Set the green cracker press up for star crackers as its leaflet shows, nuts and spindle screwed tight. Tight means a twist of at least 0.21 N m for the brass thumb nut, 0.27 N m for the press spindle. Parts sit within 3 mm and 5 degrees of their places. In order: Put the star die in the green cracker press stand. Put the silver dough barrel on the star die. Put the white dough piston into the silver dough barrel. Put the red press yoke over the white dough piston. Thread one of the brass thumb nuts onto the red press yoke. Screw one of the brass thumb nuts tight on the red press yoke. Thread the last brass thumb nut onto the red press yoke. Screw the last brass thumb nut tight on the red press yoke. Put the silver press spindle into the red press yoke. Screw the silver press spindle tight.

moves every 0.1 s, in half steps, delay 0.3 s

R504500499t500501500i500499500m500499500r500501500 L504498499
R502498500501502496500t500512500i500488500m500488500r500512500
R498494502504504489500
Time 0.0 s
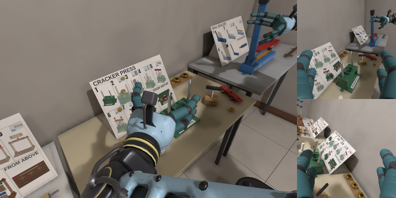C538 R613554432400507497494456590112t519434631i519566631m481566631r481434631e703590380 L503556321533507594594510467112t519566631i519434631m481434631r481566631e539506242

R487504507509508477500t500511500i500489500m500489500r500511500
R476524513515512464500t500510499i500490499m500490499r500510499 L502498500
R464550520518516453500t500511500i500490500m500490500r500510500
R455572526523518446500t500510500i500489500m500489500r500511500
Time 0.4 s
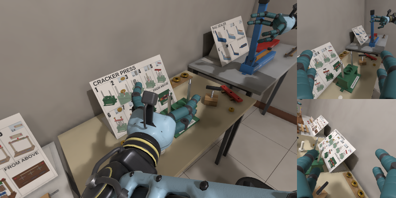C538 R613553433401511498494456589095t519445631i519556632m481556632r481444632e704590381 L503556321533507594594510467112t519566631i519434631m481434631r481566631e539506242

R447590530524520443500t500504500i500493500m500493500r500507500
R446602532526522443500t500513499i500479499m500479499r500521499
R446610532526522443500t500504500i500495500m500495500r500505500e468476570
R446616532526524443500t500513499i500481498m500481498r500519498e444492562
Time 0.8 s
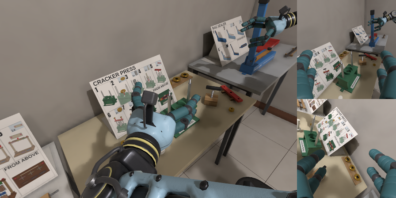C538 R606563436407537509488449585073t519456631i519545631m481545631r481455631e708584390 L503556321533507594594510467112t519566631i519434631m481434631r481566631e539506242

R445620531527524445500t500495500i500508500m500508500r500492500e423508550
R449620530527522445500i500508500m500508500r500492500e410518538
R458606522526520449500e411522524
R469586515522516458500
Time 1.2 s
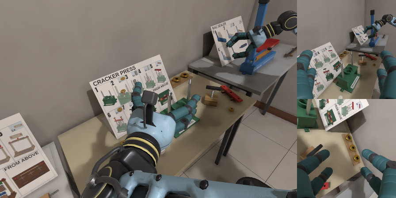C538 R596582442426562527480442579049t519466631i519531631m481531631r481469631e704579402 L503556321533507594594510467112t519566631i519434631m481434631r481566631e539506242

R481558506516512472500
R492532502509506484500
hold
hold
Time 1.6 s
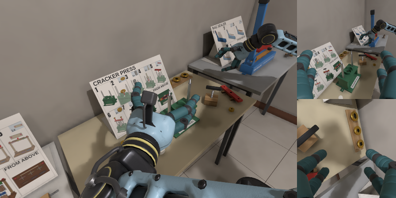C538 R589600447448574543472438573066t519459631i519541631m481541631r481459631e690582407 L502556321533507594594510467112t519566631i519434631m481434631r481566631e539506242

hold
hold
hold
hold
R504498499
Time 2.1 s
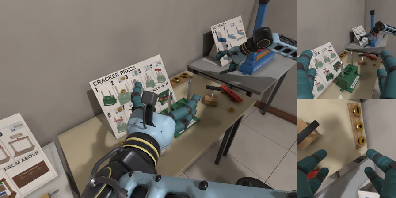C538 R589603447453575546470438572067t519458631i519542631m481542631r481458631e687583407 L503556321533507594594510467112t519566631i519434631m481434631r481566631e539506242

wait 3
B503502499
B511507497
B522513495
B533518493
B542523491
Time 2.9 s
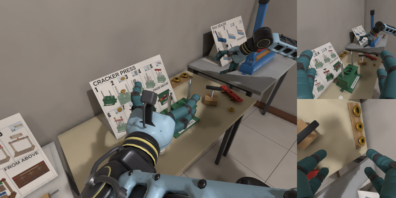C538 R589602447453575546470437572067t519458631i519542631m481542631r481458631e686583407 L502556321533507594594510466112t519566631i519434631m481434631r481566631e539506242

B549528489
B553530488
B554531488
B553530489
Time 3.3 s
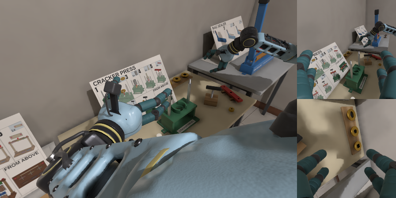C538 R575603454454575547472437573067t519458631i519542631m481542631r481458631e674583411 L485556330535507593593510464112t519566631i519434631m481434631r481566631e523506248

B550528489
B544525490
B536521492
B527515494
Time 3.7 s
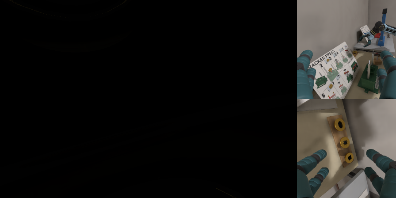C538 R553603464456575549475438574067t519458631i519542631m481542631r481458631e651583417 L459557344538507592592510461112t519566631i519434631m481434631r481566631e495506261

B516509496
hold
hold
hold
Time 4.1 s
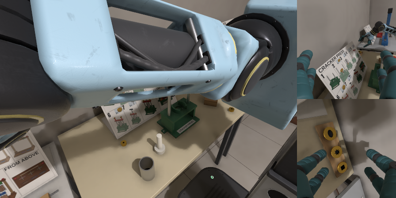C538 R541603471457576550476438574067t519458631i519542631m481542631r481458631e637583423 L444557353541507591591509459112t519566631i519434631m481434631r481566631e476505270

hold
hold
hold
hold
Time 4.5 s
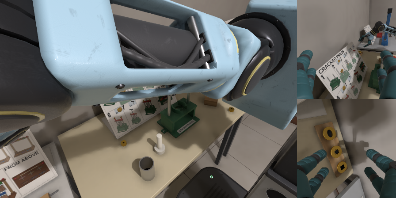C538 R542602471457575550477437574067t519458631i519542631m481542631r481458631e635583423 L445556352541507591591510459112t519566631i519434631m481434631r481566631e474506271

hold
hold
hold
hold
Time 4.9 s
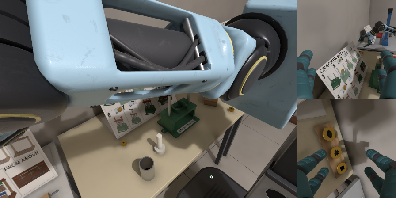C538 R541603471457575550476438574067t519458631i519542631m481542631r481458631e635583423 L444557353541507591591510459112t519566631i519434631m481434631r481566631e474506271

R502502500 L502500500
R504510499e500512500 L504510499e500512500
R504526499e500528500 L504524499e500528500
R502544500e500544500 L504544499e498546500
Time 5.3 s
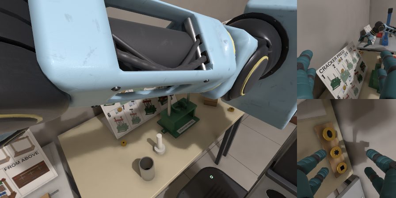C538 R541603471457575550476438574067t519458631i519542631m481542631r481458631e635583423 L444556353541507591591510459112t519566631i519434631m481434631r481566631e474506271

R502560500e500552498 L502558500e496558501
R502562500e500556498 L502562500e496562501
R502562500e500556498 L502562500e498562500
R502554500e500556500 L504554499e500556500
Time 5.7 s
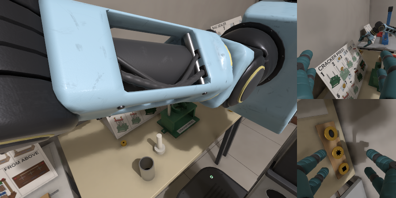C538 R541608471457575550476438574067t519458631i519542631m481542631r481458631e635587423 L444562353541507591591510459112t519566631i519434631m481434631r481566631e474510271

R502554500e498554500 L504552499e500556500
R504552499e498554500 L504550499e500554500
R502548500e498554502 L502546500e500552500
R502536500e497548505 L502534500e502542502
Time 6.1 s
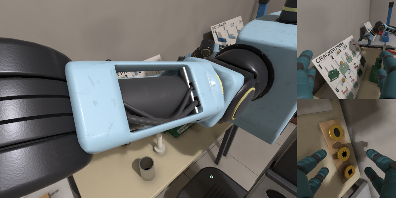C538 R541618471457575550476438574067t519458631i519542631m481542631r481458631e635596422 L444572353541507591591510459112t519566631i519434631m481434631r481566631e473520271

hold
L504506499
hold
R504500499
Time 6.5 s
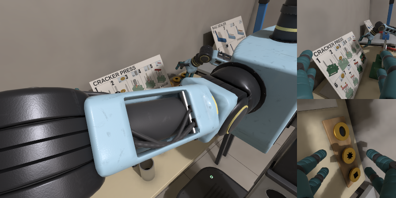C538 R541626471457575550476438574067t519458631i519542631m481542631r481458631e635605423 L444579353541507591591510459112t519566631i519434631m481434631r481566631e474528271

hold
hold
R496502517492490490500
R491506533483480477500
R486504546474470465500
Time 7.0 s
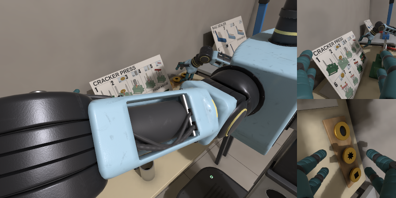C538 R541626471457575550476438574067t519458631i519542631m481542631r481458631e635607423 L444580353541507591591510459112t519566631i519434631m481434631r481566631e474529271

R483502551468462458500
R482500549462456459500
R484500547458452460500
R485504542457450464500
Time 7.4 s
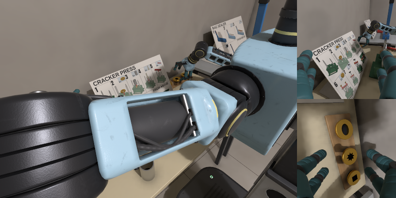C538 R539628476463585537460450576067t519458631i519542631m481542631r481458631e630604428 L444580353541507591591510459112t519566631i519434631m481434631r481566631e474529271

R486510538456450469500
R490518529462456476500
R495524522469466482500
R500520510481478490500
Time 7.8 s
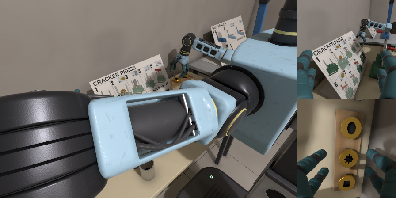C538 R536629484479598507431480569067t519458631i519542631m481542631r481458631e613594438 L444580353541507591591510459112t519566631i519434631m481434631r481566631e474529271

L504498499
hold
hold
hold
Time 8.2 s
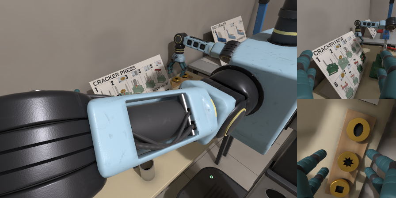C538 R535632487490598486417499556067t519458631i519542631m481542631r481458631e597583441 L444580353541507591591510459112t519566631i519434631m481434631r481566631e474529271

hold
R501518504
R497538507500502500500
R497558507
R498564502
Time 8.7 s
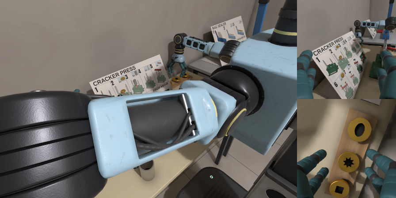C538 R535633487490598486417500556067t519458631i519542631m481542631r481458631e596583441 L444580353541507591591510459112t519566631i519434631m481434631r481566631e474529271

R502554502
R502534500
R504516499
hold
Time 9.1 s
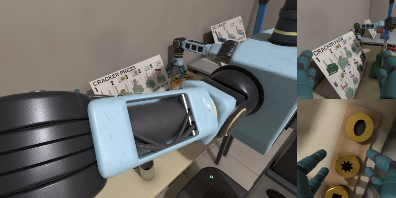C538 R534641488490598485417500556067t519458631i519542631m481542631r481458631e593583440 L444580353541507591591510459112t519566631i519434631m481434631r481566631e474529271

hold
Rt500506500i500494500m500494500r500505500
Rt500503500i500497500m500497500r500503500
Rt500511499i500483498m500483498r500517498
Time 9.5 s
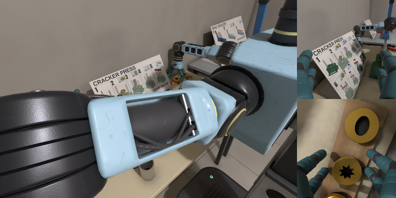C538 R535645488490598486417500556067t519458631i519542631m481542631r481458631e592583439 L444580353541507591591510459112t519566631i519434631m481434631r481566631e474529271

Rt500505500i500495500m500495500r500505500
Rt500505500i500495500m500495500r500505500
Rt500505500i500492499m500490499r500510499
Rt500514497i500478494m500476494r500524494
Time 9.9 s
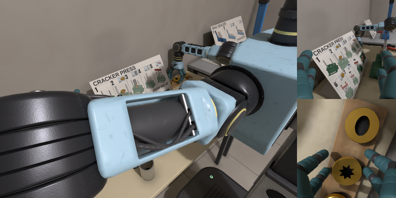C538 R535645488490599486417500556058t519463631i519537631m481537631r481463631e592583439 L444580353541507591591510459112t519566631i519434631m481434631r481566631e474529271

Rt500520494i500469489m500466489r500534489
Rt500497501i500505501m500497500r500502500
Rr500502500
Ri500521506
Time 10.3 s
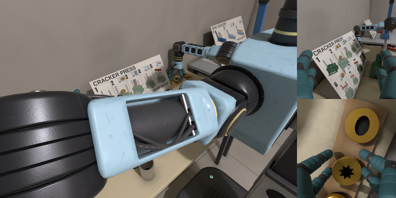C538 R535645488490599486417500556037t519472630i519526630m481533631r481467631e592583439 L444580353541507591591510459112t519566631i519434631m481434631r481566631e474529271

Rm500496500r500504500
Rm500495500r500505500
Rm500494500
Rm500494499r500506500
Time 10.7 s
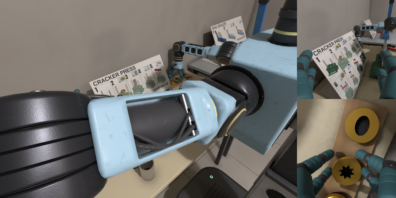C538 R535645488490599486417500556040t519470631i519526630m481534631r481466631e592583439 L444580353541507591591510459112t519566631i519434631m481434631r481566631e474529271

R502492500m500493499
R502478500r500507499
R507462496500494500500m500492499
R517450492500484500500r500508499
R524434478500464500500m500491499r500509499
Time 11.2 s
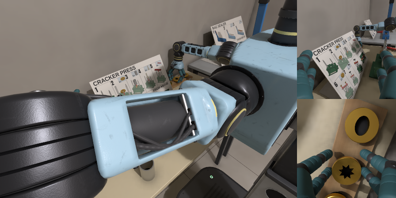C538 R534644488490599486417500556045t519469631i519531631m481534631r481466632e592583440 L444580353541507591591510459112t519566631i519434631m481434631r481566631e474529271

R529414457500438500500
R525396429498414500500m500490498r500509498
R520382405498398498500r500510498e539482520
R510378389498388498500m500489498e533458528
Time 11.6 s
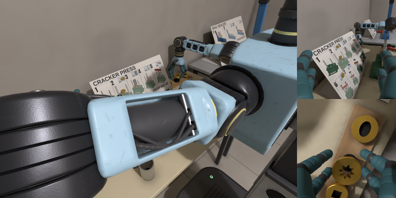C538 R537636486492599485411499546046t519469631i519531631m481534631r481466632e596584441 L444580353541507591591510459112t519566631i519434631m481434631r481566631e474529271

R502380379498384498500r500511498e524434534
R496386370498382498500m500489498e509418533
R491390365497382497500r500512498e493410526
R488394361497380497500m500488498e478404519
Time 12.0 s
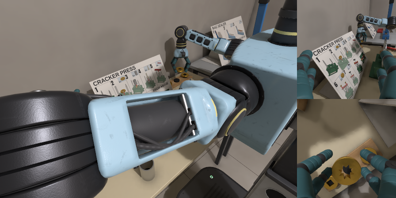C538 R539617471501599484401499490046t519469631i519531631m481533631r481466631e604582444 L444580353541507591591510459112t519566631i519434631m481434631r481566631e474529271

R485398358495378497500r500513498e463404510
R482406354495376497500m500487498e449392501
R480414353497374497500r500513497e444382490 Le498502500
R478428353498374498500r500514497e442370478
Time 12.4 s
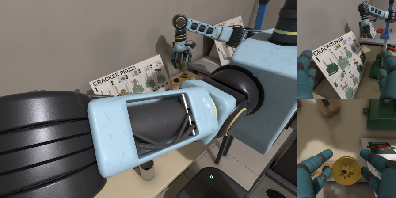C538 R537598449511599490430501429046t519469631i519531631m481533631r481467631e604568449 L444580353541507591591510459112t519566631i519434631m481434631r481566631e474529271

R476442356498372498500m500486497e441366464
R478466362498374498500r500514497e441380454
R478492372498376498500m500485497r500515497e436424453
R482528389498386498500e440472462
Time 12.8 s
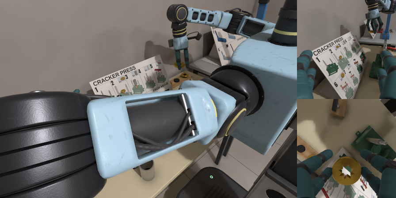C538 R533585424517599500495501400046t519469631i519531631m481533631r481467631e596550448 L444580353541507591591510459112t519566631i519434631m481434631r481566631e474529271

R485566413498398500500m500484497e447514475
R489594441498420500500r500516497e460536486
R495612466498446500500e475548497
R500618484498470500500m500483497
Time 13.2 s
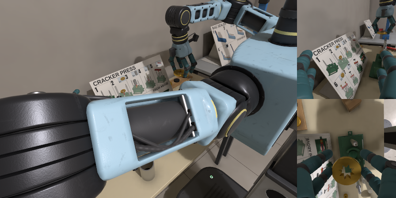C538 R529585404514598512560501420046t519469631i519531631m481533631r481467631e586535441 L444580353541507591591510459112t519566631i519434631m481434631r481566631e474529271

R503620493r500517497
R503610497498494502500
R502592498m500482497r500518497
R502566498m500482496
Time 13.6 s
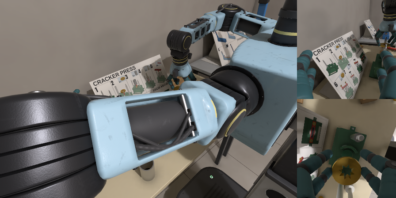C538 R527604399511598515581500442046t519469631i519531631m481533631r481467631e580542439 L444580353541507591591510459112t519566631i519434631m481434631r481566631e474529271

R502536498m500481496r500518496
Rr500519496
hold
R504500501m500480496
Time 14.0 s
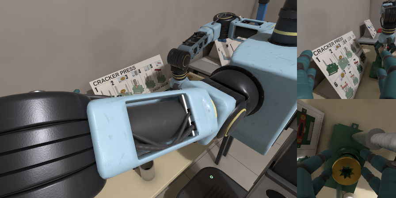C538 R527618398511598515582500443046t519469631i519531631m481533631r481467631e579550440 L444580353541507591591510459112t519566631i519434631m481434631r481566631e474529271

hold
Rr500520496
R504506499500502500500m500479495
R504514499498504500500r500521495
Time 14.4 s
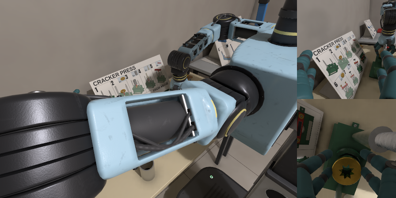C538 R527620398510598514582500443046t519469631i519531631m481533631r481467631e579551440 L444580353541507591591510459112t519566631i519434631m481434631r481566631e474529271

R504518499
R504518501
R504520499m500478495
R502522500r500522495
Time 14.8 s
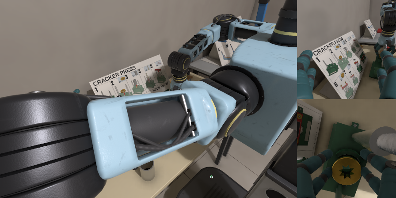C538 R528622398510599514581500442046t519469631i519531631m481533631r481467631e579552440 L444580353541507591591510459112t519566631i519434631m481434631r481566631e474529271

R502520500m500478494
R502518500m500477494
Rr500523494e495498497
Rm500477494
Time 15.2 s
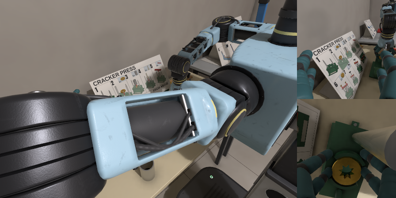C538 R528625398510599513581499442046t519469631i519531631m481533631r481467631e579554440 L444580353541507591591510459112t519566631i519434631m481434631r481566631e474529271

hold
Rm500476494r500524494
R502502500500500500500
hold
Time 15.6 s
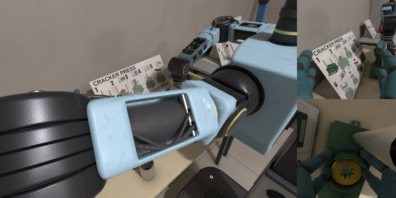C538 R528627398510599514581500442046t519469631i519531631m481533631r481467631e579554439 L444580353541507591591510459112t519566631i519434631m481434631r481566631e474529271

R502500500m500475493
Rr500525494
hold
Rr500525493
Rt500490500i500510500m500484496r500516496
Rt500486500i500514500m500490498r500510498
Rm500492499r500507499
Rm500494499r500505499
Rm500496499r500503500
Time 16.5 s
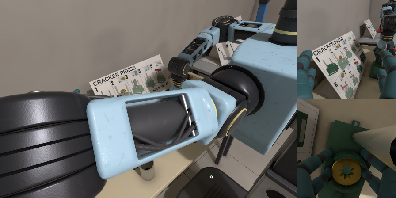C538 R528627398510599514581500442053t519465631i519534631m481533631r481467631e579554439 L444580353541507591591510459112t519566631i519434631m481434631r481566631e474529271

Rm500498500r500501500
Rm500501500r500499500
Rm500502500r500497500
Rm500504500r500495500
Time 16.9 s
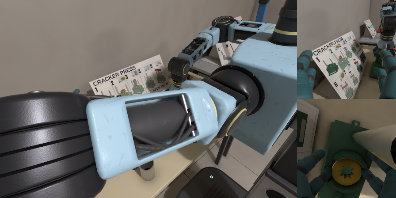C538 R527627398510599514581500442073t519455631i519544631m481534631r481466631e579554439 L444580353541507591591510459112t519566631i519434631m481434631r481566631e474529271

Rm500505500r500494500
Rm500507500r500492500
Rm500507500r500492500
Rm500506500r500493500
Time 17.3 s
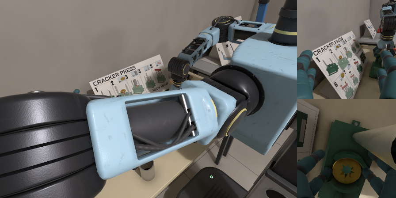C538 R527627398510599514581500442073t519455631i519545631m481537631r481464631e579554439 L444580353541507591591510459112t519566631i519434631m481434631r481566631e474529271

Rr500496500
hold
hold
R504474499
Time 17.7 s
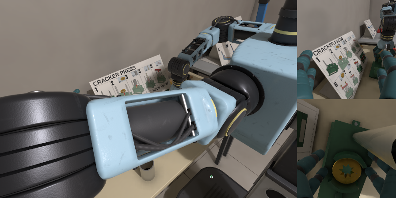C538 R527627398510599514581500442073t519455631i519545631m481544631r481455631e579554439 L444580353541507591591510459112t519566631i519434631m481434631r481566631e474529271

R504448501
R504420501
R506400499500500502500t500506500i500494500m500494500r500506500
R510376500503500505500t500512500i500488500m500488500r500512500
R517354504505500511500i500488500m500488500r500512500e532426507
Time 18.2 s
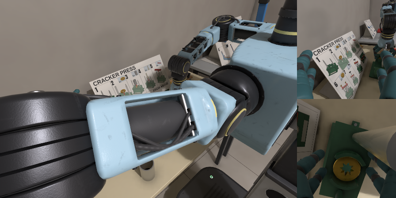C538 R528622398510599514581500442073t519455631i519545631m481545631r481455631e580551440 L444580353541507591591510459112t519566631i519434631m481434631r481566631e474529271

R522340516507498521500t500512500i500488500m500488500r500512500e550422512
R523336532510498528500t500504500i500497500m500497500r500504500e569422515
R518342555513496540500t500508498i500489498m500489498r500511498e591434521
R509352580517496548500t500504500i500495500m500495500r500504500
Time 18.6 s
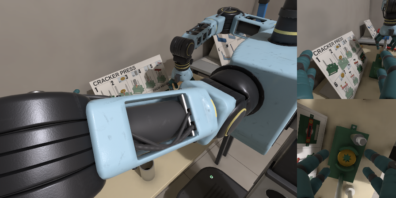C538 R528604399506599515581504442055t519465631i519536631m481536631r481463631e583543441 L444580353541507591591510459112t519566631i519434631m481434631r481566631e474529271

R494368604518496555500t500504500i500495500m500495500r500505500
R478386622521496557500t500507499i500490498m500490498r500510498
R459400632520496555500t500516495i500477492m500477492r500524492
R445410633519496549500t500499500i500501500m500501500r500500501
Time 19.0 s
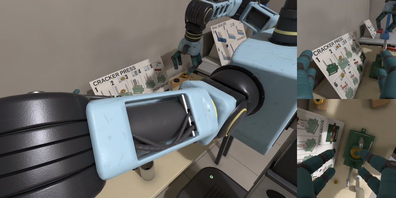C538 R530577407485597521579524444038t519473630i519527630m481527630r481472630e597532445 L444580353541507591591510459112t519566631i519434631m481434631r481566631e474529271

R432416628515498542500i500507502e531504503
R427422616513498532500m500513504r500487504
R435432594510500525500
R448446569508500517500
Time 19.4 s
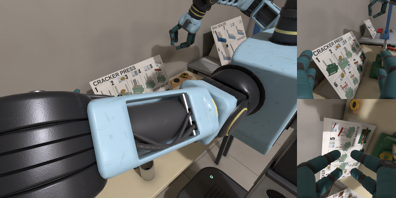C538 R524559427456585529569553450013t519484628i519513627m481513627r481487627e612532448 L444580353541507591591510459112t519566631i519434631m481434631r481566631e474529271

R468466542
hold
R498494509503500503500
hold
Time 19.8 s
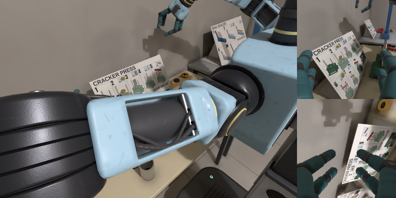C538 R512548444444576533560565453035t519474631i519525631m481525631r481474631e612532448 L444580353541507591591510459112t519566631i519434631m481434631r481566631e474529271

hold
hold
R502496500 L502494500
R502484500e498484500 L504482499e498486500
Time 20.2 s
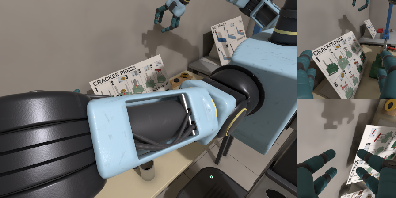C538 R510546447443574534559567455036t519474631i519526631m481526631r481474631e611532448 L444580353541507591591510459112t519566631i519434631m481434631r481566631e474529271

R504466499e500466500 L504466499e498468500
R504448499e500450500 L504448499e500452500
R504434499e498444498 L504434499e502442500
R504434499e496442499 L504432499e502442500
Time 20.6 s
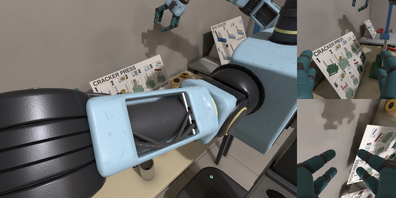C538 R510544447442574534559567455036t519474631i519526631m481526631r481474631e611531447 L444578353541507591591510459112t519566631i519434631m481434631r481566631e474529271

R504438499e498444498 L504436499e500444500
R504444499e498446500 L502444500e498448500
R504444499e498446500 L502444500e498448500
R504446499e500446500 L502446500e498448500
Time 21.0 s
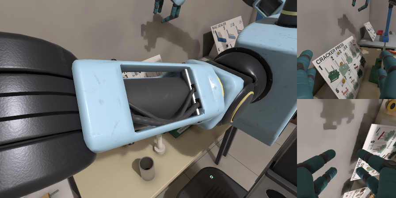C538 R510534447442574534559567455036t519474631i519526631m481526631r481474631e610522447 L444568353541507591591510459112t519566631i519434631m481434631r481566631e474519271

R504456499e500450502 L504454501e496454501
R504472499e500464502 Le494470501
L504486499
hold
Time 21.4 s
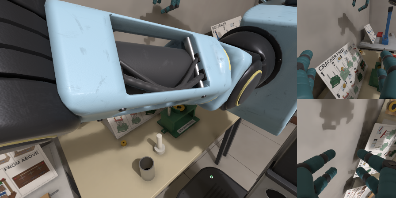C538 R510525447442574534559567455036t519474631i519526631m481526631r481474631e610513447 L444559353541507591591510459112t519566631i519434631m481434631r481566631e474510271

hold
hold
hold
B498501500
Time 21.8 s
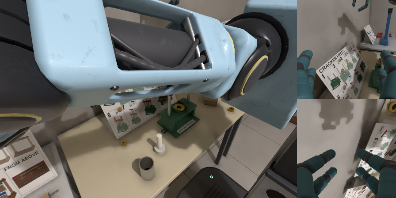C538 R510523447442574534559567455036t519474631i519526631m481526631r481474631e611508448 L444557353541507591591510459112t519566631i519434631m481434631r481566631e474506271

B491507500
B481517500
B471526500
B462532500
R499494486 B457536500
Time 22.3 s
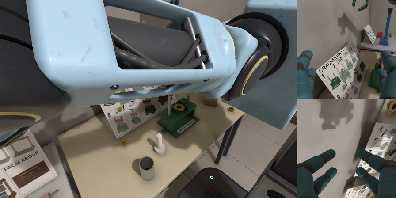C538 R510523446442574534559567454036t519474631i519526631m481526631r481474631e611508446 L444557352541507591591510459112t519566631i519434631m481434631r481566631e474506269

B456538500
B458536500
L502500508 B463532500
B471525500
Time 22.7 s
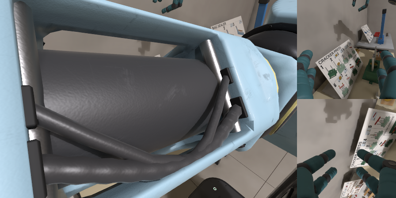C538 R510522424442574535559567455036t519474631i519526631m481526631r481474631e611508425 L444556330541507591591510459112t519566631i519434631m481434631r481566631e473505249

B481516500
hold
hold
hold
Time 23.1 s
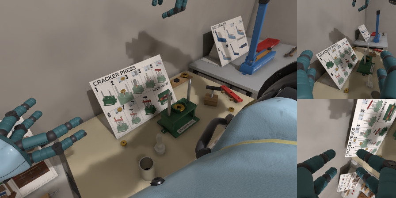C538 R508522402442574535559567455036t519474631i519526631m481526631r481474631e610508404 L443557308541506591591510459112t519566631i519434631m481434631r481566631e472506227

hold
hold
hold
hold
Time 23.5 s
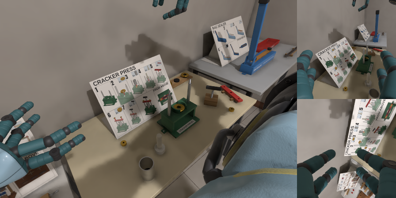C538 R509523402442574534559567454036t519474631i519526631m481526631r481474631e610509402 L443557308541507591591510459112t519566631i519434631m481434631r481566631e472506225

hold
hold
hold
hold
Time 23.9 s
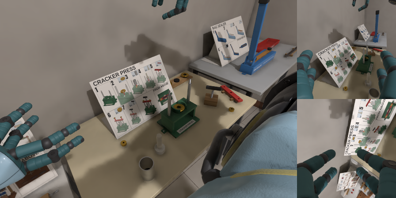C538 R508522400442574535559567455036t519474631i519526631m481526631r481474631e609508402 L443557306541507591591510459112t519566631i519434631m481434631r481566631e472506225

hold
R503498495489512505500t500488500i500512500m500512500r500488500
R502502489474528512500t500484500i500516500m500516500r500484500
R496520474453552521500
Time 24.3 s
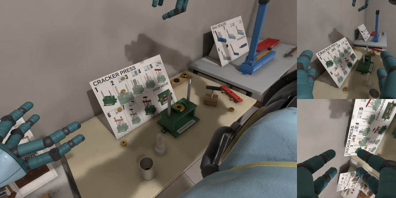C538 R508522401442574534559567455036t519474631i519526631m481526631r481474631e609508402 L443557307541507591591510459112t519566631i519434631m481434631r481566631e472506225

R492540457439570528500
R489564439427584531500
R486580427421592532500
R484596420419596532500e464534502
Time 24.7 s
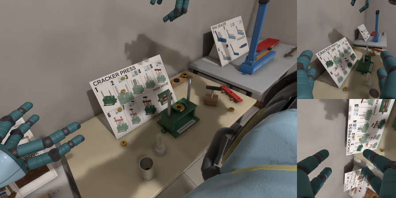C538 R508523399443575533548563439061t519460631i519538631m481538631r481462631e608509402 L443557307541507591591510459112t519566631i519434631m481434631r481566631e472506225

R483604414419598530500
R483612412418598528500
R482616408418598526500
R481622406418600526500
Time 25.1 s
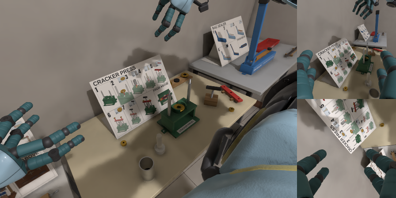C538 R505536388444578528497532405067t519458631i519541631m481541631r481458631e603514402 L443557307541507591591510459112t519566631i519434631m481434631r481566631e472506225

R481624406419602524500
R481626406421604522500
R483628403420604520500
R483630403420606518500
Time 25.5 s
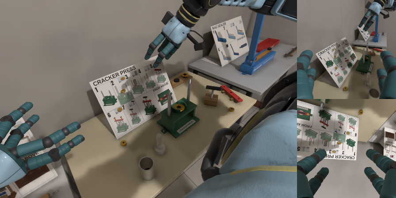C538 R502556373446581522443484420067t519458631i519541631m481541631r481458631e595523402 L443557307541507591591510459112t519566631i519434631m481434631r481566631e472506225

R483630403422606517500
R482630408423606515500e460616441
R482630408425608512500e471618433
R483628412424608511500e481618424
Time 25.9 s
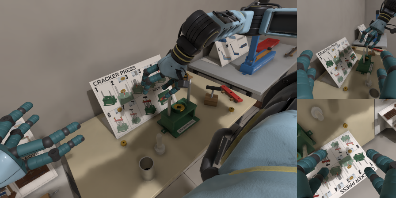C538 R498577357449584516415451481067t519458631i519542631m481541631r481458631e584539397 L443557307541507591591510459112t519566631i519434631m481434631r481566631e473506225

R485626413426608508500e492618416
R486622419428608506500e503612411
R486616427429606505500e510602408
R490596445437596504500e517584418
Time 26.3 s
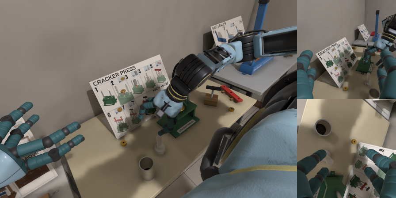C538 R494599341451586510430454554067t519458631i519542631m481541631r481458631e578559386 L443557307541507591591510459112t519566631i519434631m481434631r481566631e472506225

R496574462447582501500e518562435
R500544482466554501500
R503522493
hold
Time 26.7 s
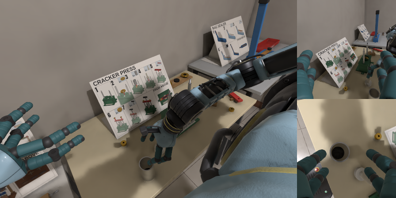C538 R491619328453588503479485597067t519458631i519542631m481541631r481458631e579577371 L443557307541507591591510459112t519566631i519434631m481434631r481566631e472506225

hold
hold
hold
R500520502
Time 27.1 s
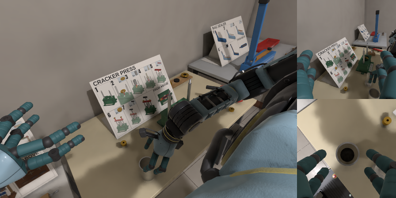C538 R491624326453588501502500600067t519458631i519542631m481541631r481458631e581581366 L443557307541507591591510459112t519566631i519434631m481434631r481566631e472506225

R501544504
R501566504
R502572502500500500500
R502558502
R504536499
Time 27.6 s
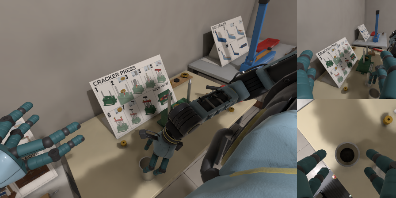C538 R490627326453588501502500600067t519458631i519542631m481541631r481458631e582582366 L443557307541507591591510459112t519566631i519434631m481434631r481566631e472506225

R504516499
hold
hold
Rt500507500i500494500m500494500r500506500
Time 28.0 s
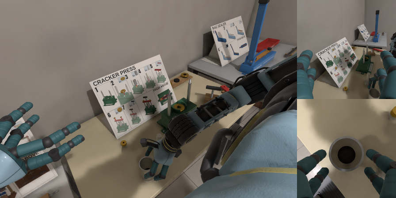C538 R490638326453588501502500600067t519458631i519542631m481541631r481458631e583584363 L443557307541507591591510459112t519566631i519434631m481434631r481566631e472506225

Rt500513500i500488500m500488500r500512500
Ri500488500m500488500r500512500
Rt500511500i500488500m500488500r500512500
Rt500504499i500494499m500495499r500505499
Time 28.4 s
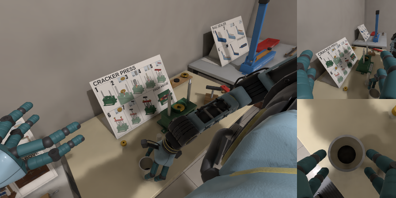C538 R491639326453588501502500600066t519459631i519541631m481541631r481459631e583584363 L443557307541507591591510459112t519566631i519434631m481434631r481566631e472506225

Rt500512497i500480495m500485496r500515496
Rt500520494i500468490m500475491r500525491
Rt500522494i500466489m500475491r500525491
Rt500526493i500463487m500479491r500521491
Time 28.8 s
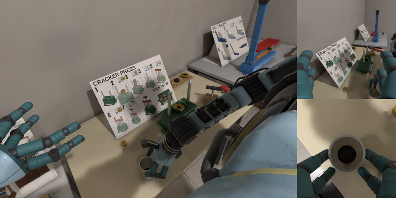C538 R491639326453588501502500600051t519467631i519535632m481528631r481472631e583584363 L443557307541507591591510459112t519566631i519434631m481434631r481566631e472506225

Rm500490496r500510496
Rm500494498r500506498
hold
hold
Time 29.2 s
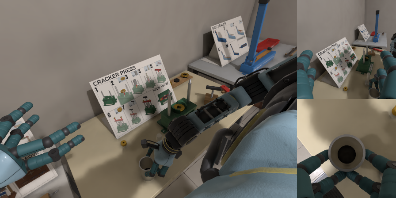C538 R491639326453588501502500600049t519468630i519533631m481506624r481494624e583584363 L443557307541507591591510459112t519566631i519434631m481434631r481566631e472506225

R502482502
R502460502e492490512
R507420505500506500500e490484521
R517384511500512500500e492480526
R535362527500522500500e499482533
R553356544500530500500e508482537
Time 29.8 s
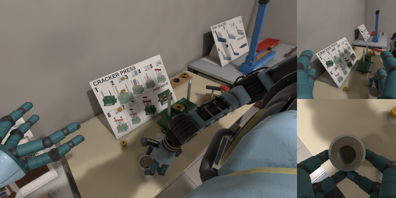C538 R491635326453588501502500600049t518469630i519534631m481506624r481494624e583584364 L443557307541507591591510459112t519566631i519434631m481434631r481566631e472506225

R572370564500538500500t500524494i500464488m500495498r500505498e524488542
R586388583502542500500e539490545
R598412599502546500500e555496545
R604434610502548500500e568498547
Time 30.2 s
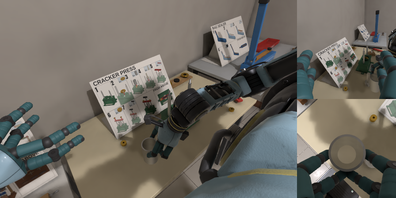C538 R496613331453588507515501599049t518469630i519534631m481506624r481494624e583581369 L443557307541507591591510459112t519566631i519434631m481434631r481566631e472506225

R606456620502552498500e580498546
R604474627502552498500e590496544
R595492635502552498500e596492538
R582506642502552498500t500522494i500465489m500496498r500504498e597490532
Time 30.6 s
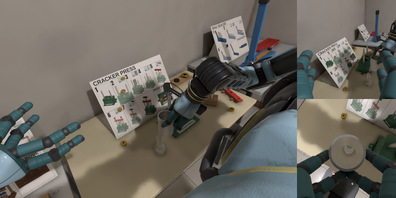C538 R512599348456588518540501592049t518469631i519534631m481506625r481494625e592580377 L443557307541507591591510459112t519566631i519434631m481434631r481566631e472506225

R561520644502550500500e581486525
R536530637504544499500
R511532614504534499500
R494530583502524500500
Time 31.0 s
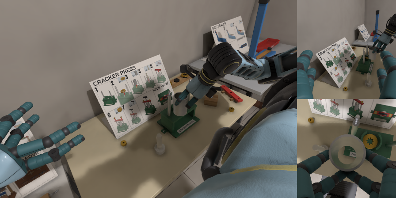C538 R528599374465589531567501574049t518469631i519534631m481506625r481494625e612579385 L443557307541507591591510459112t519566631i519434631m481434631r481566631e472506225

R490528549
R495526524
R500518508
hold
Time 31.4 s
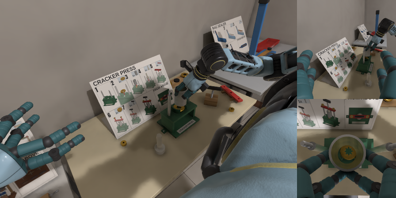C538 R528604389471589536578500563049t518469631i519534631m481506625r481494625e616578386 L443557307541507591591510459112t519566631i519434631m481434631r481566631e472506225

R504502499
hold
hold
hold
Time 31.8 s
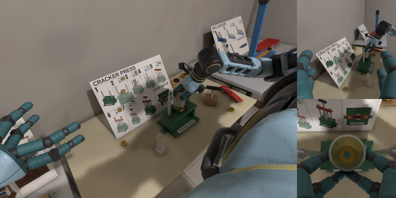C538 R528607391471589537579500562049t518469631i519534631m481506625r481494625e616579386 L443557307541507591591510459112t519566631i519434631m481434631r481566631e472506225

R504506499504500501500
R506512499
R506516499504500501500
R504516499
R502516500502500502500
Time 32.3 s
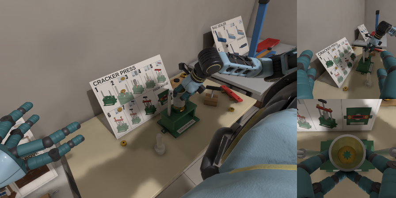C538 R528608391471588537579500562049t518469631i519534631m481506625r481494625e616579385 L443557307541507591591510459112t519566631i519434631m481434631r481566631e472506225

R502516500
R504514499
R504512499
hold
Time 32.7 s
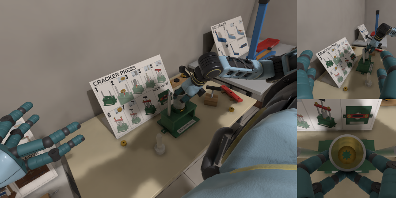C538 R528611391471588539579499562049t518469631i519534631m481506625r481494625e617580385 L443557307541507591591510459112t519566631i519434631m481434631r481566631e472506225

hold
hold
R504500499t500517497i499473493m500497499r500503499
Rt500506500i500491499m500499500r500501500
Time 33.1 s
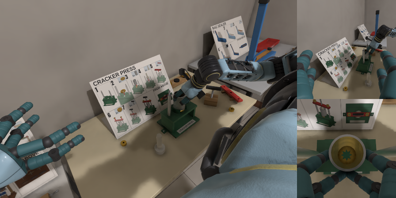C538 R528613391471587539579499562049t518469631i519534631m481506625r481494625e618580384 L443557307541507591591510459112t519566631i519434631m481434631r481566631e472506225

Rt500499500i500501500m500501500r500499500
R502500500t500497500i500503500m500503500r500497500
R502500500t500495499i500505499m500505500r500495500
Rt500488500i500512500m500525505r500475505
Rt500490500m500527505r500473505
Rt500497501i500504500m500525505r500475505
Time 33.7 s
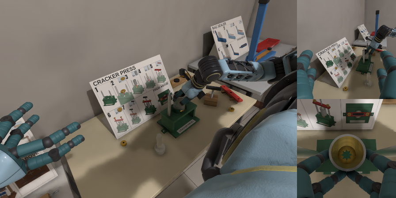C538 R528613391471587539579499562054t518466631i519537631m481508625r481492625e618580384 L443557307541507591591510459112t519566631i519434631m481434631r481566631e472506225

Ri500496500m500516502r500485502
Rr500492501
Rr500495500
hold
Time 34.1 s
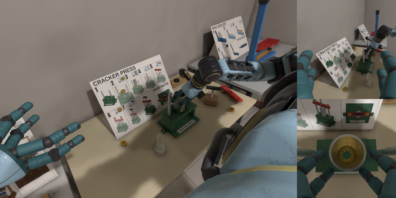C538 R528614391471587539579499562070t518458631i519545631m481535631r481465631e618580384 L443557307541507591591510459112t519566631i519434631m481434631r481566631e472506225

hold
R502480500m500501500e494490510
R504460499
R504444499
R505442497500498500500t500505500i500495500m500494500r500506500
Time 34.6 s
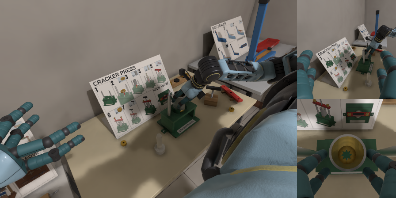C538 R528614391471587539579499562065t518460632i519541631m481539631r481460631e618580384 L443557307541507591591510459112t519566631i519434631m481434631r481566631e472506225

R509444484500490502500t500511500i500489500m500488500r500512500
R511450465499478504500t500511500i500489500m500488500r500512500
R501458432502462508500t500510500i500489500m500495500r500506500
R483468403503450512500i500495500m500495500r500505500e494500501
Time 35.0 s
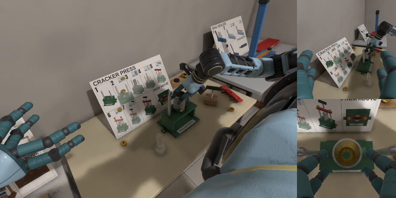C538 R528605390470587539578499562061t518462632i519539631m481538631r481462631e617578386 L443557307541507591591510459112t519566631i519434631m481434631r481566631e472506225

R456488385507444513500t500502500m500498500r500502500e474508493
R432508378507444515500t500506498i500492498m500489498r500510498e456514485
R411532386507450515500t500501500i500498500m500498500r500502500e443520474
R400552401507456515500e437522467
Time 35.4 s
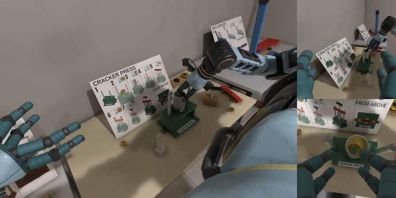C538 R527598379458585532563501578039t518473632i519528632m481529631r481471631e616578386 L443557307541507591591510459112t519566631i519434631m481434631r481566631e472506225

R395566423507464515500e439522464
R399572442507472513500i500501500e441518464
R416566461504482509500e450514468
R438552477503488505500
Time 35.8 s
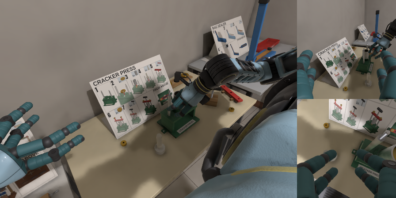C538 R514602362446581524541501591034t518475631i519525631m481524631r481475631e609580383 L443557307541507591591510459112t519566631i519434631m481434631r481566631e472506225

R464532487
R485516495
hold
hold
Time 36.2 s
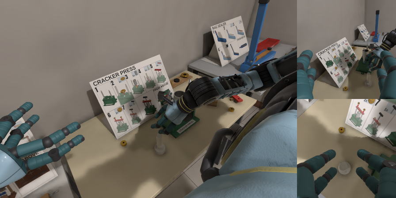C538 R498613354440577519530499596036t518474632i519526631m481526631r481474631e599583378 L443557307541507591591510459112t519566631i519434631m481434631r481566631e472506225

hold
hold
R502518498498500502500
R502536498
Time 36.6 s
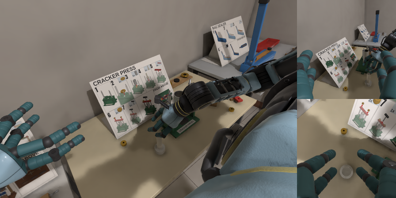C538 R496615354439577519528499596036t518474632i519526631m481526631r481474631e598583377 L443557307541507591591510459112t519566631i519434631m481434631r481566631e472506225

R503552497
R504556499
R504544499e505506493
R504530499
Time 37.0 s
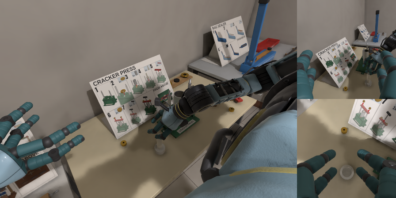C538 R496619353438576518528500596036t518474632i519526631m481526631r481474631e599584376 L443557307541507591591510459112t519566631i519434631m481434631r481566631e472506225

R502514500
hold
hold
Rt500507499i500494500m500494500r500506500
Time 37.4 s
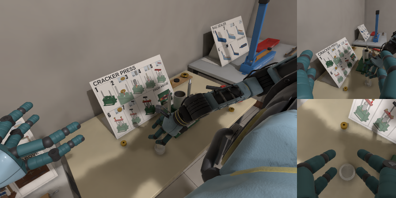C538 R496626353438576518528500596036t518474632i519526631m481526631r481474631e600586374 L443557307541507591591510459112t519566631i519434631m481434631r481566631e472506225

Rt500504499i500496499m500496499r500503499
Rt500511496i500484495m500484495r500516495
Rt500505500i500495500m500495500r500505500
Rm500497501
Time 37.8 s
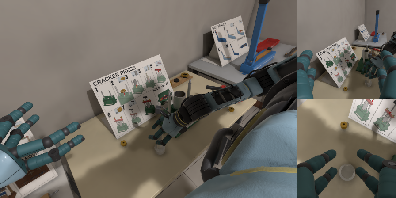C538 R496627353438576518528500596031t518477631i519524631m481524631r481476631e600586374 L443557307541507591591510459112t519566631i519434631m481434631r481566631e472506225

Rt500501502i500500502m500504502r500496502
Rt500502501i500498501r500496501
Rt500508497i500487496m500486495r500513496
Rt500518492i500474487m500470486r500529487
Rt500521488i500469481m500464480r500536480
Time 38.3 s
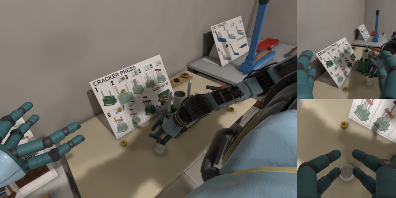C538 R496626353438576518528500596018t518483631i519518631m481519631r481481631e600586374 L443557307541507591591510459112t519566631i519434631m481434631r481566631e472506225

Rt500513493i500480488m500470484r500530484
Rt500492504i500511505m500499501r500502501
Rt501491504i500512505
Rr500503501
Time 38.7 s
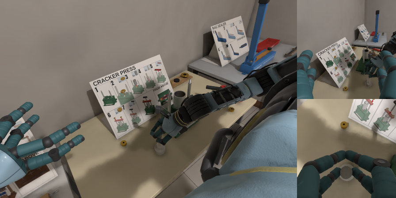C538 R496627353438576518528500596000t518493627i519504626m481515630r481484630e600586374 L443557307541507591591510459112t519566631i519434631m481434631r481566631e472506225

Rm500497500r500504500
Rm500496500r500505500
Rm500495499r500505499
R502490500i500500501m500494499r500505499
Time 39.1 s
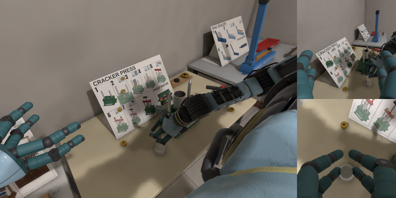C538 R496626353438576518528500596010t519486630i519513630m481518632r481483632e600586374 L443557307541507591591510459112t519566631i519434631m481434631r481566631e472506225

R504474499t500501500i500499500m500494498r500506498
R509440502500502502500i500499500m500493498
R519400504500506500500r500507498e494484520
R535370511500512500500m500492497r500507497e492478526
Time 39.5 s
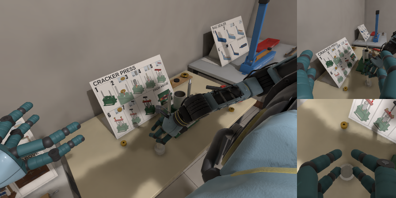C538 R496626353438576518528500596014t519485631i519516631m481518632r481483632e600586374 L443557307541507591591510459112t519566631i519434631m481434631r481566631e472506225

R550354522500518500500e494474530
R565354537500524500500m500491497r500508497e501474533
R580362556500528500500e509474533
R592376572500534500500m500491496r500509496e520474535
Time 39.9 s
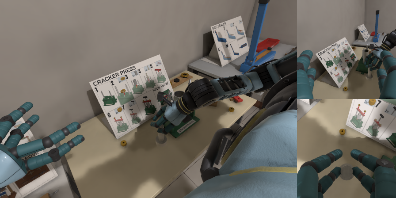C538 R499609354438576520532501595013t519486631i519515631m481517632r481483632e600583377 L443557307541507591591510459112t519566631i519434631m481434631r481566631e472506225

R599392589502538500500e532474536
R601414603502544498500m500490496r500510496e543476536
R598434618502548498500e552476532
R580458620500548498500m500489496e549478526
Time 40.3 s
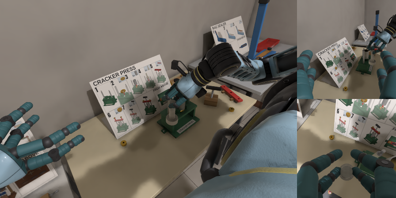C538 R512587364442576529547502588013t519486631i519515631m481517632r481483632e602579383 L443557307541507591591510459112t519566631i519434631m481434631r481566631e472506225

R550480614500544498500r500511496
R517500595502536500500
R487512570502528500500m500488496r500512496
R477514544502518500500
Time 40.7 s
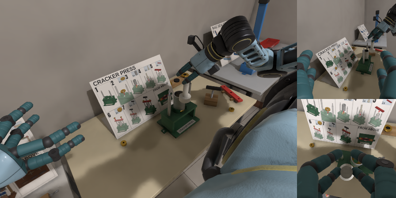C538 R527577383452576543568502574013t519486631i519515631m481517631r481483631e611575388 L443557307541507591591510459112t519566631i519434631m481434631r481566631e472506225

R482508522
Rm500487496r500513496
hold
hold
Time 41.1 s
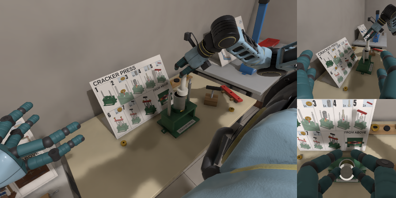C538 R526578395459577550578501563013t519486631i519515631m481517631r481483631e611574389 L443557307541507591591510459112t519566631i519434631m481434631r481566631e472506225

R502500500m500486495r500514495
hold
R497504505r500515495
R494506510500502498500m500485494
R494508510
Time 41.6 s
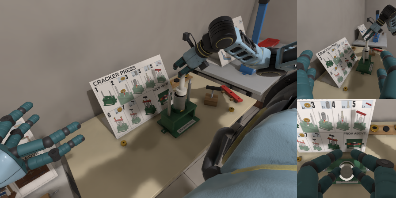C538 R525578396459576550578501562013t519486631i519515631m481516632r481483632e610574389 L443557307541507591591510459112t519566631i519434631m481434631r481566631e472506225

R495508507r500515494
R499510504m500484494r500516494
R502512502
R504512501
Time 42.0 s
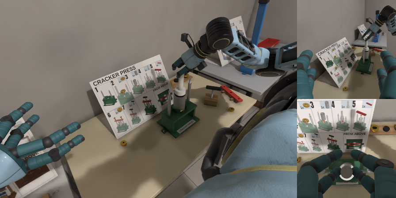C538 R524579397460577551579500561013t519486631i519515631m481516632r481484632e610574389 L443557307541507591591510459112t519566631i519434631m481434631r481566631e472506225

R504508499m500483493r500517493
R502504500
R502502500
Rm500482493
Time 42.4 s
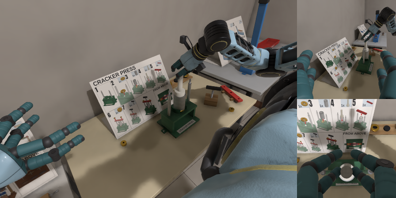C538 R523582397461577551579500561013t519486631i519515631m481516632r481484632e610575389 L443557307541507591591510459112t519566631i519434631m481434631r481566631e472506225

Rr500518492
hold
Rm500482492
R504508499m500481492r500518492
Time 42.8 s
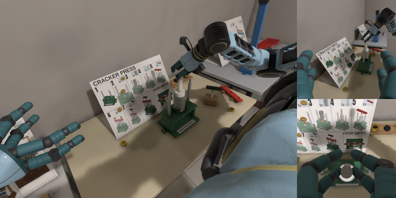C538 R523582397461577551579500561013t519486631i519515631m481516632r481484632e610575388 L443557307541507591591510459112t519566631i519434631m481434631r481566631e472506225

R504526499r500519492
R504548499e519508494
R502566500m500480491e525512490
R502574500r500519491e526514488
R504574499e526516486
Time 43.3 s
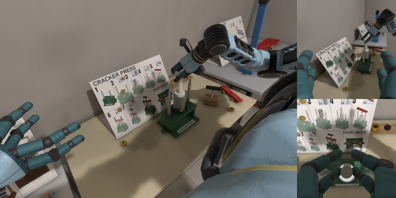C538 R523586397461577551579500561013t519486631i519515631m481516632r481484632e612576388 L443557307541507591591510459112t519566631i519434631m481434631r481566631e472506225

R504560499m500479491r500520491
R504542499
R504522499
hold
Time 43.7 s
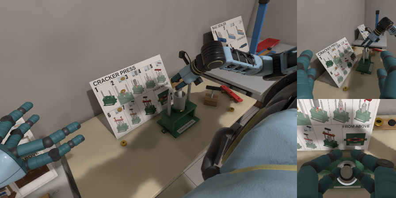C538 R523597397461577551579500561013t519486631i519515631m481516631r481484631e615578386 L443557307541507591591510459112t519566631i519434631m481434631r481566631e472506225

Rm500479490r500521490
Rm500478490
hold
Rr500522490
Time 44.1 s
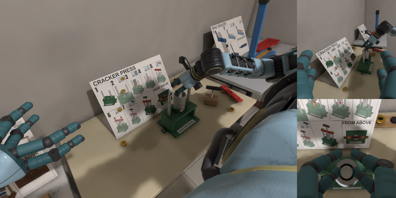C538 R523601397461577551579500561013t519486631i519515631m481516631r481484631e617579385 L443557307541507591591510459112t519566631i519434631m481434631r481566631e472506225

Rt500493500i500506500m500484491r500515492
Rt500483500i500516500m500495494r500504494
Rm500498494r500501494
R502498500m500501496r500499496
Rm500503498r500497498
Rm500505500r500495500
Ri500501500m500507501r500493501
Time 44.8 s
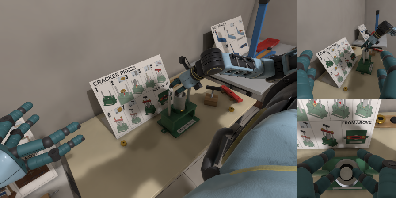C538 R523601397461577551579500561040t519471631i519527631m481517628r481482628e617579385 L443557307541507591591510459112t519566631i519434631m481434631r481566631e472506225

Rm500510503r500490503
Rm500510504r500491504
hold
hold
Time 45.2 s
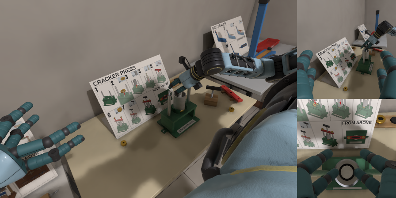C538 R523601397461577551579500561045t519469631i519531631m481522627r481477627e617579385 L443557307541507591591510459112t519566631i519434631m481434631r481566631e472506225

R504478499
R504454501502496498500i500499500m500499500r500501500
R513420505505484487500t500504500i500493499m500493499r500507499
R527398512507468474500t499500500i500499500m500499500r500501500e483450543
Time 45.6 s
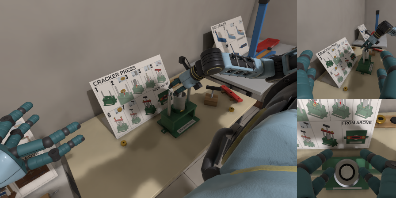C538 R523601397461577551579500561045t519469631i519531631m481530631r481469631e617579385 L443557307541507591591510459112t519566631i519434631m481434631r481566631e472506225

R553400527511450459500t500505500i500493499m500493499r500507499e510432555
R579418542513434448500t500499500i500502500m500502500r500498500
R611454559513416440500
R634486571512404436500
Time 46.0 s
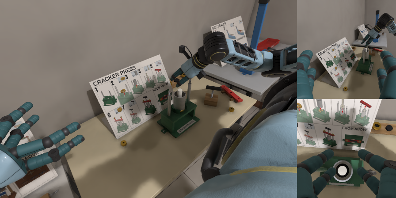C538 R526588399462579549571491570041t519471631i519527631m481527631r481472631e615576389 L443557307541507591591510459112t519566631i519434631m481434631r481566631e472506225

R648516576510398436500
R650538577509398441500
R646556576507400447500
R642566575504402452500
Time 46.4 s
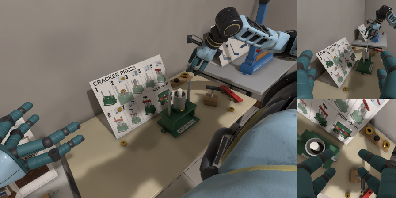C538 R544581408469587539524468591042t519470631i519529631m481528631r481471631e628563396 L443557307541507591591510459112t519566631i519434631m481434631r481566631e472506225

R639576572500404455500
R636582570499404459500
R634588569498404464500
R630594568497404466500
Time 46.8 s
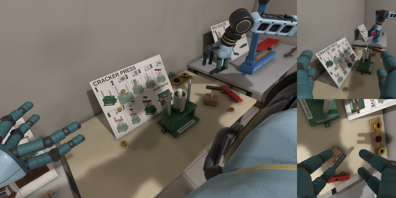C538 R568591421478594527460466585043t519470631i519529631m481529631r481471631e653548392 L443557307541507591591510459112t519566631i519434631m481434631r481566631e472506225

R625600567493404469500
R621606563492402471500
R611612557490402475500
R599612550489406478500
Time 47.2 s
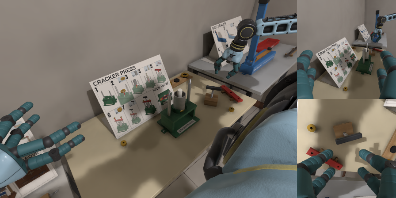C538 R590607432487598515415481550043t519470631i519529631m481529631r481471631e662538387 L443557307541507591591510459112t519566631i519434631m481434631r481566631e472506225

R574600537490420482500
R548582522491436488500
R525552509494460491500
hold
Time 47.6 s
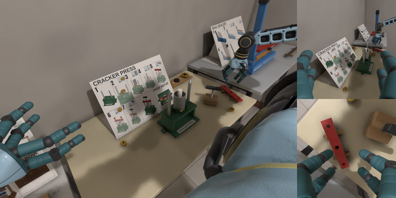C538 R608625442495600504400495498043t519470631i519529631m481529631r481471631e661543388 L443557307541507591591510459112t519566631i519434631m481434631r481566631e472506225

R502508498
hold
hold
hold
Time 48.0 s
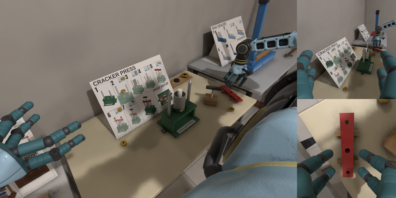C538 R613634444500600499403500476043t519470631i519529631m481529631r481471631e657549389 L443557307541507591591510459112t519566631i519434631m481434631r481566631e472506225

hold
hold
R498498498
hold
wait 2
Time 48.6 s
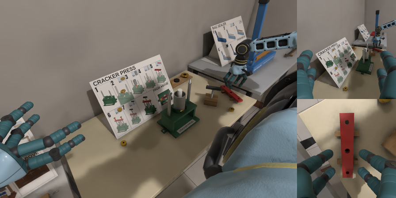C538 R612634444500600500403500475043t519470631i519529631m481529631r481471631e657550389 L443557307541507591591510459112t519566631i519434631m481434631r481566631e472506225

R502522498
R503544495
R503566495e482526502
R503570497502500502500
R502556498
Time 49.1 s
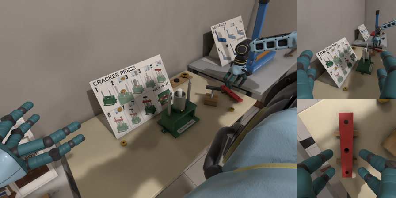C538 R612636444500600500403500475043t519470631i519529631m481529631r481471631e656552389 L443557307541507591591510459112t519566631i519434631m481434631r481566631e472506225

R502536498
R502516498
R502506498500500500500
hold
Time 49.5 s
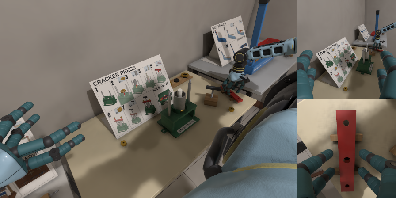C538 R612646444499600500403499475043t519470631i519529631m481529631r481471631e653555389 L443557307541507591591510459112t519566631i519434631m481434631r481566631e472506225

Rt500505500i500496500m500496500r500504500
hold
hold
Rt500504500i500496500m500496500r500504500
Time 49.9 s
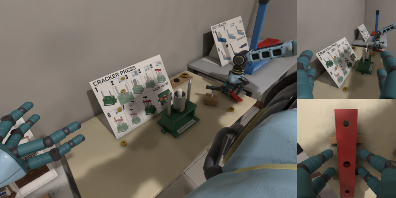C538 R612648443499600500403499475043t519470631i519529631m481529631r481471631e653556389 L443557307541507591591510459112t519566631i519434631m481434631r481566631e472506225

Rt500504500i500496500m500496500r500504500
Rt500504500i500496500r500504500
Rt500504500i500496500m500496500r500504500
Rt500504500i500496500m500496500r500504500
Rt500499500i500501500m500501500r500504500
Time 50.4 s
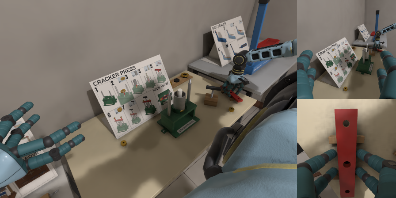C538 R612648443499600500403500475031t519476631i519524631m481524631r481476631e653556389 L443557307541507591591510459112t519566631i519434631m481434631r481566631e472506225

Rt500505498i500493498m500493498r500507498
Rt500514495i500478492m500478492r500521492
Rt500523490i500465483m500465483r500532483
Rt500524489i500464481m500464481r500535481
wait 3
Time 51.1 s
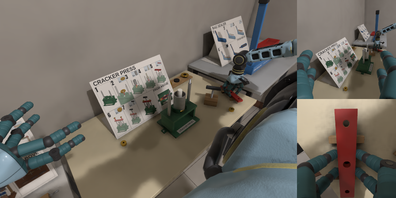C538 R612648443499600500403500475024t519481630i519520631m481520631r481481630e653556389 L443557307541507591591510459112t519566631i519434631m481434631r481566631e472506225

R500482498
R500466498500498500500
R492448502500490500500
R481432506500478500500
R458410503500458500500
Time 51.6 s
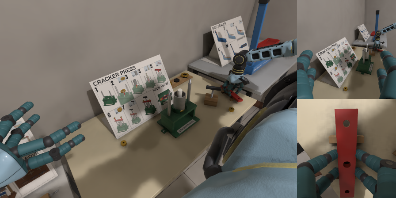C538 R612647443500600500403500475023t519481630i519520631m481520631r481481630e653556389 L443557307541507591591510459112t519566631i519434631m481434631r481566631e472506225

R432390497500440500500
R409378485500426500500
R394374474500418500500
R384376464500416500500
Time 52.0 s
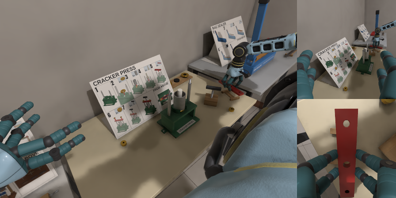C538 R606632444500600500410500456023t519481630i519520631m481520631r481481630e654551390 L443556307541507591591510459112t519566631i519434631m481434631r481566631e472506225

R380380457500414500500
R376386450500414500500
R374392442500414500500
R373398434500414500500
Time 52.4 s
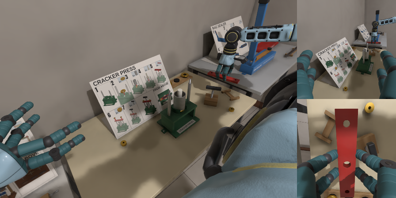C538 R590614440500600500435500424023t519481630i519520631m481520631r481481630e652549393 L443557307541507591591510459112t519566631i519434631m481434631r481566631e472506225

R371406426500414500500
R371416416500414500500e396498529
R371428406500414500500t500522490i500465480m500465480e393482528
R374446393500418500500e395468523
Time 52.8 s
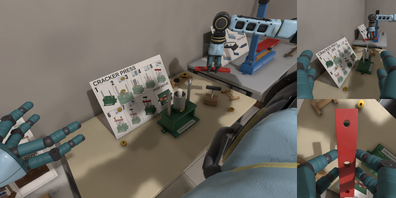C538 R569597430500600500480500402023t519481630i519520631m481520631r481481630e640551398 L443557307541507591591510459112t519566631i519434631m481434631r481566631e472506225

R382466385500422500500e401468516
R397492377498430500500
R414514378498440502500
R440526395498456502500
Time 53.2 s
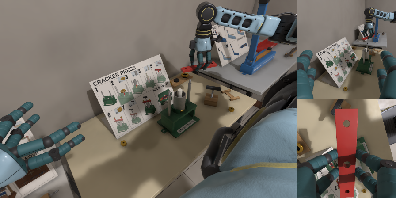C538 R547585415500600501529501404023t519481630i519520630m481520630r481481630e623549403 L443557307541507591591510459112t519566631i519434631m481434631r481566631e472506225

R461530418498470502500
R483522451
R495512477
hold
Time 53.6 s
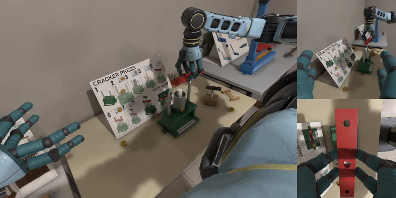C538 R532588394500600501560500420023t519481630i519520630m481520630r481481630e607549402 L443557307541507591591510459112t519566631i519434631m481434631r481566631e472506225

hold
hold
hold
hold
R504498501
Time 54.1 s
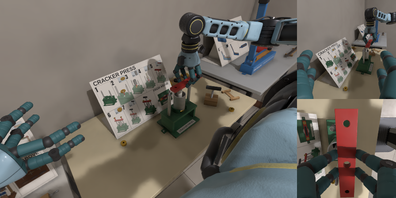C538 R531590391500600500562500422023t519481630i519520630m481520630r481481630e605550402 L443557307541507591591510459112t519566631i519434631m481434631r481566631e472506225

R506498501
hold
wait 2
R495500503
R486504509
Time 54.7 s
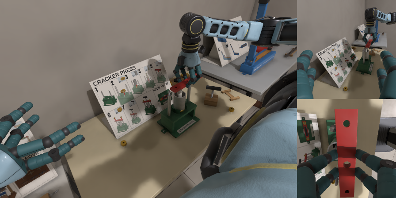C538 R531590391500600500562500421023t519481630i519520630m481520630r481481630e606550402 L443557307541507591591510459112t519566631i519434631m481434631r481566631e472506225

R477506515
R473508518
R477508515
R484508512502498500500
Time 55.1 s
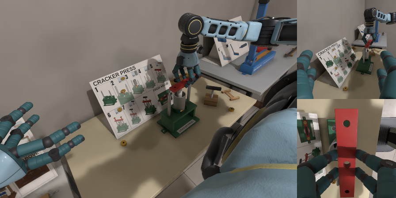C538 R530590392500600500562500422023t519481630i519520630m481520630r481481630e605550402 L443557307541507591591510459112t519566631i519434631m481434631r481566631e472506225

R491510506
R498512502t500521491r500534481
R502512500500500502500
R502510500
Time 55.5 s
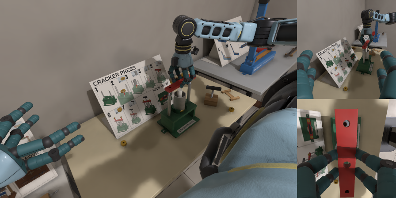C538 R525592395500600500562500422023t519481630i519520630m481520630r481481630e601550401 L443557307541507591591510459112t519566631i519434631m481434631r481566631e472506225

hold
hold
hold
hold
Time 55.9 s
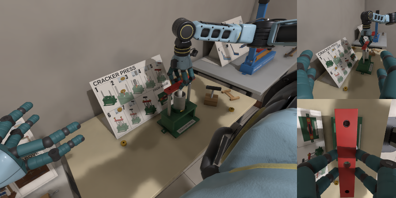C538 R525594395500600500562500422023t519481630i519520630m481520630r481481630e601551400 L443557307541507591591510459112t519566631i519434631m481434631r481566631e472506225

R504514499
R504526499
R504528499
R502520500
hold
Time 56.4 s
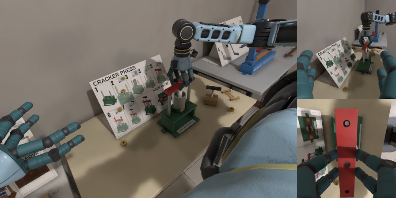C538 R525596395500600500562500422023t519481630i519520630m481520630r481481630e601551400 L443557307541507591591510459112t519566631i519434631m481434631r481566631e472506225

hold
R504500499
hold
hold
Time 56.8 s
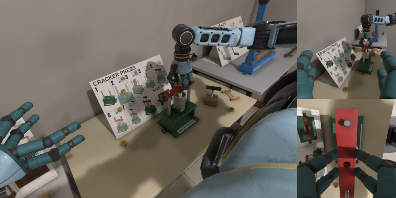C538 R525599395500600500562500422023t519481630i519520630m481520630r481481630e601553400 L443557307541507591591510459112t519566631i519434631m481434631r481566631e472506225

Rt500511496i500481492m500481492r500519492
Rt500501500i500501500m500501500r500501500
Rt500498500i500502500m500502500r500498500
Rt500496500i500504500m500504500r500496500
Rt500496500i500504500m500504500r500496500
Ri500503500m500503500
Rt500498500r500497500
Rt500498500i500502500m500502500r500497500
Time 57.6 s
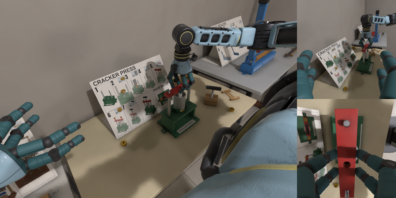C538 R525599395500600500562500422029t519478630i519523631m481523631r481478631e601553400 L443557307541507591591510459112t519566631i519434631m481434631r481566631e472506225

Rt500498500
Rt500498501
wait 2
R502480500
R504458501t500501500i500499500m500499500r500501500
R511428502500496500500t499500500i500500501m500500501r500500501
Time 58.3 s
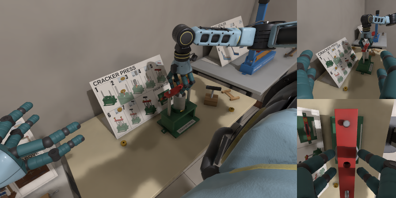C538 R525599395500600500562500422038t519473631i519527631m481527631r481473631e601553400 L443557307541507591591510459112t519566631i519434631m481434631r481566631e472506225

R523410503500494500500e510452516
R546414506500490500500e531442522
R572436511500486500500e562444523
R604474516500482498500e600458519
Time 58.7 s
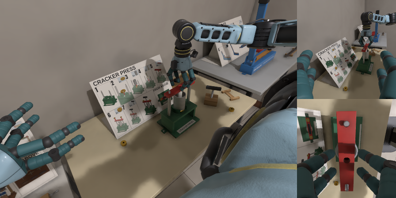C538 R525593395500600500563501422037t519473631i519527631m481527631r481473631e601551401 L443557307541507591591510459112t519566631i519434631m481434631r481566631e472506225

R629508521498478498500
R644544521498478498500
R648568521498478498500
R644588519500480498500
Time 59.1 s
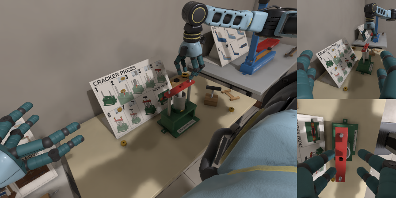C538 R535582397499600501568502427038t518473631i519527631m481527631r481473632e611542404 L443557307541507591591510459112t519566631i519434631m481434631r481566631e472506225

R637598519500482498500
R629608519500484498500
R623616518500486498500
R615622518500486500500
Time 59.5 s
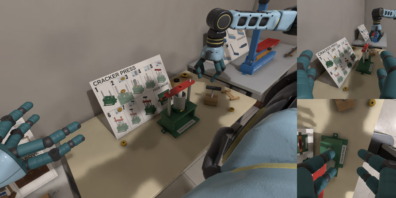C538 R559592401499600501577501436038t518473631i519527632m481527631r481473632e636542402 L443557307541507591591510459112t519566631i519434631m481434631r481566631e472506225

R608626517500488500500
R600628515500490500500
R589624513502492500500
R572604509502494500500
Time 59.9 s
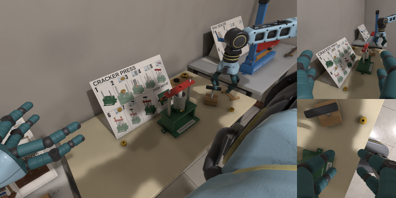C538 R579611404500600500582500443038t518473631i519527632m481527632r481473632e654541393 L443557307541507591591510459112t519566631i519434631m481434631r481566631e472506225

R550580505
R531548501
hold
hold
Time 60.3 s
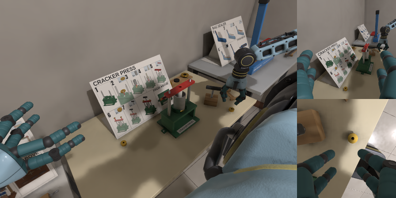C538 R594632406500600500585500448038t518473631i519527632m481527632r481473632e660541389 L443557307541507591591510459112t519566631i519434631m481434631r481566631e472506225

hold
R500500500
hold
R500510498
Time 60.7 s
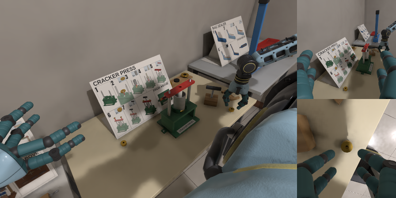C538 R598638407500600500585500448038t518473631i519527632m481527632r481473632e660542388 L443557307541507591591510459112t519566631i519434631m481434631r481566631e472506225

R498526492
R498546490
R498558492
R500556498
R502540498
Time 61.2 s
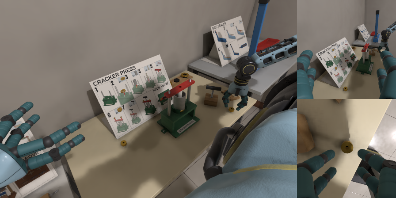C538 R597641406500600500585500448038t518473631i519527632m481527632r481473632e659543389 L443557307541507591591510459112t519566631i519434631m481434631r481566631e472506225

R502522500
hold
hold
hold
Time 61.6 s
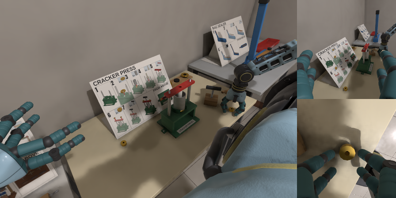C538 R597649406500600500585500448038t518473631i519527632m481527632r481473632e656548390 L443557307541507591591510459112t519566631i519434631m481434631r481566631e472506225

Rt501510500i500494500m500494500r500506500
hold
Rt500505500i500494500m500494500r500506500
Rt500504500i500494500m500494500r500506500
Rt500505499i500492498m500492498r500508498
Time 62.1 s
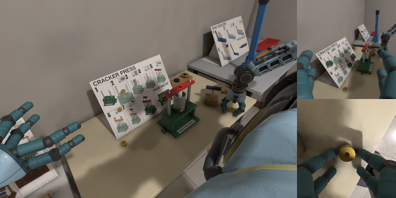C538 R597650406500600500585500448036t518474631i519526632m481526632r481474632e656548390 L443557307541507591591510459112t519566631i519434631m481434631r481566631e472506225

Rt500515494i500478491m500480491r500521491
Rt500522489i500468483m500470484r500530484
Rt500519492i500472487m500479489r500521489
Rt500515494i500476489m500492496r500508496
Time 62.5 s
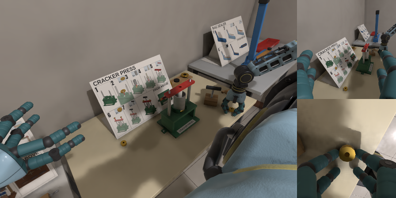C538 R597650406500600500585500448024t519481632i519522632m481519631r481481631e656548390 L443557307541507591591510459112t519566631i519434631m481434631r481566631e472506225

Rt500512496i500478491m500495498r500505498
Rt500511496i500479491m500496498r500504498
Ri500480492m500497498r500503498
Rt500510496i500481493m500497499r500503499
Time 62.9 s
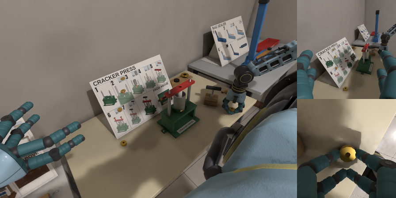C538 R597650406500600500585500448021t519483630i519521631m481506626r481495626e656548390 L443557307541507591591510459112t519566631i519434631m481434631r481566631e472506225

Ri500482493m500498499r500502499
hold
Ri500481493m500497499r500503499
R500500498t500511496i500480492m500496498r500504498
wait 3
R502482498
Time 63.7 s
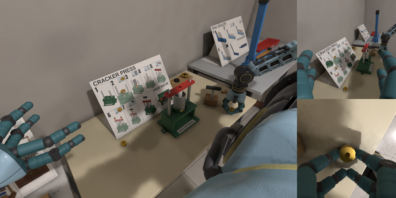C538 R597650406500600500585500448022t519483630i519521631m481507626r481494626e656548390 L443557307541507591591510459112t519566631i519434631m481434631r481566631e472506225

R500462498500498500500
R496424499
R487392499500496500500
R472368496500492500500
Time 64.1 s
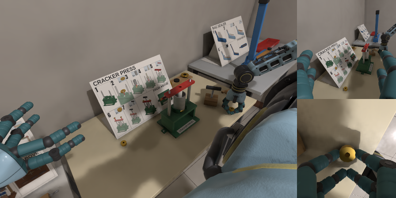C538 R597649406500600500585500448022t519483630i519521631m481507626r481494626e656548390 L443557307541507591591510459112t519566631i519434631m481434631r481566631e472506225

R455358491498490500500
R436358490498488498500
R421364487498486498500
R407372486500484498500
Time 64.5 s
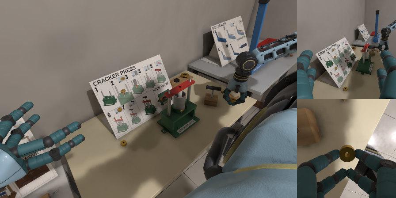C538 R594631405499600501587501450022t519483630i519521631m481507626r481494626e660541389 L443557307541507591591510459112t519566631i519434631m481434631r481566631e472506225

R396382484500484500500e424514547
R384392483500484500500e399518555
R375400481498482500500e383512556
R367412480498482500500e362514551
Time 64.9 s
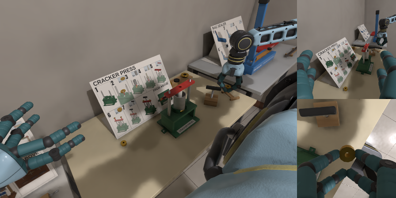C538 R580608403500600500590500457022t519483630i519521631m481507626r481494626e657540392 L443557307541507591591510459112t519566631i519434631m481434631r481566631e472506225

R362422479500480500500e356508542
R366440478500480500500
R376456478500480502500
R404478482500484502500
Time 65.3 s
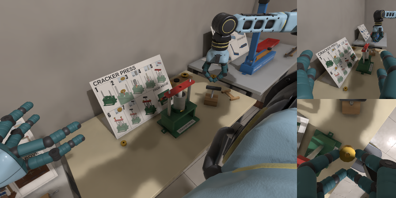C538 R559592401500600500594500466022t519483630i519521631m481507626r481494626e639543401 L443557307541507591591510459112t519566631i519434631m481434631r481566631e472506225

R434498488502486502500
R466506493
hold
R498502500
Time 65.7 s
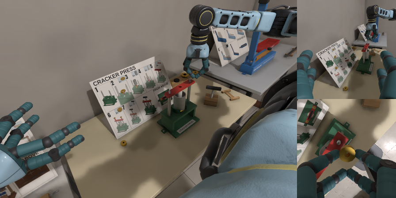C538 R538586397501600500597499478022t519483630i519521631m481507626r481494626e613543404 L443557307541507591591510459112t519566631i519434631m481434631r481566631e472506225

hold
hold
Rt500512496i499479492m500495498r500505498
R505502503500496502500
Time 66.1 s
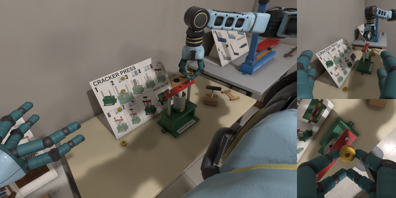C538 R536586397500600500598500479022t519483630i519521631m481507626r481494626e611544404 L443557307541507591591510459112t519566631i519434631m481434631r481566631e472506225

R508508507500492502500
R509514514498486500500
R512520518498482500500t500511496i499480492m500496498r500504498
R510520518500482500500
R509518512i499481493m500497499r500503499
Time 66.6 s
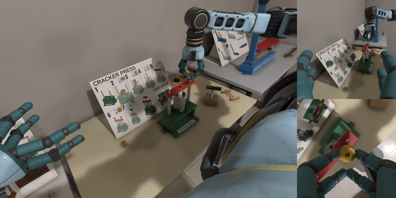C538 R536587398500600500598500482022t519483630i519520631m481506626r481494626e612544404 L443557307541507591591510459112t519566631i519434631m481434631r481566631e472506225

R505516505
R504514501
R502514500i499481492r500503498
R502514500i499481492
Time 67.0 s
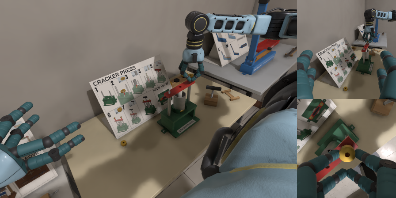C538 R537591401500600500600500491022t518482630i519521631m481507626r481494627e613545404 L443557307541507591591510459112t519566631i519434631m481434631r481566631e472506225

R502510500t500510497i499481493
R504506499i499481492
Rt500511496i499480492m500496498r500504498
Ri499480492
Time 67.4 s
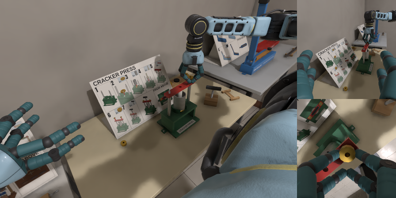C538 R537593401500600500600500491022t518483630i519521631m481507627r481494626e614546404 L443557307541507591591510459112t519566631i519434631m481434631r481566631e472506225

Rt500512496i499480492
Ri499480492m500495498r500505498
R500502500498508500500i499479492
R495502503498548500500i499479492
R489500506498596500500i499479492
R484500512498632500500i498480492
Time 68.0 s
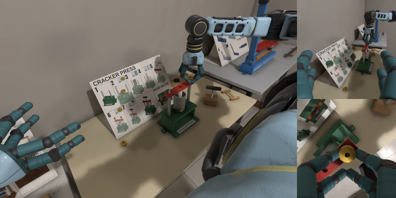C538 R537594401500600500600500491022t518482630i519520631m481506626r481494626e614546404 L443557307541507591591510459112t519566631i519434631m481434631r481566631e472506225

R485500516500648500500i498480492m500496498
R488500519500652500500i498480492r500504498e485506497
R493500522500654500500i498480492e487506497
R499498523500654500500i498481492e493506497
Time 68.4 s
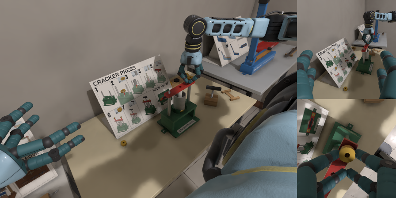C538 R536594401500600500587500450022t518482630i519520631m481506626r481494626e612547403 L443557307541507591591510459112t519566631i519434631m481434631r481566631e472506225

R503498522500654500500t501511496i498481492e497510497
R509498523500654500500i498481492m500497498e502510498
R513498520500652500500i498481492e505512497
R518498517500652500500i498481493m500496498e510510498
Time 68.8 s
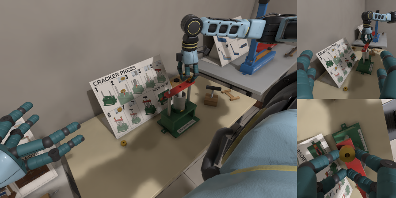C538 R534593405500600500516500401022t518482630i519520631m481506626r481494626e610548403 L443557307541507591591510459112t519566631i519434631m481434631r481566631e472506225

R521498514500652500500t500512496i498480492
R525498509498654500500i498480492m500495498r500505498
R525498503498654500500i498480492
R526498498498654500500i498480492
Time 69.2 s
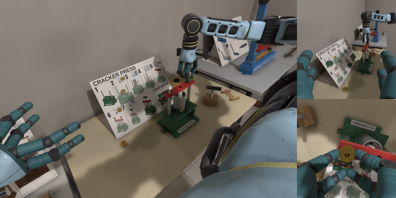C538 R535593409500600500434500425022t519482630i519520630m481507626r481494626e611550402 L443557307541507591591510459112t519566631i519434631m481434631r481566631e472506225

R525498492500654500500i498480493
R522498489500654500500i498481493m500496498r500504498
R521498483498654500500i498481493e516504499
R516498480498654500500i498481493e515496501
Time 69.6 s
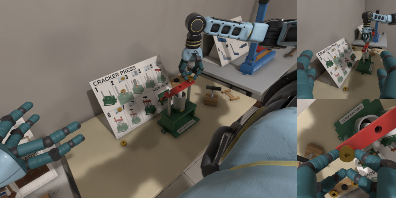C538 R539593410499600500400499505022t519482631i519520630m481506626r481494626e614553402 L443557307541507591591510459112t519566631i519434631m481434631r481566631e472506225

R511498477498654500500t500511496i498482493m500497498r500503498e508500500
R507498476498654498500i498482493e504496501
R503498475498654498500i498482493m500497499e498498500
R497498476498654500500i498481493e494502499
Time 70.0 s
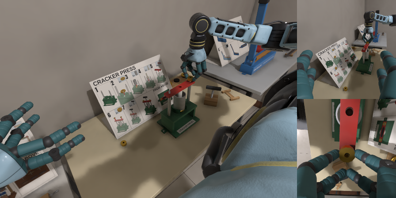C538 R542594408499600500441499581022t519482631i519520631m481506626r481494626e617555401 L443557307541507591591510459112t519566631i519434631m481434631r481566631e472506225

R491498477500654500500t500512496i498480492m500496498r500504498e490496502
R487498480500654500500i498480492m500495498e484502500
R484498485500644500500i498480492e479504498
R488498490500604500500i498481492m500496498
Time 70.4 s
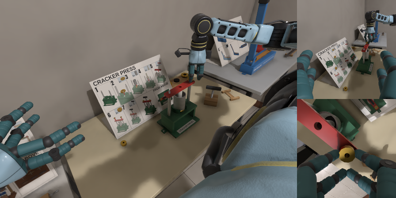C538 R542594404500600500526500596022t519482630i519520631m481507626r481494626e617555401 L443557307541507591591510459112t519566631i519434631m481434631r481566631e472506225

Ri498481492
Ri498481493
Ri498481493m500497499r500503499
Rt501511497i498481493
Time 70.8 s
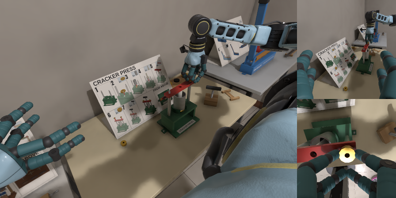C538 R540594401500600500590500543021t518483630i519520631m481506626r481494626e615555401 L443557307541507591591510459112t519566631i519434631m481434631r481566631e472506225

Ri498481493
R504498499t500505498i499490497m500498499r500502499
R506500499500496500500t499500500i500499500m500500499r500500499
R509500502500470500500t499498500i500502500m500502500r500498500
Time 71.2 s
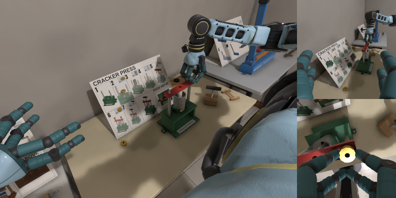C538 R540594401500600500592500539022t518483631i519521631m481507626r481493626e615555401 L443557307541507591591510459112t519566631i519434631m481434631r481566631e472506225

R516500507500424500500t500496500i500504500m500504500r500496500
R519500512500384502500t500496500i500504500m500505501r500496501
R518498517500362502500
R515498519500354502500i500499500m500508502r500492502
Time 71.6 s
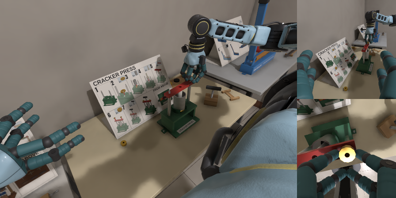C538 R540594401500600500590500543025t518481631i519522631m481507626r481493626e615555401 L443557307541507591591510459112t519566631i519434631m481434631r481566631e472506225

R509500523500350500500t500499500i500499500m500509503r500490503
R505500523500350500500m500510503r500490503e504478507
R499498523500348500500t500499500m500508503r500492503e497478507
R495498522500350502500r500495502e493480506
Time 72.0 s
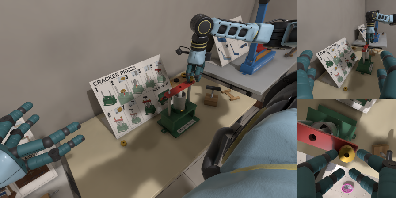C538 R542593403499600500539500592032t518477631i519525631m481512627r481488627e618553402 L443557307541507591591510459112t519566631i519434631m481434631r481566631e472506225

R490498521500350502500m500503501e489484505
R487500517502350502500r500498500e482488504
R482500512502350502500m500501500e480486504
R481500506502348502500m500501500r500499500
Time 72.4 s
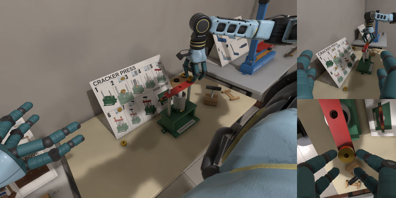C538 R542594407500600499454501589032t518476631i519524631m481522631r481478631e618550403 L443557307541507591591510459112t519566631i519434631m481434631r481566631e472506225

R480498500500348502500
R479498497500350500500
R480498492500350500500
R483498487502350502500
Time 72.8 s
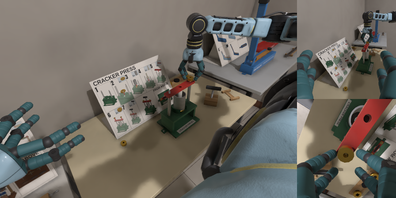C538 R539594410500600500402500522032t518476631i519524631m481523631r481477631e615547403 L443557307541507591591510459112t519566631i519434631m481434631r481566631e472506225

R486498485500350502500
R489498480500350502500e490486502
R495500477500350502500
R499498476502350502500
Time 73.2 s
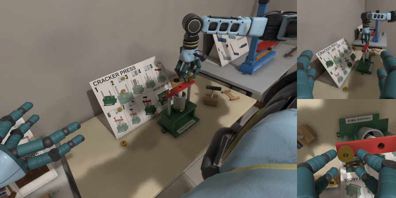C538 R535594409500600499421499439032t518476631i519524631m481524631r481476631e612546404 L443557307541507591591510459112t519566631i519434631m481434631r481566631e472506225

R505500476502350502500
R509500477500350500500
R516500480500350500500
R519498484500350500500t500505500i500495500m500495500r500505500
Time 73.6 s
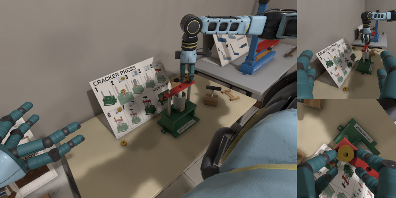C538 R533594405499600500496500400032t518476631i519524631m481524631r481476631e610544404 L443557307541507591591510459112t519566631i519434631m481434631r481566631e472506225

R521498485500350502500e519484504
R520498489500374502500t500505500i500495500e515486503
R515500495500418500500t500501500i500499500r500502500
R506500499500486500500t500509497i500485495m500487496r500513496
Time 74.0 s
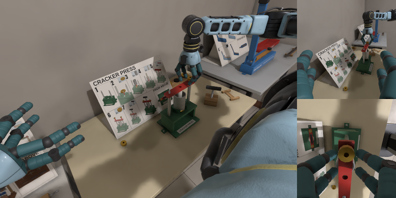C538 R535594401500600500581500441028t518478631i519522631m481522631r481478631e613543404 L443557307541507591591510459112t519566631i519434631m481434631r481566631e472506225

R495500503500558500500t500518492i500472487m500474488r500526488
R485500507500612500500t500523489i500466482m500469483r500531483
R484498512500640500500t500520490i500470484m500480488r500520488
R485498518500650500500t501519492i500471486m500486493r500514493
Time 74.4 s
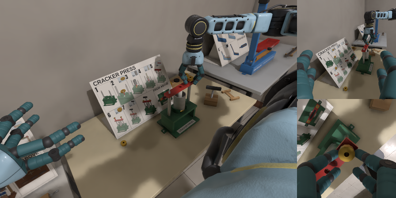C538 R537594401500600500598500480024t518480631i519520631m481518631r481482631e614542404 L443557307541507591591510459112t519566631i519434631m481434631r481566631e472506225

R490498521500652500500t501518493i500473487m500488494r500512494e485502499
R495498522500654500500t501517494i500473488m500489495r500511495
R501498524500654500500i500474489
R507498523500654500500t500516494i500475489m500490495r500510495
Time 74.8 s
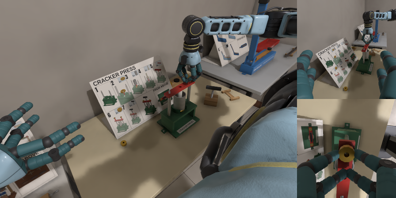C538 R534594402500600500561500421020t518482630i519519631m481505626r481495626e611544404 L443557307541507591591510459112t519566631i519434631m481434631r481566631e472506225

R511498522500654500500t500515495i500477491m500492496r500508496
R516498519500654500500t500514495i500478491m500493497r500507497
R520498516500654500500t500513496i500480492m500494498r500506498
R523500511498652500500t500513496i500481493m500495498r500505498e518504500
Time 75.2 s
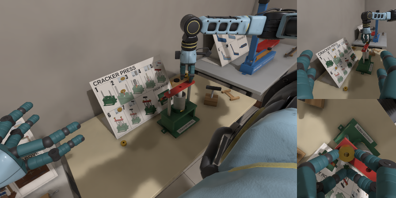C538 R534594406500600500477500403021t519482630i519519631m481506627r481494627e610545404 L443557307541507591591510459112t519566631i519434631m481434631r481566631e472506225

R526500507498652500500t500512496i500482493m500496498r500504498
R527500500498654500500t500511497i500483494m500497499r500503499
R528500496500654498500t500510497i500485495m500498499r500502499
R525500490500654498500m500499499r500501499
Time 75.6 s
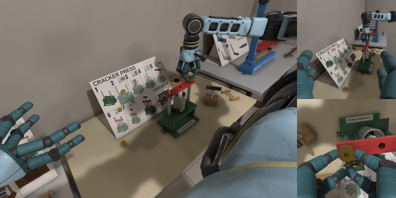C538 R536594410499600500410499457021t519481631i519519631m481506627r481494627e613547403 L443557307541507591591510459112t519566631i519434631m481434631r481566631e472506225

R521500485498654498500t500509497i500486495m500500499r500500499
R518500482498654500500i501487496m500501500r500499500
R516500478500654500500t500508498e511514495
R509498475500654500500t500510497i501485494m500498499r500502499e505510497
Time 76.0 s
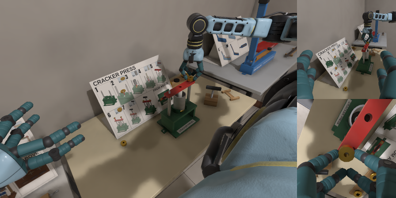C538 R540594409500600500410500543022t518481631i519519631m481507627r481493627e616548403 L443557307541507591591510459112t519566631i519434631m481434631r481566631e472506225

R505500474500652498500t500511497i501483494m500496499r500504499
R499500476498652500500m500497499
R495500477498654500500t500510497i501484494r500502499
R489500480498654500500t501509497i500485495m500499500r500501500
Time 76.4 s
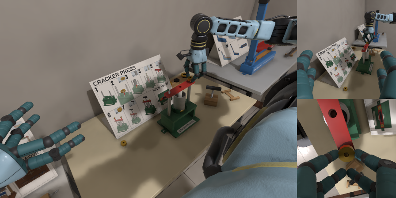C538 R543594406499600500488500599022t518481631i519519631m481507627r481493627e619551402 L443557307541507591591510459112t519566631i519434631m481434631r481566631e472506225

R486500483498654498500t501508497i500487495m500501500r500499500e476518493
R485500487500628498500t501507498i500489496m500502501r500498501
R490500492500580500500t500506498m500503501r500497501
R497500497t500507498r500498500
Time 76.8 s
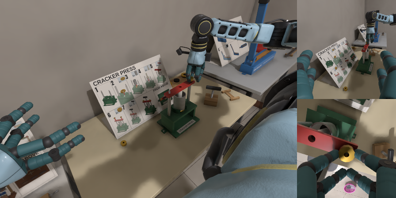C538 R542594402499600500561501579022t518481631i519519631m481507627r481493627e617554401 L443557307541507591591510459112t519566631i519434631m481434631r481566631e472506225

Ri501487496m500500499r500500499
Rt500508497i501486495m500498499r500502499
R502498500500500500500t500509497i501484494m500496498r500504498
Rt500507498i500487496m500497499r500503499
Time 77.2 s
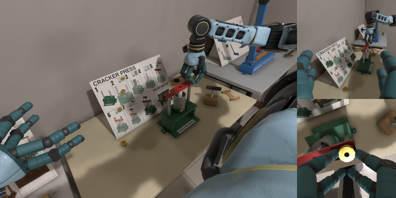C538 R540594401500600500594501534022t518481631i519520631m481509628r481491628e615556400 L443557307541507591591510459112t519566631i519434631m481434631r481566631e472506225

R504500499500496500500t500502499i500496499m500500501r500500501
R504500501500486500500t500499500i500501500m500503501r500497501
R511500504500446500500t500496500i500503500m500505501r500495501
R516500509500402500500t500495500i500505500m500507500r500493500
R520500514500368502500
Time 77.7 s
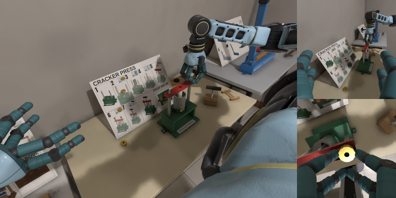C538 R540594401500600500594501534023t518481631i519520631m481508628r481492627e615556401 L443557307541507591591510459112t519566631i519434631m481434631r481566631e472506225

R518498518500354502500t500498500
R513498522500350502500i500500499m500507502r500493502e514476509
R509498523500348502500i500499500m500508503r500492503
R503500524502348500500m500508503r500492503
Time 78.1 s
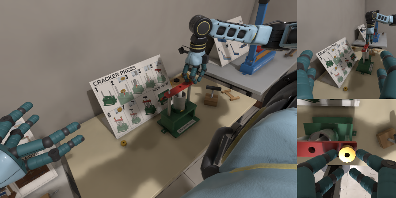C538 R541594402500600500570501572031t518477631i519524631m481513628r481487628e617554401 L443557307541507591591510459112t519566631i519434631m481434631r481566631e472506225

R499500523502348500500
R493498522500348502500m500503501r500497501
R490500519500348502500
R485498516500348502500r500498500e480484504
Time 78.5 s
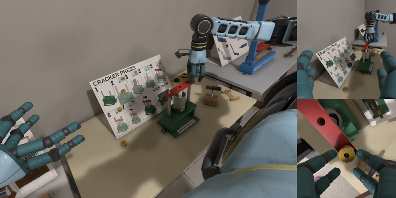C538 R543594406500600500489500599032t518476631i519524631m481520630r481480630e619551402 L443557307541507591591510459112t519566631i519434631m481434631r481566631e472506225

R482498510502348502500m500501500e479482505
R479498505502348500500r500499500e476484503
R478498501500348500500e478484503
R478498495500348502500
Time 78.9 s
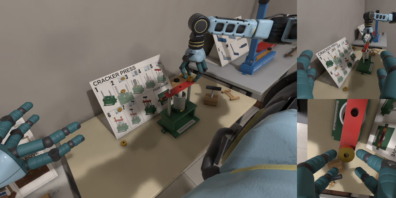C538 R541594409499600499416500555032t518476631i519524631m481523631r481477631e617549403 L443557307541507591591510459112t519566631i519434631m481434631r481566631e472506225

R481500490500348502500
R484498485502348502500
R488500482502348502500
R491500479500348502500
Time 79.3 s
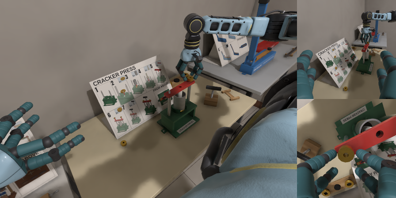C538 R537594409500600499405500470032t518476631i519524631m481524631r481476631e613546404 L443557307541507591591510459112t519566631i519434631m481434631r481566631e472506225

R495498477500348500500
R501498475500348500500e498488502
R507498476502348502500e503486503
R514500479500348502500
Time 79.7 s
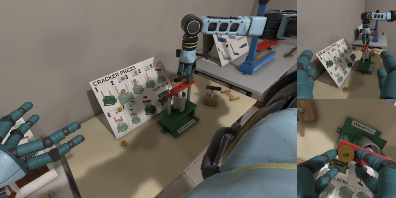C538 R534594407499600500463499407032t518476631i519524631m481524631r481476631e611545404 L443557307541507591591510459112t519566631i519434631m481434631r481566631e472506225

R518500480500348502500t500505500i500495500m500495500r500505500
R521500483500348500500
R522500487500356500500i500495500m500495500
R517498492500394500500t500499500i500496500m500496500r500504500
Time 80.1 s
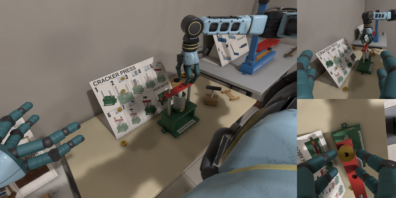C538 R534594403499600500548500412032t518476631i519524631m481524631r481476631e611543404 L443557307541507591591510459112t519566631i519434631m481434631r481566631e472506225

R509498496500448500500t500509497i500486495m500487496r500513496
R498498502500524500500t500518492i500472487m500475488r500525488
R489500506500588500500t500524489i500464480m500468481r500532482e485500499
R484500512500630500500t500521490i500467482m500478486r500521487e481504498
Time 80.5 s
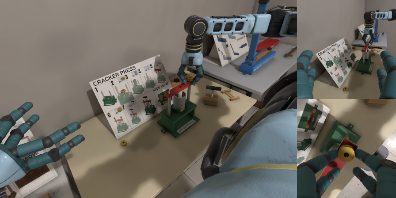C538 R537594401500600500597500475025t518479631i519521632m481519631r481481631e614543404 L443557307541507591591510459112t519566631i519434631m481434631r481566631e472506225

R485498516500648500500t500520492i500468484m500484491r500516492e481504498
R490498519500652500500t500519493i500470485m500486493r500514493e483506498
R493498522500652500500t501518493r500513493e489504498
R499498523500652500500i500471486m500487493r500513493
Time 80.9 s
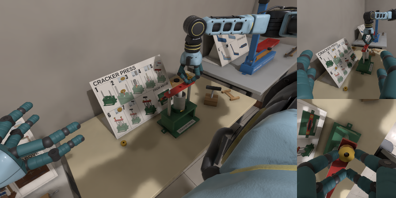C538 R535594401500600499584500445020t518482630i519519631m481505626r481495626e612543404 L443557307541507591591510459112t519566631i519434631m481434631r481566631e472506225

R503498524500654500500t501517494i500473487m500488494r500511494
R509498523500654500500t500515495i500475489m500490495r500509496
R515498519500654498500i500476490m500491496r500508496
R520498516500654498500t500514495i500477490m500492496r500507496
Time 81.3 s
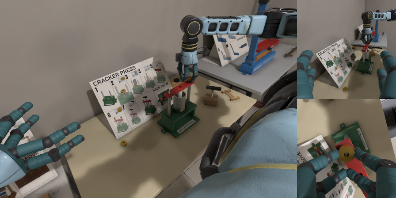C538 R533594405500600499511499401021t519482630i519519631m481505626r481495626e610544404 L443557307541507591591510459112t519566631i519434631m481434631r481566631e472506225

R523500513500654500500t500513496i500478491m500493497r500506497
R526500508500652500500i500480492m500494497r500505498e518506500
R528498504500652500500t500512496m500495497e520504500
R528500498498654500500i500481493m500495498r500504498e520504500
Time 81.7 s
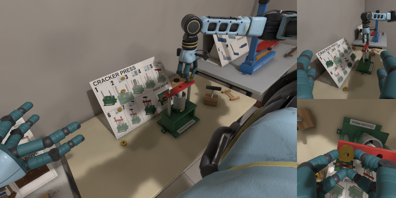C538 R535594409500600500429499429021t518481630i519519631m481506627r481494627e611546404 L443557307541507591591510459112t519566631i519434631m481434631r481566631e472506225

R527500492498654500500t500511496i500482493m500496498r500504498
R524500487498654500500t500511497m500497499r500503499
R521498483498652498500
R516500480498652498500t500510497i500483494
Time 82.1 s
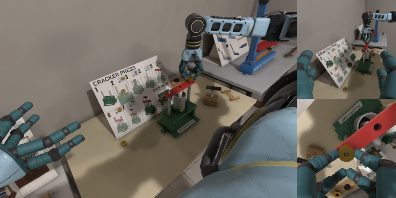C538 R539594410499600500401499511021t518481630i519519631m481506627r481494627e615547403 L443557307541507591591510459112t519566631i519434631m481434631r481566631e472506225

R513500477500654498500m500497499r500502499
R507500474500654500500t501509497i500485494m500499499r500501499
R503500475500654500500i500486495r500500499e495516495
R497500476500654500500t501508498m500501500r500499500e491514496
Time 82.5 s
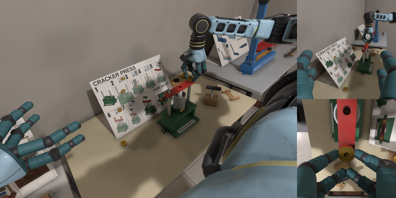C538 R542594408500600499446500584021t518481631i519519631m481506627r481493627e618549403 L443557307541507591591510459112t519566631i519434631m481434631r481566631e472506225

R491500477500654500500m500499500r500501500e485514495
R485500481498654500500t500509497i500484494m500498499r500502499
R484500485498644500500r500503499
R488500490498604500500r500502499
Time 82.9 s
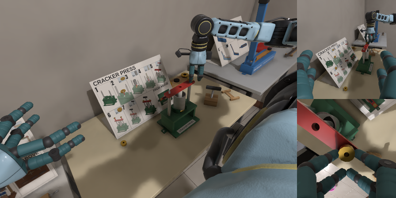C538 R543594404499600500531500595022t519481631i519519631m481507627r481492627e618552402 L443557307541507591591510459112t519566631i519434631m481434631r481566631e472506225

R493498495500556500500i500485495r500501500
R500500498
R502500500500506500500
hold
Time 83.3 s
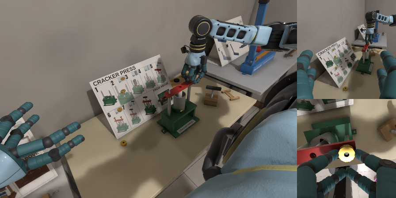C538 R540594401499600500591501543022t518482631i519520631m481507627r481493627e615556401 L443557307541507591591510459112t519566631i519434631m481434631r481566631e472506225

hold
hold
hold
hold
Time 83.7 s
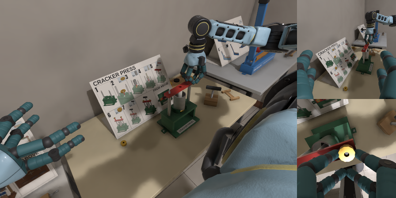C538 R540594401499600500594501534022t518481631i519519631m481506627r481492627e615556400 L443557307541507591591510459112t519566631i519434631m481434631r481566631e472506225

R504500501
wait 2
R504500501500498500500t500504499i500492498m500499500r500501500
R507500503500486500500t500501500i500501500m500501500r500499500
R511500506500446500500t500498500i500502500m500502500r500498500
R517500511500402500500t500496500i500505500m500504500r500496500
R520500514500368500500t500495500i500505500m500510502r500490502
R518500517500354502500t500495500m500512503r500488503e518476508
R513498520500350502500t500498500i500501500m500512503r500489503
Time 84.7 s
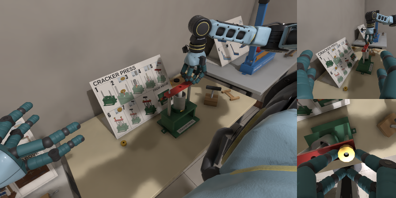C538 R540594401499600500590501543025t518480631i519521631m481507627r481492628e616556401 L443557307541507591591510459112t519566631i519434631m481434631r481566631e472506225

R507498523500348502500t500501500m500509503r500492502
R501498524500348502500t500501500
R499500523500348502500t500501500
R495500522502348502500m500502500r500498500
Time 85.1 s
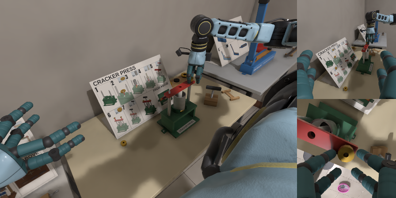C538 R543594404500600500532501595034t518475631i519525631m481518629r481481630e619552402 L443557307541507591591510459112t519566631i519434631m481434631r481566631e472506225

R490500519502348502500e485482505
R485498516502348500500e483480506
R482498510500348500500
R479498505500348500500
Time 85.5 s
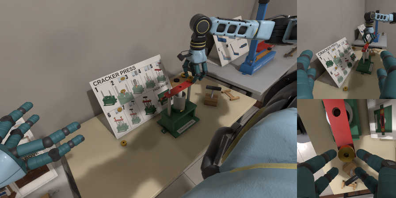C538 R542594408499600499447500585033t518476631i519525631m481523631r481477631e619550403 L443557307541507591591510459112t519566631i519434631m481434631r481566631e472506225

R478500501500348502500
R479498497500348502500
R481498490500348502500
R484498485502348502500
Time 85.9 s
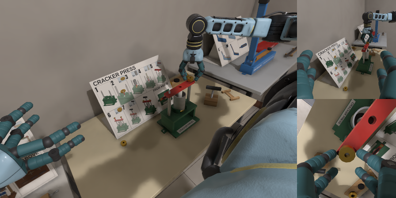C538 R539594410500600499401500513033t518476631i519525631m481524631r481476631e615547403 L443557307541507591591510459112t519566631i519434631m481434631r481566631e472506225

R488498482502348502500e486484503
R491500479502348502500
R495500477500350502500
R501498475500350500500
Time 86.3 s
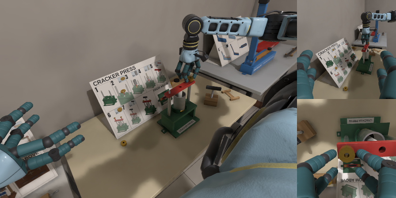C538 R535594409500600499427499432033t518476631i519525631m481524631r481476631e612546403 L443557307541507591591510459112t519566631i519434631m481434631r481566631e472506225

R507498476500348500500
R513498477500348500500
R516500480500348502500t500505500i500494499m500495500r500504500
R521500483500348502500e515488503
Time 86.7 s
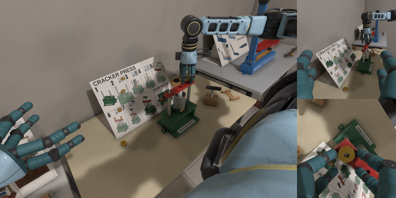C538 R534594405499600500506500400033t518476631i519525631m481524631r481476631e611544404 L443557307541507591591510459112t519566631i519434631m481434631r481566631e472506225

R522500487500356502500t500505500i500494500r500504500
R519498492500394500500t500501500i500496500m500496500r500504500
R511498495500448500500t500502500i500499500m500499500r500501500
R500500502500524500500t500511496i500485494m500486495r500514495
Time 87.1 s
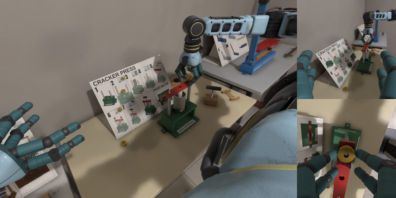C538 R536594402499600500581500441026t518479631i519521631m481521631r481478631e613543404 L443557307541507591591510459112t519566631i519434631m481434631r481566631e472506225

R489500506500588500500t500520492i500472487m500474488r500526488
R484500512500630500500t500524489i500467482m500469483r500530484
R485498516500646500500t500521491i500470485m500481489r500519490
R490498519500652500500t500520492i500471486m500486492r500513493e481504498
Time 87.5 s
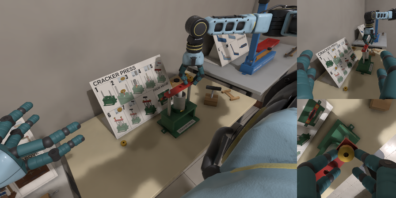C538 R537594401499600500597500477024t518480631i519520631m481517630r481482630e614542404 L443557307541507591591510459112t519566631i519434631m481434631r481566631e472506225

R493498522500652500500t500517493i500474488m500489494r500511495e487502499
R499498523500652500500t500516494i500475489m500491495r500509496e494502499
R503498524500652500500i500477490m500492496r500508496
R509498523500654500500t501515495i500478491m500493497r500507497
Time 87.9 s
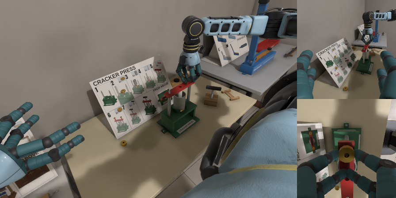C538 R534594403500600500552500415021t518482630i519519631m481505626r481494626e611544404 L443557307541507591591510459112t519566631i519434631m481434631r481566631e472506225

R513500522500654500500t501514495
R518500518500654500500i500479491m500494497r500506497
R522500516498652500500t500513496i500479492r500505498e514508499
R525498511498652500500t500512496i500480492m500495498e518504500
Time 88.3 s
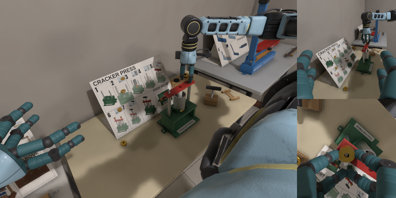C538 R534594407500600500467500406021t518482630i519519631m481505626r481494626e611545404 L443557307541507591591510459112t519566631i519434631m481434631r481566631e472506225

R526498505500652498500m500496498r500504498
R527500500500652498500t500511496i500481493
R525500494500652500500t500511497i500482494m500497499r500503499
R525500490500652500500i500483494r500502499
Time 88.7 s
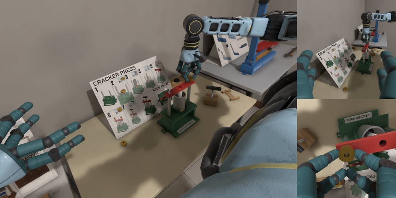C538 R537594410499600500406499466021t519482631i519519631m481505627r481493627e613546404 L443557307541507591591510459112t519566631i519434631m481434631r481566631e472506225

R523500485498654500500
R518500482498654500500t500510497i500484494m500498499r500502500e514510497
R514500479498654500500t500509497i500485495m500499500r500501500
R509500477498652498500i500487495m500501500r500499500
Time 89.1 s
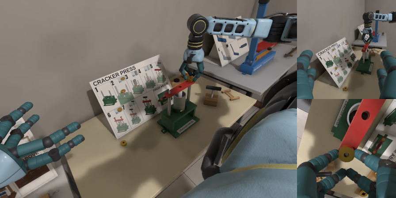C538 R541595409499600500414499551022t519481631i519519631m481506627r481493627e617549403 L443557307541507591591510459112t519566631i519434631m481434631r481566631e472506225

R505500476498644498500t500508498i500488496m500502501r500499501
R502500483500604498500t500507498r500498501
R502500491500558500500
hold
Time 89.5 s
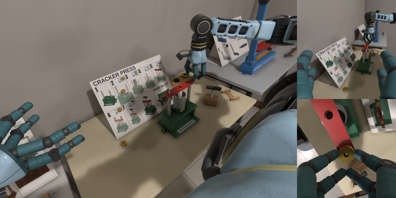C538 R543595406499600500486500599022t519481631i519519631m481506627r481492627e619551402 L443557307541507591591510459112t519566631i519434631m481434631r481566631e472506225

Ri500489496m500501500
hold
hold
R504500501500496500500t500504499i500495499
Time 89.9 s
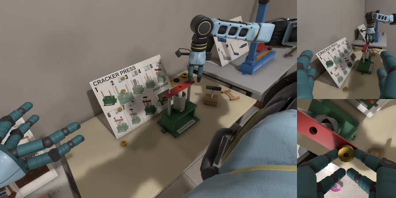C538 R543595404500600500531501595022t519481631i519519631m481508628r481491628e619553402 L443557307541507591591510459112t519566631i519434631m481434631r481566631e472506225

R505500503500486500500t500501500i500500501m500499500
R504500509500446500500t500498500i500502500m500502500r500498500
R503500516500404500500t500496500i500504500m500504501r500495501
R502500520500372502500t500494499i500506499m500511501r500490501e501480506
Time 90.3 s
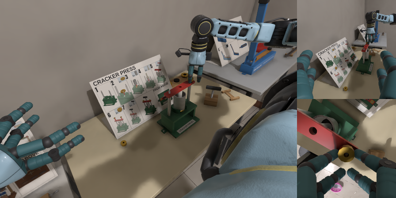C538 R543595404499600500529501596023t519480631i519520631m481508628r481491628e619553402 L443557307541507591591510459112t519566631i519434631m481434631r481566631e472506225

R498498521500358502500i500505500m500512502r500489502
R494498520502354502500t500499500i500501500m500511502r500491502
R487498517502352502500m500507502r500494501
R485498516502352502500m500504501r500496501
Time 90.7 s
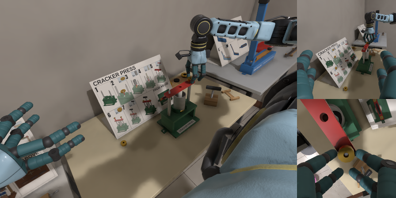C538 R543595406500600499477501597032t519476631i519524631m481514629r481485629e619551402 L443557307541507591591510459112t519566631i519434631m481434631r481566631e472506225

R482500512500352500500m500503501
R481500506500352500500
R480498500500352500500e476486503
R480498494500352502500r500499500e478486503
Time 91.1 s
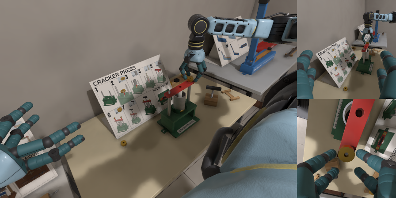C538 R541595409499600500411500546032t519476631i519524631m481522631r481477631e617549403 L443557307541507591591510459112t519566631i519434631m481434631r481566631e472506225

R481498490500352502500e480486502
R483498487502350502500e482488502
R486498485502352502500
R491498479500352502500
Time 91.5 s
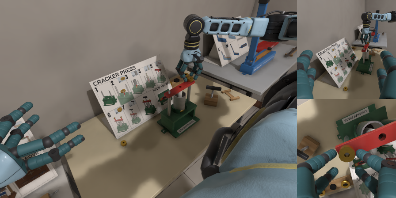C538 R537595410500600499407499463032t519476631i519524631m481524631r481476631e613547403 L443557307541507591591510459112t519566631i519434631m481434631r481566631e472506225

R495500477500352502500
R501500475500352502500
R505500476500352502500
R512498479502352500500e507488503
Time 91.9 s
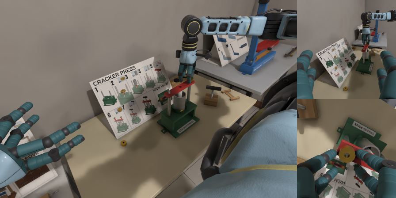C538 R534595407500600500468499405032t519476631i519524631m481524631r481476631e611545404 L443557307541507591591510459112t519566631i519434631m481434631r481566631e472506225

R514498480502358500500t500506500i500495500m500495500r500505500e507486503
R511498485500396500500
R508500492500440500500i500495500m500495500
R505500497t500500499i500496500m500496500r500504500
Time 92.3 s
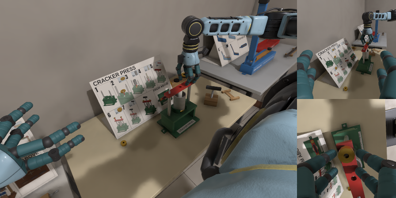C538 R535595403500600500551500414032t519476631i519524631m481524631r481476631e611544404 L443557307541507591591510459112t519566631i519434631m481434631r481566631e472506225

Rt500510496i500486495m500487495r500512496
Rt500518492i500474488m500475488r500524489
R502500502500508500500t500523490i500468483m500471484r500529484
R497498507500546500500t500521491i500470484m500480489r500520489
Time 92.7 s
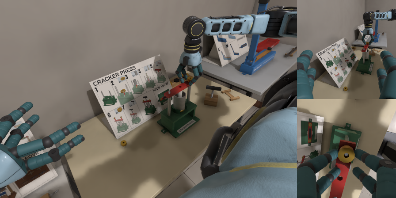C538 R535595402500600500578500438025t519479631i519520632m481518631r481481631e612543404 L443557307541507591591510459112t519566631i519434631m481434631r481566631e472506225

R494498511500592500500t500523490i500467482m500483490r500518490
R493498516500624500500t500525489i500465480m500481488r500520488
R494498520500638500500i500464479m500480488
R499498523500642500500r500520487e494504499
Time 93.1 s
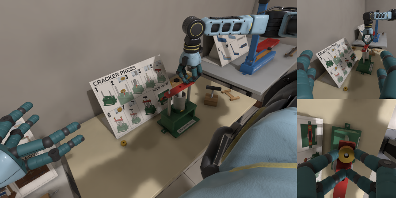C538 R535595402500600500569500428021t519482630i519519631m481505625r481494626e612543404 L443557307541507591591510459112t519566631i519434631m481434631r481566631e472506225

R503498524500644500500e500500500
R509498523500646500500
R513498522500646500500
R516498519500644500500
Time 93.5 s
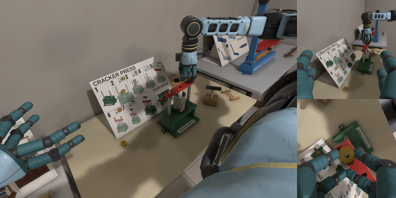C538 R534595405500600499498499400020t519482630i519519631m481505626r481494626e611545404 L443557307541507591591510459112t519566631i519434631m481434631r481566631e472506225

R520498516500644500500
R523500511500644500500
R526500508500644500500
R527498502500644498500e520504500
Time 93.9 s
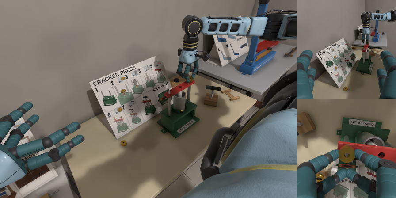C538 R535595409499600500424499435020t519482630i519519631m481505626r481494626e612546404 L443557307541507591591510459112t519566631i519434631m481434631r481566631e472506225

R526498498498644498500
R525498494498646498500
R525500490498646500500
R521500485500646500500
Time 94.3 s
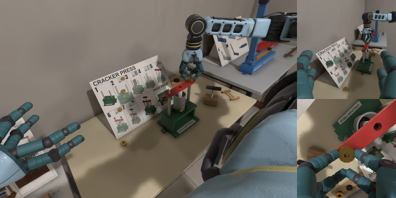C538 R539595410499600500401499514020t519482630i519519631m481505626r481494626e615548403 L443557307541507591591510459112t519566631i519434631m481434631r481566631e472506225

R517498484500642500500
R513498483500624498500
R509498486498604500500
R508498488498588500500e500504498
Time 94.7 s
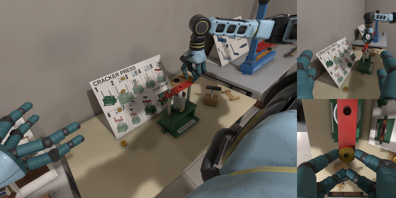C538 R542595408499600500444500583020t519482630i519519631m481505626r481494626e618549403 L443557307541507591591510459112t519566631i519434631m481434631r481566631e472506225

R506498489498582500500e500500500
R504498489500580500500e496504499
R502498489500576500500e493508497
R502500491500556500500
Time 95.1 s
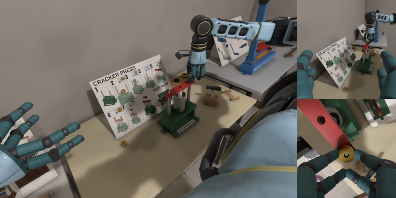C538 R543595405499600500502500600020t518482630i519518631m481505626r481494626e619552402 L443557307541507591591510459112t519566631i519434631m481434631r481566631e472506225

hold
hold
hold
hold
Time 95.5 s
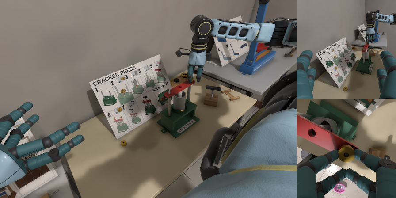C538 R543595403499600500539500592020t518482630i519518631m481505626r481494626e619552402 L443557307541507591591510459112t519566631i519434631m481434631r481566631e472506225

hold
R498498500500518500500
R498498498500536500500
R497498497500548500500
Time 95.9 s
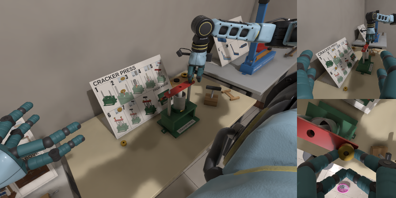C538 R543595403500600500542500591020t518482630i519518631m481505626r481494626e619553402 L443557307541507591591510459112t519566631i519434631m481434631r481566631e472506225

R495498497500552500500
R493498497500554500500
R491498498500552502500
R494498501500538502500
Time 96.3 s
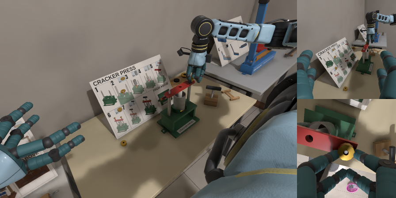C538 R543595402500600500559500581019t518482630i519517630m481505626r481494626e618553401 L443557307541507591591510459112t519566631i519434631m481434631r481566631e472506225

hold
R494500510
hold
hold
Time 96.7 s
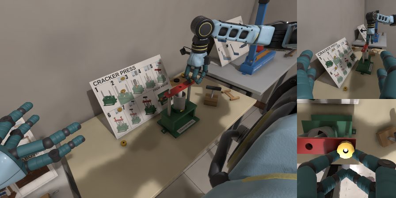C538 R543595400500600499578500563016t517483630i519516630m481505626r481494626e617555401 L443556306541507591591510459112t519566631i519434631m481434631r481566631e472506225

R496498511500490502500t501518492i500474487m500485491r500516491
R497498513500480502500t500506498i500491497m500495498r500506498
R497498513500480502500t500499500i500501500m500501500r500499500
Rt500497500i500503500m500503500r500497500
Rt501496500i500504500m500505500r500495500
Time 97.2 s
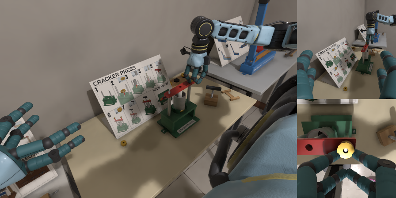C538 R542595400500600499578500563016t517483630i519516630m481505626r481494626e617555401 L443556306541507591591510459112t519566631i519434631m481434631r481566631e472506225

Rt501493500i500507500m500514503r500488503
Rt502493500i500508500m500515504r500486503
Rt502495500i500505500m500514504r500487503
R505498497t501500500m500509502r500491502
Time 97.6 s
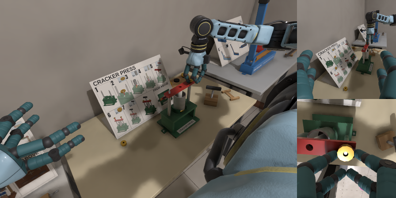C538 R542595402500600499572501569025t517478631i519520631m481508626r481491627e617555401 L443557307541507591591510459112t519566631i519434631m481434631r481566631e472506225

Rm500506501
R503500497r500497501
hold
R505498497
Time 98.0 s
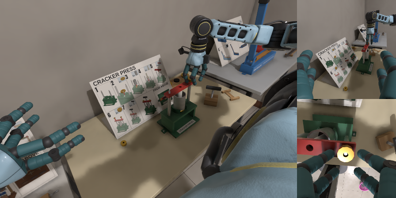C538 R542595402499600500572501569038t519472631i519526631m481522630r481478630e617555401 L443557307541507591591510459112t519566631i519434631m481434631r481566631e472506225

Rr500499500
R504498499
hold
hold
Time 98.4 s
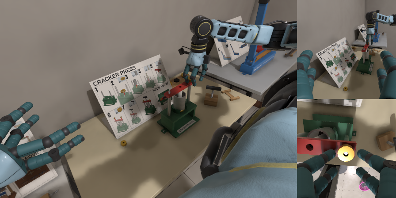C538 R542595402499600500572501569036t518474631i519526631m481525631r481475631e618555401 L443557307541507591591510459112t519566631i519434631m481434631r481566631e472506225

R502484500 L507520515502502520500t500488500i500512500m500512500r500488500
R504466501t500503500i500497500m500498500r500502500 L514544528506504544500
R509456514505500503500t500506499i500491498m500491498r500509498 L520570543509510576500t500489500i500511500m500511500r500489500
R518456535511500506500t500502500i500497500m500498500r500502500 L521584551512516600500t500489499i500510499m500510499r500490499
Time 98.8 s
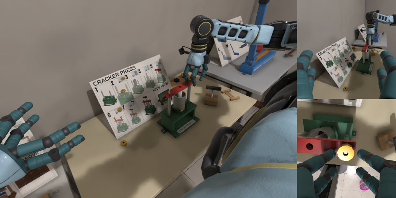C538 R542594402499600499572501569036t518474631i519526631m481525631r481474631e618555401 L443557307541507591591510459112t519566631i519434631m481434631r481566631e472506225

R532464569526500515500t500508498i500487497m500487497r500513497e555470506 L522588554513524616500t500489500i500511500m500511500r500489500
R542474599540500524500t500499501i500502501m500502501r500498501 L522586553513530624500t500489500i500511500m500511500r500489500
R551496620552502532500 L521582551511538625500t500488500i500512500m500512500r500488500
R554522623559502536500m500506502 L521578547511544625500t500488500i500512500m500512500r500488500
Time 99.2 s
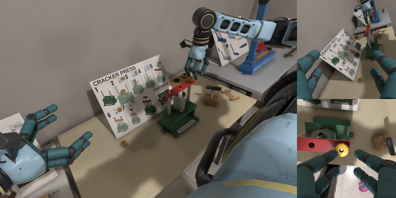C538 R543588405497600504572500569027t518478630i519521630m481521630r481479630e619552402 L445569314541520589574550455086t519550631i519448631m481448631r481552631e470512224

R552554615564500537500 L518576543510550621500t500488500i500511500m500511500r500489500
R544578599561500536500 L517572541511556616500t500489500i500512500m500512500r500488500
R533586566549498528500 L515570542509564613500t500495500i500510500m500510500r500490500
R520580536535498521500 L513568540508568611500t500496500i500505500m500505500r500495500
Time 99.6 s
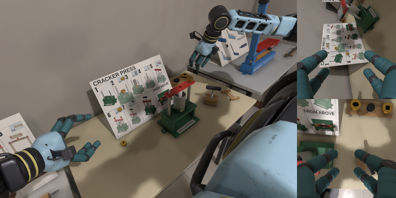C538 R551588425480593532574493567028t518478631i519522631m481522631r481478631e634548401 L449584323539542582512586451059t519536631i519461631m481461631r481539631e468521224

R511556514 L511568539505572607500e499612525
L511566539504578603500t500494498i500507498m500507498r500493498e498598537
L513564540501584598500t500499500i500501500m500501500r500499500
L515564540498590595500i500501500m500501500r500499500
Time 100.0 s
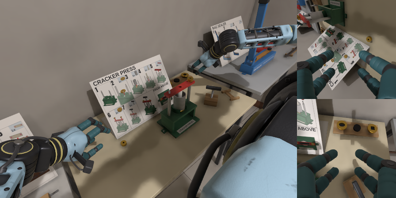C538 R555601437467577555575486565029t518477631i519523631m481523631r481477631e648550395 L452597329534561572441573466041t519528631i519471631m481471631r481529631e467537225

L515564540495594589500
L517562539494598583500
L517562539491604578500
L517560539490608574500
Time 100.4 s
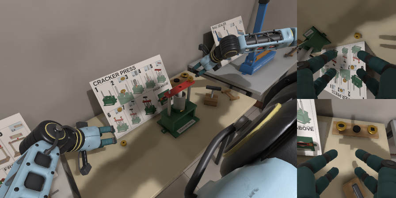C538 R555603438466575556575486564029t518477631i519523631m481523631r481477631e649551394 L453608336527577558404528508037t519526631i519473631m481473631r481527631e467552232

L517560541486612567500
L517558541485614561500
L518558543481616555500
L520556545478618550500
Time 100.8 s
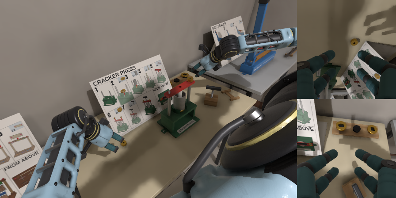C538 R555603438466575556575486564029t518477631i519523631m481523631r481477631e649551394 L456619343519590540423488563038t519527631i519473631m481473631r481527631e466562245

L521556549477620542500
L521554551473620537500
L521546551474608528500
L518536545476590522500
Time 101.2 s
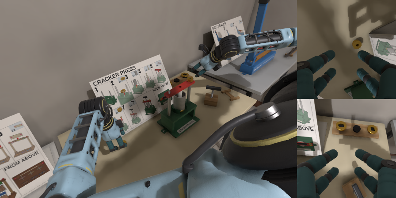C538 R556603438466575556575486564029t518477631i519523631m481523631r481477631e649551394 L459630351509598517494483598038t519527631i519473631m481473631r481527631e466567267

L513522530484558512500
L507510513493530506500
hold
hold
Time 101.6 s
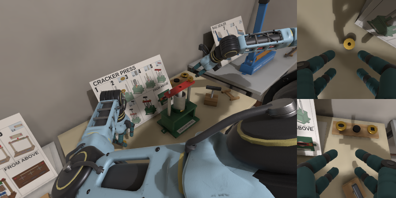C538 R556604438466575556575486564029t518477631i519523631m481523631r481477631e649551394 L462637359501600502545498589038t519527631i519473631m481473631r481527631e469567281

hold
hold
hold
hold
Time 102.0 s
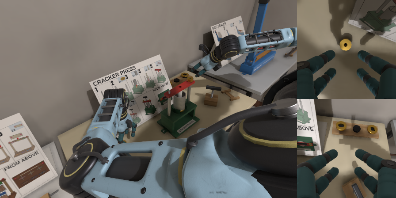C538 R556603438466575556575486564029t518477631i519523631m481523631r481477631e649550394 L462638360500600500552500585038t519527631i519473631m481473631r481527631e470567285

R498498498 L501498496
R496498499
hold
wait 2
L498518498
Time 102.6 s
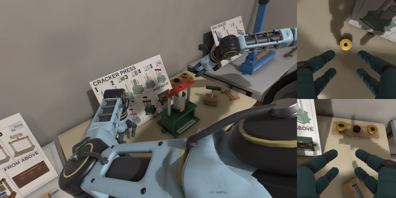C538 R555603438466575556575486564029t518477631i519523631m481523631r481477631e649551394 L462638360500600500552500585038t519527631i519473631m481473631r481527631e470567285

L496538499
L496556499
L498562500
L500550498
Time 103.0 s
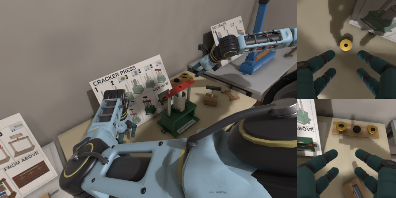C538 R555603438466575556575486564029t518477631i519523631m481523631r481477631e649551394 L462639360500600500552500585038t519527631i519473631m481473631r481527631e470567285

L502532498
hold
L502504498
hold
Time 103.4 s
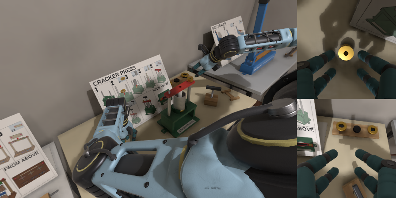C538 R555603438466575556575486564029t518477631i519523631m481523631r481477631e649551394 L461649360500600500552500585038t519527631i519473631m481473631r481527631e474570288

Lt500495500i500506500m500506500r500494500
Li500510500m500510500r500490500
Lt500495500i500505500m500505500r500495500
Lt500495500i500505500m500505500r500495500
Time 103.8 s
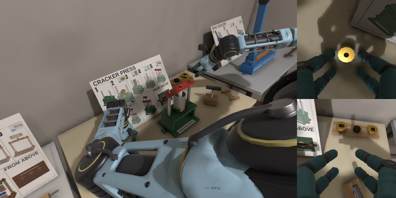C538 R555603438466575556575486564029t518477631i519523631m481523631r481477631e649551394 L461650360500600500552500585038t519527631i519473631m481473631r481527631e474570288

Lt500497500i500501500m500501500r500499500
Lt500491497i500515495m500515495r500485495
Lt500482492i500529486m500527487r500473487
Lt500478489i500535481m500533482r500467482
Lt500481491i500532483m500521488r500479488
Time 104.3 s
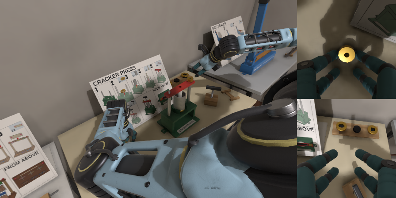C538 R555603438466575556575486564029t518477631i519523631m481523631r481477631e649551394 L461650360500600500552500585025t519521631i519479631m481480631r481520631e474570288

Lt500481493i500531485m500515492r500485492
Lt500491497i500517492m500514493r500486493
Lt500509505i500486506m500488505r500512505
Li500486506
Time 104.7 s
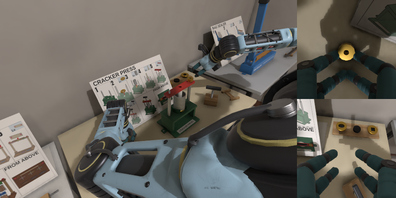C538 R555603438466575556575486564029t518477631i519523631m481523631r481477631e649551394 L461650360500600500552500585001t519510627i519493627m481495626r481505626e474570288

Lt500508504
Lm500494502r500506502
hold
L502486498
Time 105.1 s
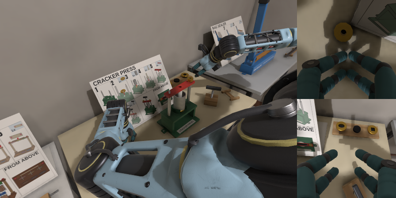C538 R555603438466575556575486564029t518477631i519523631m481523631r481477631e649551394 L461650360500600500552500585006t519513629i519491628m481489629r481511629e474570288

L500470498500504500500t500503500i500497500m500497500r500503500
L494456499500524500500t500510500i500489500m500489500r500511500
L484450500500550500500t500510500
L470456503500578500500i500492500
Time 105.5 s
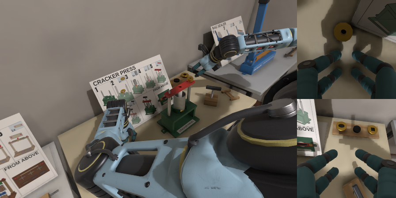C538 R555603438466575556575486564029t518477631i519523631m481523631r481477631e649551394 L461649360500600500552500585017t519517631i519484631m481484631r481516631e474570288

L456464506500596500500
L450474505500596500500
L452478504500584500500
L464484504500558500500
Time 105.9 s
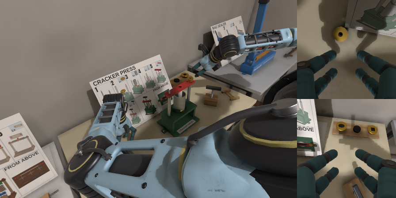C538 R555603438466575556575486564029t518477631i519523631m481523631r481477631e649551394 L459642360500600500571500571036t519526631i519474631m481474631r481526631e471567287

L480490500
hold
hold
hold
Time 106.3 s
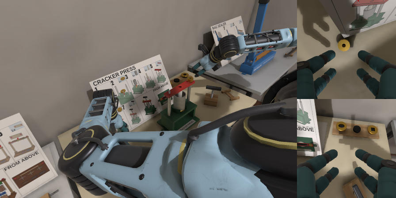C538 R555603438466575556575486564029t518477631i519523631m481523631r481477631e649551394 L451638361500600500596500529038t519527631i519473631m481473631r481527631e470563289

hold
L501518496
L501538496500500502500
L501558496
L501562496
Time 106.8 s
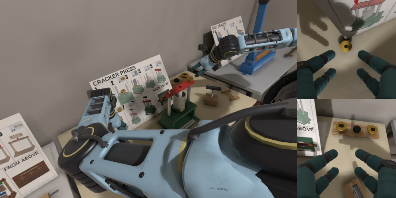C538 R555603438466575556575486564029t518477631i519523631m481523631r481477631e649551394 L450638362500600500597500524038t519527631i519473631m481473631r481527631e470562290

L502548498
L502530498
L502514498
hold
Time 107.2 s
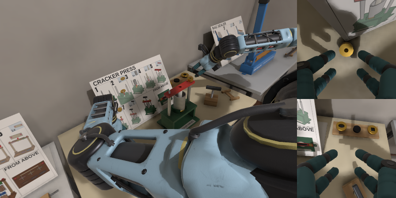C538 R555603438466575556575486564029t518477631i519523631m481523631r481477631e649551394 L450646361500600500597500524038t519527631i519473631m481473631r481527631e473565292

hold
Lt500494500i500506500m500505500r500495500
Lt500497500i500503500m500503500r500497500
Lt500489497i500516496m500516496r500484496
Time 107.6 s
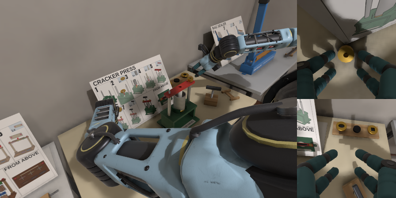C538 R555603438466575556575486564029t518477631i519523631m481523631r481477631e649551394 L450650361500600500597500524038t519527631i519473631m481473631r481527631e474566294

Lt500495500i500505500m500504500r500496500
Lt500496500i500504500m500504500r500496500
Lt500502501i500498501m500501502r500499502
Lt500493497i500513496m500510497r500490497
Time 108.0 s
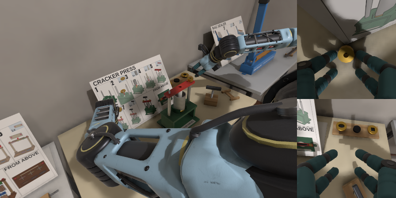C538 R555603438466575556575486564029t518477631i519523631m481523631r481477631e649551394 L450650361499600500597501524028t519522631i519478631m481477630r481523630e474566294

Lt500483493i500527488m500524489r500476489
Lt500475489i500536480m500532481r500468481
Lt500477490m500525485r500475485
Lt500477490i500534481m500519489r500481489
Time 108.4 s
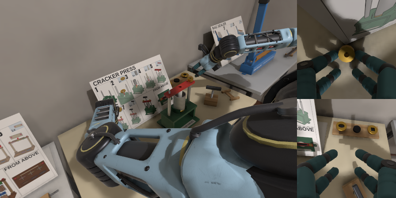C538 R555603438466575556575486564029t518477631i519523631m481523631r481477631e649551394 L450650361499600500597501524025t519521631i519480631m481483630r481517630e474566294

Lt500479491i500532483m500517491r500483491
Lt500480492i500531485m500516492r500484492
Lt500481492i500529485m500515492r500485492
Lt500482493i500528487m500513493r500487493
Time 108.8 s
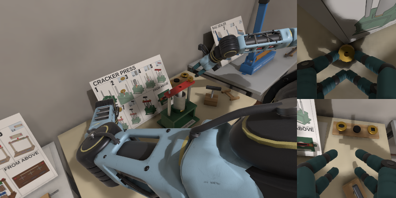C538 R555603438466575556575486564029t518477631i519523631m481523631r481477631e649551394 L450650361499600500597501524020t519518630i519482630m481495626r481505626e474566294

Lt500491497i500515494m500507496r500493496
Lt500499500i500501500m500500499r500500499
Lt500502500i500498500m500498500r500502500
Lt500504500i500496500m500496500r500504500
Lt500504499i500496499m500496500r500504500
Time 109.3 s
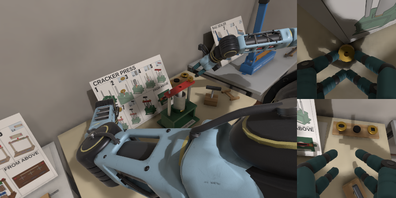C538 R555603438466575556575486564029t518477631i519523631m481523631r481477631e649551394 L450650361499600500597501524021t518519630i519481631m481494627r481506627e474566294

Lt500503500
Lt500501500i500499500m500491502r500508502
Lt500500501i500499501m500489503r500511503
L500498498500508500500t500500501m500489504r500511504
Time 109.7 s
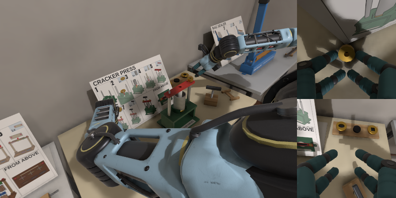C538 R555603438466575556575486564029t518477631i519523631m481523631r481477631e649551394 L450650361499600500597501524029t518523630i519477630m481490627r481510627e474566294

L498498500500522500500t500501501m500492503r500509503
L496498501500536500500m500495502
L494498501500544500500m500496501r500504501
L496500499500538500500
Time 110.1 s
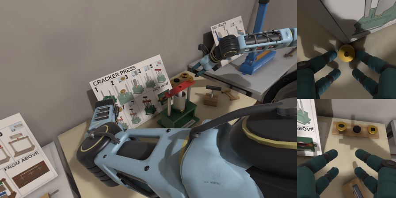C538 R555603438466575556575486564029t518477631i519523631m481523631r481477631e649551394 L450650361499600500598501522032t518524631i519476631m481480630r481520630e474566294

hold
L499498496500510500500
L500498498
hold
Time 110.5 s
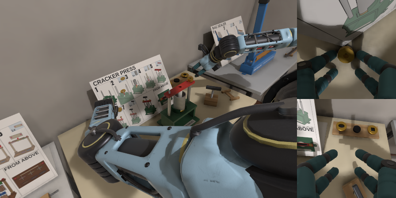C538 R555603438466575556575486564029t518477631i519523631m481523631r481477631e649551394 L449650362500600500600500500032t518524631i519476631m481476631r481524631e475565295

hold
hold
Lt500495500i500505500m500505500r500495500
hold
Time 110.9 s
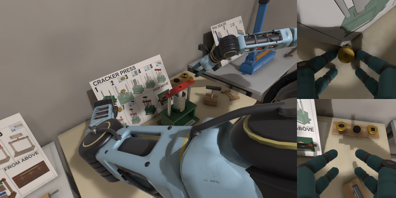C538 R555603438466575556575486564029t518477631i519523631m481523631r481477631e649551394 L449650362500600500600500497032t518524631i519476631m481476631r481524631e475565295

Lt500495500i500505500m500505500r500495500
Lt500496500i500505500m500505500r500495500
Lt500491497i500514495m500513496r500487496
Lt500482492i500527487m500525488r500475488
Lt500479490i500533483m500528485r500472485
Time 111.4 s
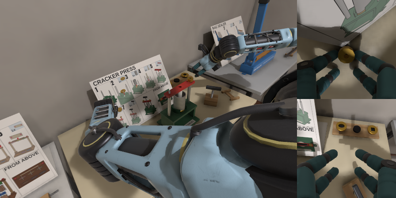C538 R555603438466575556575486564029t518477631i519523631m481523631r481477631e649551394 L449650362500600500600500497025t518520631i519479631m481480631r481520631e475565295

Lt500483492i500528486m500516491r500484491
Lt500486494i500524489m500508496r500492496
Lt500487495i500523490m500507497r500493497
Lt500488495i500522490m500506497r500494497
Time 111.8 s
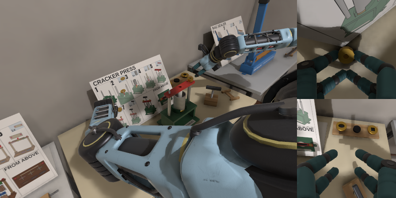C538 R555603438466575556575486564029t518477631i519523631m481523631r481477631e649551394 L449650362500600500600500497021t518518630i519481631m481495626r481505626e475565295

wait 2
L501478496500498500500t500486495i500523490m500508496r500492496
L503454497500492500500t500484495i500525489m500510495r500490495
L509412502500470500500t500484494i500526488m500511494
L520378506500446500500
L538356514500418500500t500485494i500525488m500509495r500491495
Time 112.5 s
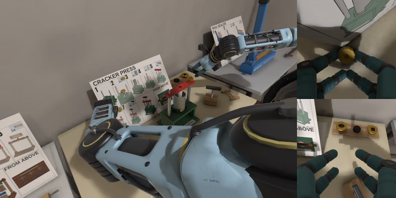C538 R555603438466575556575486564029t518477631i519523631m481523631r481477631e649551394 L449649362499600500600501498021t518519630i519481631m481494626r481506626e473565294

L554350523500396500500i500524489e480470494
L570358532500382498500t500486495i500523490m500508496r500492496
L580372538500374498500
L587388540500370498500
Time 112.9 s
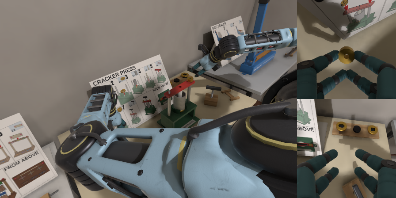C538 R555603438466575556575486564029t518477631i519523631m481523631r481477631e649551394 L452632363499600500597501523021t518518630i519481631m481494626r481506626e468560289

L591400541500368498500
L593414543500368498500i500522490m500507496r500493496
L595422542500368498500
L596432544500368500500
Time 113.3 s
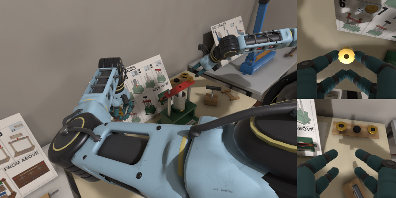C538 R555603438466575556575486564029t518477631i519523631m481523631r481477631e649551394 L464610369499600500560500580021t518518630i519481631m481494626r481506626e468557292

L596440544500368500500e539474563
L594446545500368500500e538462561
L593454543502368500500i500523489m500508496r500492496e535454558
L591460539502368498500e543466556
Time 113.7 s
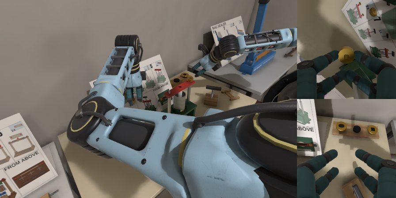C538 R555603438466575556575486564029t518477631i519523631m481523631r481477631e649551394 L480597377499600500487500599021t518518630i519481631m481494626r481506626e473555301

L586468538502368498500e544466552
L582476537502368498500
L575486533500372500500
L557498524500388500500
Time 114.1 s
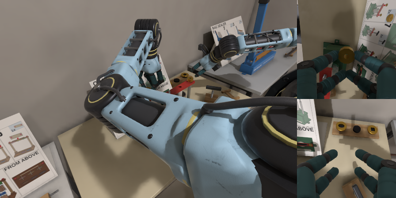C538 R555604438466575556575486564029t518477631i519523631m481523631r481477631e649551394 L495589385499600500422499562021t518518630i519481631m481494626r481506626e479549311

L538506514502410500500t500485495i500524489m500509496r500491496
L520508506502442500500
hold
L502500498
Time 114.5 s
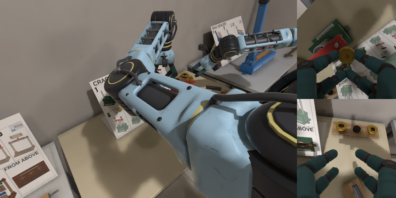C538 R555604438466575556575486564029t518477631i519523631m481523631r481477631e649551394 L508586391499600499400499494021t518518630i519481631m481494626r481506626e487546319

Lt500486495i500523490m500507496r500493496
Lt500487495i500522490
Li500521491m500506497r500494497
L501502494500496500500
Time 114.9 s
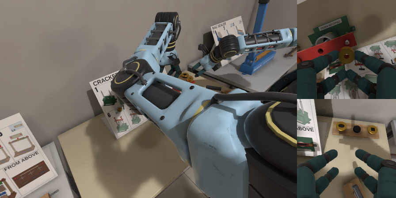C538 R555603438466575556575486564029t518477631i519523631m481523631r481477631e649551394 L510587392500600500405500469021t518519630i519481631m481494626r481506626e489547320

L499506488500490500500
L500512482500482500500
L499518478502476500500
L499520478502476500500
L499518484
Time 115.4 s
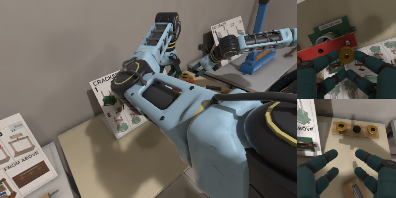C538 R555604438466575556575486564029t518477631i519523631m481523631r481477631e649551394 L511588392500600500406500467021t518519630i519481631m481494626r481506626e489547319

L498514492
L499514496
L502512498
L501512496
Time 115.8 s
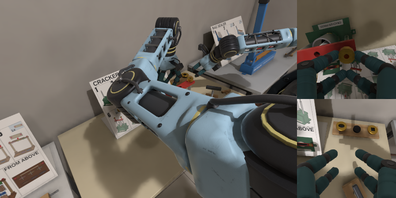C538 R555603438466575556575486564029t518477631i519523631m481523631r481477631e649551394 L510591389500600501410500456021t518519630i519481631m481494626r481506626e487551317

L499510496
hold
hold
Li500522490m500507496r500493496
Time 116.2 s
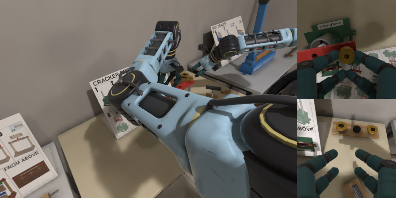C538 R555604438466575556575486564029t518477631i519523631m481523631r481477631e649551394 L511593389500600500411500455021t518519630i519481631m481494626r481506626e487552317

hold
hold
L508500498500548500500t500486495i500523490m500508496r500492496
L514500499500598500500
L520498498500636500500t500485494i500524489m500509495r500491495
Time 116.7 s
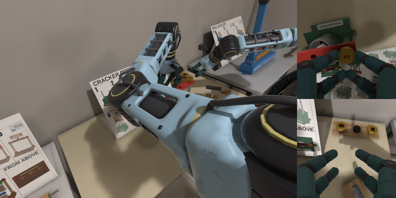C538 R555603438466575556575486564029t518477631i519523631m481523631r481477631e649551394 L510594389500600500411500455021t518519630i519482630m481494626r481506626e487552316

L521498493500650500500
L520498487500652500500
L519498484500652500500
L514496480500652500500m500510495
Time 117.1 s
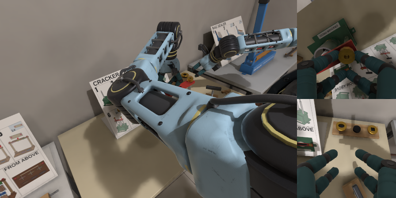C538 R555604438466575556575486564029t518477631i519523631m481523631r481477631e649551394 L512594389500600500400500496021t518519630i519482630m481494626r481506626e487550317

L511496477500652500500t500484494i500525488r500490495e488492492
L505496474500652500500e486494491
L500496473500654500500
L496496472500654500500
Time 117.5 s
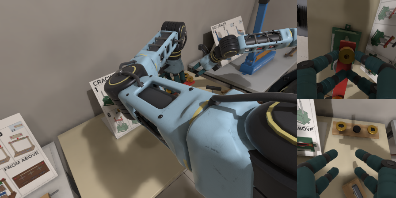C538 R555604438466575556575486564029t518477631i519523631m481523631r481477631e649551394 L516594388500600500434500575021t518519630i519482630m481494626r481506626e486547317

L490496474500652500500
L485496477500652502500
L481496480500652500500
L478496484500652500500
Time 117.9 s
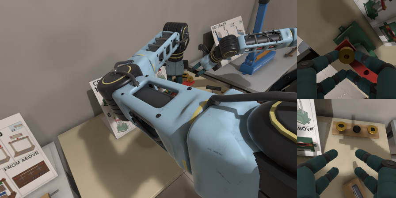C538 R555603438466575556575486564029t518477631i519523631m481523631r481477631e649551394 L517594384500600500517500599021t518519630i519482630m481494626r481506626e483546315

L475496489500652500500
L474496495500652500500
L473496500500654500500t500485494i500524489m500509495r500491495
L475496506502652500500
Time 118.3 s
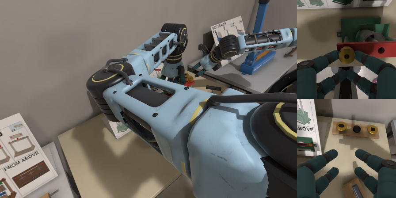C538 R555603438466575556575486564029t518477631i519523631m481523631r481477631e649551394 L515594381500600500587500549021t518519630i519482630m481494626r481506626e479544313

L477496509502652500500
L481496515502652502500t500484494m500510495r500490495
L485496518502652502500
L490496521500652502500t500483493i500525488m500511494r500489494
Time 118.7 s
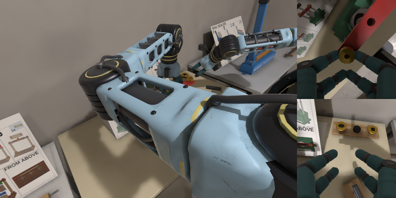C538 R555603438466575556575486564029t518477631i519523631m481523631r481477631e649551394 L511594380500600500593500463021t518519630i519482630m481494626r481506626e477541312

L494496520500644500500e516496515
L497496515500604500500
hold
L500494500502522500500
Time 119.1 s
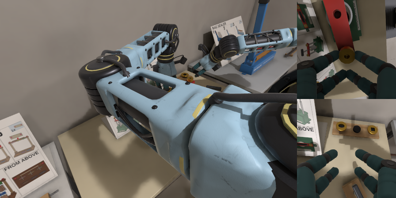C538 R555603438466575556575486564029t518477631i519523631m481523631r481477631e649551394 L508594383500600500531500405021t518519630i519482630m481494626r481506626e478539313

L500496498
hold
hold
L497496497500496500500t500491497i500513495m500505497r500495497
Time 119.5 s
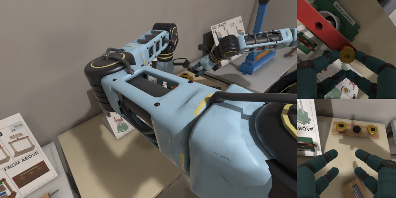C538 R555603438466575556575486564029t518477631i519523631m481523631r481477631e649551394 L508594385500600500486500401021t518519630i519482630m481494626r481506626e479539314

L496496493500486500500t500501500i500501500m500501500r500501500
L497496486500446500500t500502500i500498500m500498500r500502500
L500496480500402500500t500504500i500496500m500496500r500504500
L505498474500370500500m500496500
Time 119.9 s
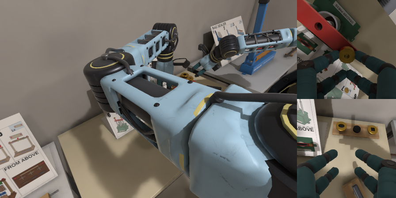C538 R555603438466575556575486564029t518477631i519523631m481523631r481477631e649551394 L508594385500600500486500401022t518519630i519482630m481494626r481506626e479539314

L508498474500356500500r500502500
L513500477502352500500t500500501m500492502r500507502
L518500482502350498500i500499500m500490503r500510503
L521500485502350498500m500489504r500511504
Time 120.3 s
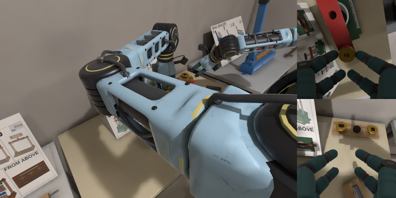C538 R555603438466575556575486564029t518477631i519523631m481523631r481477631e649551394 L508593382499600500549500413030t518523630i519478631m481490626r481510626e477540312

L522500489500350498500t500501500m500491503r500509503
L523498495500350500500i500499500r500506502e514520509
L522498499500350500500m500496501r500504501
L522500505500350500500
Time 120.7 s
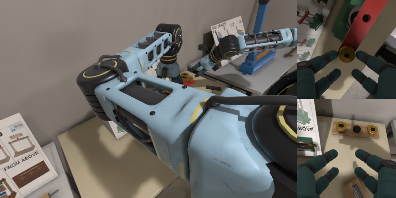C538 R555604438466575556575486564029t518477631i519523631m481523631r481477631e649551394 L511593380500600501596500471030t518523631i519477631m481481629r481519629e477541311

L521500510500350500500
L517500513500350500500
L512498518502350500500
L508498519502350500500
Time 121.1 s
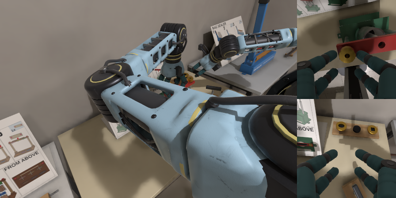C538 R555603438466575556575486564029t518477631i519523631m481523631r481477631e649551394 L515593381500600500584500555032t518524631i519476631m481477631r481523631e479544312

L502498520502350500500
L498498519500350500500
L492500518500350500500
L487500517500350500500e521514510
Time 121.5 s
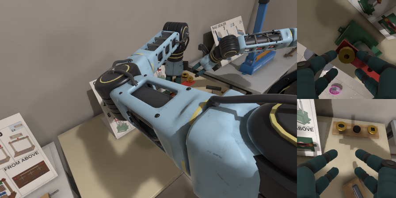C538 R555603438466575556575486564029t518477631i519523631m481523631r481477631e649551394 L517593384500600500512500599032t518524631i519476631m481476631r481524631e482546315

L485500516502352500500e518518506
L482500510502352500500
L479498505500352500500
L475498499500350500500
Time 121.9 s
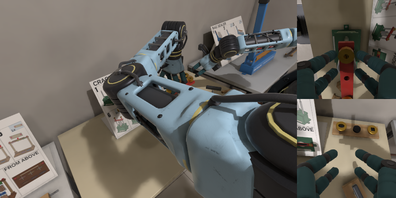C538 R555603438466575556575486564029t518477631i519523631m481523631r481477631e649551394 L515593388500600500431500573032t518524631i519476631m481476631r481524631e486547317

L476498495500350500500t500495500i500504500m500504500r500496500
L477500491500350502500
L481500488500358500500t500495500m500504500
L485500489500396500500t500496500i500499500m500504500r500496500
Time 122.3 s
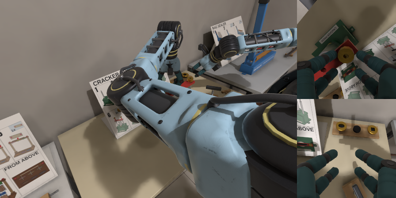C538 R555603438466575556575486564029t518477631i519523631m481523631r481477631e649551394 L512593389500600500400500495032t518524631i519476631m481476631r481524631e487550317

L492498492500448500500t500496499i500506499m500506499r500495499
L502498500500524500500t500487494i500521492m500519492r500481492
L513498505500588500500t500479490i500534483m500530484r500470484
L520498506500630500500t500479490i500534482m500527485r500473485
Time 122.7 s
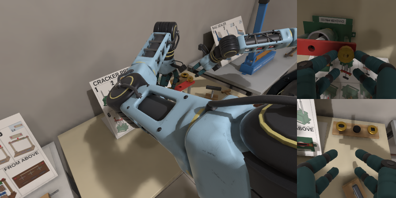C538 R555603438466575556575486564029t518477631i519523631m481523631r481477631e649551394 L509593388500600500431500428025t518519631i519478631m481482631r481518631e486553316

L523498503500646500500i500533484m500517491r500483491
L524498499500652500500t500481492i500530486m500514493r500486493
L525498492500654500500t500482493i500529487m500513494r500487494
L524498487500654500500t500483493i500528488m500512494r500488494e498492500
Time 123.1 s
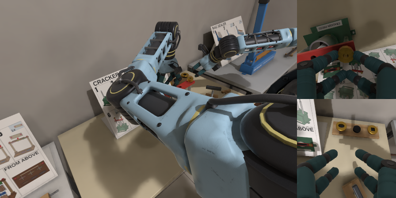C538 R555604438466575556575486564029t518477631i519523631m481523631r481477631e649551394 L511594389500600500405500470021t518517630i519480630m481495625r481505625e487551317

L520498481500654500500t500483494i500526489m500511495r500489495
L515498476500652500500t501484494i500525489m500509495r500491495
L512498473500652500500t501485495i500523491m500508496r500492496
L506498472500652500500t501486495i500521492m500506497r500493497
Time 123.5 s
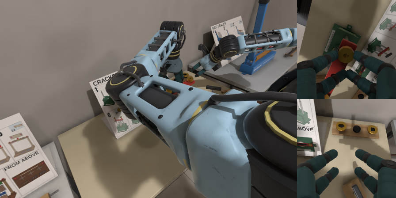C538 R555604438466575556575486564029t518477631i519523631m481523631r481477631e649551394 L515594389500600500416500555021t518518630i519480631m481495626r481506626e487548318

L499498469500654500500t500487495i500520492m500505497r500495497
L494498471500654500500t500487496i500518493m500504498r500496498
L488498472498654500500t500488496m500504498
L484498475498652500500i500517494m500503499r500497499
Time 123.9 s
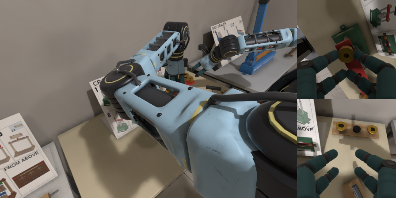C538 R555604438466575556575486564029t518477631i519523631m481523631r481477631e649551394 L517594385500600500490500599022t519518631i519481631m481494627r481506627e484547316

L479498478500652500500
L476500483500652500500t500488496
L473500488500654502500e485492489
L472498494500654502500i500516495m500503499r500497499e490492494
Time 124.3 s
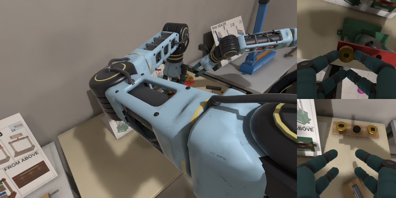C538 R555603438466575556575486564029t518477631i519523631m481523631r481477631e649551394 L516594381500600500571500570022t519519631i519481631m481494627r481506627e480544314

L473498500500652500500t500489497i500515495m500502499r500498499
L475498506500652500500
L475500510500652500500r500499499
L481500515500654502500t500490497i500514495m500501500
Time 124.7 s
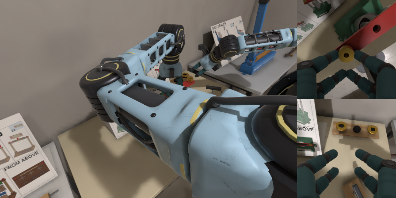C538 R555603438466575556575486564029t518477631i519523631m481523631r481477631e649551394 L512594380500600500599500488022t519519631i519481631m481493627r481507627e477542311

L485498518500654502500t500491497i501513495m500499500r500501500
L490500521500654502500i501512496
L497500521500644500500i501512496
L499498515500604500500i501513495
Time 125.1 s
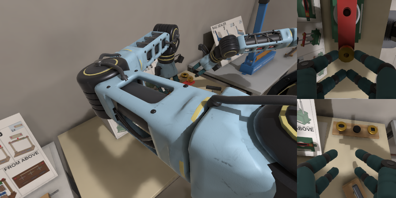C538 R555603438466575556575486564029t518477631i519523631m481523631r481477631e649551394 L508594382500600500554500416022t519519631i519480631m481493627r481507627e477540311

Lt499490497i501515495m500502499r500498499
Li501516495m500503499r500497499
Li501516494
Li501516494
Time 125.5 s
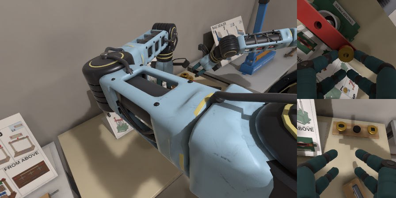C538 R555603438466575556575486564029t518477631i519523631m481523631r481477631e649551394 L508594385500600500482500402022t519518631i519480631m481492627r481508627e479538314

Li501515495
Lt500495499i500508498m500501500r500499500
L499500496500496500500t501500500i500499500m500500499r500500499
L498500492500468500500t500502500i500498500m500498500r500502500
L499500484500422500500t500504500i500496500m500496500r500504500
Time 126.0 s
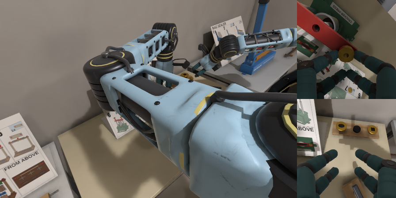C538 R555603438466575556575486564029t518477631i519523631m481523631r481477631e649551394 L508594386500600500478500403022t518518631i519480631m481493627r481507627e479538314

L501500477502382500500t500505500i500495500m500490502r500510502
L507498474502360500500t500505500m500488503r500512503
L509498475502352500500t500502500i500499500m500488503r500511503e492516490
L514498479500350500500i500501500r500508503
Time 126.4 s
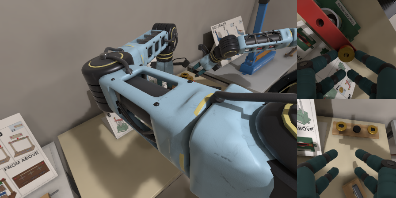C538 R555604438466575556575486564029t518477631i519523631m481523631r481477631e649551394 L508594384500600500503500400028t518521631i519477631m481491627r481509627e479538314

L518498482500348498500m500495502r500506502
L521500485500348500500m500497501
L523500491500348500500
L523500495500348500500
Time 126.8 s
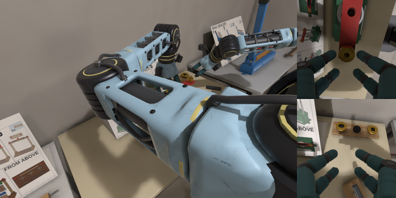C538 R555603438466575556575486564029t518477631i519523631m481523631r481477631e649551394 L509594381500600500577500437034t518525631i519475631m481479630r481521630e477540311

L523500501502348500500m500499500
L522498507502348500500
L519498512502348500500
L516498515500348500500e526520517
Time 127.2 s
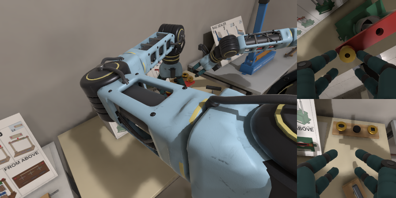C538 R555603438466575556575486564029t518477631i519523631m481523631r481477631e649551394 L513594380500600500598500520033t518524631i519476631m481477631r481524631e477542312

L512500516500348500500e526518517
L508500519502348500500e526518517
L500500520502348500500
L496498519502348500500
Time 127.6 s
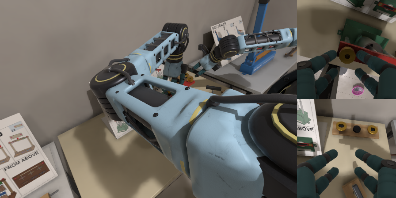C538 R555604438466575556575486564029t518477631i519523631m481523631r481477631e649551394 L516594382500600500547500588033t518524631i519476631m481476631r481524631e481544314

L490498519502348500500
L487498517500348500500
L482500512500348500500
L479498509500350500500
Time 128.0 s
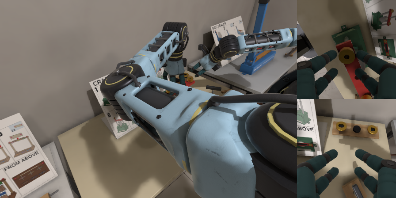C538 R555603438466575556575486564029t518477631i519523631m481523631r481477631e649551394 L516594386500600500461500592033t518524631i519476631m481476631r481524631e484547316

L478498503502350500500
L477498499502348500500
L476500493502348500500t500494500i500506500m500505500r500495500
L477500489500348500500e502526491
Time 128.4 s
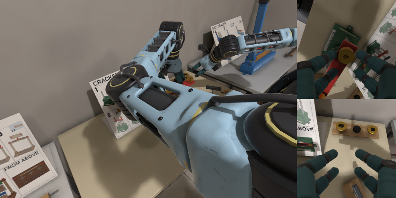C538 R555603438466575556575486564029t518477631i519523631m481523631r481477631e649551394 L513594389500600500404500529033t518524631i519476631m481476631r481524631e487548317

L481500488500374500500r500495500
L488500490500418500500i500502500m500502500r500498500
L497500497500486500500t500491497i500515495m500512496r500487496
L509498502500558500500t500483493i500528488m500524490r500476489
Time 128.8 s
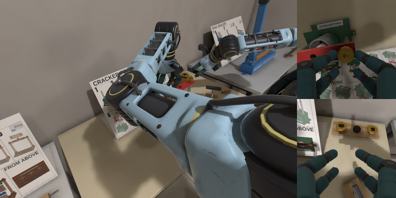C538 R555603438466575556575486564029t518477631i519523631m481523631r481477631e649551394 L510594388500600500417500445025t518520631i519478632m481480631r481520631e486551316

L515498505500612500500t500482492i500530486m500525488r500475488
L522498505500640500500t500489496i500520492m500508496r500492496
L525498501500650502500t500492497i500516494m500499500r500501500
L525498494500654502500
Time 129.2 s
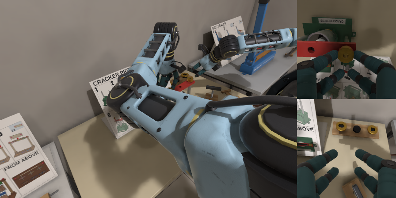C538 R555604438466575556575486564029t518477631i519523631m481523631r481477631e649551394 L509594388500600500418500442022t518518631i519480631m481493627r481506627e487553316

L524498489500654500500t500491497m500501500r500499500
L521498483500654500500t500489496i500519492m500504498r500496498
L516498480500652500500t500487495i500520491m500506497r500494497
L513498475500652500500
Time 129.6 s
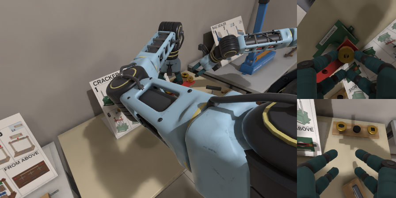C538 R555604438466575556575486564029t518477631i519523631m481523631r481477631e649551394 L513594389499600500403499525022t518519631i519480631m481492627r481507627e487549317

L508498474498652500500i500520492
L504498471498654500500t500486495i500520492m500506498r500494498e483494487
L498498472498654500500i500521491m500507497r500493497e483494487
L492498471500654500500
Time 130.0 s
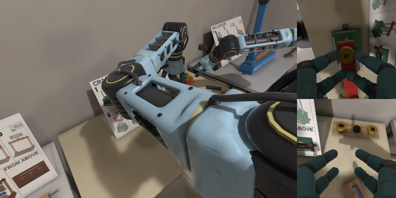C538 R555604438466575556575486564029t518477631i519523631m481523631r481477631e649551394 L517594387500600501458499591022t518519631i519481631m481493626r481506626e485547317

L486498474500652500500
L482498475500652500500m500506497r500494497
L479498480500652500500
L474498485500654500500t501487495i500520492
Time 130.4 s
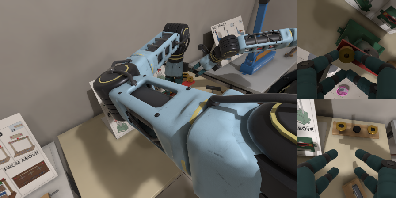C538 R555603438466575556575486564029t518477631i519523631m481523631r481477631e649551394 L517594382500600500545500589022t518519631i519481631m481494626r481506626e482546315

L474498492500654502500
L472498496500652502500
L474498502500652502500
L475498508498652500500
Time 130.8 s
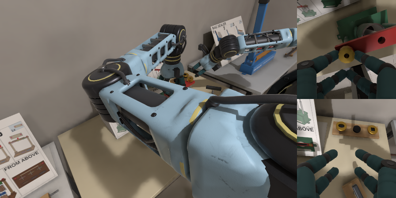C538 R555603438466575556575486564029t518477631i519523631m481523631r481477631e649551394 L513594380500600500599500511022t519519630i519481631m481494626r481506626e477543311

L478498513500654500500t499486495i500521491m500507497
L483498516500654500500
L488498519500654500500
L494498520500654502500
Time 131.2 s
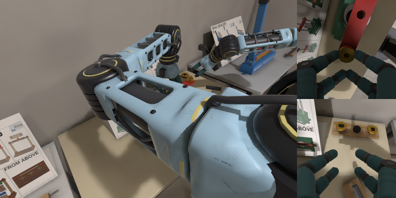C538 R555603438466575556575486564029t518477631i519523631m481523631r481477631e649551394 L509594381500600500578500438022t519519630i519481631m481494626r481506626e476541311

L498498517502626502500
L500498508502580500500
hold
L498498498500512500500
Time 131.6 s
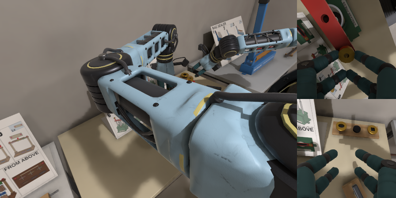C538 R555604438466575556575486564029t518477631i519523631m481523631r481477631e649551394 L508594385500600500501500400022t518519630i519481631m481494626r481506626e478538313

hold
L499496496
Lt500490497i500516494m500504498r500496498
L499498494500496500500t500497499i500505498m500501499r500499499
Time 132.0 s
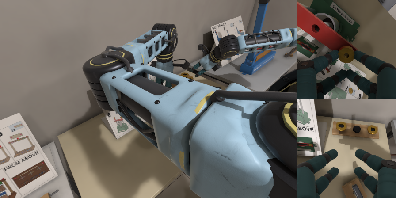C538 R555604438466575556575486564029t518477631i519523631m481523631r481477631e649551394 L508594386500600500477500403022t518519630i519481631m481494626r481506626e479538314

L499498494500486500500t500501500i500499500m500499500r500501500
L499498488500446500500t500503500i500497500m500497500r500503500
L500498480502402500500t500505500i500496500m500496500r500504500e489514488
L503498475502368500500
L507500474500354500500t500501500
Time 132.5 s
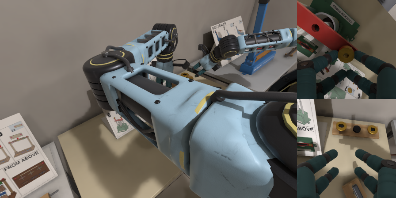C538 R555603438466575556575486564029t518477631i519523631m481523631r481477631e649551394 L508594385500600500479500402024t518519630i519479631m481493627r481507626e479538314

L511498477500350498500i500501500m500492502r500508502
L518498480500348498500t500500501i500501500m500490503r500511503
L521500485500348500500m500489504r500511504
L522500489500348500500m500492503r500508503
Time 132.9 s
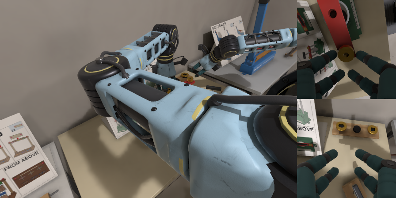C538 R555603438466575556575486564029t518477631i519523631m481523631r481477631e649551394 L508594382499600500543501410032t518524630i519476631m481489627r481510626e477540312

L523500495502348500500i500499500r500505502
L524498499502348500500m500497501r500503501
L523498503500348500500
L520500508500348500500e521518514
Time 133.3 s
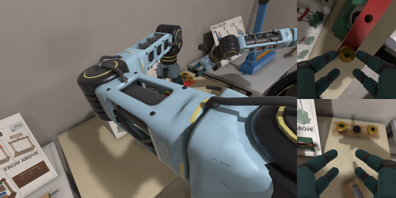C538 R555603438466575556575486564029t518477631i519523631m481523631r481477631e649551394 L511594380500600500597500476031t518524631i519477631m481479630r481521630e477542311

L517500513500348500500r500501500e524518515
L514500515502348500500e524518515
L508500519502348500500
L504498520502348500500
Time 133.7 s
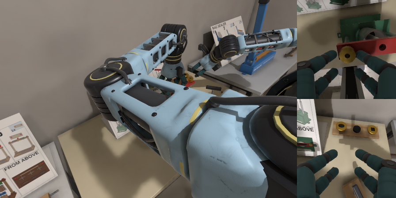C538 R555603438466575556575486564029t518477631i519523631m481523631r481477631e649551394 L515594381500600500580500560032t518524631i519476631m481477631r481523631e479543313

L498498521500348500500
L494498520500348500500
L487498517500348500500
L485498514502348500500
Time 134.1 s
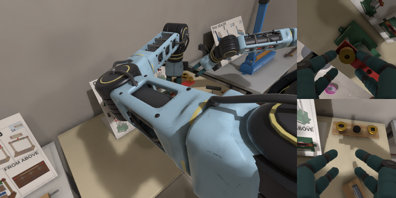C538 R555603438466575556575486564029t518477631i519523631m481523631r481477631e649551394 L517594384500600500505500600032t518524631i519476631m481476631r481524631e483546315

L480500511502348500500
L479500507502348500500e511518502
L478500501500348500500
L477498497500348500500t500494500i500505500m500505500r500495500
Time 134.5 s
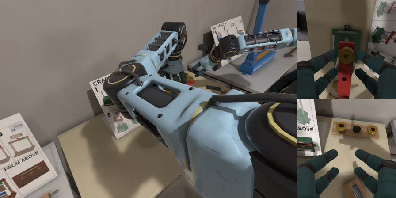C538 R555604438466575556575486564029t518477631i519523631m481523631r481477631e649551394 L515594388500600500426500567032t518524631i519476631m481476631r481524631e486547317

L477498491500348500500
L479498486500356500500t500494500m500505500
L485500487500394500500t500499499i500501500m500502500r500498500
L492500492500446500500t500491497i500513496m500511496r500489497
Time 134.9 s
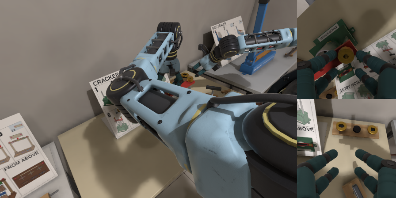C538 R555603438466575556575486564029t518477631i519523631m481523631r481477631e649551394 L512594389500600500401500485031t518523631i519476631m481477631r481523631e487550317

L502500500500520500500t500484493i500524490m500521490r500479491
L511500506500584500500t500481492i500530487m500526488r500475488
L518498506500624500500t500483493i500527488m500517492r500483492
L521498503500640500500t500484494i500525490m500509496r500491496
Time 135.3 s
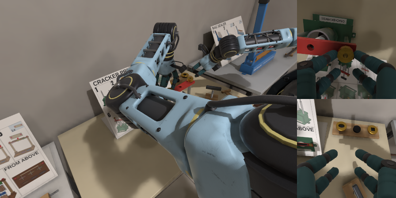C538 R555603438466575556575486564029t518477631i519523631m481523631r481477631e649551394 L509594388500600500431500427025t518519631i519478631m481482631r481518631e486553315

L522498499500644500500t500486495i500523491m500507497r500493497
L523498495500644500500i500521492m500505498r500494498
L522498489500644500500t500488496i500520493m500504499r500495498
L521498485500644500500t500488496i500518493m500503499r500496498e496492499
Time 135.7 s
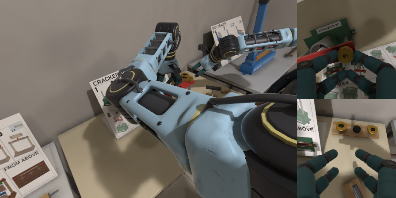C538 R555604438466575556575486564029t518477631i519523631m481523631r481477631e649551394 L511594389500600500403500477021t518517630i519480631m481495626r481506626e487550317

L518498480500644500500t500489497i500517494m500502499r500498499e493496495
L515498476500644500500t500490497i500515495m500501500r500499500
L510498473500644500500i500514495m500501500r500499500
L506500472500646500500t500490497i500512496m500499500r500501500
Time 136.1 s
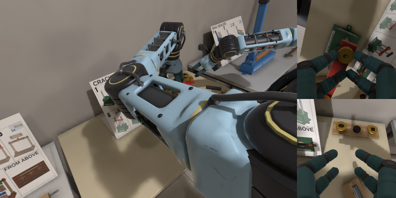C538 R555604438466575556575486564029t518477631i519523631m481523631r481477631e649551394 L515594388500600500418500557022t518518631i519480631m481494627r481507627e486547317

L500498471500646500500t500491497i500511496m500498500r500501500
L494498471498644500500t500492498i500510497m500497501r500502501
L490500474498644500500i500509497r500502501
L484500475498644500500t500491497i500511496m500500501r500501500
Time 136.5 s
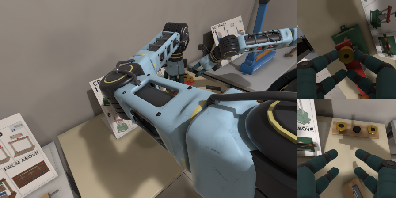C538 R555604438466575556575486564029t518477631i519523631m481523631r481477631e649551394 L517594385499600500488499599022t518519631i519480631m481493627r481508628e484546316

L481498478500644500500t500490497i500511497m500501500
L478500482500644500500
L477500487498644500500t500491497i500510497
L474500492498644500500e490494492
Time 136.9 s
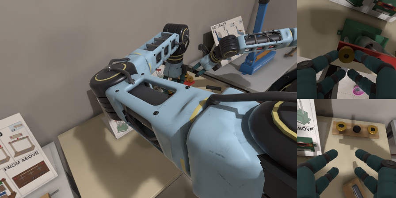C538 R555604438466575556575486564029t518477631i519523631m481523631r481477631e649551394 L516594382499600500566500575023t519519631i519480631m481491628r481509628e480544313

L473500498498644500500i500510497m500499500
L474498502500644500500r500501501
L477498507500644500500
L480500511500636500500i500511496m500501500r500499500
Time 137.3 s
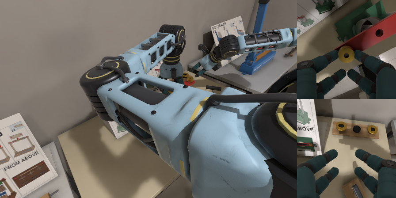C538 R555604438466575556575486564029t518477631i519523631m481523631r481477631e649551394 L513594380500600500600500501022t519519631i519480631m481492628r481509628e477542311

L485500507500598502500t500491497i500512496
L490498502500554502500
L496498499
hold
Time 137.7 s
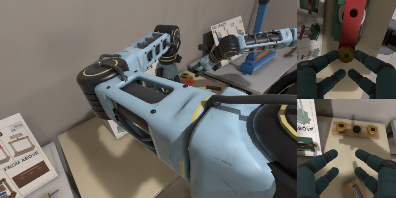C538 R555603438466575556575486564029t518477631i519523631m481523631r481477631e649551394 L509594381500600500568500427022t519518631i519480631m481491628r481510628e477540311

hold
hold
L497500497500496500500t500496499i500506498m500499500
L499500494500486500500t499500500i500501500m500499500
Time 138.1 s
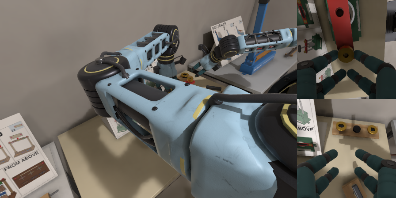C538 R555604438466575556575486564029t518477631i519523631m481523631r481477631e649551394 L508594382499600500549500413022t519518631i519480631m481492628r481509628e477540312

L504498489500446500500t500502500i500498500m500498500r500502500
L509498486502402500500t500504500i500496500m500496500r500505500
L515500484502372500500t500506500i500494500m500490502r500510502
L519500485502358500500t500505500i500496500m500488503r500511503
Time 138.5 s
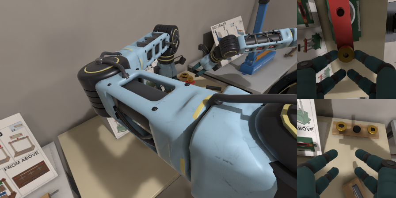C538 R555603438466575556575486564029t518477631i519523631m481523631r481477631e649551394 L508594382499600500553500415024t519519631i519479631m481492628r481509628e477540312

L523500491500356498500t500502500i500499500m500489503r500510503
L523498495500354498500i500502500m500492502r500507502
L522498499500354500500i500502500e514516509
L521498503500354500500m500497500r500503500e519520512
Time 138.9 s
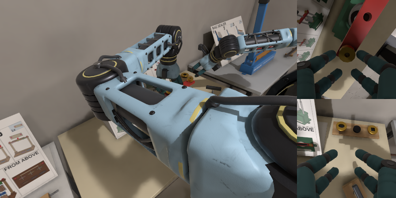C538 R555603438466575556575486564029t518477631i519523631m481523631r481477631e649551394 L511594380500600500598500481035t519525631i519474631m481481630r481519630e477541311

L520500508500354500500
L517500513502354500500
L514500515502354500500
L508498519502354500500
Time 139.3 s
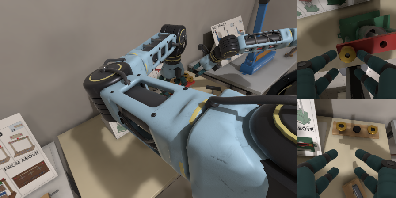C538 R555603438466575556575486564029t518477631i519523631m481523631r481477631e649551394 L514594380500600500585500552033t519525631i519476631m481477631r481523631e478543312

L504498520500354500500
L498500519500354500500
L494498520500354500500
L489498517500354500500
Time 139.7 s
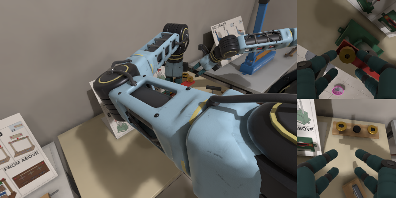C538 R555603438466575556575486564029t518477631i519523631m481523631r481477631e649551394 L517594384500600500517500599033t519525631i519476631m481476631r481524631e482546315

L487498515500354500500
L482500512502354500500e513516505
L479500507502354502500
L478500503500354500500
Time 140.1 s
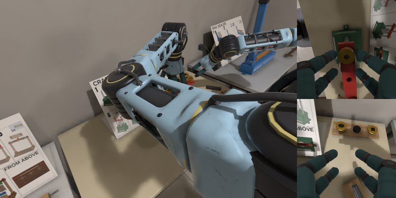C538 R555603438466575556575486564029t518477631i519523631m481523631r481477631e649551394 L516594387500600500437500578033t519525631i519476631m481476631r481524631e485547317

L477498497500354500500
L478500493500362500500t500495500i500505500m500504500r500496500
L484498493500398502500
L490498494500440500500t500495500i500505500m500504500r500496500
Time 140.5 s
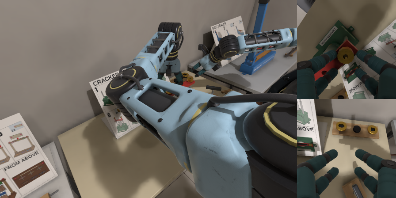C538 R555603438466575556575486564029t518477631i519523631m481523631r481477631e649551394 L512594389500600500400500504033t519525631i519476631m481476631r481524631e487549317

Lt500496499i500500499m500504500r500496500
Li500505498m500503499r500497499
L499500496t500489496i500519493m500516494r500484494
L502500498502508500500t500481492i500532485m500527487r500473487
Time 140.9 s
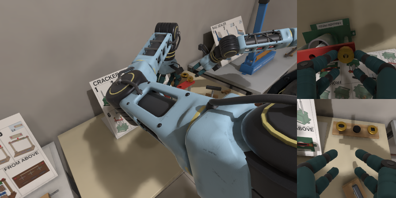C538 R555603438466575556575486564029t518477631i519523631m481523631r481477631e649551394 L510594388500600500413500451025t519520631i519478632m481480631r481520631e486551316

L508498498500548500500t500478489i500537480m500530483r500470483
L515498501500594500500m500521487r500479487
L520498500500626502500t499478490i500536480
L523498495500640500500t499478490
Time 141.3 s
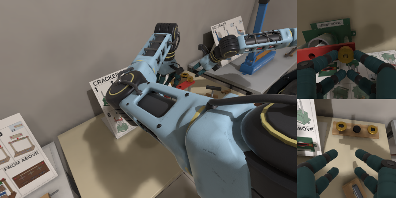C538 R555604438466575556575486564029t518477631i519523631m481523631r481477631e649551394 L510594388500600500412500452021t519517630i519480631m481494626r481506626e486551316

L523498491500646500500
L522498487500646500500
L520498481500648500500
L518498478500646500500e490496494
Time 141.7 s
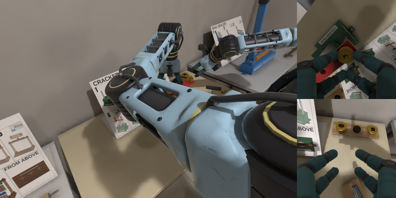C538 R555604438466575556575486564029t518477631i519523631m481523631r481477631e649551394 L513595389500600500402500520020t518517630i519480631m481495625r481505625e486549317

L512498473500646500500
L506498472500646500500
L502498471500646500500
L497498470500646500500
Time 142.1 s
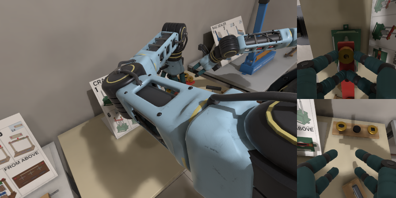C538 R555604438466575556575486564029t518477631i519523631m481523631r481477631e649551394 L516595387500600500451500587020t518518630i519481631m481495625r481505625e485547317

L492498471500646500500
L486498472498648500500
L483498477498648502500
L479498480500646502500
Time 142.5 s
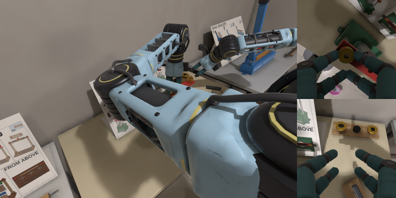C538 R555604438466575556575486564029t518477631i519523631m481523631r481477631e649551394 L517595383500600501533499594020t518518630i519481631m481495625r481505625e482545315

L476498485500646500500
L475498489500646500500
L474498495498646500500
L475498499500642500500
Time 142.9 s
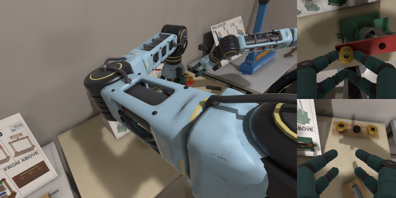C538 R555604438466575556575486564029t518477631i519523631m481523631r481477631e649551394 L514595380500600501593500537020t518518630i519481631m481495625r481505625e478543312

L478498503500624500500
L482498504500604500500
L486498503500590502500
L489498505500582502500
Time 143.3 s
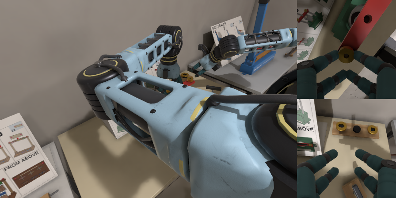C538 R555604438466575556575486564029t518477631i519523631m481523631r481477631e649551394 L510595380500600500589500455020t518518630i519481631m481495625r481505625e476541311

L491498506500580500500
L491498506500576500500
L495498503500554500500
L498498500500530500500
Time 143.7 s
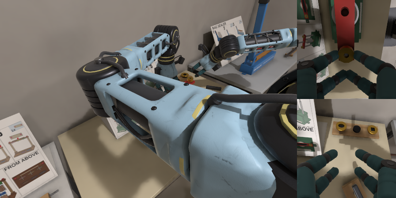C538 R555604438466575556575486564029t518477631i519523631m481523631r481477631e649551394 L508595382500600500554500416020t519518630i519481631m481495625r481505625e476539311

hold
Li499535480
L503498497i499535480
Li499535480
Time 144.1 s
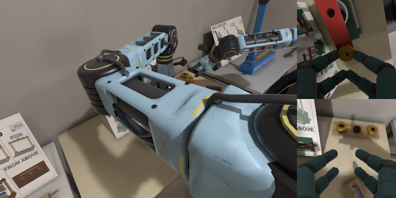C538 R555603438466575556575486565029t518477631i519523631m481523631r481477631e649551394 L507595383500600500528500404020t518517630i519481631m481495625r481505625e477539312

L504498499502510500500i498535480
L502498502500528500500i498535480
L503498503500546500500i498535480
L504498507500556500500i498535480
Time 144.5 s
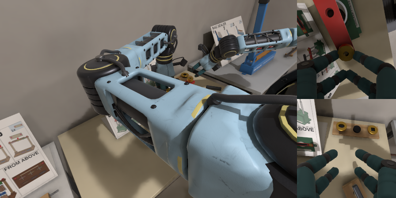C538 R555603438466575556575486564029t518477631i519523631m481523631r481477631e649551394 L507595383500600500527500404019t518517630i519481631m481495625r481505625e477539312

L506498507500560500500t501479490i498535480
L508498507500560500500i498535480
L513496503500550500500i498534480
L516496500500532500500i498534480
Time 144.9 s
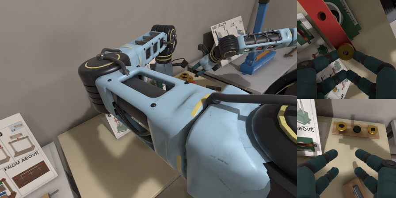C538 R555604438466575556575486564029t518477631i519523631m481523631r481477631e649551394 L506595384499600500502500400018t518516630i519482630m481495625r481505625e478538313

Li498534481
hold
L517496494500504498500
hold
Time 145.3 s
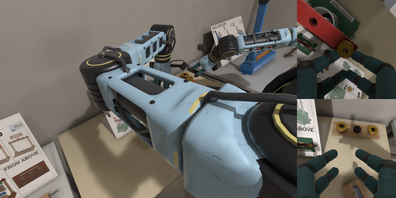C538 R554604438466575556575486564029t518477631i519523631m481523631r481477631e649551394 L505595386499600500478500403015t519514629i519483630m481495625r481505625e479537314

hold
L505496497500500500500
hold
hold
hold
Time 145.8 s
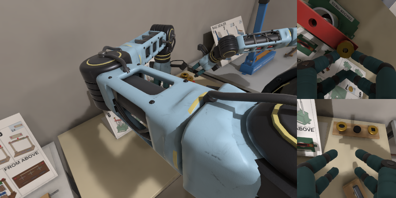C538 R554604438466575556575486564029t518477631i519523631m481523631r481477631e649551394 L505595386499600500476500403015t519514629i519483630m481495625r481505625e479537314

hold
Lt500486493i500527483m500518489r500482489
L521496491500498498500t500493497i500514493m500508495r500492495
L524496489500490498500t500501500i500499500m500499500r500501500
L525496482502454498500t501502500i500498500m500496500r500504500
L524498478502414498500t501504500i500497500m500494500r500506500
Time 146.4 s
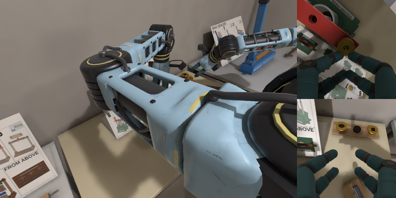C538 R555604438466575556575486564029t518477631i519523631m481523631r481477631e649551394 L504595386498600500477500403006t518510627i519488629m481495625r481505625e479537314

L521498475502382498500t501507501i500495500m500489502r500511502
L518498478500376498500t501508502i500496500m500487504r500512504
L509500486500408498500t501509502i500497500m500488504r500512504
L502500491500450498500i500497500m500491504r500509504
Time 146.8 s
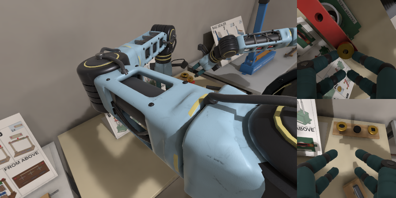C538 R555603438466575556575486564029t518477631i519523631m481523631r481477631e649551394 L506595384499600501506501400021t518517629i519480631m481491626r481510626e478538313

Lt500502501i500499500
Lt500499500
hold
hold
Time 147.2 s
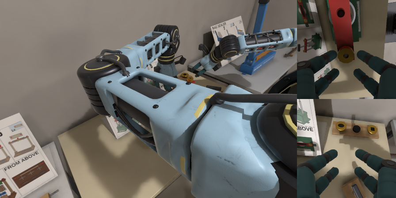C538 R555604438466575556575486564029t518477631i519523631m481523631r481477631e649551394 L509595382500600500552500415034t519526631i519475631m481478630r481522630e477539312

L501500496500498500500
L501500496500496500500t500496500i500504500m500505500r500495500
hold
Lt500496500i500504500m500505500r500495500
Lt500496500i500504500m500505500r500495500
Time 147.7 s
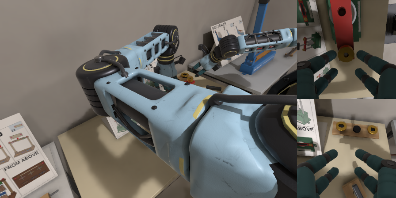C538 R555603438466575556575486564029t518477631i519523631m481523631r481477631e649551394 L508595382500600500554500416033t519525631i519475631m481476631r481524631e477539312

Lt500496500i500499500m500505500r500495500
Lt500496500i500499500m500505500r500495500
Lt500501500m500505500r500495500
Lm500505500r500495500
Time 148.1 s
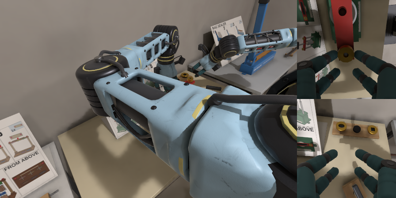C538 R555603438466575556575486564029t518477631i519523631m481523631r481477631e649551394 L508595382500600500555500416026t519520631i519478631m481481631r481519631e477539312

Lm500505500r500495500
Lm500505500r500495500
Lm500505500r500495500
Lm500505500r500495500
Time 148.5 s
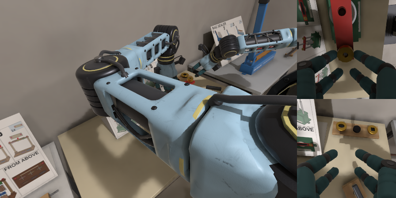C538 R555603438466575556575486564029t518477631i519523631m481523631r481477631e649551394 L508595382500600500555500416027t519520631i519477631m481487631r481513631e477539312

Lm500505500r500495500
Lt500491497i500515496m500513494r500487494
Lt500496500i500505500m500503500r500497500
Lt499500500i500501500m500502499r500498499
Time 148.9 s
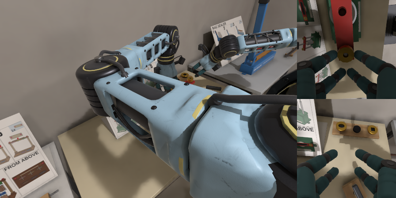C538 R555603438466575556575486564029t518477631i519523631m481523631r481477631e649551394 L508595382500600500555500416027t519520631i519477631m481492631r481508631e477539312

Lt500491497i500515495m500516492r500484492
Lt500481492i500529486m500529481r500471481
L499498496500502500500t500476488i500537479m500535473r500465473
L500498498500512500500i500536480m500534474r500466474
L498498500500524500500m500534474r500466474
L496498501500532500500
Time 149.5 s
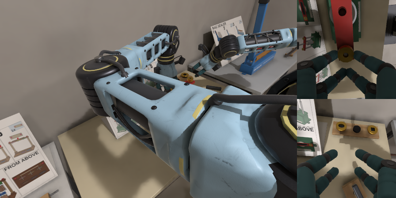C538 R555603438466575556575486564029t518477631i519523631m481523631r481477631e649551394 L508595382500600500555500416022t519518630i519480631m481495631r481505631e477539312

L497498503500536500500
L498498500500526500500
hold
L500498498502506500500
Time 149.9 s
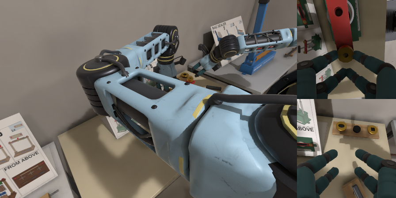C538 R555603438466575556575486564029t518477631i519523631m481523631r481477631e649551394 L508595382500600500546500411020t519517630i519480631m481495631r481505631e477539312

hold
hold
hold
hold
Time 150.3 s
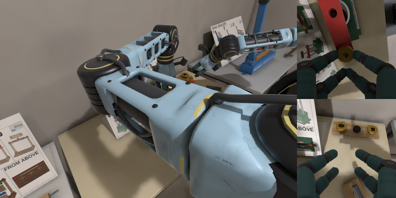C538 R555603438466575556575486564029t518477631i519523631m481523631r481477631e649551394 L508595382500600500536500407021t519517630i519480631m481495631r481505631e477538312

hold
L500496498
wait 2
L498496498500514500500
L498496500500522500500
L498496500500522500500
hold
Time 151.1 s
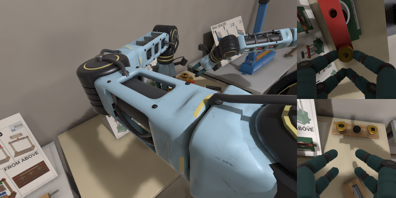C538 R555603438466575556575486564029t518477631i519523631m481523631r481477631e649551394 L508595382500600500535500406021t519517630i519480631m481495631r481505631e477538312

hold
hold
hold
L505496497500488500500t500484493i500528486m500527482r500473482
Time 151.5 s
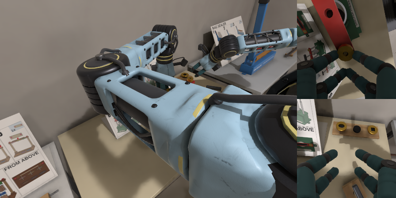C538 R555603438466575556575486564029t518477631i519523631m481523631r481477631e649551394 L507595383499600500526500403020t518516629i519481631m481495631r481505631e477538312

L505496495500478500500t500494498i500510497m500510495r500490495
L505496495500480498500t500501500i500499500m500499500r500501500
Lt500503500i500497500m500497500r500503500
Lt500504500i500495500m500495500r500505500
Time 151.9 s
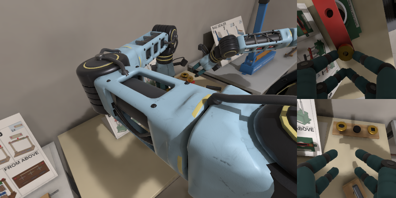C538 R555603438466575556575486564029t518477631i519523631m481523631r481477631e649551394 L507595383499600500528500404020t518516629i519480631m481495631r481505631e477538312

Lt501511501i500490500m500482500r500519500
Lt501513501i500490500m500482500
Lt501507501i500496500
Lt500499501i500503500
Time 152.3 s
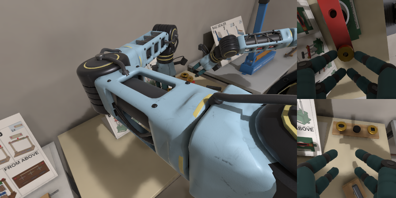C538 R555603438466575556575486564029t518477631i519523631m481523631r481477631e649551394 L508594383500600500534500406028t518521630i519476631m481491631r481509631e477538312

hold
L499500496
hold
hold
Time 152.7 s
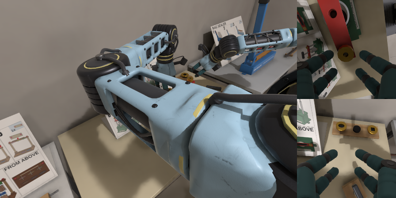C538 R555603438466575556575486564029t518477631i519523631m481523631r481477631e649551394 L508594383500600500535500406041t519528631i519471631m481475631r481525631e477538312

L499500496
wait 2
R517508492492494492500 L499482496
R536518488485488481500 L499468494502500502500
R550526487474480467500 L495458489509500504500
R557528487466474458500 L485462479516500509500
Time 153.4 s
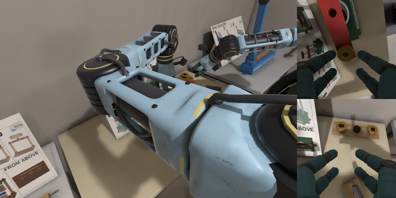C538 R555604438466576556575486565029t518477631i519523631m481523631r481477631e649551394 L508594382500600500535500406036t519526632i519474631m481474631r481526631e477538312

R554528486459470456500 L463478455527500512500
R554528484456468457500 L440498431539500518500
R553528482452466459500 L420520405548500522500
R553528482453464463500 L408538391555500525500
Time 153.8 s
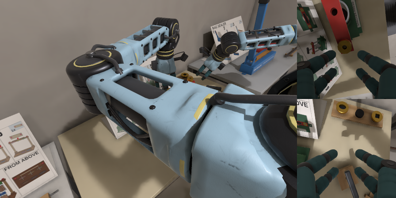C538 R564609436476588540564483575029t518477631i519523631m481523631r481477631e650548394 L506588381497600506534507406036t519526632i519474631m481474631r481526631e474536310

R554526484459470470500 L409554387555500525500
R548524485466476477500 L419562395552500523500
R533516491479486486500 L441560419543500519500
L463554443534500515500
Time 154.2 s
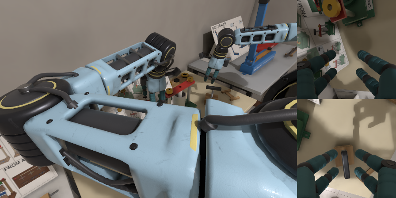C538 R573614433492599513545492589029t518477631i519523631m481523631r481477631e648548395 L492592367484593534532537413036t518526632i519474631m481474631r481526631e461537288

L481536469521502510500
hold
R502500498
hold
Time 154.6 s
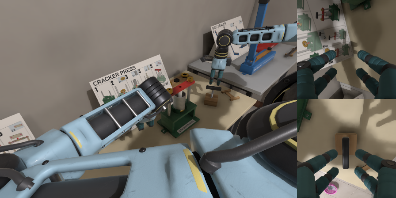C538 R579617432499600500537500593029t518477631i519523631m481523631r481477631e646549396 L482602354474579555527561425036t518526632i519474631m481474631r481526631e456542262

hold
hold
hold
hold
hold
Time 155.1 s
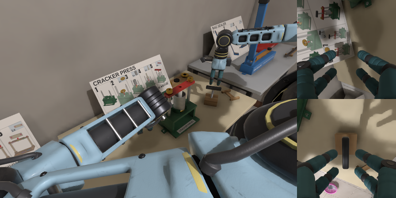C538 R579617431500600500537500593029t518477631i519523631m481523631r481477631e646549396 L481603354474578557525563426036t518526632i519474631m481474631r481526631e457543258

L502498500
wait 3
R501516496
R501534494500502498500
R501550494
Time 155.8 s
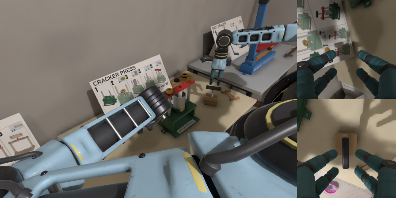C538 R579617431500600500537500593029t518477631i519523631m481523631r481477631e646549396 L481603354474578557525563426036t518526632i519474631m481474631r481526631e457543258

R501554496502502500500
R502542498
R502526498
R502512498
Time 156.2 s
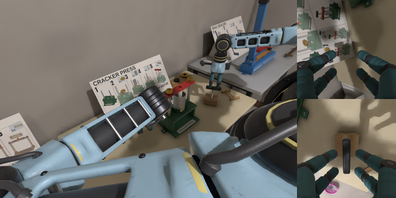C538 R579623431501600499538500592029t518477631i519523631m481523631r481477631e645551396 L481603354474578557525563426036t518526632i519474631m481474631r481526631e457543258

hold
hold
Rt500505500i500496500m500495500r500505500
hold
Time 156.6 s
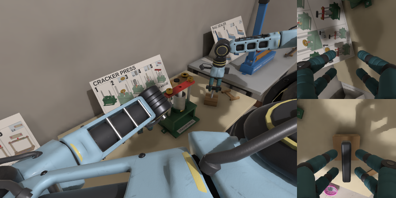C538 R579628431500600500538500592029t518477631i519523631m481523631r481477631e644553396 L481603354474578557525563426036t518526632i519474631m481474631r481526631e457543258

Rt500506500i500496500m500495500
Rt500506500i500496500m500495500r500505500
Rt500505500i500496500m500495500r500505500
Rt500506500i500496500m500495500
Rt500506500i500496500m500495500r500505500
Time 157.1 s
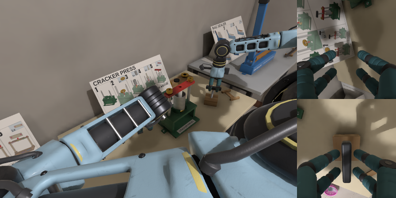C538 R579628431500600500538500592021t518482631i519520631m481519631r481481631e644553395 L481603354474578557525563426036t518526632i519474631m481474631r481526631e457543258

Rt500502499i500499499m500498499r500501499
Rt500509495i500485494m500484493r500515494
Rt500518490i500471485m500471484r500528485
Rt500523486i500464477m500464476r500535477
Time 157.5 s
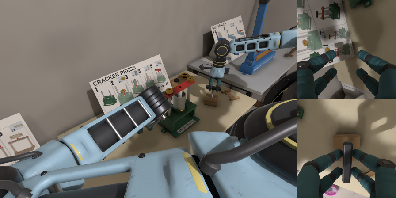C538 R579628431500600500538500592013t518487632i519517631m481515632r481485631e644553395 L481603354474578557525563426036t518526632i519474631m481474631r481526631e457543258

Ri500465478m500465477r500534478
Rt500522488i500466479
hold
hold
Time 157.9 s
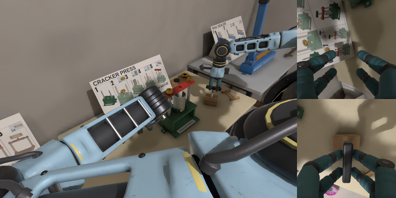C538 R579628431500600500538500592009t518489630i519515630m481513631r481488630e644553395 L481603354474578557525563426036t518526632i519474631m481474631r481526631e457543258

R500478498
R500456498
R500438498
R496432499500498500500
R473438498500488500500
R446444498500474500500e459496519
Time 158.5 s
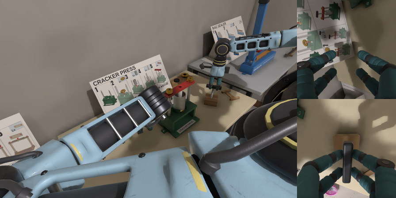C538 R579625431500600500538500592009t518489630i519515630m481513631r481488630e645552396 L481603354474578557525563426036t518526632i519474631m481474631r481526631e457543258

R409436498500450500500e426502529
R383422497500428500500e399500535
R368406496500408500500e381492535
R363394491500394500500e371482528
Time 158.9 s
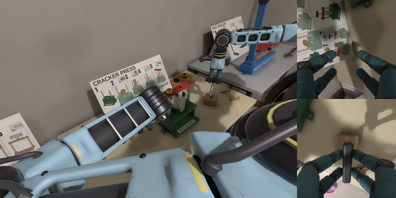C538 R575615431500600501533499594009t518489630i519515630m481513631r481488630e643550397 L482603354474578557525563426036t518526632i519474631m481474631r481526631e457543259

R366388485500384500500e369468521
R370384476500376500500e370456512
R381386461500370500500e380448504
R392390446502368502500
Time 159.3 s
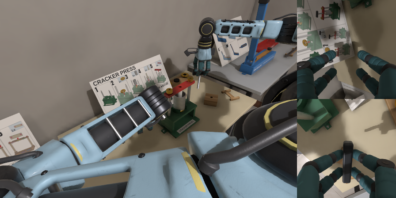C538 R554601431500600500485500599009t518489630i519515630m481513631r481488630e626549402 L481603354474578557525563426036t518526632i519474631m481474631r481526631e457543259

R409402422500370502500
R429418399500376502500e435450492
R456442377500392500500e471450496
R484464364500412500500e490460500
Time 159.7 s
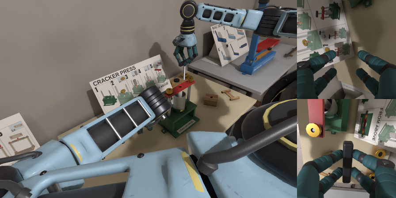C538 R533582426501600500423501563009t518489630i519515630m481513631r481488630e605541404 L481603354474578557525563426036t518526632i519474631m481474631r481526631e457543258

R506486378500438500500e502482502
R514500405498462500500e509496502
R514504444
R510504473498492498500t500521489i500466478
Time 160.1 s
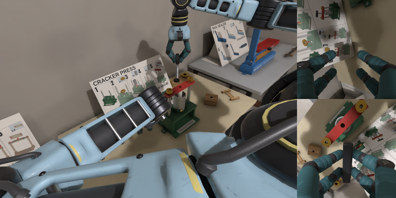C538 R523571407500600501400500503009t518489630i519515630m481513631r481488630e598533403 L481603354474578557525563426036t518526632i519474631m481474631r481526631e457543258

R506502490498498498500 L502500500
hold
hold
hold
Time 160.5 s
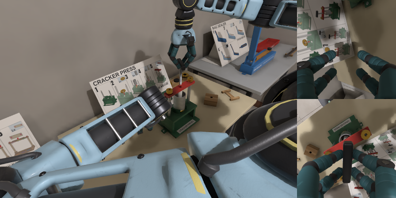C538 R525571395500600501401500486009t518489630i519515630m481513631r481488630e599533403 L481603354474578557525563426036t518526632i519474631m481474631r481526631e457543258

hold
R502500500500526500500
R502502502500554502500
R502504502500584502500
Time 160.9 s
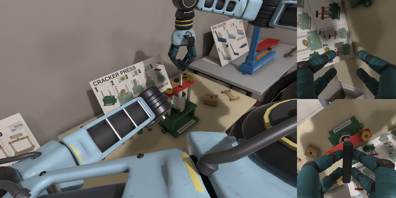C538 R525571394501600500401501485009t518489630i519515630m481513631r481488630e599533403 L481603354474578557525563426036t518526632i519474631m481474631r481526631e457543258

R502506502500604502500
R502506502500616500500
R502508502498616500500e500504500
R502510500498590502500
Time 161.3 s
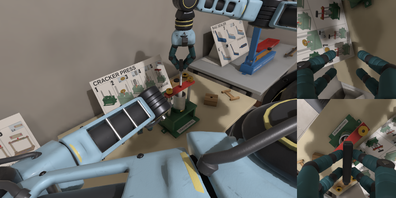C538 R525571395500600500402500518009t518489630i519515630m481513631r481488630e599533403 L481603354474578557525563426036t518526632i519474631m481474631r481526631e457543258

R502510500500556502500
R504510499500526500500
R504508499500514500500
R502504498500526500500
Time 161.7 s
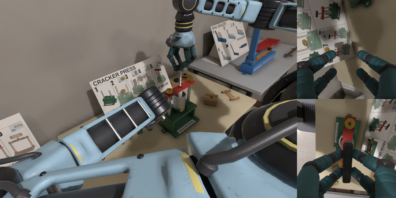C538 R525573395500600500429500571009t518489630i519515630m481513631r481488630e600535403 L481603354474578557525563426036t518526632i519474631m481474631r481526631e457543258

R500502502500546500500
R502502502500562500500
R502502502500566502500
R502498502500548502500
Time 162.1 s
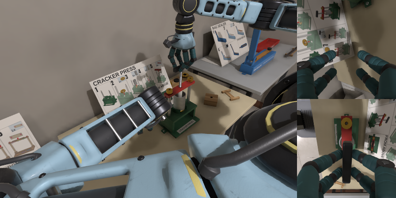C538 R525574395500600500440500580009t518489630i519514630m481513630r481487630e600535403 L481603353474578557525563426036t518526632i519474631m481474631r481526631e457543258

R502494502
hold
R502492502
hold
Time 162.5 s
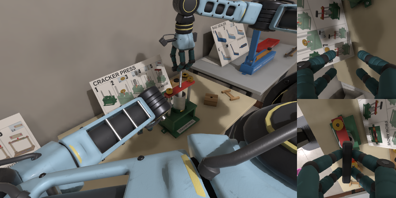C538 R525574395500600500469500595009t518489630i519514630m481513630r481487630e600536403 L481603353474578557525563426036t518526632i519474631m481474631r481526631e457543259

hold
R502496502500536502500
R502498502500574500500
R502500502498600500500e500500500
R502500502498610500500
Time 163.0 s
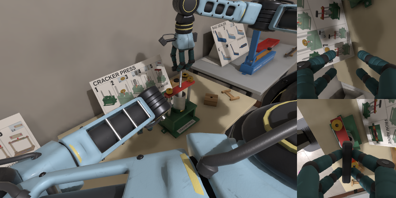C538 R525574395500600500471500596009t518489630i519514630m481513630r481487630e600536403 L481603354474578557525563426036t518526632i519474631m481474631r481526631e457543258

R505498503500612502500
R505500503500608502500t500516492i500474486m500473484r500527485
R504498501502576502500t500506498i500491496m500490496r500510496
R504496501503542505500t500499500i500501500m500501500r500499500
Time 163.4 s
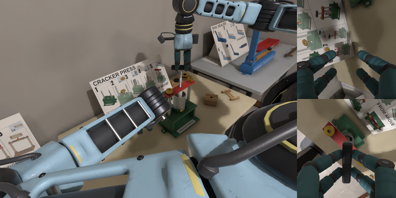C538 R525574395500600500518500598009t518489630i519514630m481513630r481487630e600536403 L481603353474578557525563426036t518526632i519474631m481474631r481526631e457543258

R508494498515516519500t500497500i500503500m500503500r500497500
R513490495529506537500t500496500i500505500m500505500r500495500
R518488490542502552500t500483500i500518501m500518500r500483500
R523488485550500561500t500471499i500528501m500528500r500468499e596506507
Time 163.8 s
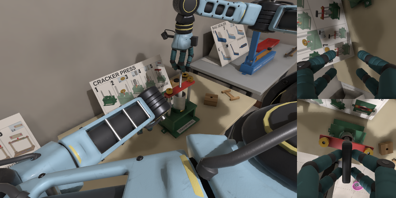C538 R525574395499600500561500579012t518487631i519515630m481514631r481486631e600537403 L481603354474578557525563426036t518526632i519474631m481474631r481526631e457543258

R522490481551500563500t500471499i500523501m500524500r500474500
R520492477545498558500t500484500r500484500
R508494470531498540500t500496500r500496500
R496494462517498523500
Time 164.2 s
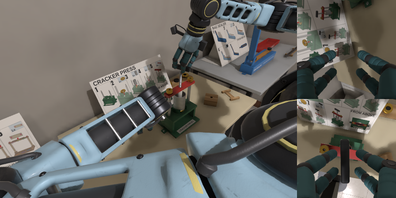C538 R527573395474594522564500577041t518471631i519528631m481528631r481472631e612538405 L481603354474578557525563426036t518526632i519474631m481474631r481526631e457543258

R482496455t500502500
R468498450503500503500
R448500452
R432500460e408498494
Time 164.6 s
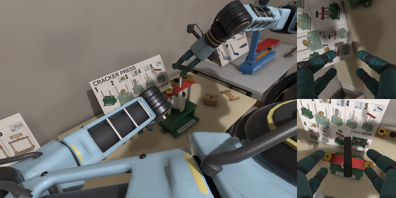C538 R528571391451578540563500577070t518456631i519542631m481542631r481457631e621540405 L482603354474578557525563426036t518526632i519474631m481474631r481526631e457543258

R421500485
R421500513m500495501
R436500545m500494501
R460502570m500495501
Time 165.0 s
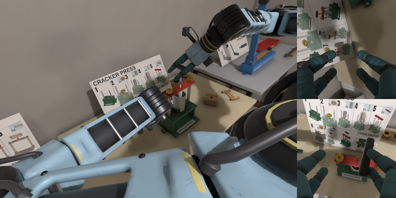C538 R521571383450577541564500577069t518457631i519542631m481547630r481457631e609542404 L482603354474578557525563426036t518526632i519474631m481474631r481526631e457543259

R500502574
R537500568
R568502547m500504500e584498510
R582502521m500507500e588496507
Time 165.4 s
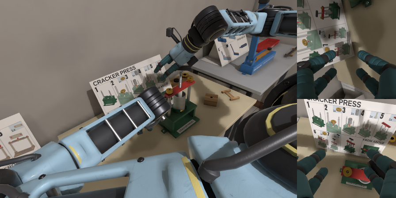C538 R509571388451577541564500577069t518457631i519543631m481539631r481457631e602541403 L481603353474578557525563426036t518526632i519474631m481474631r481526631e457543259

R580504484m500509500e568494503
R570504454m500510500
R540504430
R509502418m500504499
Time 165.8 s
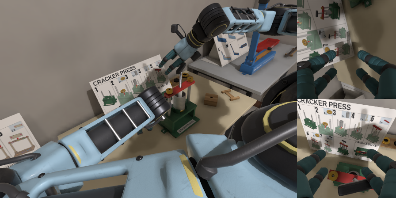C538 R516571396450576541563500577069t518457631i519543631m481537631r481457631e613541405 L481603354474578557525563426036t518526632i519474631m481474631r481526631e457543258

R471502426
R444502443m500499500
R427500475m500495500
R421500505m500492501e436496490
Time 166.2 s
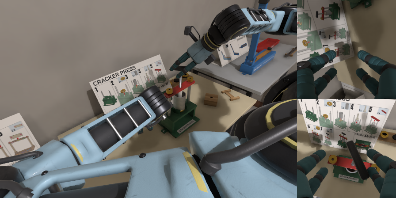C538 R524572387449576541563500578069t518457631i519543631m481548631r481457631e616541405 L482603354474578557525563426036t518526632i519474631m481474631r481526631e457543258

R435500541m500491501e470494494
R455500565m500491501e500490502
R493500579m500494500
R526500578m500498500
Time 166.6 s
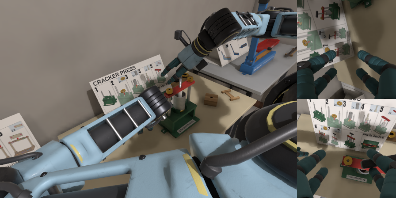C538 R514572381451577541564500577069t518457631i519543631m481550630r481457631e602542403 L481603354474578557525563426036t518526632i519474631m481474631r481526631e457543259

R558500561
R578502536m500506500
R584504502m500508500
R579504468m500510500
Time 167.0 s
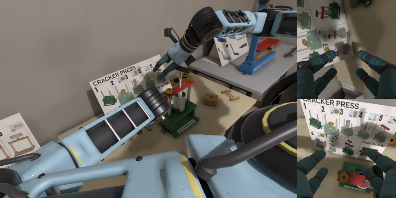C538 R509572392450577541564500577069t518457631i519543631m481536631r481457631e604541404 L481603353474578557525563426036t518526632i519474631m481474631r481526631e457543258

R556504438m500509500e520500500
R525502421m500506500
R487502421m500503500
R454502432
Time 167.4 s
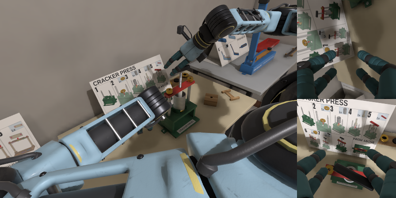C538 R521573395450576541563500578069t518457631i519543631m481541631r481457631e617542405 L481603354474578557525563426036t518526632i519474631m481474631r481526631e457543258

R432502460m500497501
R422500491m500494501e424496488
R428500526m500492501
R443500558m500491501
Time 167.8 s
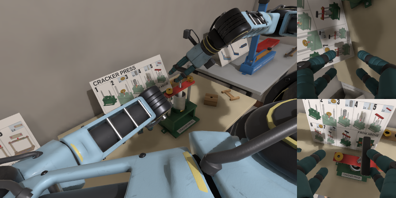C538 R522573383450576541563500577069t518457631i519543631m481550630r481457631e610542404 L482603354474578557525563426036t518526632i519474631m481474631r481526631e457543259

R478500575m500493500
R511500579m500496500
R548500567
R570502548m500504500
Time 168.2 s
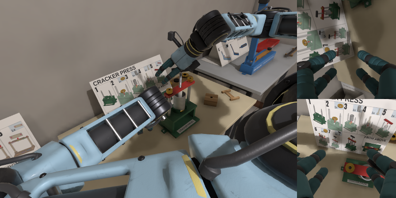C538 R509573384451577541564500577069t518457631i519543631m481543631r481457631e600542403 L481603353474578557525563426036t518526632i519474631m481474631r481526631e457543259

R583504516m500508500e588496507
R584504483m500510500e570494503
R567504450m500510500
R539504428m500507500
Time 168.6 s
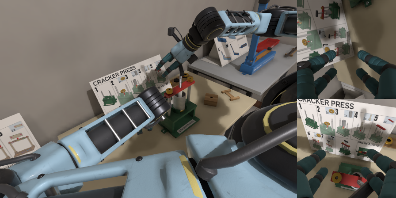C538 R513573395450576541563500577069t518457631i519543631m481534631r481457631e610542404 L481603353474578557525563426036t518526632i519474631m481474631r481526631e457543258

R501502420
R467502425
R439500448m500498500
R425500476t500506500i500495500m500501500r500506500e417522484
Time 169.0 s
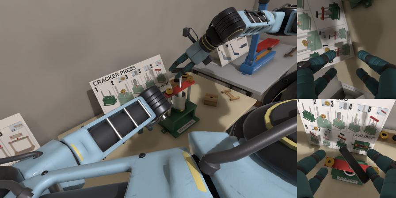C538 R524574390449576541563500578069t518457631i519543631m481546631r481457631e618542405 L482603354474578557525563426036t518526632i519474631m481474631r481526631e457543258

R425500514t500512500i500488500m500499500r500512500
R439500548t500512500r500512500
R467500575t500512500i500488500r500512500
R496500585t500511500i500488500r500512500
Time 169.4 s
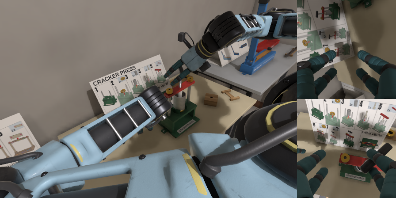C538 R517574381450577541564500577068t518458631i519542631m481550631r481458631e604544403 L481603354474578557525563426036t518526632i519474631m481474631r481526631e457543259

R525500574t500506499i500490498m500488500r500510498
R539498555502494498500t500515496i500477493m500473497r500523493
R538488533510470479500t500523491i500465484m500459490r500534485
R528476514518450463500t500525490i500465482m500462487r500534483
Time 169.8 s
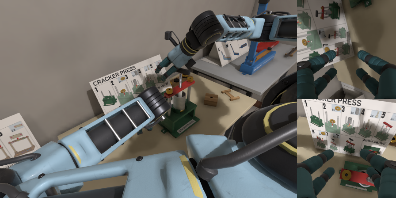C538 R509574391451577541564500577037t518474631i519527631m481545631r481473631e605545403 L481603353474578557525563426036t518526632i519474631m481474631r481526631e457543258

R515474503517452466500t500492504i500512505m500500502r500488505e499462506
Rt500486506e495472503
hold
Ri500511503
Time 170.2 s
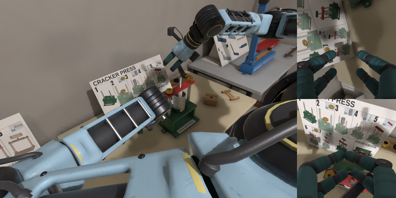C538 R514573397453579538552491585000t518491625i519502623m481511625r481500621e610543404 L481603354474578557525563426036t518526632i519474631m481474631r481526631e457543258

hold
hold
hold
R510494498509466477500
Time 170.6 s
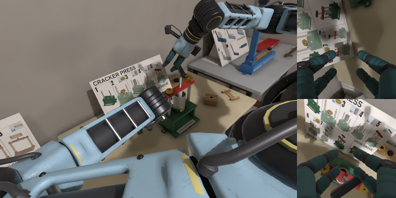C538 R515571397456582536540483590026t518478631i519521631m481521631r481479631e609539405 L481603354474578557525563426036t518526632i519474631m481474631r481526631e457543258

R516488499517432455500
R522486497522406442500
R524488497520394440500
R523492495516390441500
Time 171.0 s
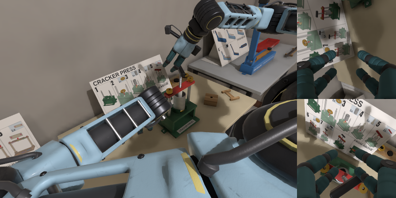C538 R515571397456583535536481591028t518478631i519522631m481522631r481477631e609539405 L481603354474578557525563426036t518526632i519474631m481474631r481526631e457543258

R523494495512386444500
R523498495507384449500e482476500
R524500497502382452500e481480498
R524502497497380458500e479486497 Le500500502
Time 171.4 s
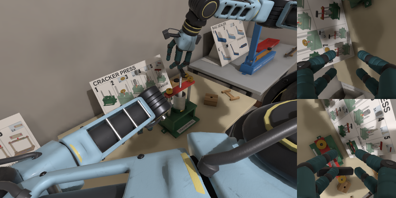C538 R519569396470592524473468591028t518478631i519522631m481522631r481477631e607533405 L481603354474578557525563426036t518526632i519474631m481474631r481526631e457543258

R522506497491382461500e476490493
R518508496489394468500
R512506497489410476500
R508504498493442485500
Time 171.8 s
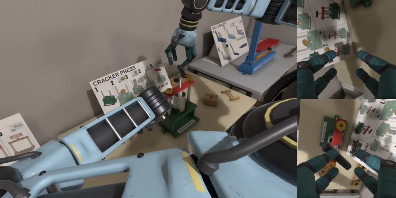C538 R523569396486598511415482550029t518477631i519522631m481522631r481477631e604530404 L481603354474578557525563426036t518526632i519474631m481474631r481526631e457543259

R505502497496470493500
hold
hold
hold
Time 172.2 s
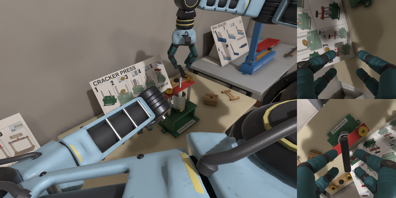C538 R525571395498600500400498499029t518478631i519522631m481522631r481477631e601530404 L481603354474578557525563426036t518526632i519474631m481474631r481526631e457543258

hold
R500512502t500503499i500496499m500496499r500505499
R500526502500498500500t500507498i500491497m500491497r500510497
R502536500t500503499i500497499m500497499r500504499
R502536500t500504501i500497501m500497501r500504501
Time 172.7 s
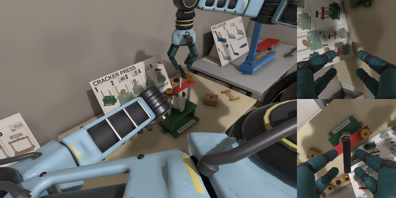C538 R525571395500600500400500494029t518478631i519522631m481522631r481477631e600530404 L481603354474578557525563426036t518526632i519474631m481474631r481526631e457543258

R502524500t500502501i500499501m500499501r500502501
R502512500t500503501i500498501m500498501
Rt500505500i500496500m500496500r500504500
Rt500505500r500504500
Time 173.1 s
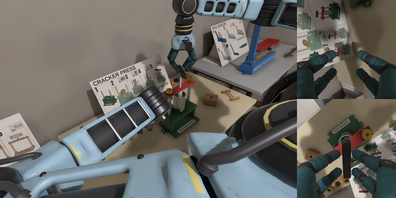C538 R525576395500600500400500493019t518482630i519517630m481517630r481483630e601532404 L481603354474578557525563426036t518526632i519474631m481474631r481526631e457543258

Rt500503500i500496500m500501500r500502500
Rt500505497i500493497m500493497r500507497
Rt500514493i500479490m500478490r500521490
Rt500522487i500467480m500466480r500532480
Rt500523487i500466478m500465479r500534478
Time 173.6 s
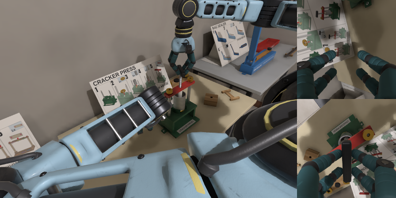C538 R525577395500600500400500493013t518486632i519515631m481516631r481486631e601533404 L481603354474578557525563426036t518526632i519474631m481474631r481526631e457543258

R502498498500504502500i500467479m500466479
R502498498500526500500t500522488
R502498498500552500500
R502498498500570500500
R502498498500578500500
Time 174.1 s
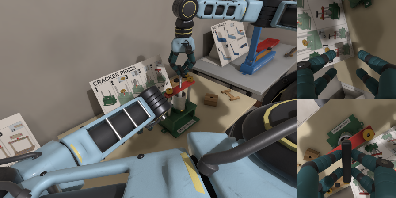C538 R525578395500600500400500494009t518488630i519513630m481514630r481488630e601533404 L481603354474578557525563426036t518526632i519474631m481474631r481526631e457543258

R502498498500580500500e500496500
R502498498500580500500
R502498500500570500500
R500498500500560500500
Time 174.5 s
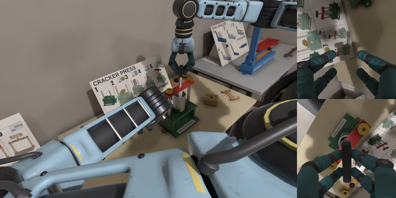C538 R525578395500600500404500528009t518488630i519513630m481514630r481488630e601533404 L481603354474578557525563426036t518526632i519474631m481474631r481526631e457543258

R500498500500552500500
R502498500500550502500
R502498500500550502500
R502498500500548500500i500470481r500531480
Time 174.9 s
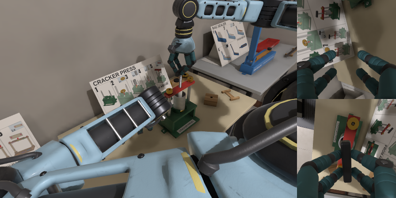C538 R525578395500600500423500564009t518487630i519512630m481514630r481488630e601533404 L481603354474578557525563426036t518526632i519474631m481474631r481526631e457543258

R500498500500534500500
R500498500500520500500
hold
hold
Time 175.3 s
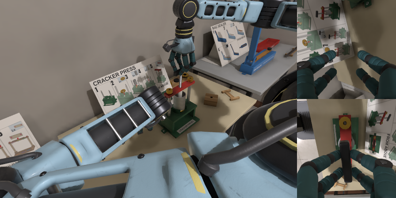C538 R525578395500600500443500582009t518486630i519512630m481514630r481489630e601533404 L481603354474578557525563426036t518526632i519474631m481474631r481526631e457543258

hold
R502498500500498500500t501519492i500478488m500472485r500523487
R502496500500490500500t500507498i500492497m500490497r500508497
Rt500499500i500501500m500501500r500499500
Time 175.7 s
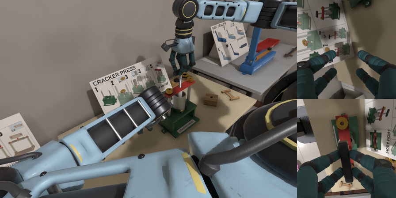C538 R525578395500600500449500586009t517485630i519510630m481515631r481490630e601534404 L481603354474578557525563426036t518526632i519474631m481474631r481526631e457543258

Rt500496500i500503500m500504500r500497500
Rt500495500i500504500m500506500r500496500
R502498500500500502500t501494500i500508500m500507500r500492500
Rt501496500i500508500m500504500r500491500
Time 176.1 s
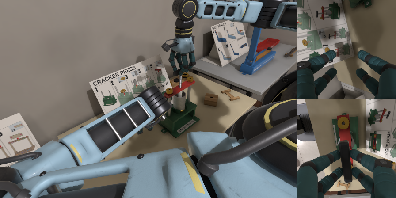C538 R525578395500600500445500584013t517484631i519513630m481516631r481487631e601534404 L481603354474578557525563426036t518526632i519474631m481474631r481526631e457543258

Rt501498500r500494500
R502490498i500503500
R502472498
R505460503500496500500
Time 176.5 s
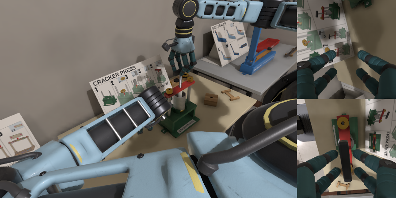C538 R525577395499600501445499584027t518478631i519520630m481522631r481479631e601534404 L481603354474578557525563426036t518526632i519474631m481474631r481526631e457543258

R511458512502492502500
R528462533509474504500
R548468561520448508500e564482510
R568480587533420509500e597484511
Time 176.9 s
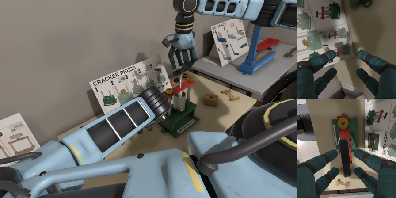C538 R525573396499600501444499583027t518478631i519521630m481522631r481478631e601532404 L481603354474578557525563426036t518526632i519474631m481474631r481526631e457543258

R581498605544400507500
R584520611554388502500
R583540609560384495500
R578562602565384488500
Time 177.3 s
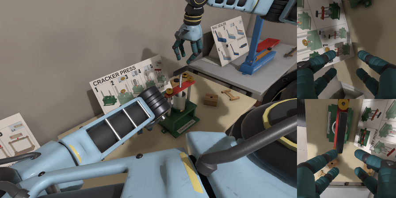C538 R533569407492599512421487560027t518478631i519521630m481522631r481478631e610529405 L481603354474578557525563426036t518526632i519474631m481474631r481526631e457543258

R574584594569386479500
R565606582570394474500
R554624566568408473500
R538626543558428475500
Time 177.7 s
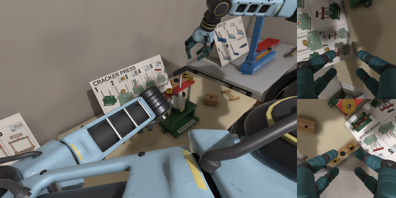C538 R546576426478591536402480492027t518478631i519521630m481522631r481478631e632531404 L481603354474578557525563426036t518526632i519474631m481474631r481526631e457543258

R524610523543450480500
R512578508526470488500
R504544501
hold
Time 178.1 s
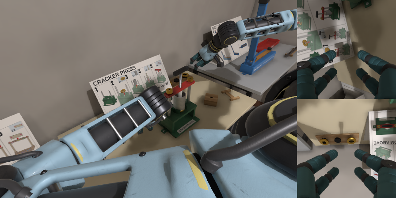C538 R554595438468578554418506443027t518478631i519521630m481522631r481478631e646537399 L482603354474578557525563426036t518526632i519474631m481474631r481526631e457543258

hold
hold
hold
hold
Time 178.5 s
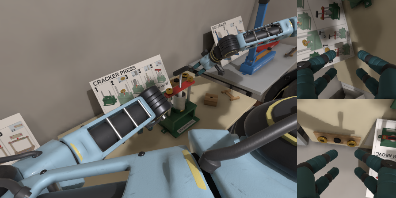C538 R555603438466575557425514436027t518478631i519521630m481522631r481478631e647540398 L481603354474578557525563426036t518526632i519474631m481474631r481526631e457543259

hold
hold
hold
hold
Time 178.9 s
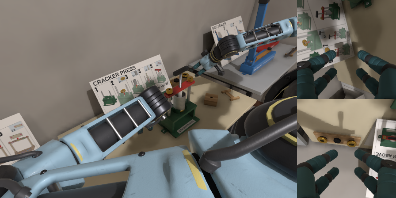C538 R555603438466575557424514436027t518478631i519521630m481522631r481478631e647540398 L481603354474578557525563426036t518526632i519474631m481474631r481526631e457543259

hold
hold
hold
hold
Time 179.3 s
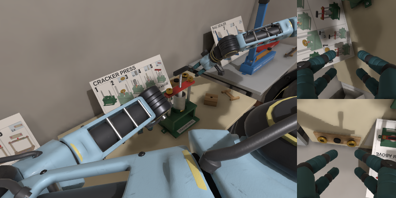C538 R555603438466575557424514436027t518478631i519521630m481522631r481478631e647540398 L481603354474578557525563426036t518526632i519474631m481474631r481526631e457543259

done
